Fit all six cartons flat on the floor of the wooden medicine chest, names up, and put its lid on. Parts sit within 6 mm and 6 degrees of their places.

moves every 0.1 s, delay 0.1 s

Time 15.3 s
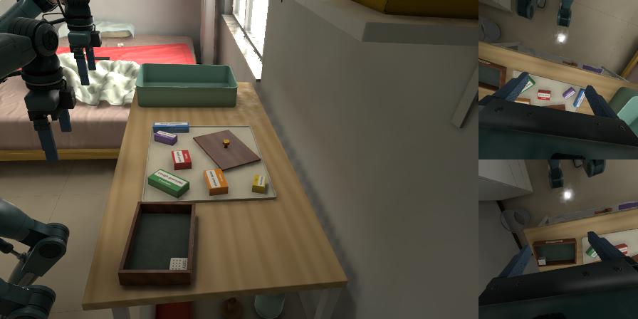C534 R413599406501600501482499598110e389557334 L399592486500600500482500598110e351550542

hold
B501500504
B505500513
B509500526
B514500539
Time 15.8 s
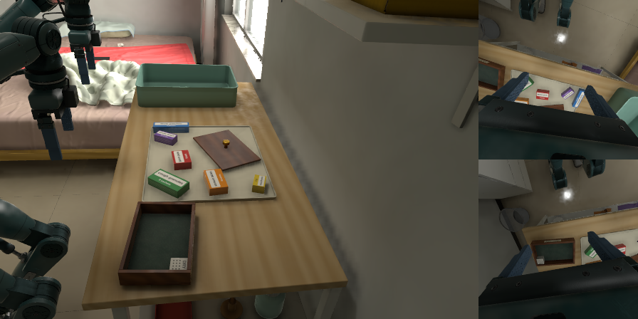C534 R414599408501600501479499598110e391557335 L399592488500600500479500598110e350550543

B518500551
B522500561
B525500569
B527500575
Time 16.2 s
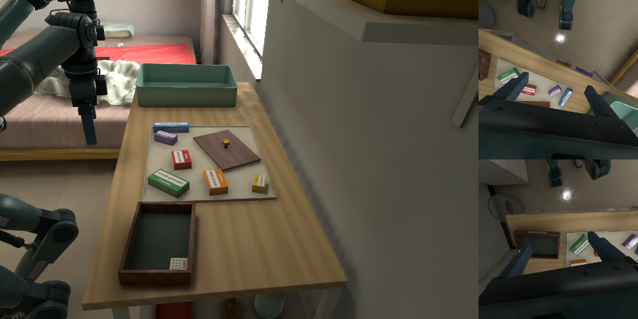C534 R425599426500600501464499593110e411557349 L397592502500600500465500593110e341550549

B528501579
B528501579
B527501577
B526500573
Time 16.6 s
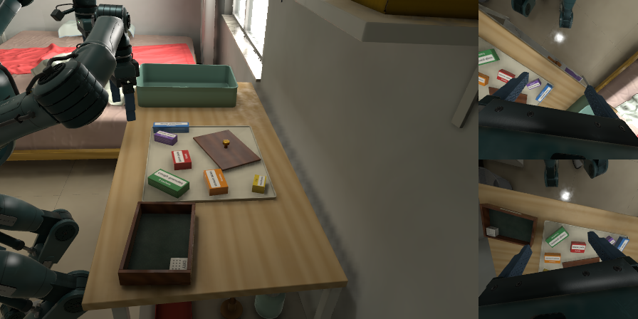C534 R434599455500600501444499583110e438557376 L389593523500600500444500583110e325550555

B524500567
B521500559
B517500549
B513500537
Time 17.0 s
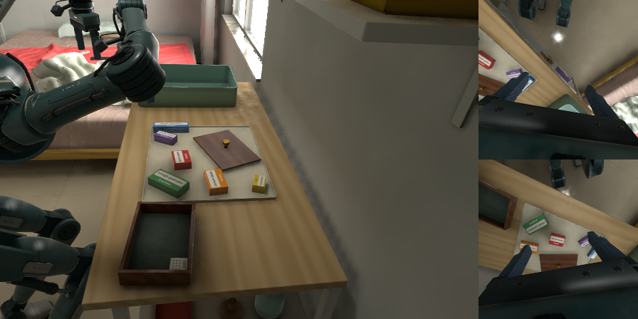C534 R437599480500600501430499571110e456557404 L380593538500600500430500571110e310550558

B508500525
hold
hold
hold
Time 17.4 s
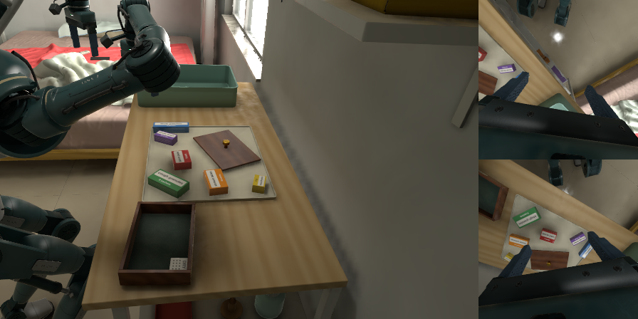C534 R436599487500600501425499567110e461557417 L376593542500600500426500567110e304550558

hold
hold
hold
R501507507500503500460
R503515516500506500460
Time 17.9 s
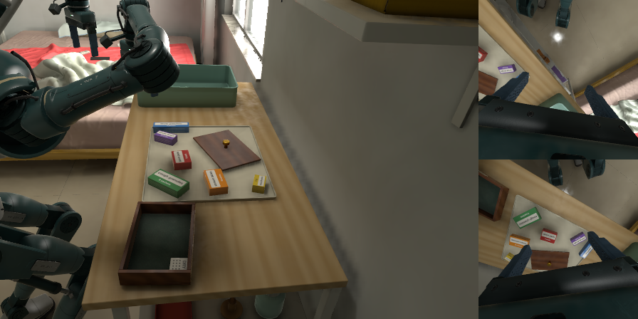C534 R436599487500600501426499567110e461557416 L376592542500600500426500567110e304550558

R505524526500510500460
R507530533500513500460
R507535537500514500465
R507536539500515500500e497508535
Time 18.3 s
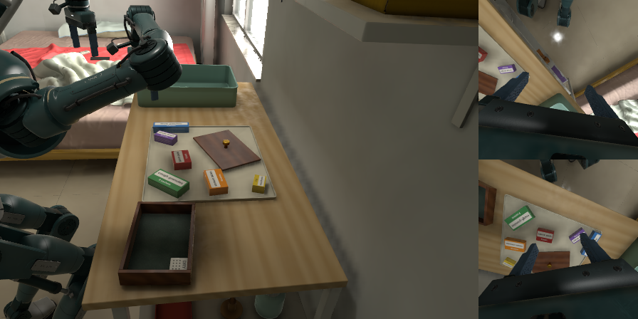C534 R438608497500600501435499576078e461559425 L376592542500600500426500567110e304550558

R507537540500515500500e495509538
R507537540500515500500
R507537540500515500500
R508537540500516500500
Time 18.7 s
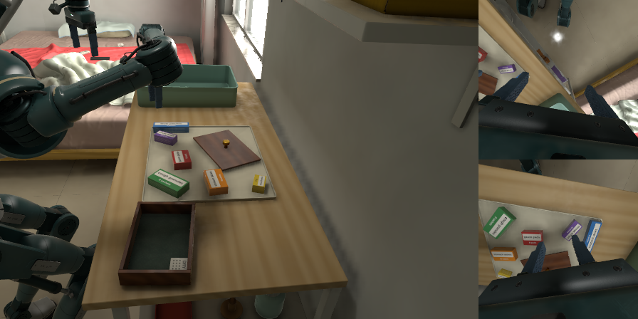C534 R441623513500600500452500588052e460563440 L376592542500600500426500567110e304550558

R508537540501515500500
R508537539501515499500
R507534538500514499500
R506531536500512500500
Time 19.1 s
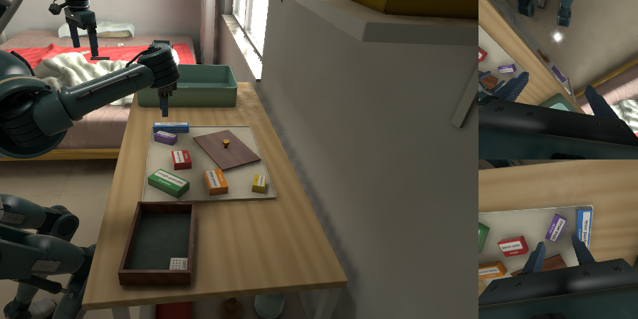C534 R444639529500600500473500596052e455572456 L376592542500600500426500567110e304550558

R505523529501508500500
R504515520501504500500
R503507511
hold
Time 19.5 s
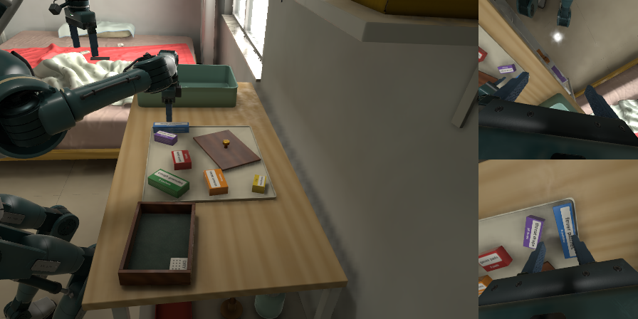C534 R446649541500600500485500599052e449581467 L376592542500600500426500567110e304550558

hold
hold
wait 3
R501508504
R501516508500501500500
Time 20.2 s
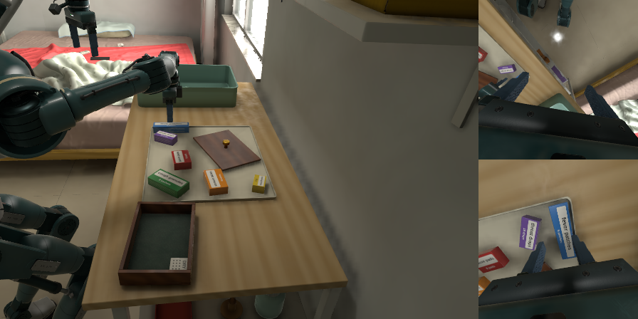C534 R446649542500600500485500599052e448581468 L376592542500600500426500567110e304550558

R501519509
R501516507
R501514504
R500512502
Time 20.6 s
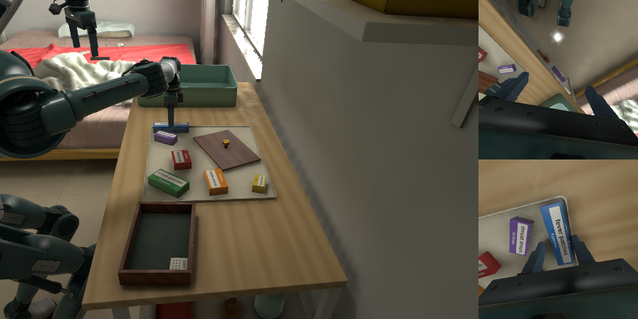C534 R447656546500600500486500599052e445586472 L376592542500600500426500567110e304550558

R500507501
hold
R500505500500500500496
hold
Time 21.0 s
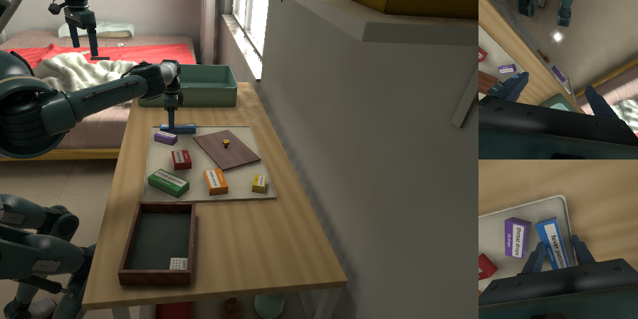C534 R447658546500600500486500599052e444588472 L376592542500600500426500567110e304550558

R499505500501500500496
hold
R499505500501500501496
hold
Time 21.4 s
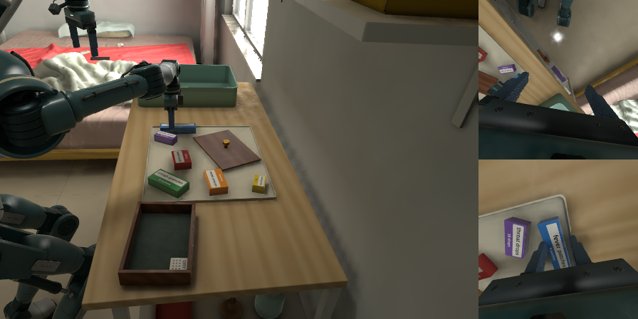C534 R447658546501600500486500599045e445587472 L376592542500600500426500567110e304550558

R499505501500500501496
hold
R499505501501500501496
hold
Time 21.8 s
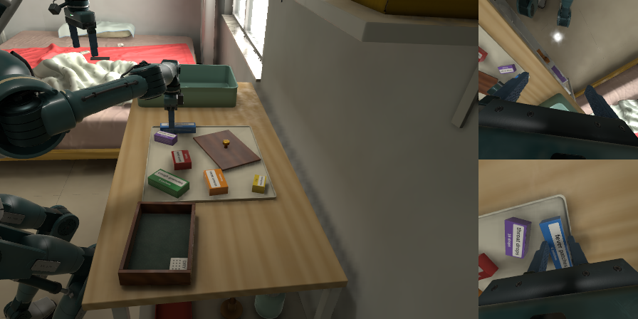C534 R447658546501600499486501599037e444588473 L376592542500600500426500567110e304550558

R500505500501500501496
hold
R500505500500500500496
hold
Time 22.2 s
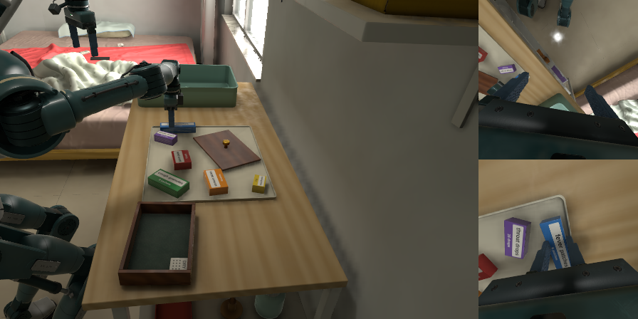C534 R447658546501600500486500599032e445588472 L376592542500600500426500567110e304550558

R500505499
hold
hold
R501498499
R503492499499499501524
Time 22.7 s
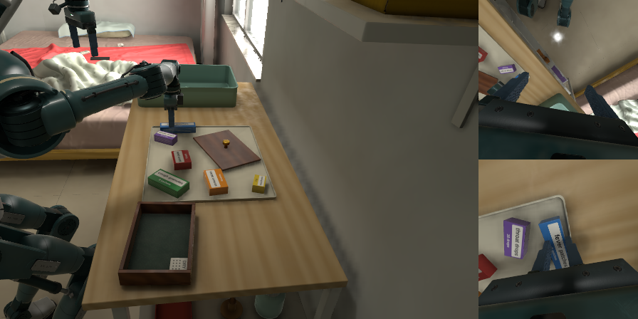C534 R447658546501600501486500599028e445587472 L376592542500600500426500567110e304550558

R508488500
R511488500500498500500
R513491500500498500500
R512493500500498500500
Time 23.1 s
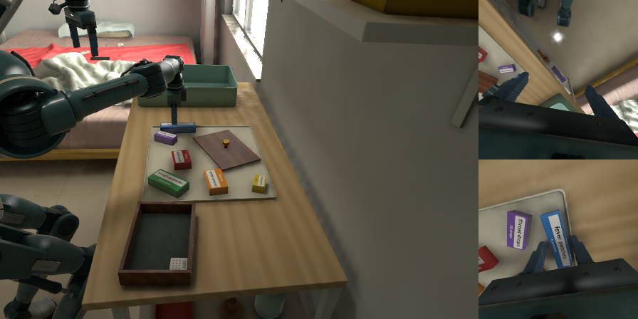C534 R450654546500600500484500599052e445586472 L376592542500600500426500567110e304550558

R507497500
hold
hold
hold
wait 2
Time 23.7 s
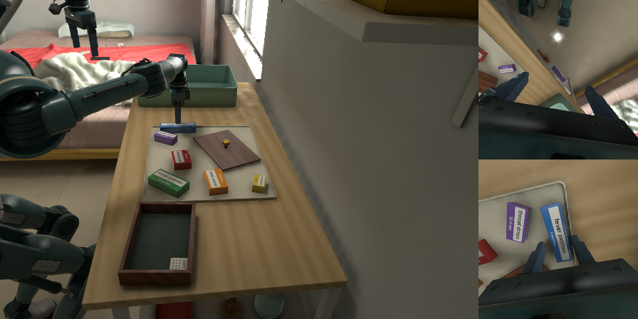C534 R453652546500600500483500598052e445586472 L376592542500600500426500567110e304550558

hold
R501508500
R501515500
R501517499
R500513500
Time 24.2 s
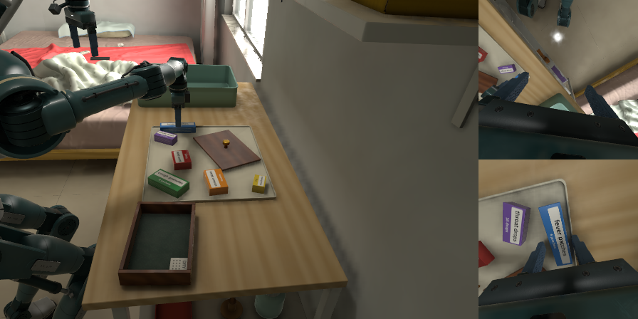C534 R453656546500600500482500598052e445588472 L376592542500600500426500567110e304550558

R500508500
hold
R501500500
R500500500500499500496
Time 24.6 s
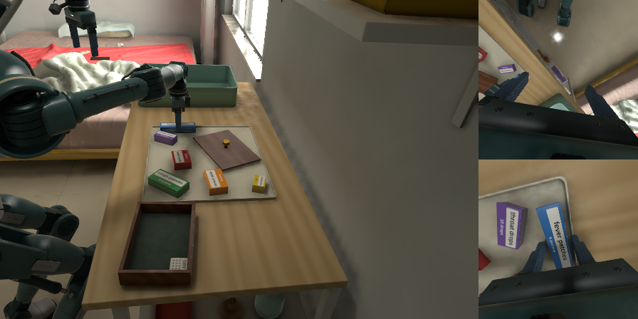C534 R453659546500600500482500598052e444590473 L376592542500600500426500567110e304550558

hold
R500500500500500500496
R500500500500500500496
R500500500500500500496
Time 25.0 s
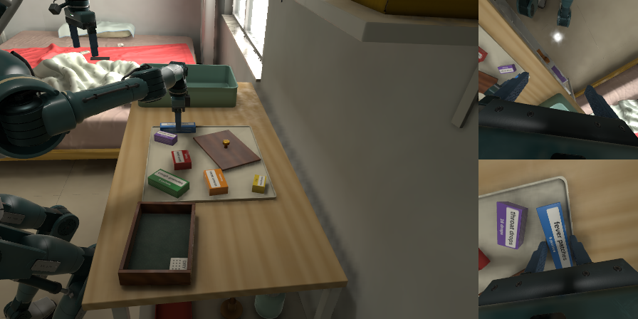C534 R453659546500600500482500598044e444590473 L376592542500600500426500567110e304550558

R500500500500500500496
R500500500500500500496
R500500500500500500496
R500500500500500500496
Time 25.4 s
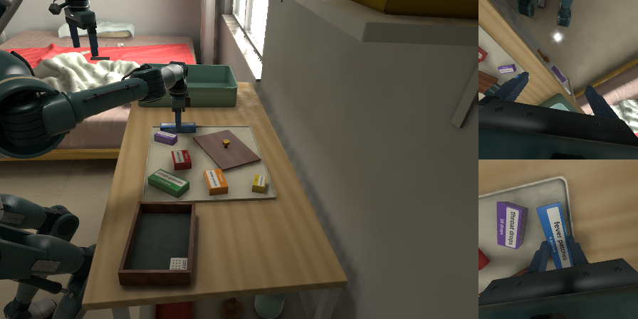C534 R453659546500600500482500598037e444590473 L376592542500600500426500567110e304550558

hold
R500500500500500500496
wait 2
R500489500
R500478499
R501469492e508477489
R501470482500501500500
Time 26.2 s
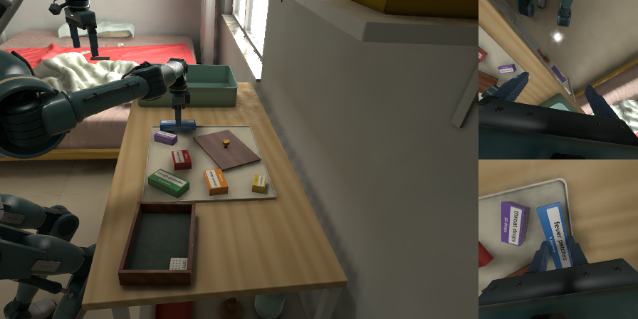C534 R453655546500600500482500598037e445587472 L376592542500600500426500567110e304550558

R503475466
R503484452500501501500
R504492444500502501500
R504497442500502500500
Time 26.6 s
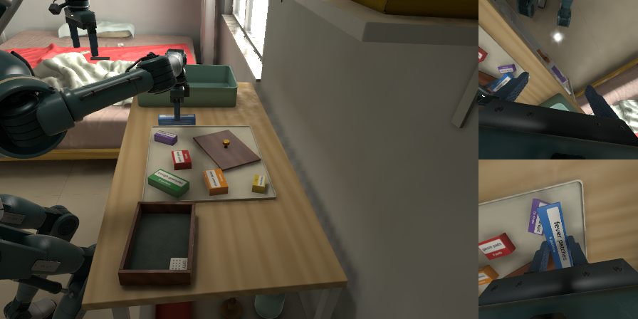C534 R454645533501600500483500599037e455577459 L376592542500600500426500567110e304550558

R504499442499502500500
R504499442e516492446
R503500443499502500500e512494446
R503500443e508496446
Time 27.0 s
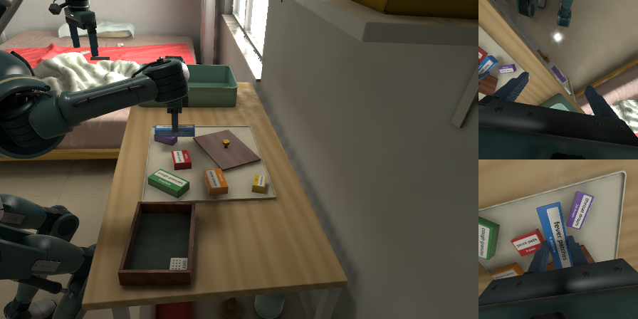C534 R456644509500600500486500599037e464573436 L376592542500600500426500567110e304550558

R504500442500502500500
R504499442
R504500442499502501500
R504500443499502500500
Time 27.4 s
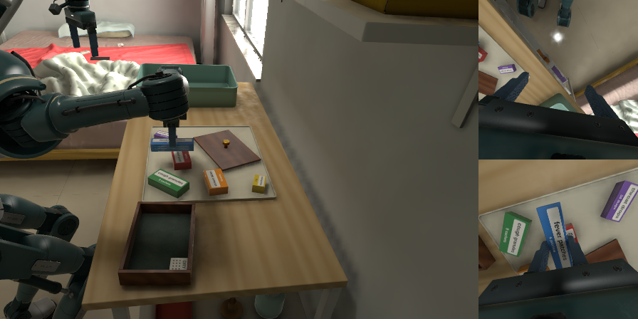C534 R458644486500600501488499599037e467573412 L376593542500600500426500567110e304550558

R504500443499502500500
R504499443
R505499442499502500500
R505500442
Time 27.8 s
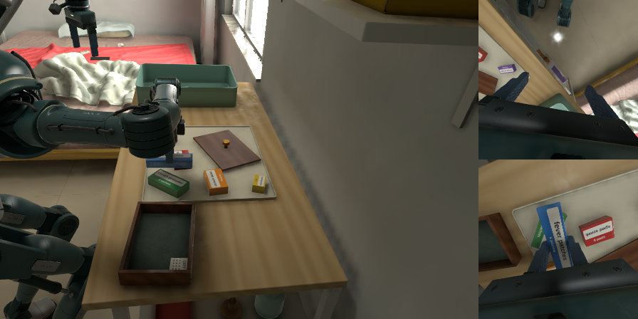C534 R459643462500600501491499600037e462580386 L376592542500600500426500567110e304550558

R504500442499502500500
R504500443499502500500
R504501445e458540458
R504503448499501500500e458534467
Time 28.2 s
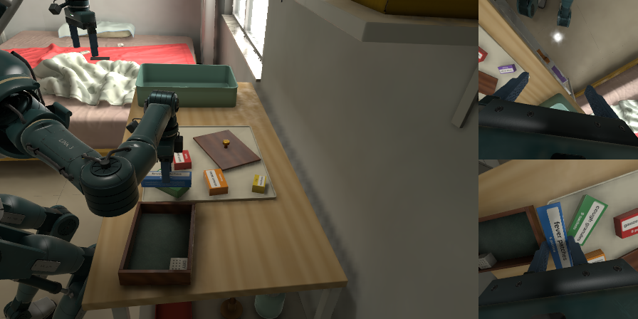C534 R461643438500600501493499600037e449595363 L376592542500600500426500567110e304550558

R503504458e465521476
R503505470498501500500e475509483
R502503485e488500491
R501502495e496497496
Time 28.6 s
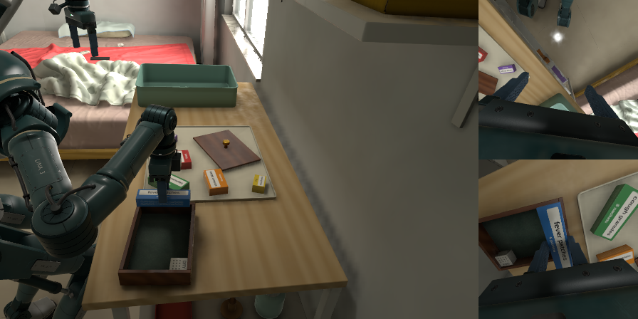C534 R462645421500600501494499600037e434605352 L376592542500600500426500567110e304550558

hold
hold
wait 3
R501506497500500502500
R502511494500500504500
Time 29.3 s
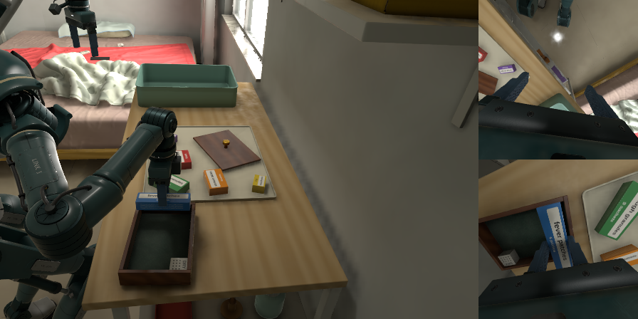C534 R463645420500600500494500600037e433605352 L376592542500600500426500567110e304550558

R501512495500500504500
R500508499
R501504500
R503502500
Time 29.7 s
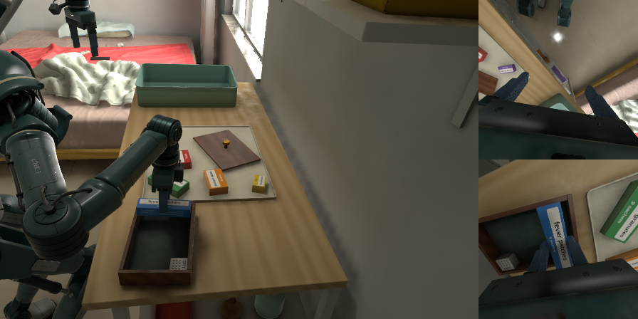C534 R463649418496600500494500600037e432605351 L376592542500600500426500567110e304550558

R503503500500500499500
R501505501500500497500
R500508501500500496500
R500510500501500497500
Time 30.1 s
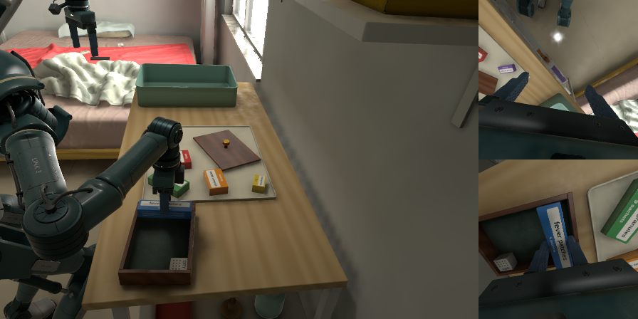C534 R464651418497600500494500600037e432604351 L376592542500600500426500567110e304550558

R500512500
R500513500
R499513500
R499511500
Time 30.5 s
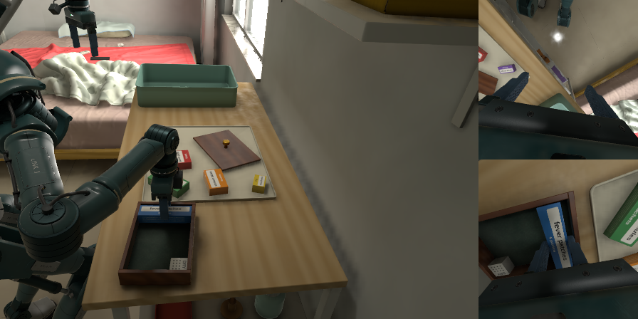C534 R463656419500600500494500600037e431604350 L376592542500600500426500567110e304550558

R499507499
hold
R500501500
hold
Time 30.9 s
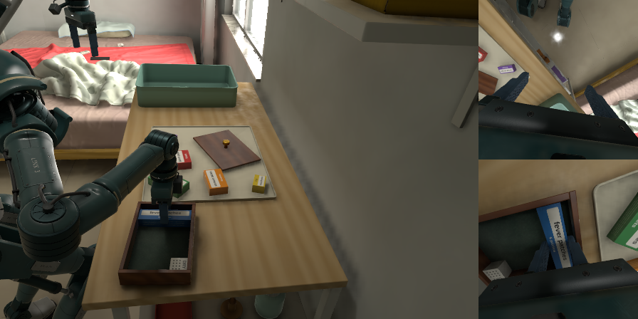C534 R463659418500600501494499600037e430604350 L376592542500600500426500567110e304550558

R500501500500500500510
R500501500500500500505
hold
hold
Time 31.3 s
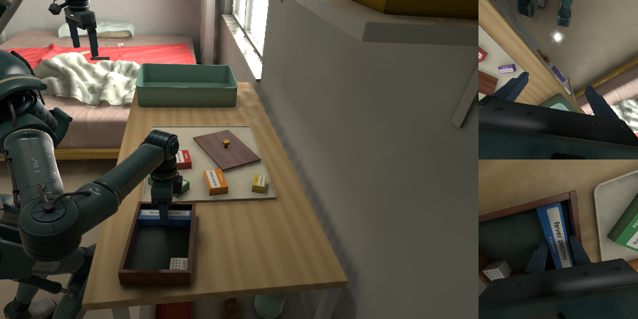C534 R463659418500600500494500600043e431604350 L376592542500600500426500567110e304550558

Re499504500
R500499500504500500500
R500499500508500500500
R500498500513500500500
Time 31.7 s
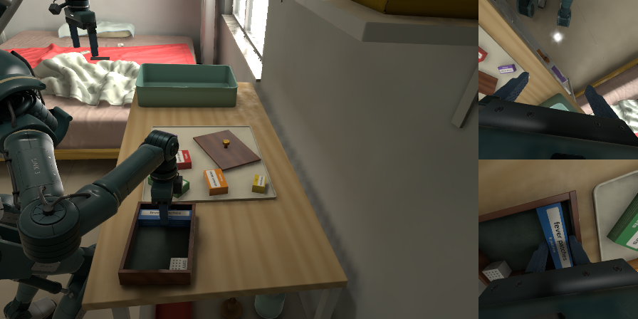C534 R463659419500600502494498600042e429605350 L376592542500600500426500567110e304550558

R500497500517500501500
R500497499519500501500
R500497499518500501500e468520494
R500498500514500501500
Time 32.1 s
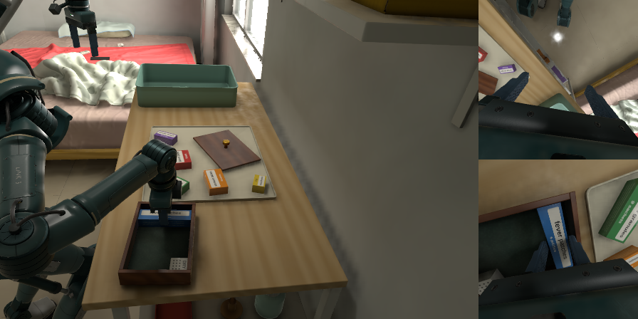C534 R463658418499597524495476597042e418611345 L376592542500600500426500567110e304550558

R500498502510500500500
R499499505506500500500
R499500508
R499500509
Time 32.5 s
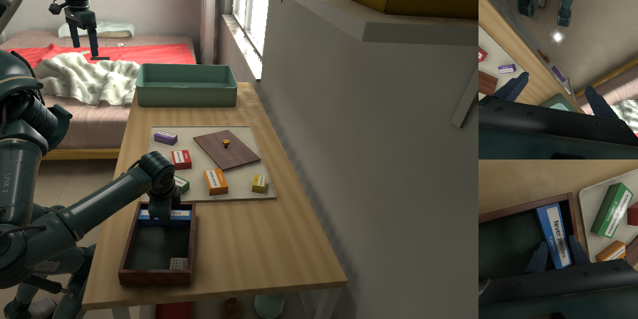C534 R463657419499592539495461592042e411616345 L376592542500600500426500567110e304550558

R500500509
R500500506
hold
hold
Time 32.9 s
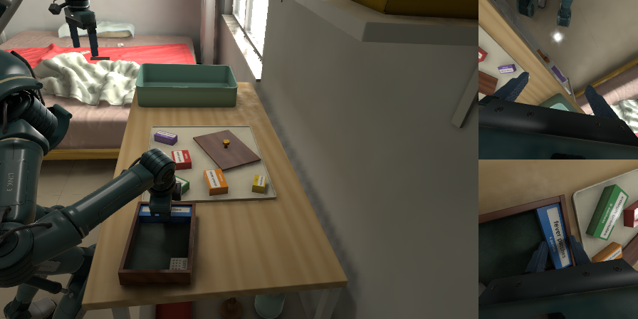C534 R463657422498592539495461592043e413615345 L376592542500600500426500567110e304550558

R500500499
R500498497
R500489498
R499481502499500500500e507499502
R497483518495502501500e525493506
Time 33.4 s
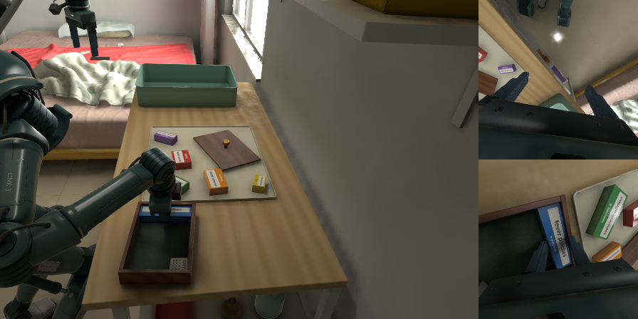C534 R463655421498592539495460592042e413615345 L376592542500600500426500567110e304550558

R495489535493504501510
R493495547492505501500
R491498553493506502500
R491500554494506502500
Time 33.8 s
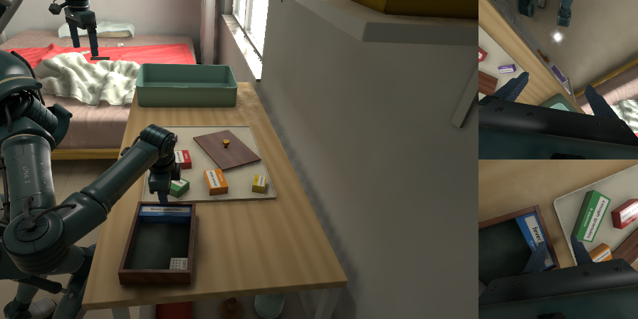C534 R461650434499595531500469595052e428609350 L376592542500600500426500567110e304550558

R491500555495506501500
R492500554495507501500
R492500555495507501500
R492500555495507502500
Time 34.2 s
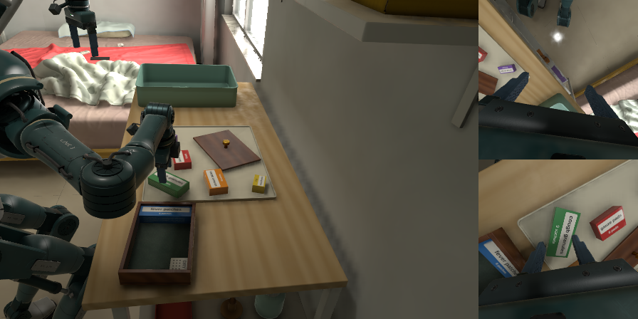C534 R457650456499597523509477597052e453592368 L376592542500600500426500567110e304550558

R491499555495506501500
R491499555495506501500
R491499555495506501500
R492500555495507501500
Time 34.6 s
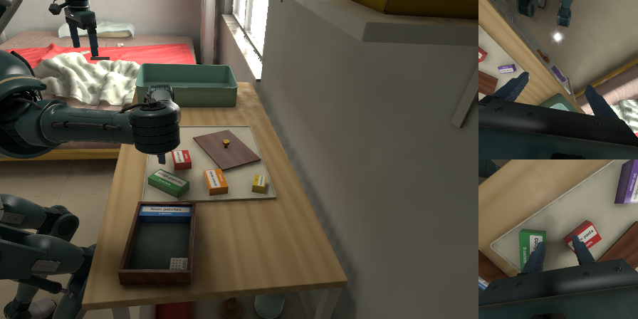C534 R453650479499599515518486597052e466579398 L376592542500600501426500567110e304550558

R492500555495507500500
R491500555495507500500
R491499555495506500500e489496564
R492501553496506500500e485499559
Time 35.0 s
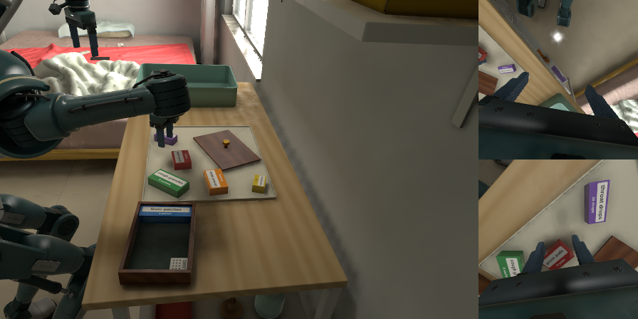C534 R449650502500600506528494596052e466575427 L376592542500600500426500567110e304550558

R493502549496505500500e482503554
R494504538497503500500
R496504526499502500500
R498503513
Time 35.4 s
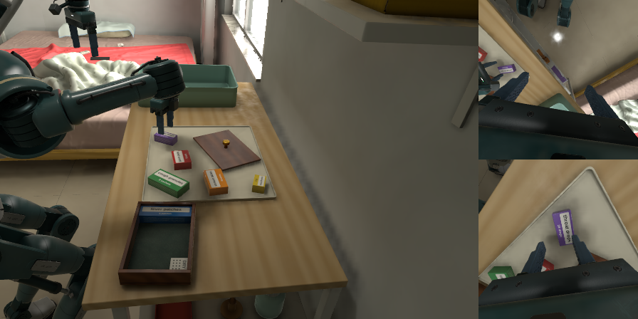C534 R446651522500600500535500594052e459576450 L376593542500600500426500567110e304550558

R500502504
hold
hold
hold
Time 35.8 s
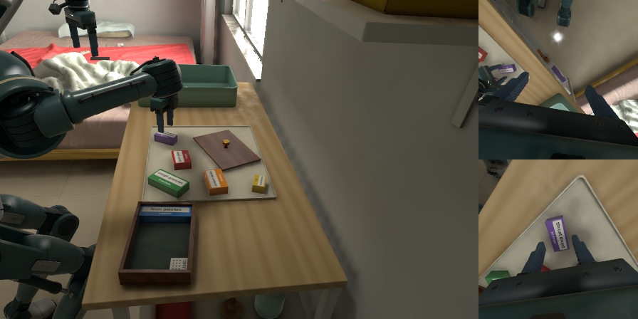C534 R445652525500600500536500593052e458577453 L376592542500600500426500567110e304550558

hold
hold
R500509501
R500517501
R500520500
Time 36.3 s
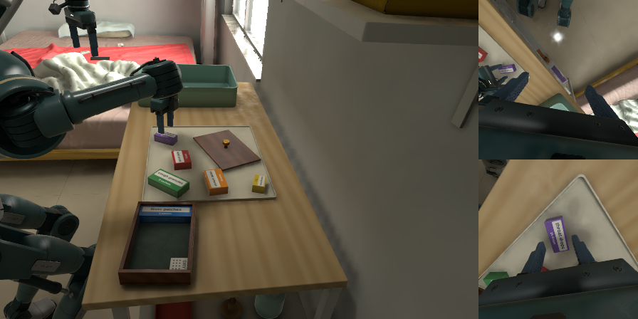C534 R445654525500600500535500594052e458578453 L376592542500600500426500567110e304550558

R500515500
R499509500
R500504500
hold
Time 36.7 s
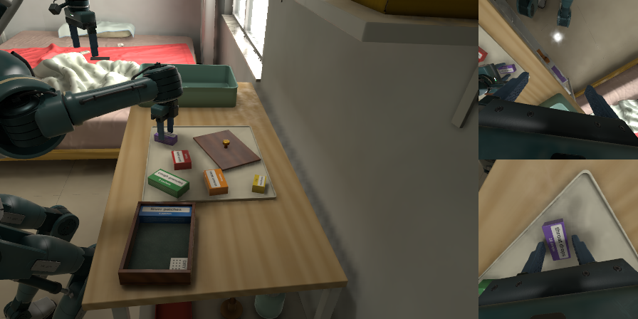C534 R445659525500600500535500594052e458581454 L376592542500600500426500567110e304550558

R500500500500500500496
hold
R500499500500500500496
R500500500500500500496
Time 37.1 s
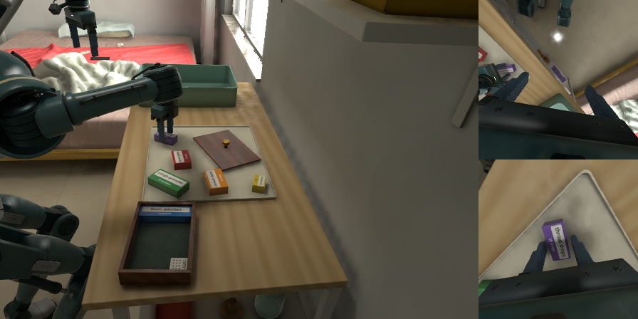C534 R445659525500600500535500594048e458582454 L376592542500600500426500567110e304550558

hold
R500500500500500500496
hold
R500500500500500500496
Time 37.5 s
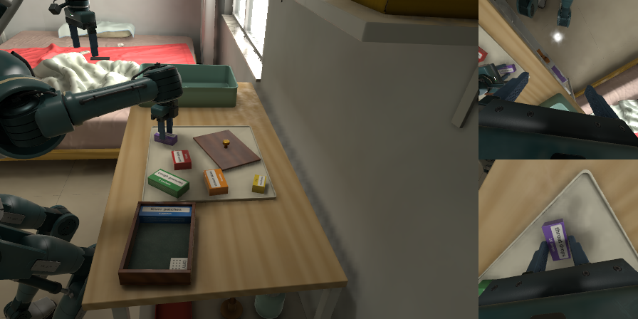C534 R445659525500600500535500594040e458582454 L376592542500600500426500567110e304550558

hold
R500500500500500500496
hold
R500500500500500500496
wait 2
R500490500
R500479499
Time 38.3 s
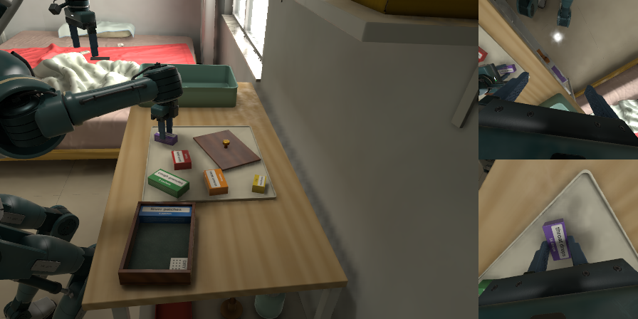C534 R445659525500600500535500594037e458581454 L376592542500600500426500567110e304550558

R502470493500502500500
R503469483500504500500
R507475468500508500500e510481469
R509484455499511500500e513484457
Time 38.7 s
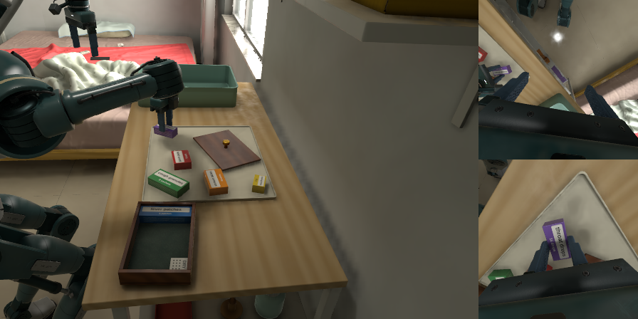C534 R446649522500600501538499592037e459576450 L376593542500600500426500567110e304550558

R511493447499514500500e514491450
R511498445499514500500e512496447
R511501445500514500500e509499445
R511501445500514500500e505502444
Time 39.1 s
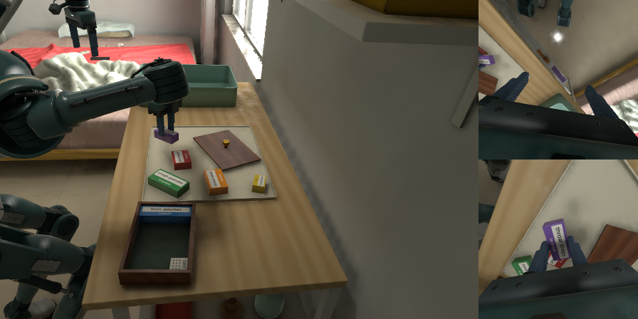C534 R450644502500600500554499584037e465571430 L376592542500600500426500567110e304550558

R512501444499515500500e502506442
R512501444499515500500e498510441
R511501445499514500500e494514441
R511501445499514500500e489517441
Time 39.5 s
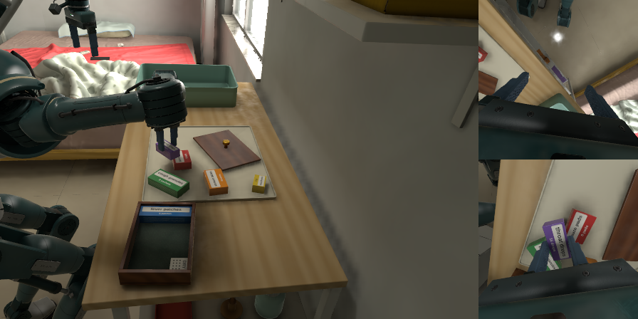C534 R455645479500600501570499571037e466574405 L376592542500600500426500567110e304550558

R511501444499514500500
R512501444500514500500
R512501445499515500500
R512501444499515500500
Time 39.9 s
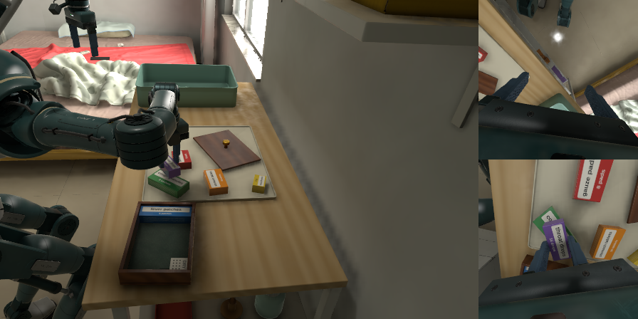C534 R460645456500600501583499556037e460583380 L376592542500600500426500567110e304550558

R512501444499514500500
R512501444499514500500
R512501444499515500500
R511501444499515500500
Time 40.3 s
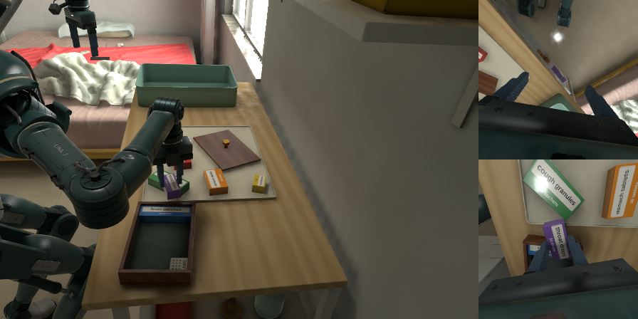C534 R465645433500600501593500538037e445599360 L376592542500600500426500567110e304550558

R511501444499514500500e459512474
R511501444498514500500e461498476
R511502445498513500500e464487479
R511503450499511500500e468487483
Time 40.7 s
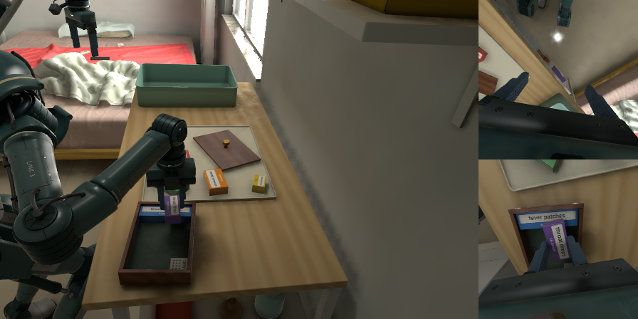C534 R469646411500600501598500518037e428605349 L376592542500600500426500567110e304550558

R509504461499508500500
R506504474
R503503487500502500500
R501502495
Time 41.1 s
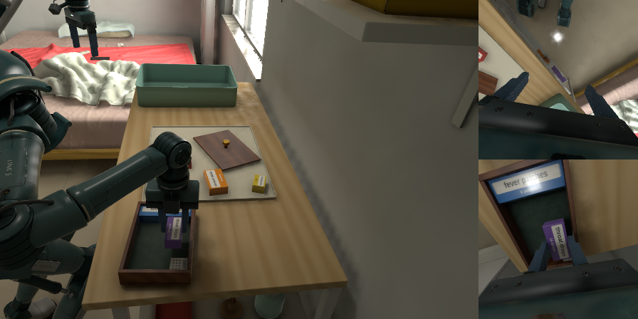C534 R473647394500600500600500506037e418602344 L376592542500600500426500567110e304550558

hold
hold
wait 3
R500506501
R501512502500499500500
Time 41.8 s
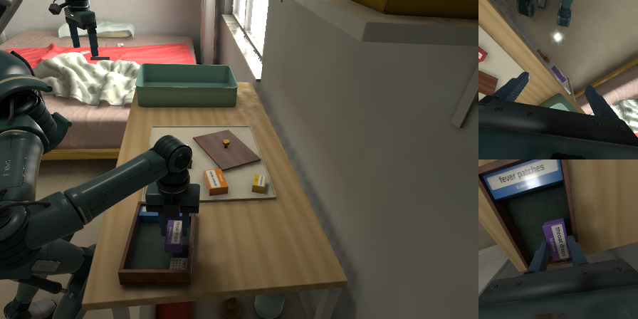C534 R473648393500600500600500505037e417602343 L376592542500600500426500567110e304550558

R501515502
R500515501
R500513499500500499500
R500512498e499504501
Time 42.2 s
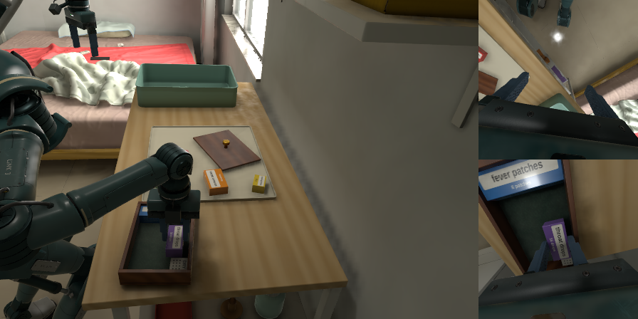C534 R474653393499600500600501506037e417602343 L376592542500600500426500567110e304550558

R500511499
R500510499
R500506499
hold
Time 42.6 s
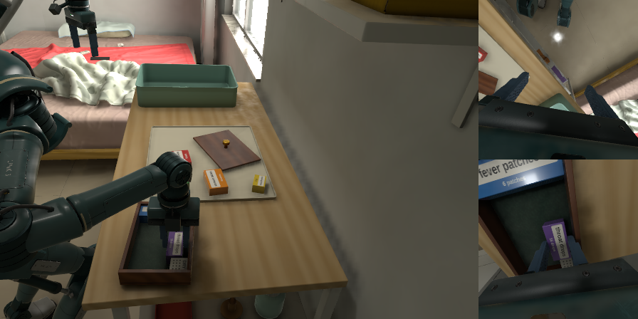C534 R474658393500600500600500506037e416603343 L376592542500600500426500567110e304550558

hold
R500501500500500500510
R500501500500500500505
hold
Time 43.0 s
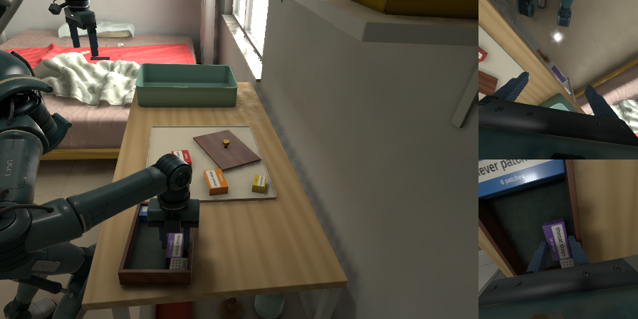C534 R474659393500600500600500506044e416603343 L376592542500600500426500567110e304550558

hold
R500499500500500498500
R500499500500500494500
R500498500500500489500
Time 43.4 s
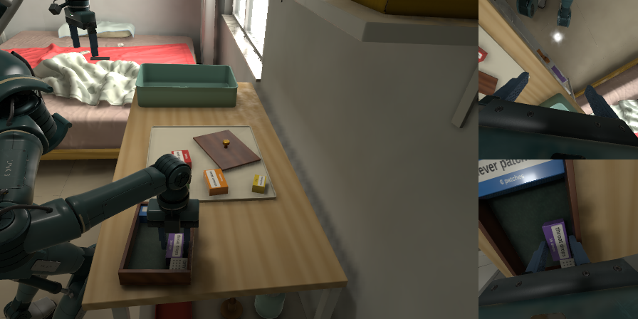C534 R474659393502600500600498506042e416603343 L376592542500600500426500567110e304550558

R500498500500500485500
R500497500501500482500
R499497500501500482500e466510495
R499498500501500484500
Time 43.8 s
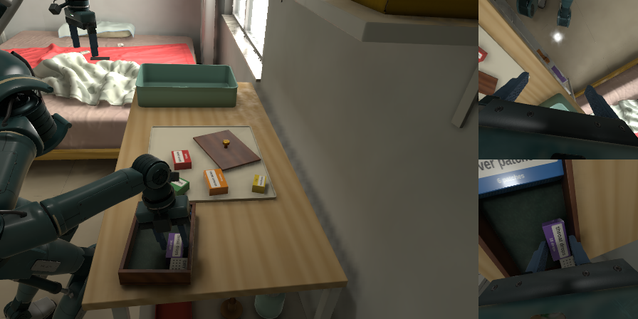C534 R474658393524597501597476506042e407604341 L376592542500600500426500567110e304550558

R500498500501500487500
R503499500500500492500
R506499500
R509500501500500499500
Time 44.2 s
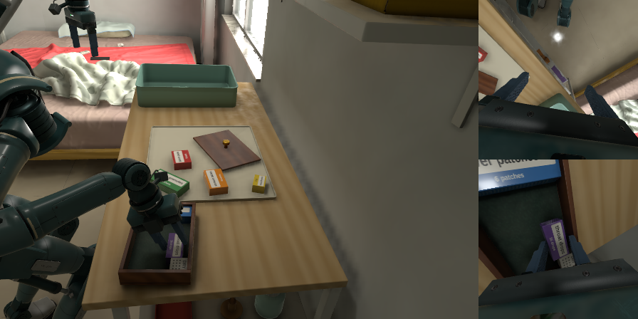C534 R474657393539592502592461506042e397607340 L376592542500600500426500567110e304550558

R510500501
R507500501
hold
R501500500
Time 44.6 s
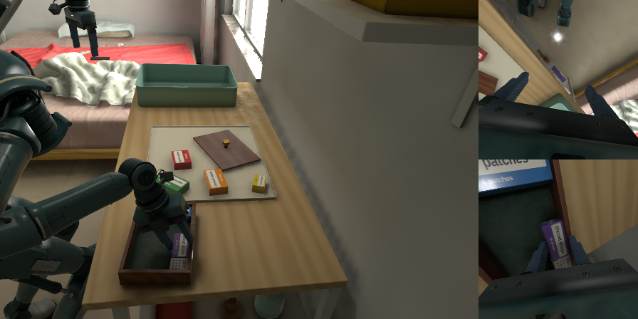C534 R477657393539592502592461506042e400607340 L376592542500600500426500567110e304550558

hold
R501500500
R500500500
R498500500
R497494500
R498484501e501501501
R502481511500499503500
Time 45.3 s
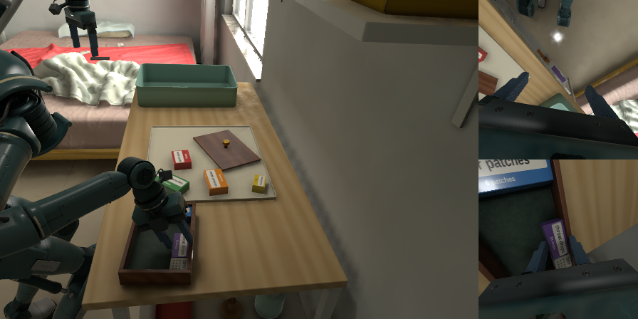C534 R476655393539592502592461506042e400607340 L376592542500600500426500567110e304550558

R507485529499497507500
R511492544498496510530
R513497551498496510500e571486522
R514500554498495509500e569487530
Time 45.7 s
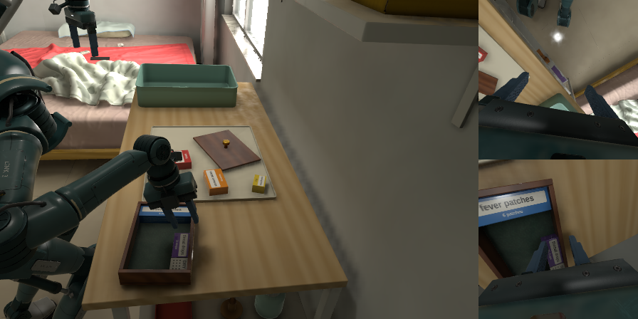C534 R480650406530595502595470510042e415603343 L376592542500600500426500567110e304550558

R515499555498495508500
R514499555499495509500
R513500555499495509500
R514499555499494509500
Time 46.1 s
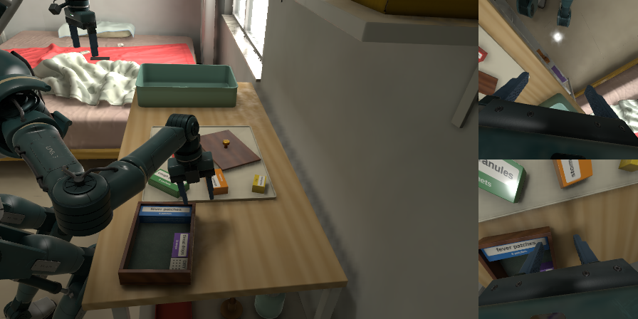C534 R485650429517599501597483517063e442596357 L376592542500600500426500567110e304550558

R514499555500494509500
R514500554500495508500
R513502553500495507500e528485553
R511503545500496506500
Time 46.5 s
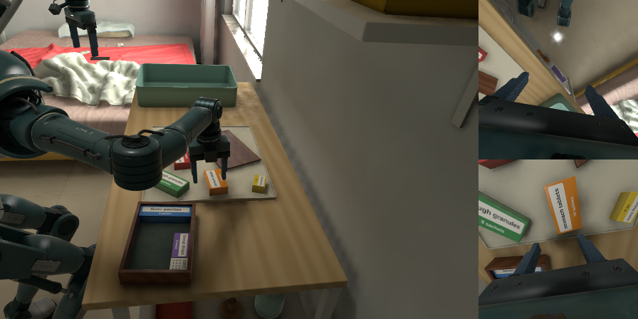C534 R491650452505600500597496525072e459589379 L376592542500600500426500567110e304550558

R509503532
R505504519500499501500
R503502508
hold
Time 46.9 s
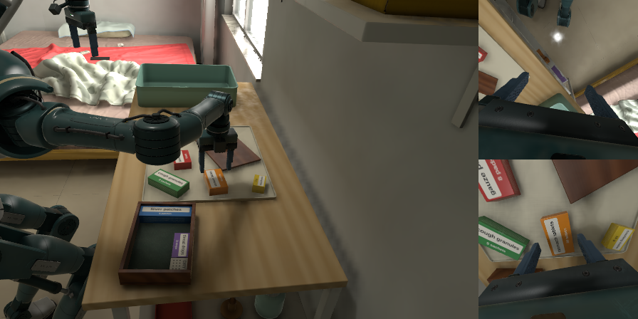C534 R494651464500600499596500528072e466586394 L376592542500600500426500567110e304550558

R500500499501500500500
hold
hold
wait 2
R501508498
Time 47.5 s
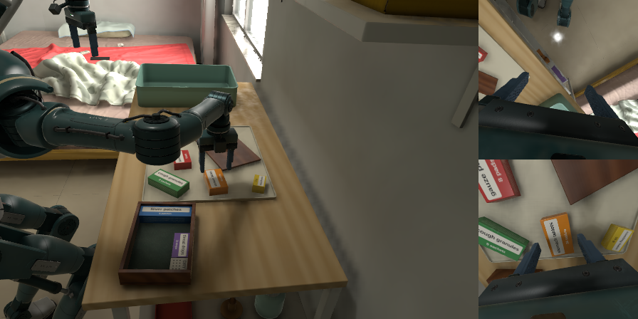C534 R494651464500600500596500528072e466586394 L376592542500600500426500567110e304550558

R501514497
R501516497
R501514498
R500513499
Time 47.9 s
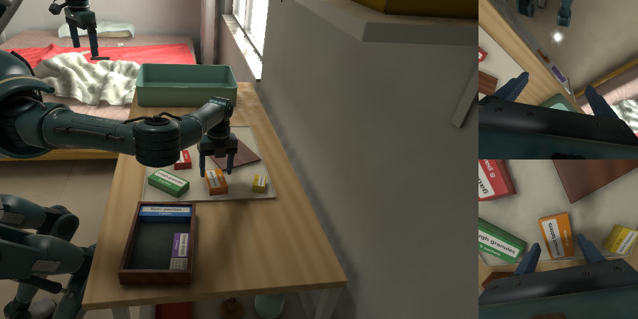C534 R494655463500600500596500528072e466587394 L376592542500600500426500567110e304550558

R500510500
R500506500
hold
hold
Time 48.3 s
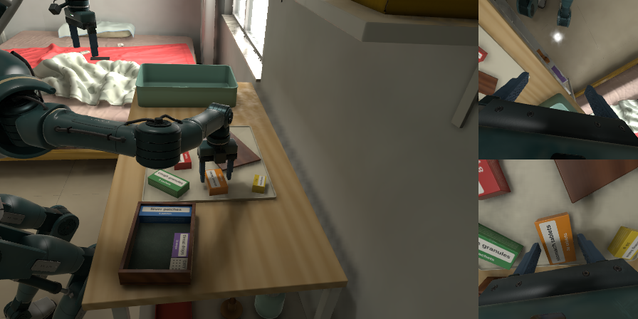C534 R494660463500600500596500528072e466589394 L376592542500600500426500567110e304550558

R500499500500500500496
hold
R500500500500500500496
R500500500500500500496
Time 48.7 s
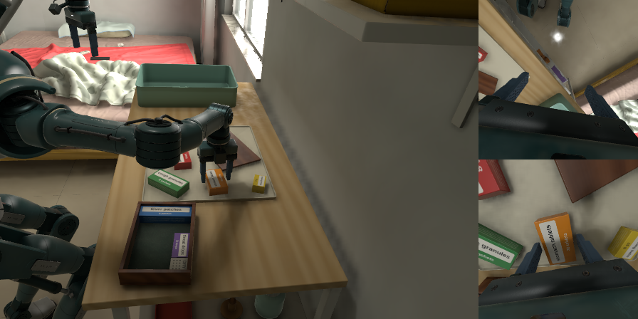C534 R494660463500600500596500528068e466589394 L376592542500600500426500567110e304550558

R500500500500500500496
R500500500500500500496
R500500500500500500496
R500500500500500500496
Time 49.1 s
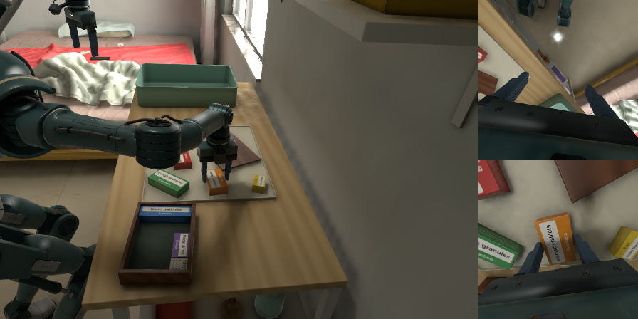C534 R494660463500600500596500528060e466589394 L376592542500600500426500567110e304550558

R500500500500500500496
hold
R500500500500500500496
hold
R500500500500500500506
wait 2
R500490500
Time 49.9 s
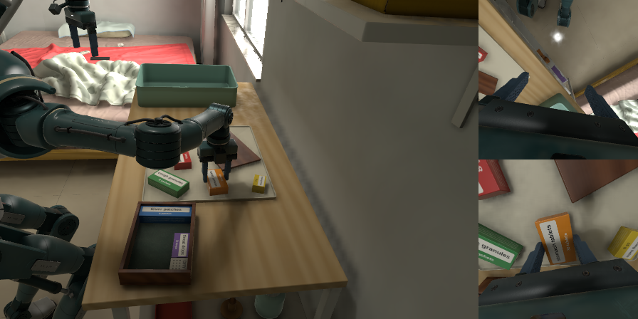C534 R494660463500600500596500528056e466589394 L376592542500600500426500567110e304550558

R499478499
R497469493500498500500
R493469485500494500500
R488475473500488500500
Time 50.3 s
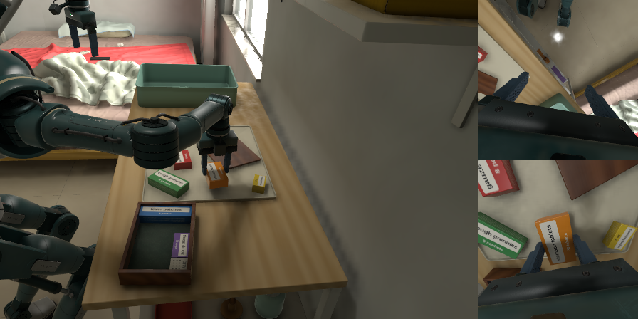C534 R493650461500600500595500530056e465587392 L376592542500600500426500567110e304550558

R485484465500483500500
R484493461500481501500
R484498462499481501500
R484500463499481500500
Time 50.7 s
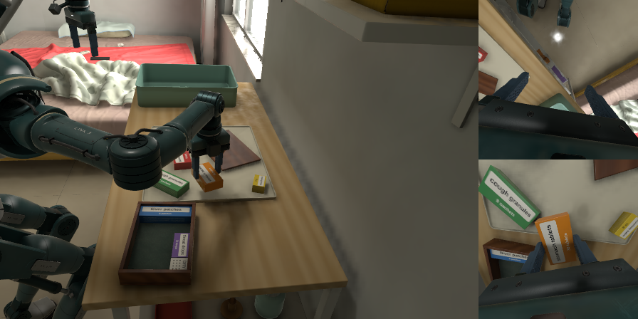C534 R487645447500600501586500552056e459589378 L376592542500600500426500567110e304550558

R483500463500481500500
R483501462500480500500
R484501462499480501500
R484501462499480501500e470516473
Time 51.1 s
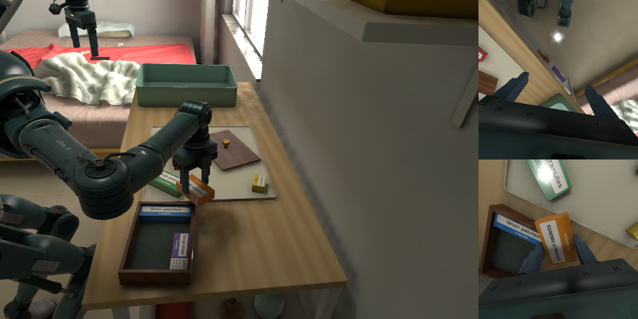C534 R481645431501600501568499574056e449593364 L376592542500600500426500567110e304550558

R484500463500481501500e468518474
R483500463500481500500e466517476
R483501463499481500500e465514478
R484501463499480500500e463510479
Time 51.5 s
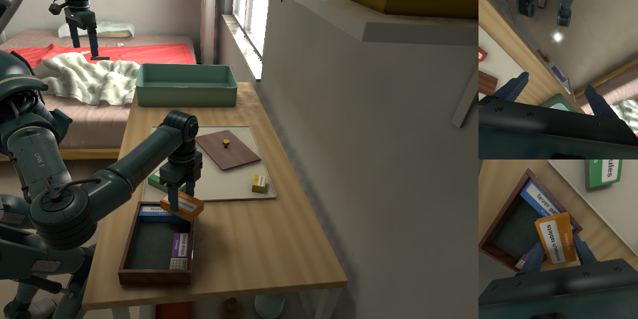C534 R474645415501600500545499590056e436600353 L376593542500600500426500567110e304550558

R484500463500480501500e462501481
R483500463500480501500e460494482
R483500462500481501500e460492485
R484502462499481500500e459493487
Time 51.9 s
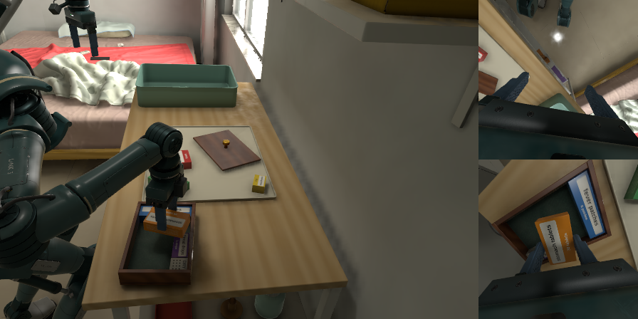C534 R467645400500600501517499599056e419601344 L376592542500600500426500567110e304550558

R484503463499483500500e457489488
R486505470500487500500e465490493
R490505478500493501500
R495504488
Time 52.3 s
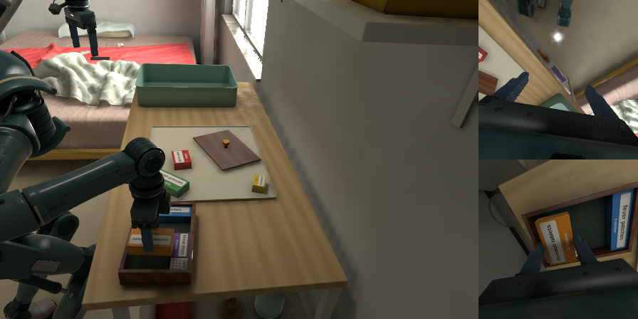C534 R461647385500600500496500600056e402598339 L376592542500600500426500567110e304550558

R498502495499499500500
hold
R500500500500500500500
hold
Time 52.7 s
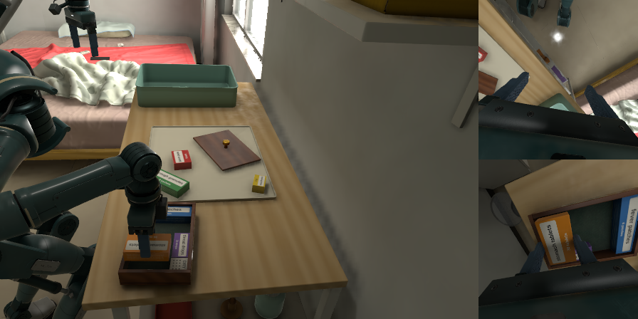C534 R460648383500600500494500600056e399597339 L376592542500600500426500567110e304550558

hold
hold
R502502501
R503505502
R502506501
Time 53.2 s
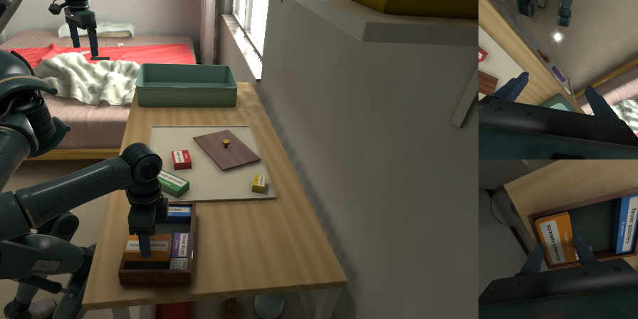C534 R461648383500600500494500600056e400597339 L376592542500600500426500567110e304550558

R500506500
R498505500
R497504500
R498504500
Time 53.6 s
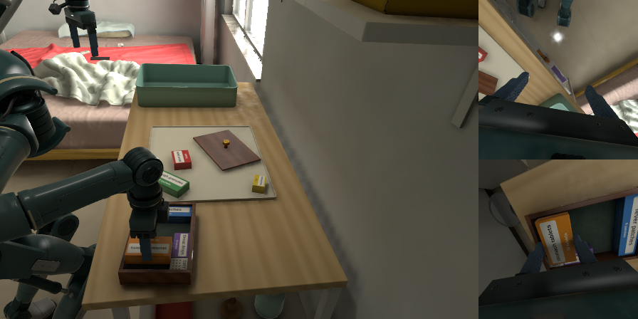C534 R461651384500600500494500600056e400597339 L376592542500600500426500567110e304550558

R499506500
R500508500
R500509500
R500510500e500503500
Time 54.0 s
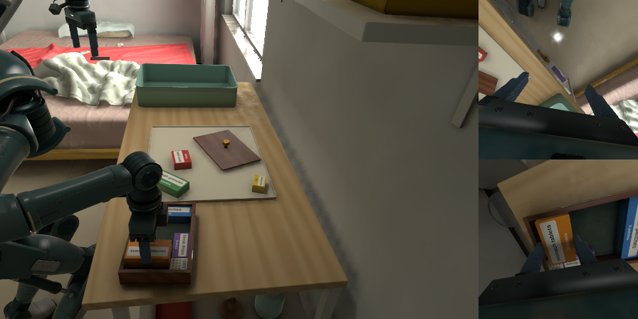C534 R460654384500600500495500600056e399597339 L376592542500600500426500567110e304550558

R500511500e499506500
R501510500e500505500
R501509501e502500500
Re502499500
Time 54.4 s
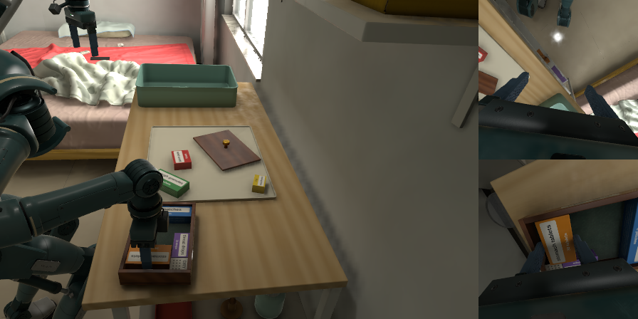C534 R461658384500600500494500600056e399599339 L376592542500600500426500567110e304550558

R500502500
hold
hold
R500500500500500500510
R500500500500500500505
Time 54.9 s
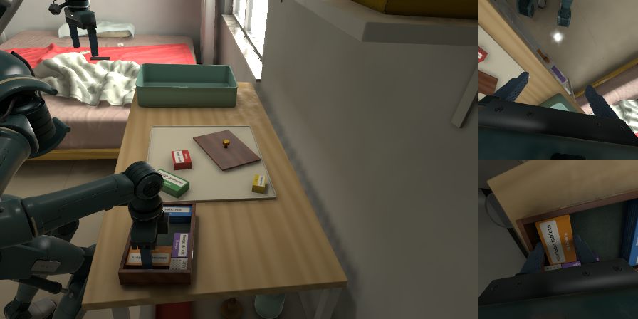C534 R461659384500600500494500600056e400599339 L376592542500600500426500567110e304550558

hold
R500499500497500500500
R500498500494501500500
R501497500489500499500
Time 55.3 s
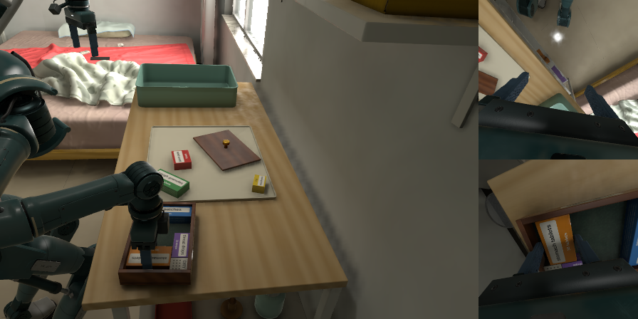C534 R461659384500600498495502600061e400598339 L376592542500600500426500567110e304550558

R501497500487500499500
R500497501487500499500
R500497501488500500500
R500497498491500500500
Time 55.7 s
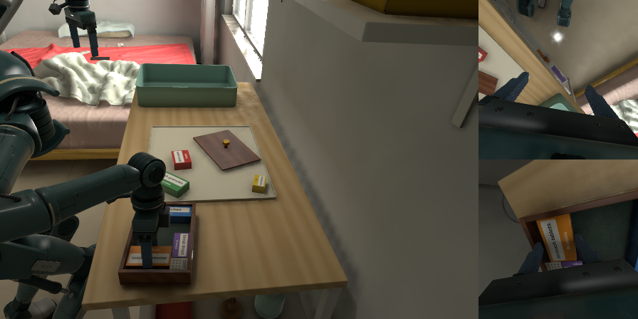C534 R461658384501598482495518598061e407595340 L376592542500600500426500567110e304550558

R500498496495500500500
R500499494498500500500e497502499
R500500493
R500501492
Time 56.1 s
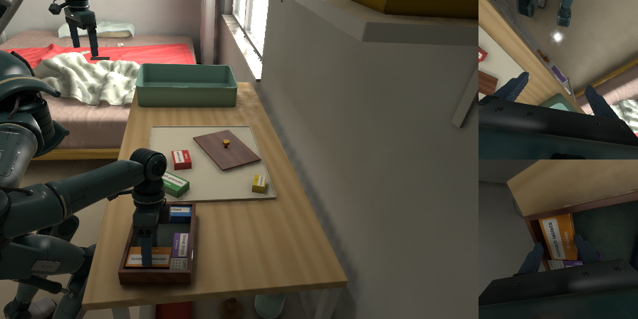C534 R461657383502596473495527596061e411593341 L376592542500600500426500567110e304550558

R500501492
R500500495
hold
hold
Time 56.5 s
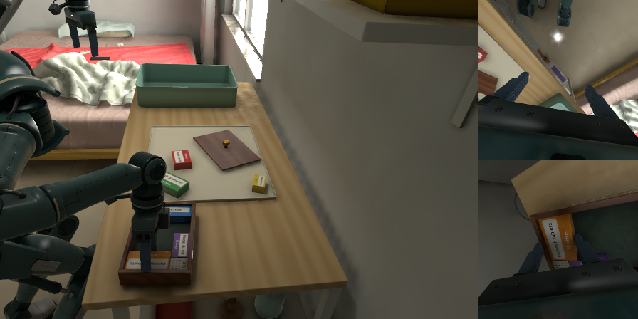C534 R461657380501596473495527596061e408593340 L376592542500600500426500567110e304550558

R500500502
R500498503
R500490503
R500482504500501500500e502495500
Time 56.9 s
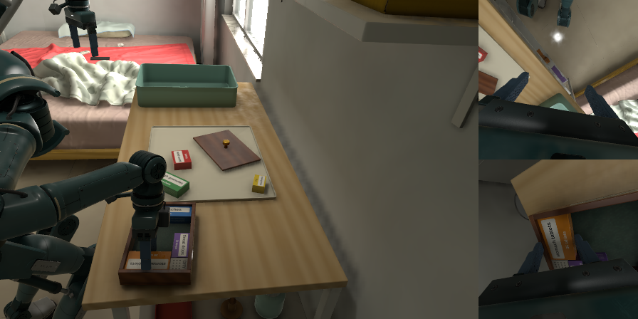C534 R461656380501596473495527596061e409593340 L376592542500600500426500567110e304550558

R499483517503504499500e510492502
R499488533505507498510
R500494545506509498500
R500498551506511498500
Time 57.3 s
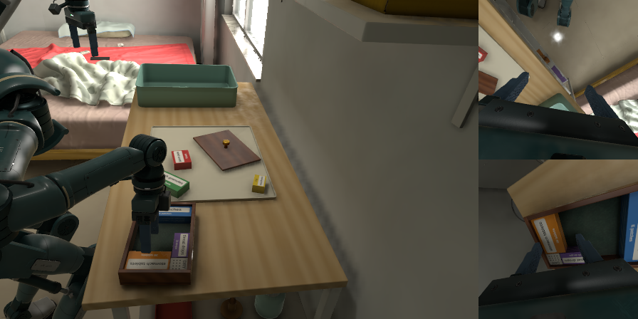C534 R460650390501597478502522597071e413591341 L376592542500600500426500567110e304550558

R499500553505512498500
R499500554505512498500e544505521
R500500554506512498500
R500500553506512498500
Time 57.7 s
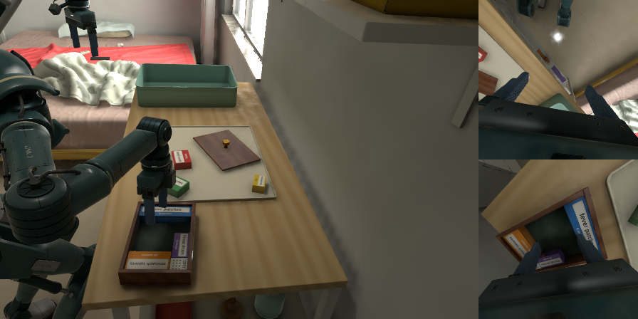C534 R460650412501599485519515597071e430592349 L376593542500600500426500567110e304550558

R499499553506513498500
R499500553506513499500
R500500554506512499500
R500501553506512499500
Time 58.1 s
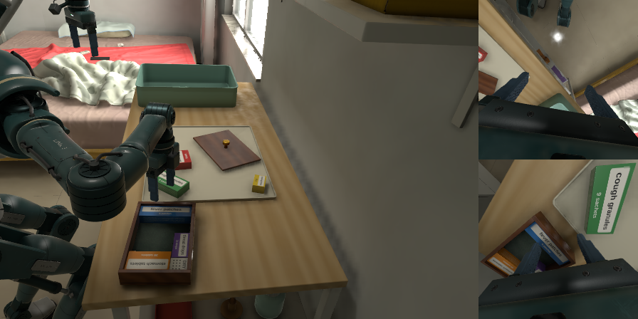C534 R459649434500600493537507593071e447592362 L376592542500600500426500567110e304550558

R499501550505511500500
R499502546505509500500
R500503536503506500500
R500504524502503500500
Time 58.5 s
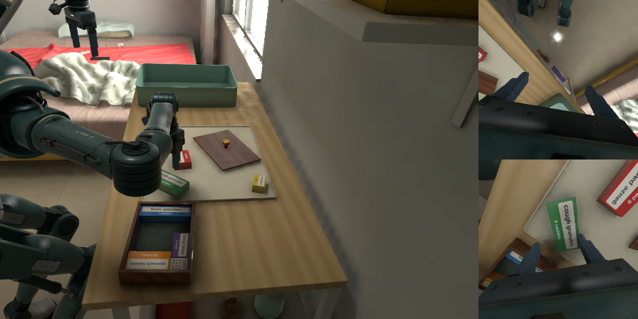C534 R458650455500600499550501587071e459592378 L376592542500600500426500567110e304550558

R500503512
R500502504
hold
hold
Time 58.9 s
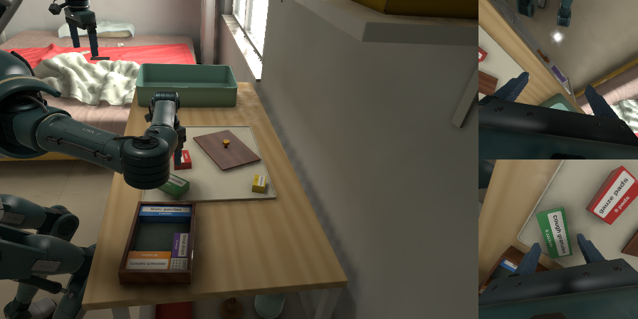C534 R458651459500600500551500586071e462592384 L376592542500600500426500567110e304550558

R500500499
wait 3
R500507498500501500500
R500514497
R500516497
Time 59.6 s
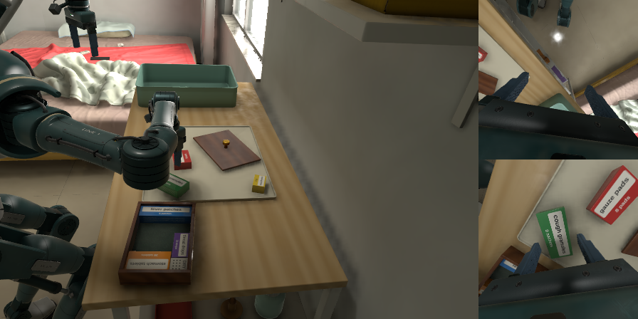C534 R459652459500600500552500586071e462593383 L376592542500600500426500567110e304550558

R500514498
R500512499e501499501
R500510500
R500506501
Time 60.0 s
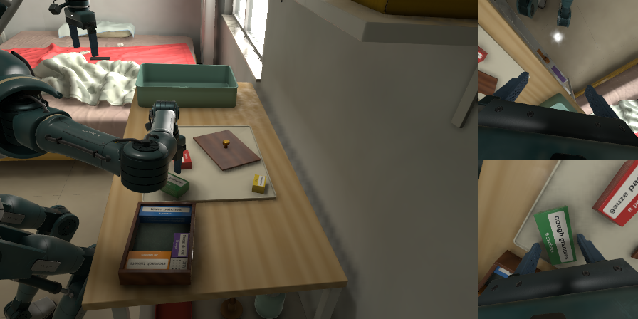C534 R458658458500600500552500585071e462594383 L376592542500600500426500567110e304550558

hold
hold
R500499500500500499496
hold
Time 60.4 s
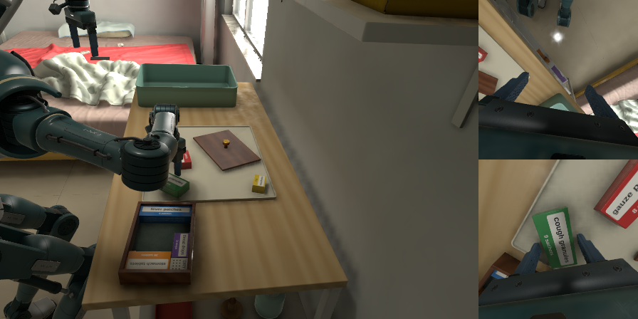C534 R458660458500600500552500585071e462593383 L376592542500600500426500567110e304550558

R500500500500500500496
R500500500500500500496
R500500500500500500496
R500500500500500500496
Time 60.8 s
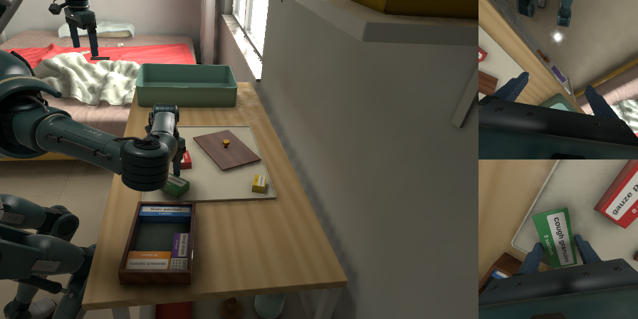C534 R458660458500600500552500585063e462593383 L376592542500600500426500567110e304550558

R500500500500500500496
R500500500500500500496
R500500500500500500496
hold
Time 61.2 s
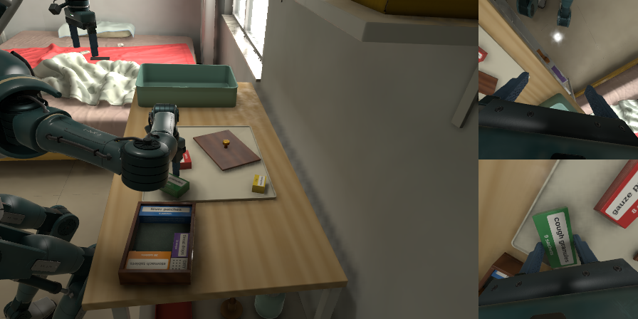C534 R458660458500600500552500585057e462593383 L376592542500600500426500567110e304550558

R500500500500500500496
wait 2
R500490500
R500480499
R500472494500502500500
R500471487500505500500
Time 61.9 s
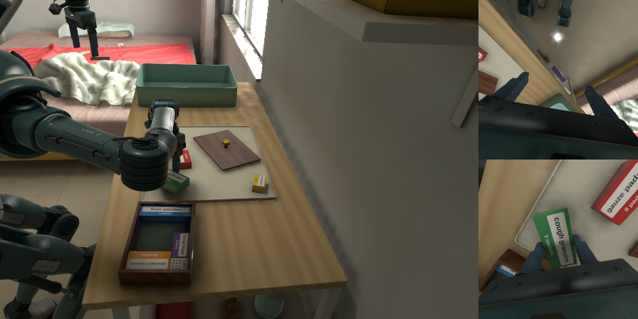C534 R458654458500600500552500585057e462593383 L376592542500600500426500567110e304550558

R499475477500510500500
R499481468500514500500
R499490465500517500500
R499497466499518500500
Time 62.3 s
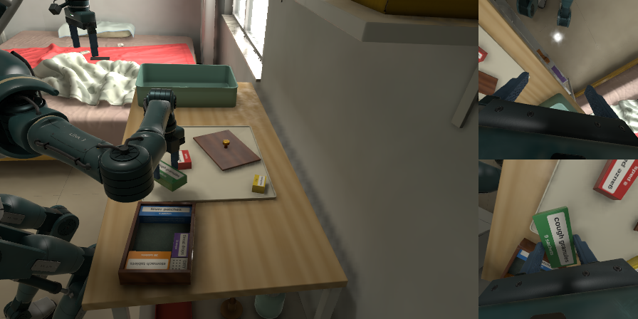C534 R458645447501600501565499576057e456591373 L376592542500600500426500567110e304550558

R499500467499519500500
R499501468500518500500
R499501468500518500500
R499501468500518500500
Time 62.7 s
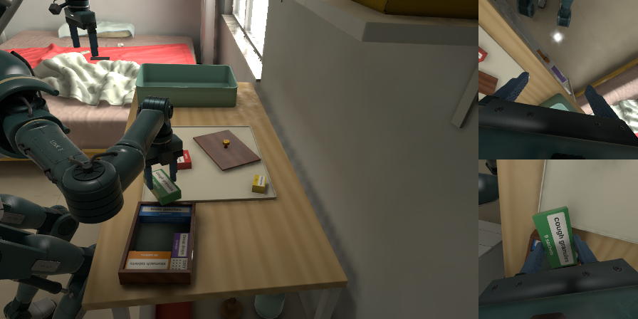C534 R458645434500600501583499556057e446592360 L376592542500600500426500567110e304550558

R499500468500519500500e468507477
R499500467500518500500
R499500467499518500500
R499501467499518500500
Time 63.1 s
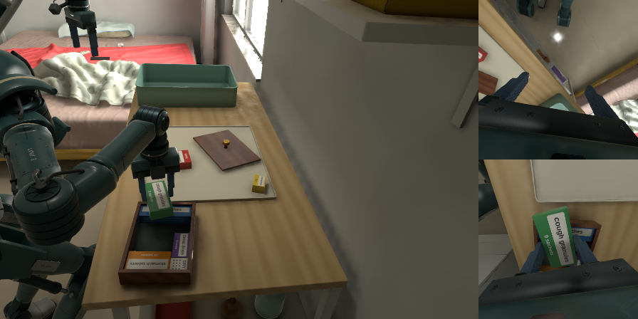C534 R458645420500600501595499532057e432594350 L376592542500600500426500567110e304550558

R499502468500518500500
R499503468500516500500
R499504472500511500500
R500504479499506500500
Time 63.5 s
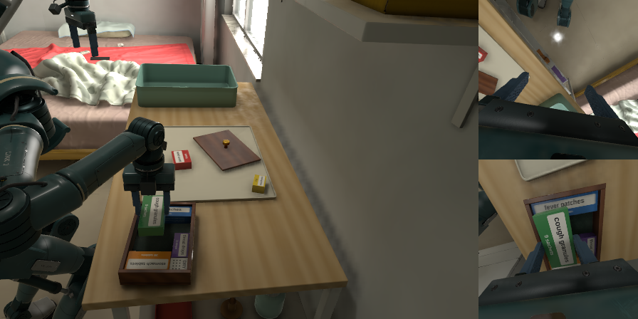C534 R458646406500600500600500509057e418595343 L376592542500600500426500567110e304550558

R500503488499503500500
hold
hold
hold
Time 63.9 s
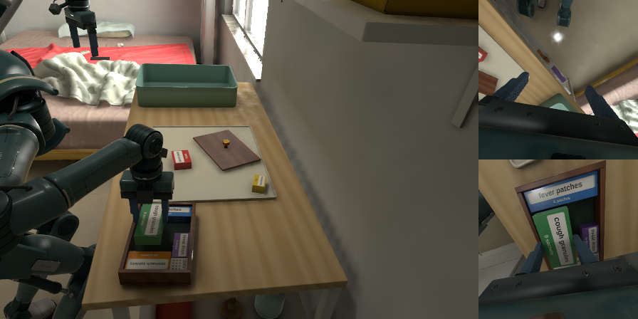C534 R458647402500600500600500505057e413595341 L376592542500600500426500567110e304550558

R500500500
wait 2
R500501500503499500500e496506500
R499503500506499500500
R499508500
R499512500
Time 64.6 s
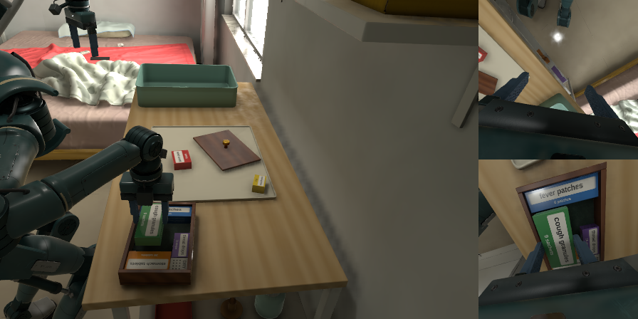C534 R458648402500600504600500506057e410597341 L376593542500600500426500567110e304551558

R500510499
R500505498
R500503498499500500500
R500505499497500500500
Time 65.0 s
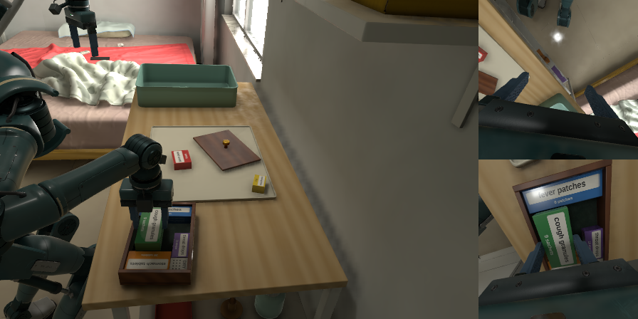C534 R458652401500600505600499506057e409596340 L376592542500600500426500567110e304551558

R500509501496500500500
R500512502497500500500
R500513502
R500512502
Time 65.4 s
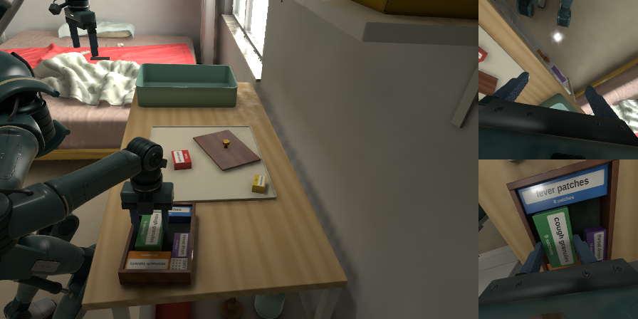C534 R458655402500600501600500506057e412595341 L376592542500600500426500567110e304551558

R500507501
hold
R500500500
hold
R500500500499500500510
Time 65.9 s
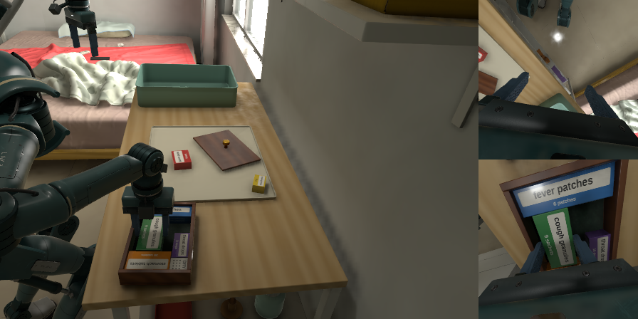C534 R458659402500600501600500506057e413595341 L376592542500600500426500567110e304551558

R500500500499500500505
R500500500500500500500
hold
hold
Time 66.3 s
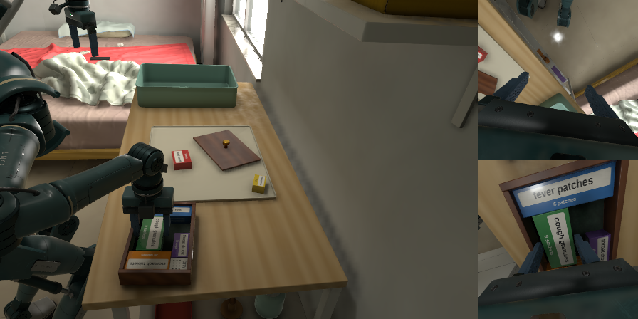C534 R458659402500600500600500506062e413595341 L376592542500600500426500567110e304551558

R500499500500500503500
R500499500500500507500
R501498500500500511500e516502506
R501497500499500513500
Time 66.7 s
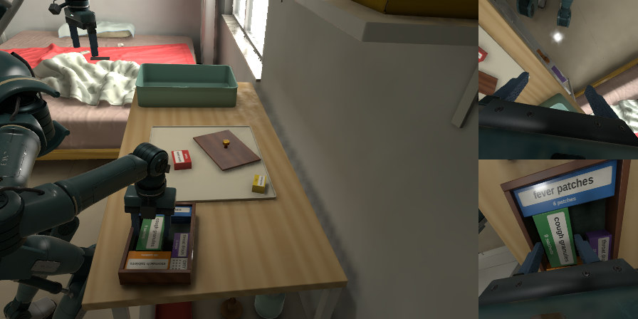C534 R458659402494600500600506505062e415595342 L376592542500600500426500567110e304551558

R501496501499500513500
R500497501499500512500
R498498500500500508500
R496499500500500505500
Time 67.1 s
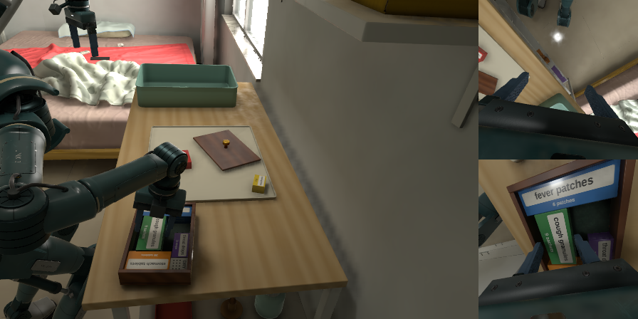C534 R458657402476597499597524505062e423595345 L376593542500600500426500567110e304550558

R494500499
R493500499
R492500499
R492500500
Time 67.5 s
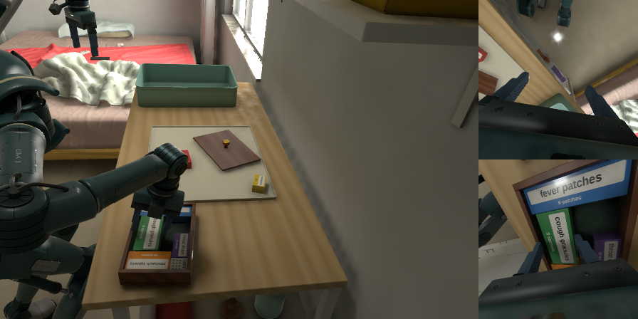C534 R455657402474596499596526505062e423594345 L376592542500600500426500567110e304550558

hold
hold
hold
R501500500
R503498500
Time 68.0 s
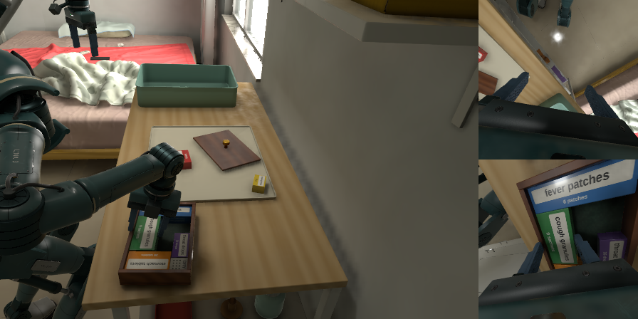C534 R454657402474596499596526505062e421594344 L376592542500600500426500567110e304550558

R504489500
R505482503e503503501
R517483513500501497500e516503507
R530489524500503495496e531502516
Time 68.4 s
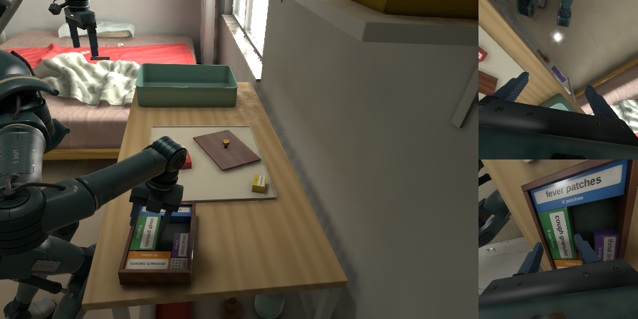C534 R456652403474597499596526505062e422594345 L376593542500600500426500567110e304550558

R539495532499504494500
R543498535499504495496
R543500536499504495496
R544499537500504495497
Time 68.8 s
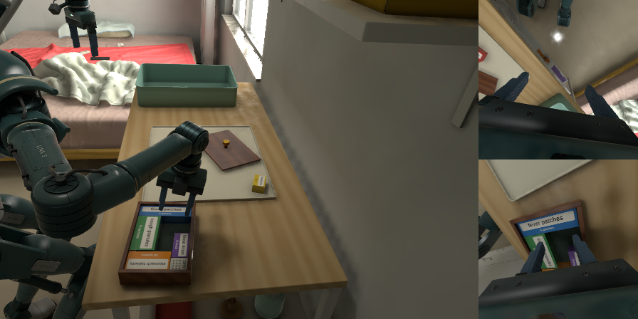C534 R472650416481598499598519500054e437594353 L376592542500600500426500567110e304550558

R543499537500504495500
R543500536500504495500
R544500536500504495500
R544500536500504495500
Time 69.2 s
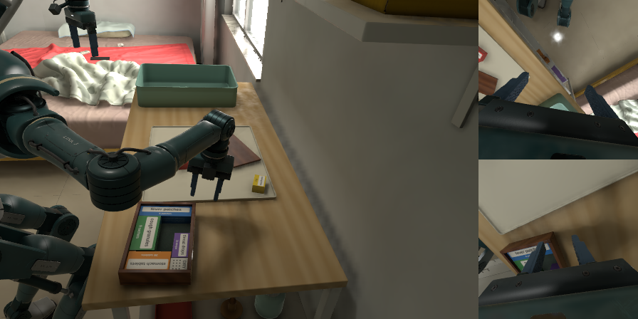C534 R490650432487599499599513494052e452592368 L376592542500600500426500567110e304550558

R544500536500504495500e525495542 Le501500500
R544500536500504495500
R544499536500504495500
R543501536501504495500
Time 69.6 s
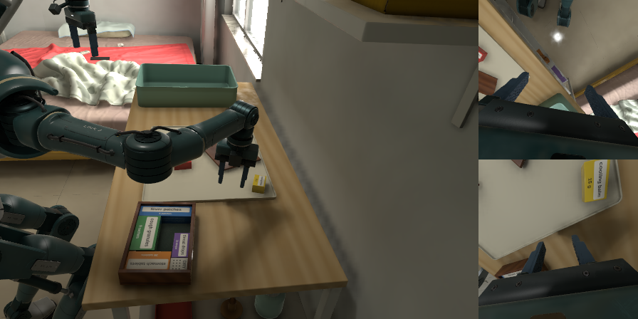C534 R508649447493600499599507488052e463591386 L376592542500600500426500567110e304550558

R542502535501504495500
R539503532500503496500
R531504525500502497500
R521505516
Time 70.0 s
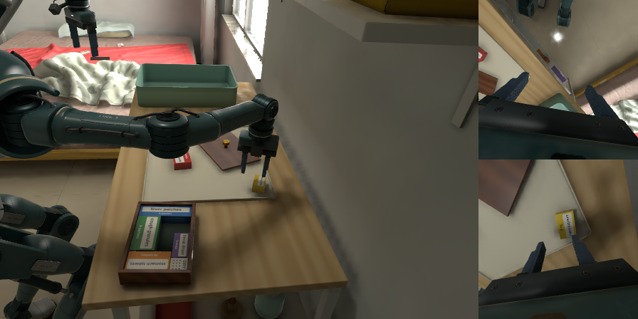C534 R524650461498600500599502483052e469591408 L376592542500600500426500567110e304550558

R511504507
R505502502
hold
R500501500
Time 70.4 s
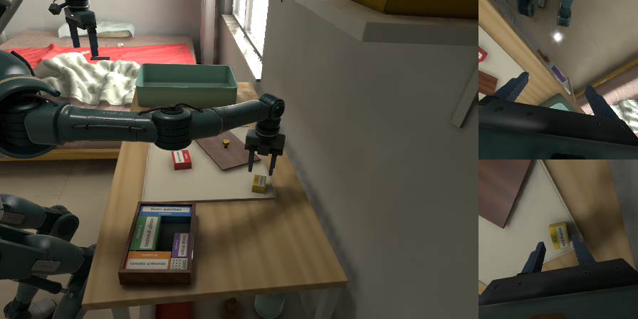C534 R528651464500600500598500482052e469592418 L376592542500600500426500567110e304550558

hold
hold
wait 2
R501509497
R502518495
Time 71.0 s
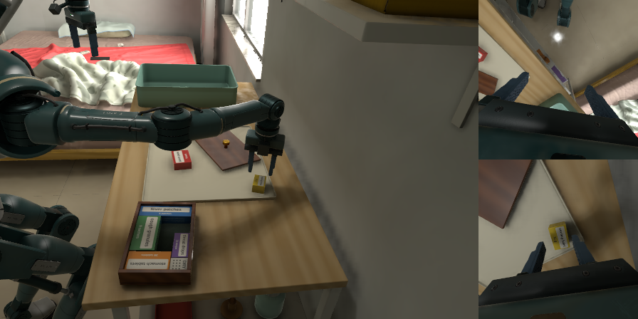C534 R528651464500600500598500483052e469592418 L376592542500600500426500567110e304550558

R501520495
R500515498
R500509500
hold
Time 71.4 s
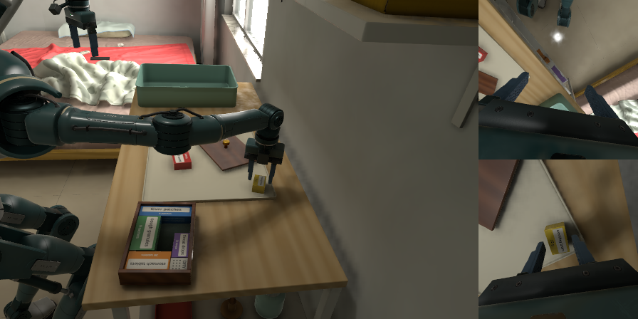C534 R529658463500600500598500483052e469595417 L376592542500600500426500567110e304550558

hold
R500500500500500500496
hold
R500500500500500500496
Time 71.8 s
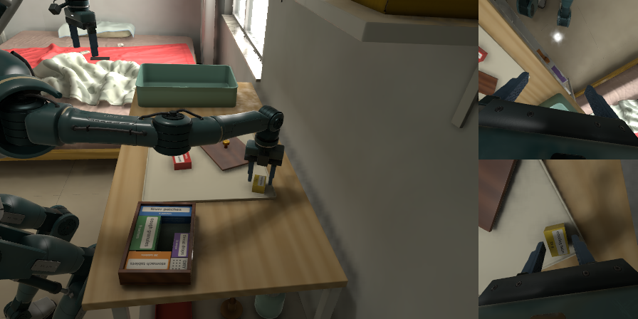C534 R529659463500600500598500482049e469595417 L376592542500600500426500567110e304550558

hold
R500500500500500500496
hold
R500500500500500500496
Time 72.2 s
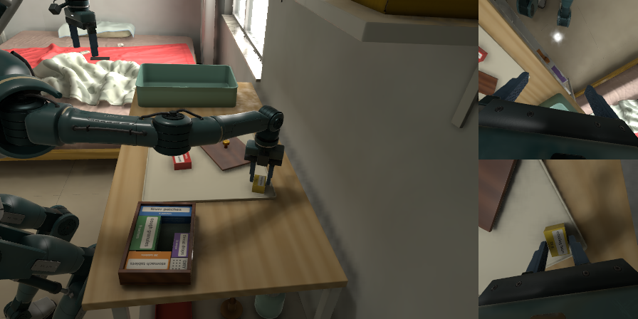C534 R529659463500600500598500482041e469595417 L376592542500600500426500567110e304550558

hold
R500500500500500500496
hold
R500500500500500500496
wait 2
R500489500
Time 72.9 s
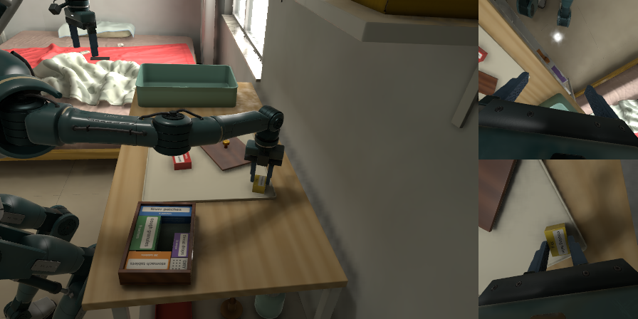C534 R529659463500600500598500482037e469595417 L376592542500600500426500567110e304550558

R499477499
R494469494
R488469486500499500500
R477475474500497500500e494487452
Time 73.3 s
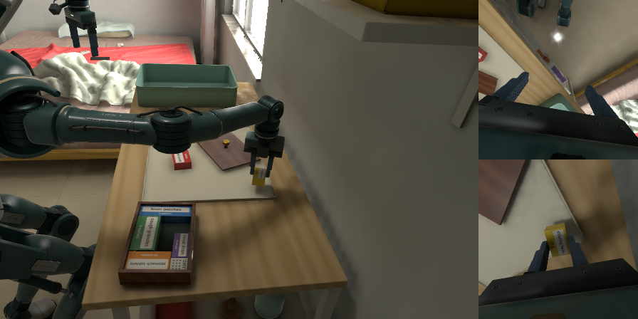C534 R527650461500600500598500483037e469592414 L376593542500600500426500567110e304550558

R467484464500496500500e489490440
R461494458500496500500
R460499457500496501500
R460501457500496501500
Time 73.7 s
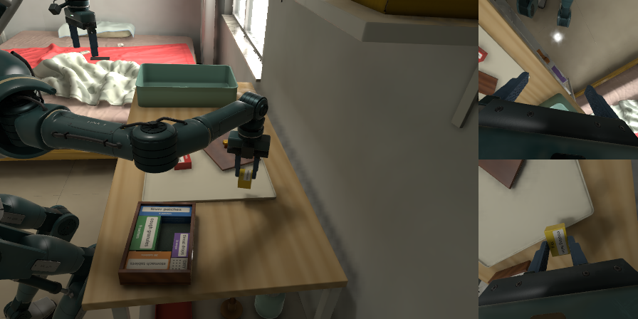C534 R514644446501600500599499488037e465589392 L376592542500600500426500567110e304550558

R460500457500495501500
R461500457499495501500
R461501457499496501500
R461501457500496501500
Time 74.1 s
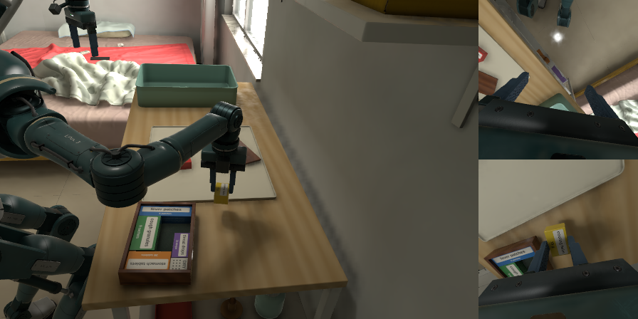C534 R498644429501600500600499495037e454592370 L376592542500600500426500567110e304550558

R460501457500495501500
R460501457500495500500e454511464
R460502457499496500500e451512467
R462503459500496501500e450509472
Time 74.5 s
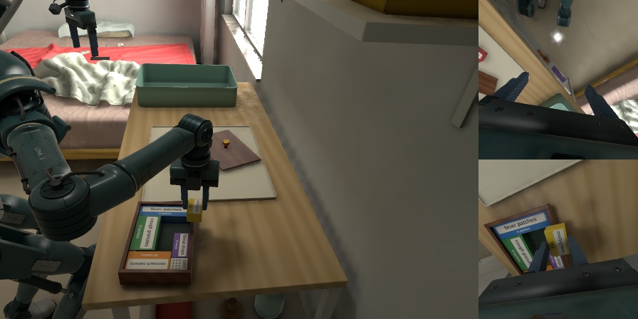C534 R481645411501600501600499501037e437595353 L376592542500600500426500567110e304550558

R464504461499496501500e450507477
R472505470e458506483
R481506480500499501500
R491505490
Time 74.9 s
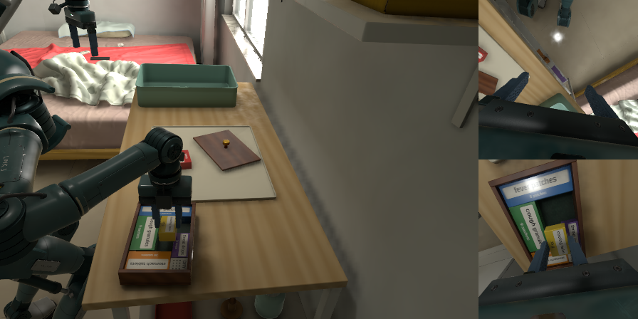C534 R468647396501600500600499505037e417599343 L376592542500600500426500567110e304550558

hold
hold
R501500500
hold
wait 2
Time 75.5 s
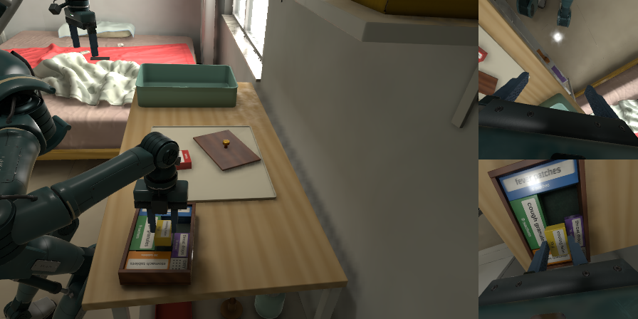C534 R467648395500600500600500505037e413599342 L376592542500600500426500567110e304550558

R500501500500500497500
R499503500500500495500
R498504500500500493500
R499504500500500491500
R499504501501500492500
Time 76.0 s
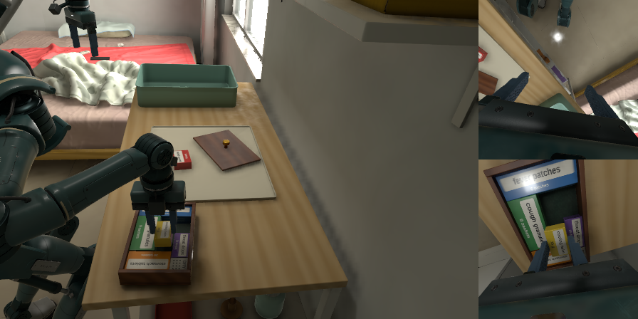C534 R467649395506600500600494506037e410599341 L376592542500600500426500567110e304550558

R499503501501500494500
R500504500
R500505500
R498505500
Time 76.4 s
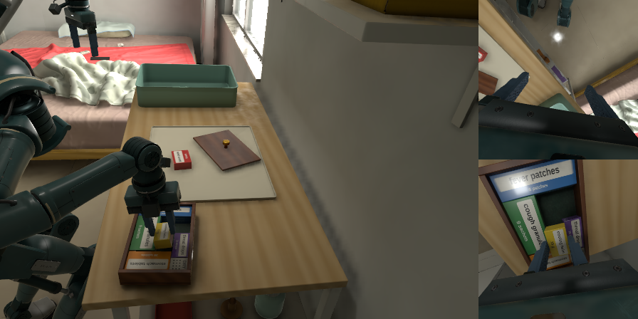C534 R466650395515599501599485505037e406600340 L376592542500600500426500567110e304550558

R497503500
R498502500500500502500
R500502500500500504500
R501503500499500506500
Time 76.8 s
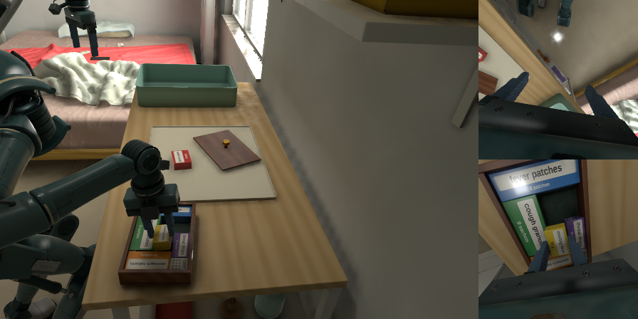C534 R466652395514599501599486505037e405600340 L376592542500600500426500567110e304550558

R501503500499500506500e511501502
R501504500500500506500
R501505500500500506500
R501506500500500505500
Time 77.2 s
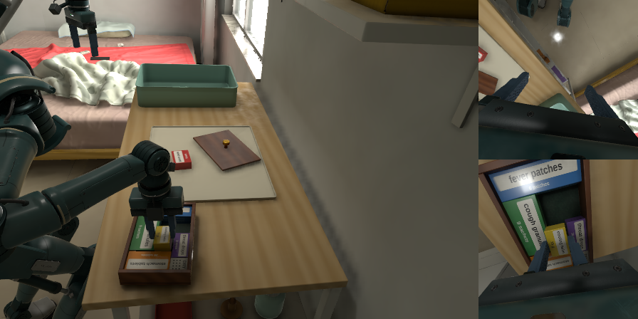C534 R466653395506600501600494506037e410600341 L376592542500600500426500567110e304550558

R502507499500500504500
R502508499
R502508499
R501505499
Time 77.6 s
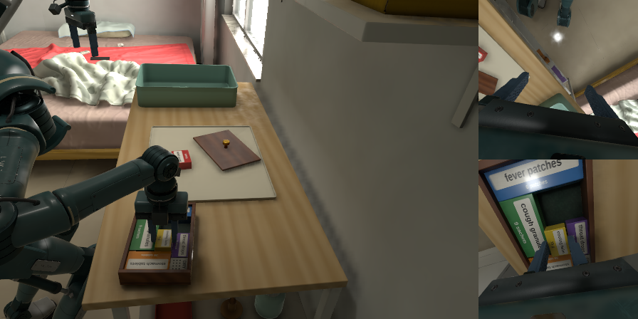C534 R467656395500600500600500505037e413599342 L376592542500600500426500567110e304550558

hold
hold
hold
R500500500500500500510
R500500500500500500505
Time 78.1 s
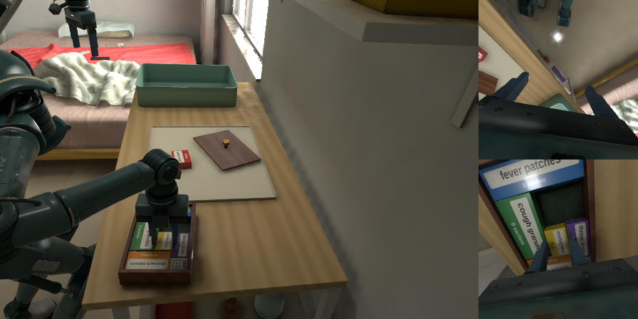C534 R467657394500600500600500505037e413599342 L376592542500600500426500567110e304550558

hold
hold
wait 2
R500491503
R500482509
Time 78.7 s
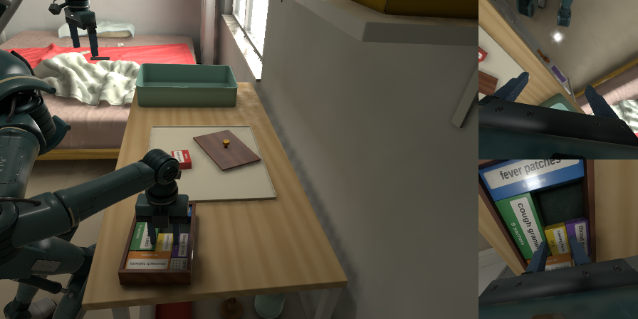C534 R467657394500600500600500505042e413599342 L376592542500600500426500567110e304550558

R500481525500498500500e521500507
R499487541499497500530e535499512
R499493551499497500500e545497519
R499497554500497500500e547494523
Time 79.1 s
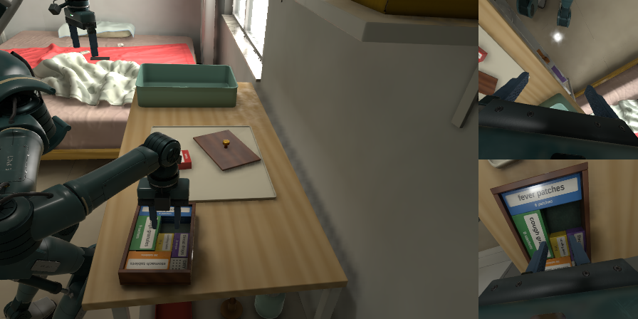C534 R467651404500600500600500508046e421598344 L376593542500600500426500567110e304551558

R499499555501496500500
R498500555501496500500
R499500556500496500500
R499500555500496500500
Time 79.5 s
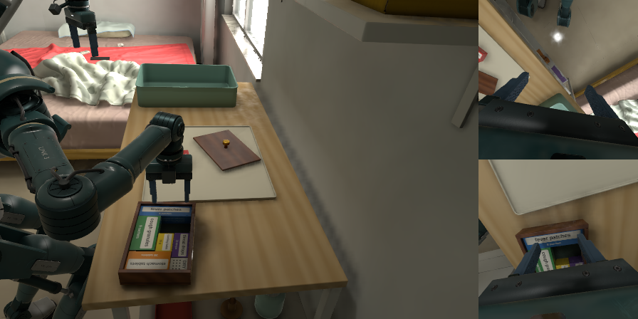C534 R466650427500600500599500513072e440595356 L376593542500600500426500567110e304550558

R499500555501496500500
R499500555501497500500
R499499556501497500500
R499499555500496500500
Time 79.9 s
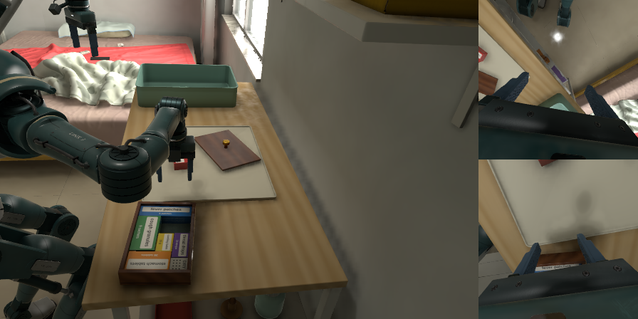C534 R465650450500600500598500518072e457591375 L376592542500600500426500567110e304550558

R498499555500496500500e522492555
R498500555501496500500e516490554
R499501553501497500500e512494552
R500502548501497500500e507497547
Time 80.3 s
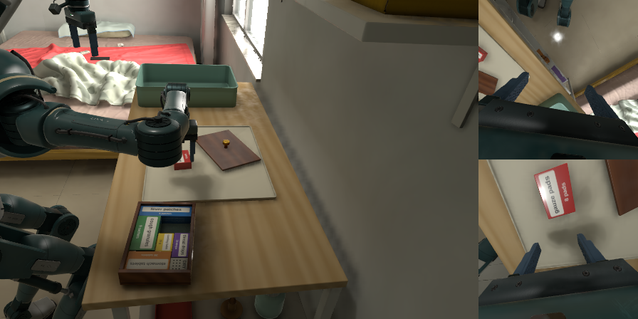C534 R464650473500600500597500523072e467587398 L376592542500600500426500567110e304550558

R499504538e504499538
R499505525
R500503513
hold
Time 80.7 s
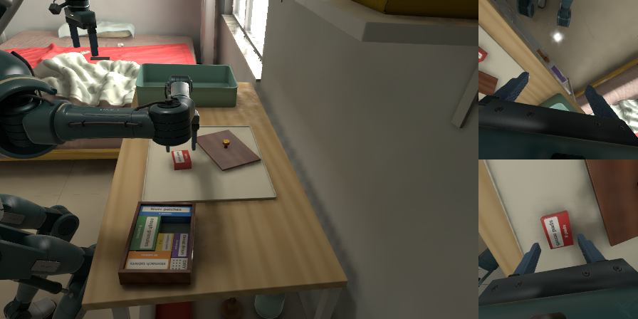C534 R463651490500600500597500526072e469587415 L376592542500600500426500567110e304550558

hold
hold
hold
hold
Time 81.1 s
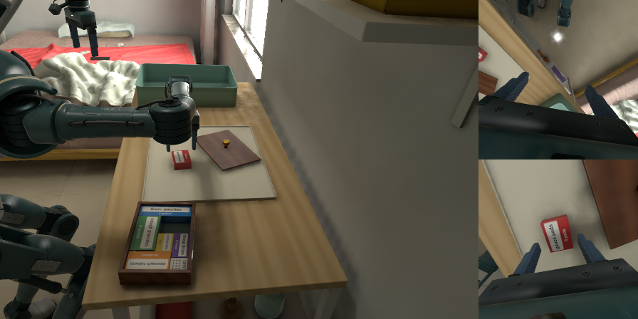C534 R464651491500600500597500526072e469587416 L376592542500600500426500567110e304550558

hold
R500509500500499500500
R500518500
R499521499499499500500
R499515500
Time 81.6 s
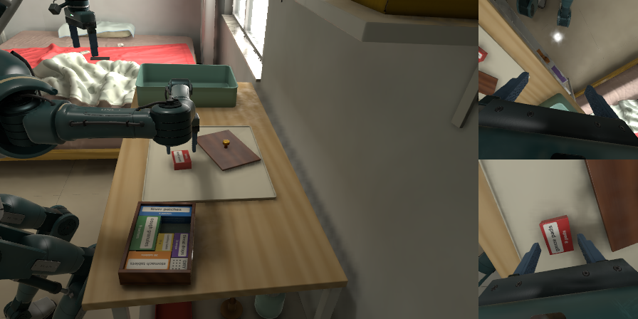C534 R464655491500600500596500527072e469589416 L376592542500600500426500567110e304550558

R500508500
hold
hold
R500500500500500500496
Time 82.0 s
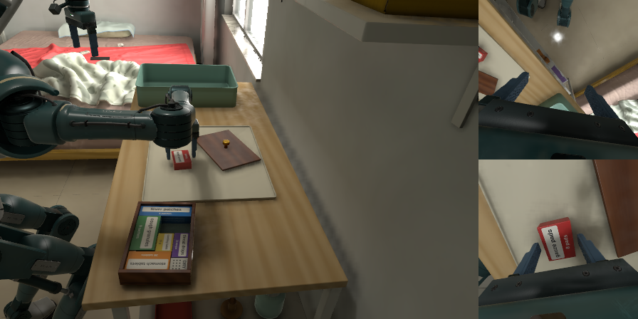C534 R463659491500600500596500527072e469590417 L376592542500600500426500567110e304550558

hold
R500500500500500500496
R500500500500500500496
hold
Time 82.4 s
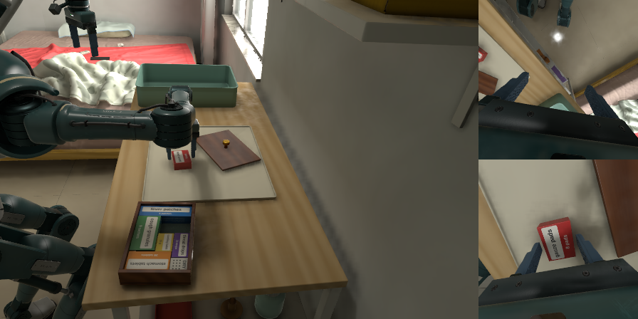C534 R463659491500600500596500527064e469590417 L376592542500600500426500567110e304550558

R500500500500500500496
hold
R500500500500500500496
hold
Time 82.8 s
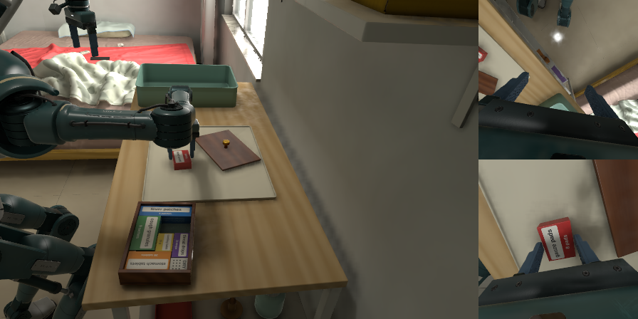C534 R463659491500600500596500527057e469590417 L376592542500600500426500567110e304550558

R500500500500500500496
hold
R500500500500500500496
hold
R500500500500500500506
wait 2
R500489500
R500478499
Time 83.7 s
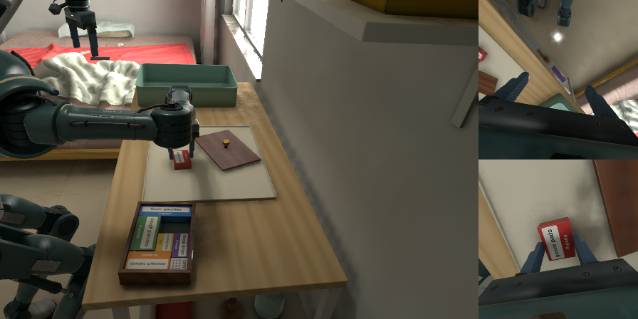C534 R463659491500600500596500527056e469590417 L376592542500600500426500567110e304550558

R501470492501497500500
R501470484500494500500
R502475472500489500500
R503484464500484500500
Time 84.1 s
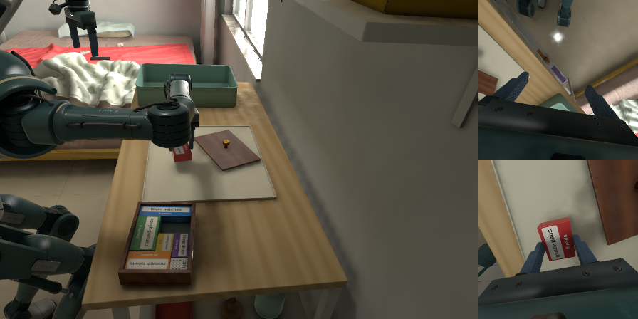C534 R464647486500600500595499533056e469587412 L376592542500600500426500567110e304550558

R503493460500481500500
R503498461499480501500
R503500462499480501500
R503501462499480500500
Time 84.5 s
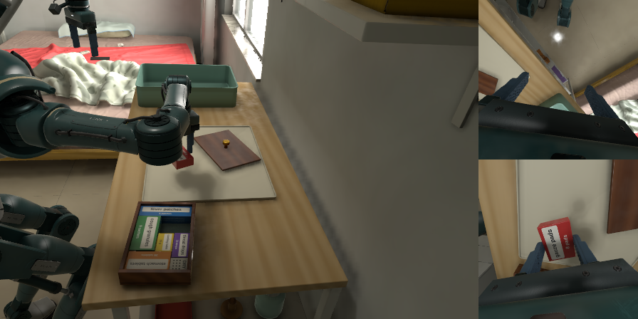C534 R465644470500600500582500557056e466587396 L376592542500600500426500567110e304550558

R503501462500481500500
R503501462500481500500
R503500462499480500500
R503500462499480500500
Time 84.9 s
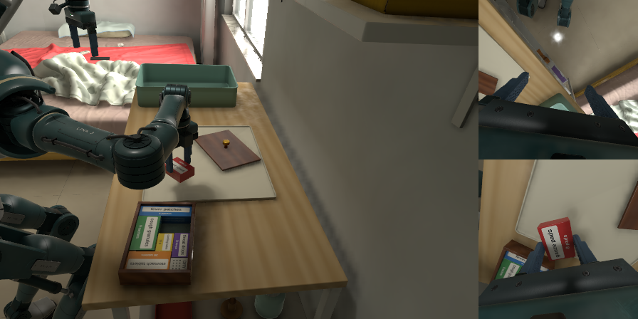C534 R467645454500600501563499578056e460589380 L376592542500600500426500567110e304550558

R503501462499480501500
R503501462500480501500
R503501462500481500500
R503500462500481500500
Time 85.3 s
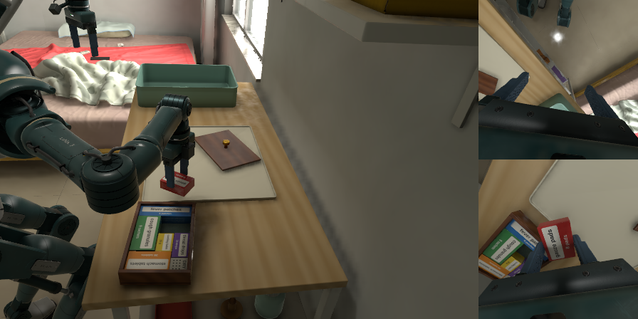C534 R468645438500600501538499592056e451592366 L376592542500600500426500567110e304550558

R503500462499480500500e472510475
R503500463499480500500e472512477
R503502462500481500500
R503503462500483501500
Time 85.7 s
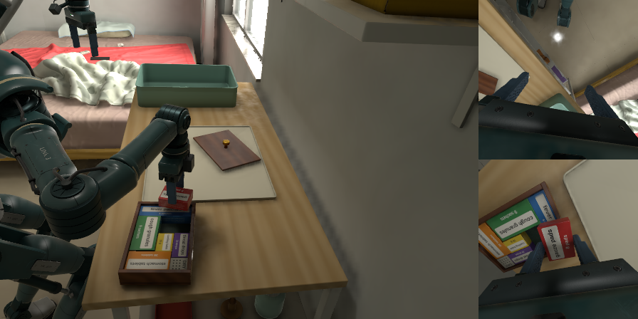C534 R470645422501600500511499599056e439596355 L376592542500600500426500567110e304550558

R502505468499487501500
R502505476499492500500
R502503487
R501501495
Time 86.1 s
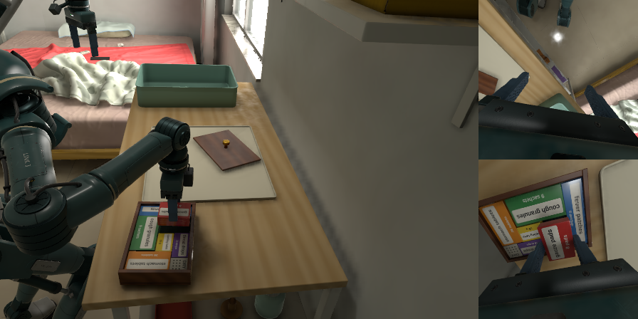C534 R471647410500600500495500600056e429598348 L376592542500600500426500567110e304550558

hold
hold
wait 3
R500500502497500502500
R500500503494500504500
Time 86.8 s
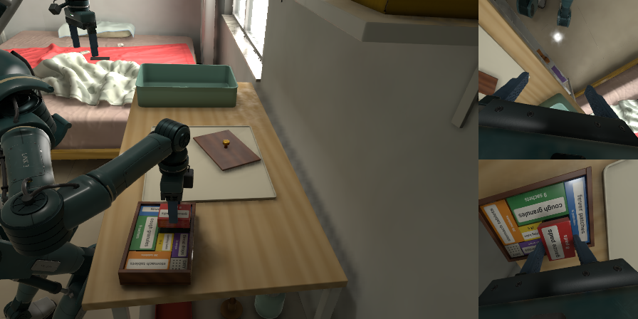C534 R471647410500600500495500600056e428598348 L376592542500600500426500567110e304550558

R500500503493500505500
R500501502494500505500
R500506501496500504500
R500511501
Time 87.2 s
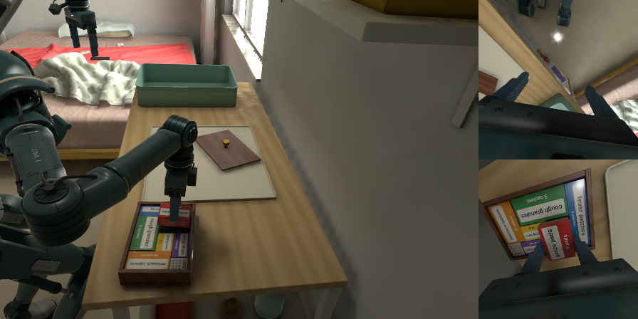C534 R471647411493599490494509599056e434596351 L376592542500600500426500567110e304550558

R502509502
R503505503501500499500
R502503502503500497500
R500505500506500495500
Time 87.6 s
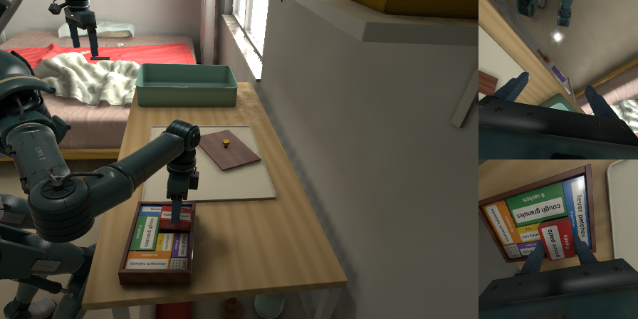C534 R472651411493599490494510599056e436595352 L376592542500600500426500567110e304550558

R500506500507500495500
R500507500506500496500e486507492
R500508500504500497500
R500510500503500498500
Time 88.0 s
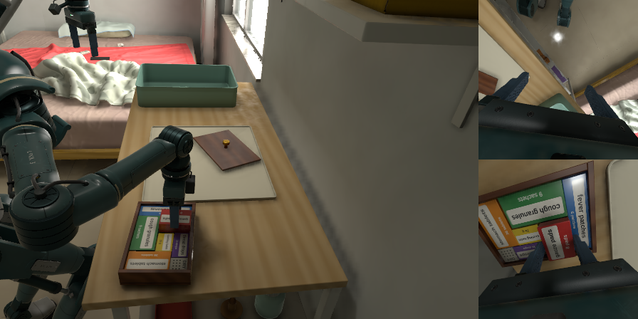C534 R471653411499600498495502600056e431597349 L376593542500600500426500567110e304550558

R499510499
R499510499
R499507499
hold
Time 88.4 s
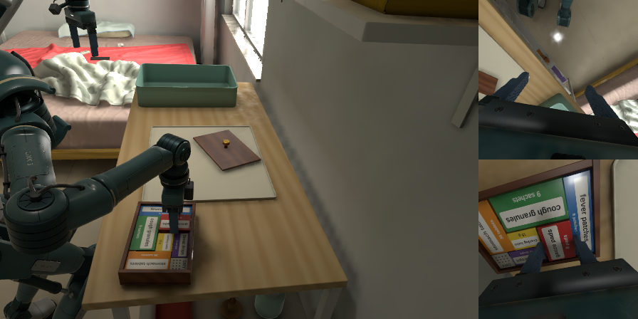C534 R471657410500600500495500600056e428598348 L376592542500600500426500567110e304550558

R500500500
hold
R500500500500500500510
R500500500500500500506
hold
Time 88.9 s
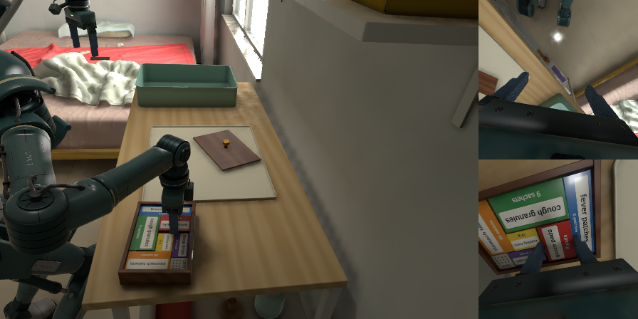C534 R471657410500600500495500600059e428597348 L376592542500600500426500567110e304550558

hold
hold
hold
R501490503
R503481508500501500500
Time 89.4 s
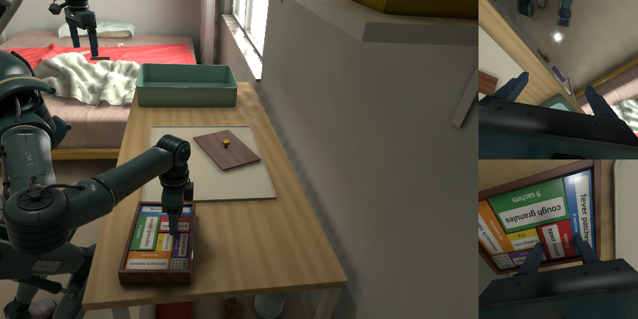C534 R471657410500600500495500600062e428597348 L376592542500600500426500567110e304550558

R507477523500502500500
R511481538500503500496
R515488549500504500500
R516495553500505500496
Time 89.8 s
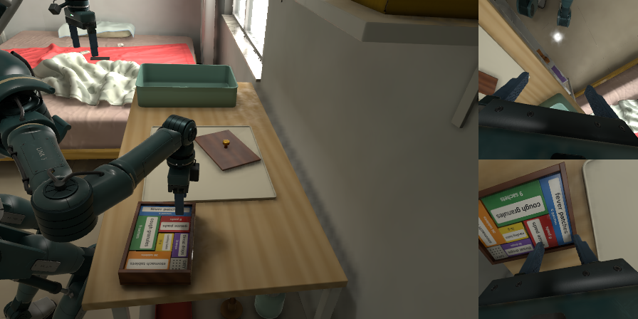C534 R474648422500600500498500600058e437596353 L376592542500600500426500567110e304550558

R516499554500505500500
R516499554500504500496
R516499555501504500500
R516499555501504499496e528489549
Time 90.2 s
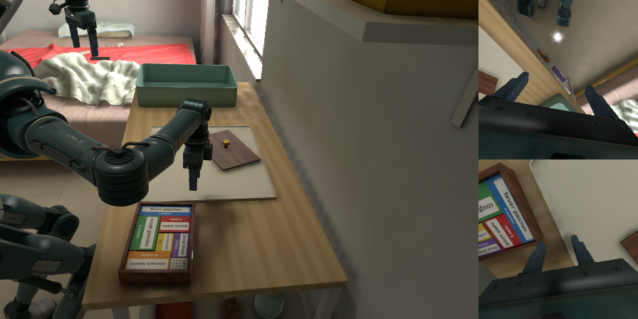C534 R481648445500600500505500600050e455592371 L376592542500600500426500567110e304550558

R516500554500505499500e525489551
R516499554500505499500e521491553
R516500554501505500500e516493552
R516499555501504500500
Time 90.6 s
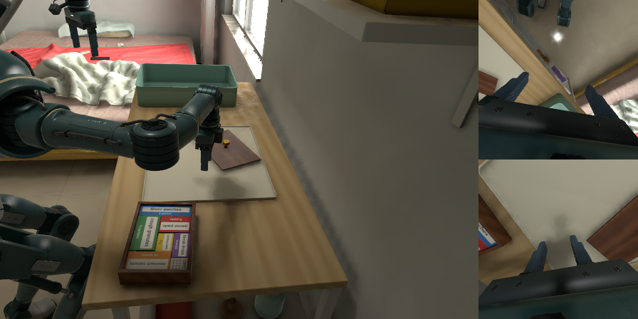C534 R487647467500600499512501599046e465588392 L376592542500600500426500567110e304550558

R516499554500504500500
R516500554500504500497
R516501554501505500500
R516501554501505499500
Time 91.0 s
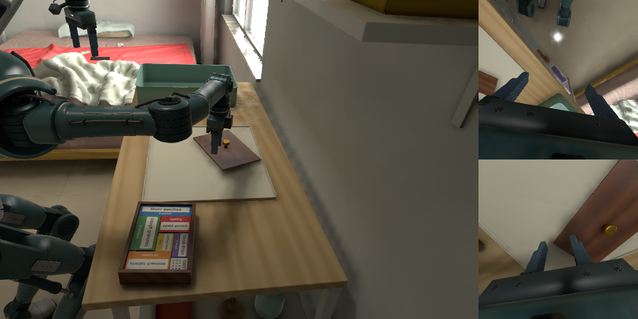C534 R493647490499600500518501598043e469586416 L376592542500600500426500567110e304550558

R516502552500504499500
R515503548500503500500
R512504537500502500500
R508505525
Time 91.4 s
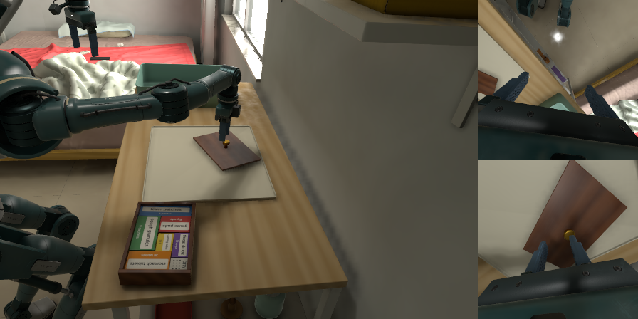C534 R499648511499600500524501597043e464588442 L376592542500600500426500567110e304550558

R505504512501501499500
hold
hold
hold
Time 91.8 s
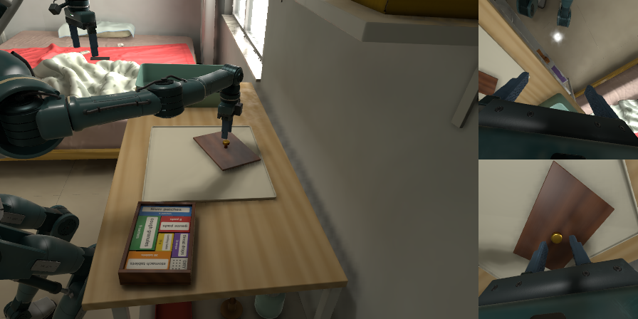C534 R501649516500600500525500597043e460590453 L376592542500600500426500567110e304550558

hold
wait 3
R501507498
R501515497
R501519497
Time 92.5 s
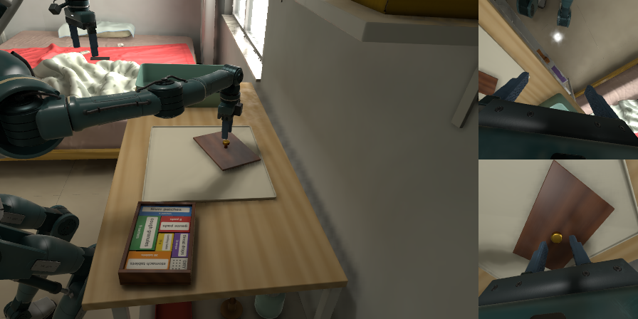C534 R501649516500600500525499597043e460591452 L376592542500600500426500567110e304550558

R501517498
R501516499
R500515500
R500509501
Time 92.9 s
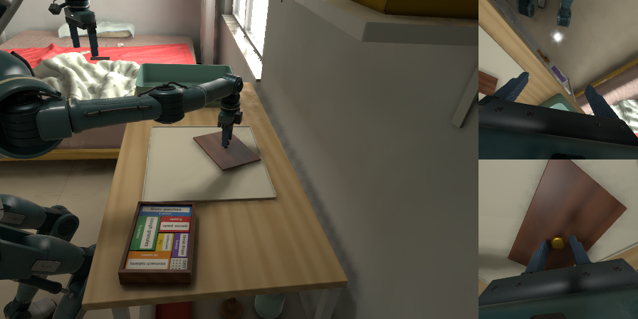C534 R501657515500600500525500597043e460594452 L376592542500600500426500567110e304550558

hold
R500500500
R499500500500500500493
R500500500
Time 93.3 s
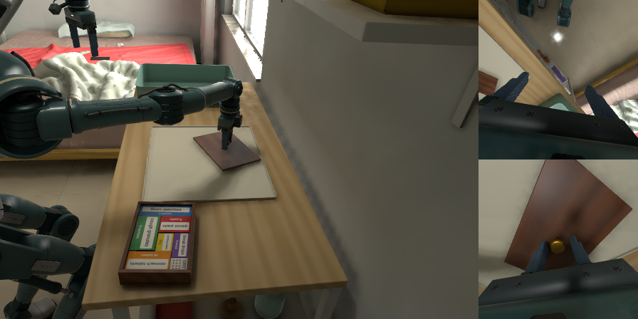C534 R501659515500600500525500597043e460595452 L376592542500600500426500567110e304550558

R500500500500500500493
R500500500500500500493
hold
R500500500500500500493
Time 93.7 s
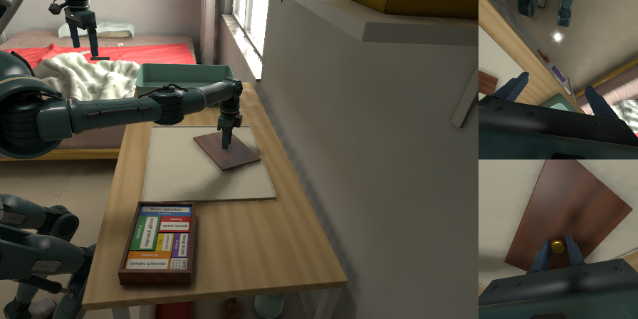C534 R501659515500600500525500597029e460595452 L376592542500600500426500567110e304550558

hold
R500500500500500500493
hold
R500500500500500500493
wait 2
R500489499
R499477496
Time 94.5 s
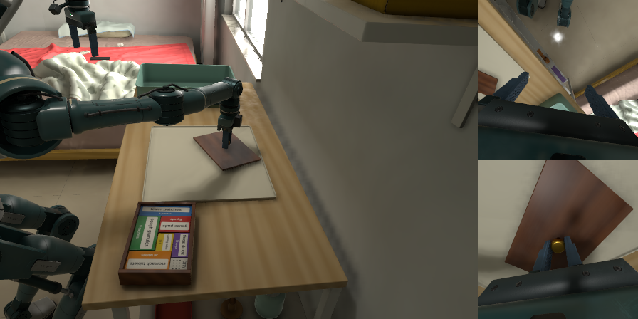C534 R501659515500600500525500597025e460595452 L376592542500600500426500567110e304550558

R496464487500501500500
R491461474500503500500
R488470460500505500500
R484484450500506500500e515487437
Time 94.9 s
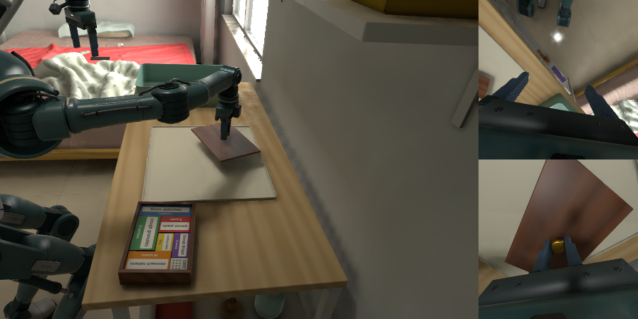C534 R499646508501600500527500596025e464589443 L376592542500600500426500567110e304550558

R482494444500507500500e509490433
R481498443500507500500
R480499443499507501500
R481499444499507501500
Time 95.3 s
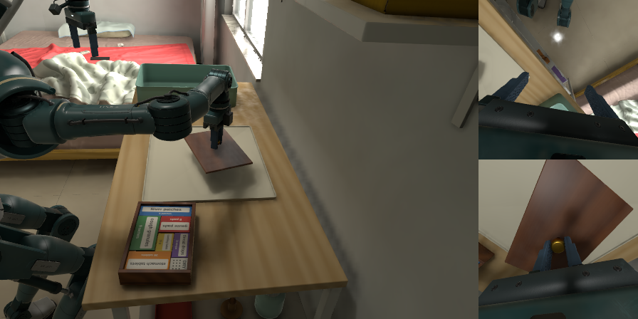C534 R492644485501600501537499593025e469585415 L376593542500600500426500567110e304551558

R482499444500507500500
R481500444500507500500
R481500444499508500500
R481499444499508501500
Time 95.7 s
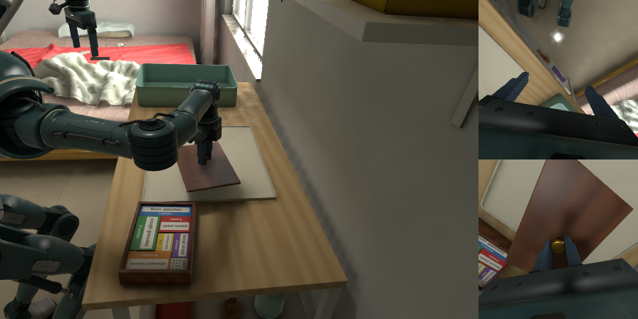C534 R484644462501600500546499589025e465587391 L376592542500600500426500567110e304550558

R482499444500507501500
R481500443500507500500
R481500443499507500500
R481500443499507500500
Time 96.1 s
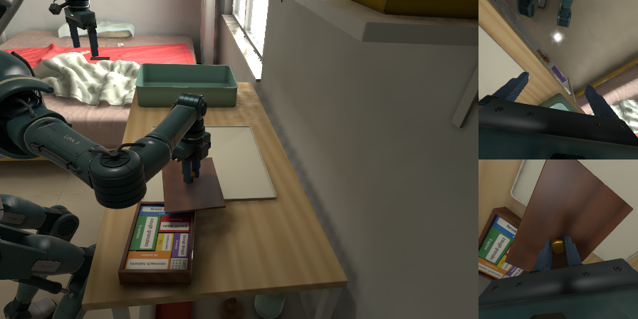C534 R477644438501600500555499584025e453592369 L376592542500600500426500567110e304550558

R481500444500507500500e453518460
R481500444500507500500
R482501447500507501500
R483503449499506501500
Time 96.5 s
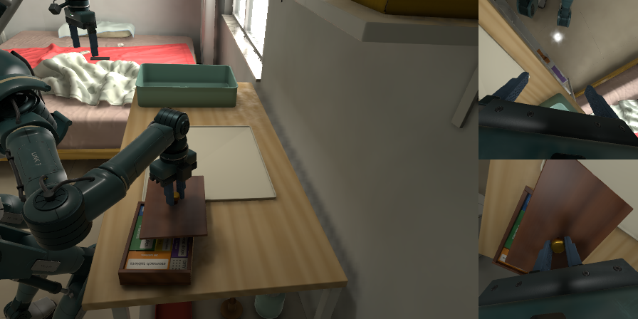C534 R469644415501600501563499578025e434599351 L376592542500600500426500567110e304550558

R487503461499504501500
R491503473499502500500
R496503486e485496494
Re494493497
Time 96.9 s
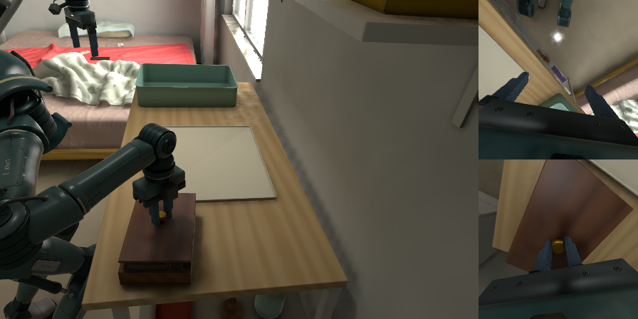C534 R465646400500600500567500574025e417602343 L376592542500600500426500567110e304550558

hold
R500499501
hold
hold
hold
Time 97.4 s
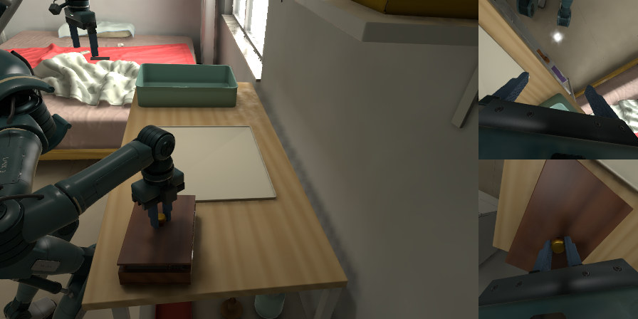C534 R464647400500600500567500574025e416600343 L376592542500600500426500567110e304550558

R501502499500500499500
R502505498500500497500
R502507498
R500506499
R497504502
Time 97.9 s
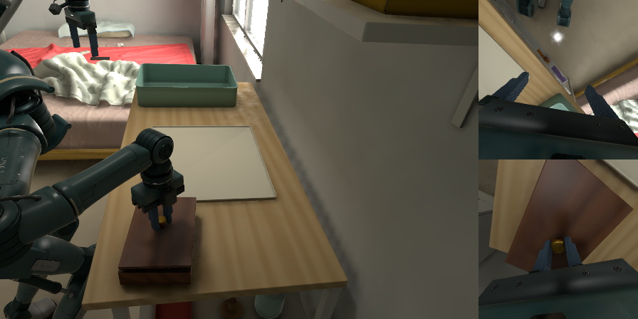C534 R465649399503600500567498575025e414600342 L376592542500600500426500567110e304550558

R495502504
R497502504500501501500
R499503502501500502500
R499503501502500503500
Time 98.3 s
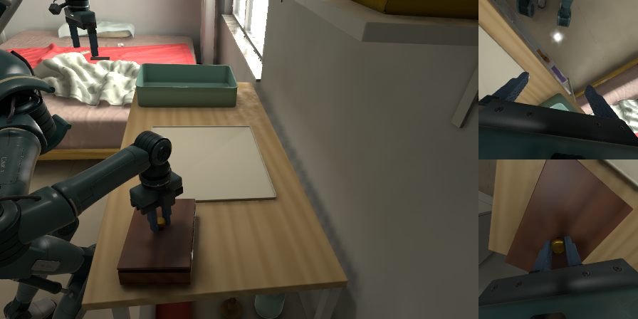C534 R464650400503600499567499574025e414599342 L376592542500600500426500567110e304550558

R500503501
R500502500
R501501500
R501501500
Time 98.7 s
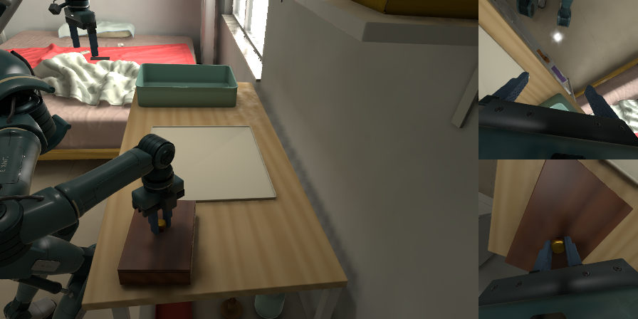C534 R464652400500600501567499574025e415599342 L376592542500600500426500567110e304550558

hold
hold
R501502500501500500517
hold
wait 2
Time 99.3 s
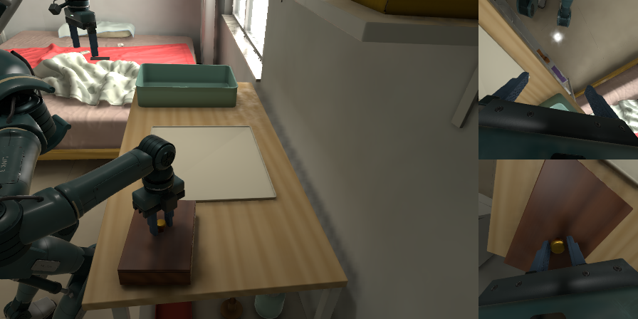C534 R464652400500600502567499574038e415599342 L376593542500600500426500567110e304550558

R500494500499500500500
R500484500
R499471499499500500533
R499459499499500500500e504490500
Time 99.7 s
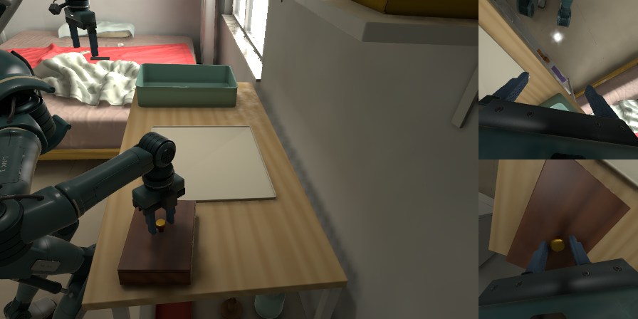C534 R465649400500600501567499574042e415599342 L376592542500600500426500567110e304550558

R500451500e508479501
R500450500e507472501 Le500502500
R500457500e505474502
R500467500e504477503
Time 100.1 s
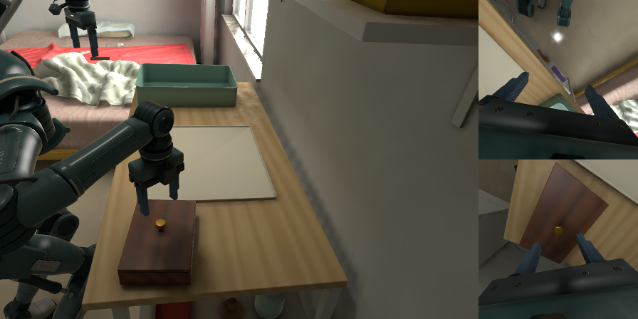C534 R464630400500600500567500574075e417592343 L376593542500600500426500567110e304550558

R500480500e502485502
hold
R500498500
hold
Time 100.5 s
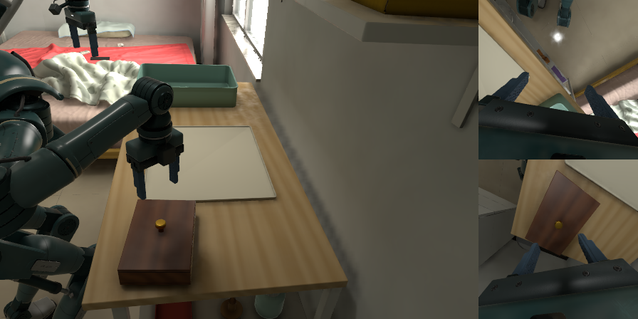C534 R464621400500600500567500574075e418586343 L376593542500600500426500567110e304551558

hold
hold
hold
hold
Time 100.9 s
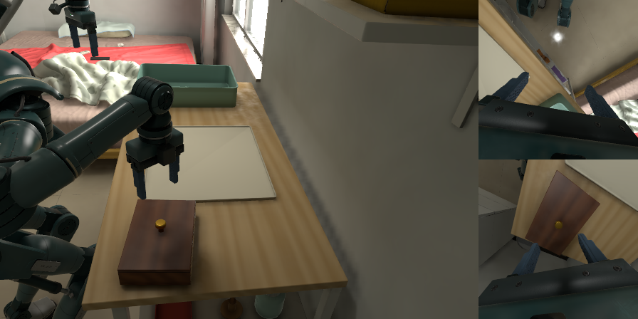C534 R464621400500600500567500574075e418586343 L376592542500600500426500567110e304550558

hold
hold
hold
hold
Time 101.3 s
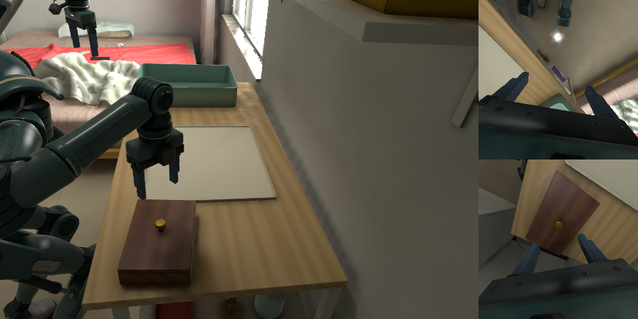C534 R464621400500600500567500574075e418586343 L376592542500600500426500567110e304550558

done
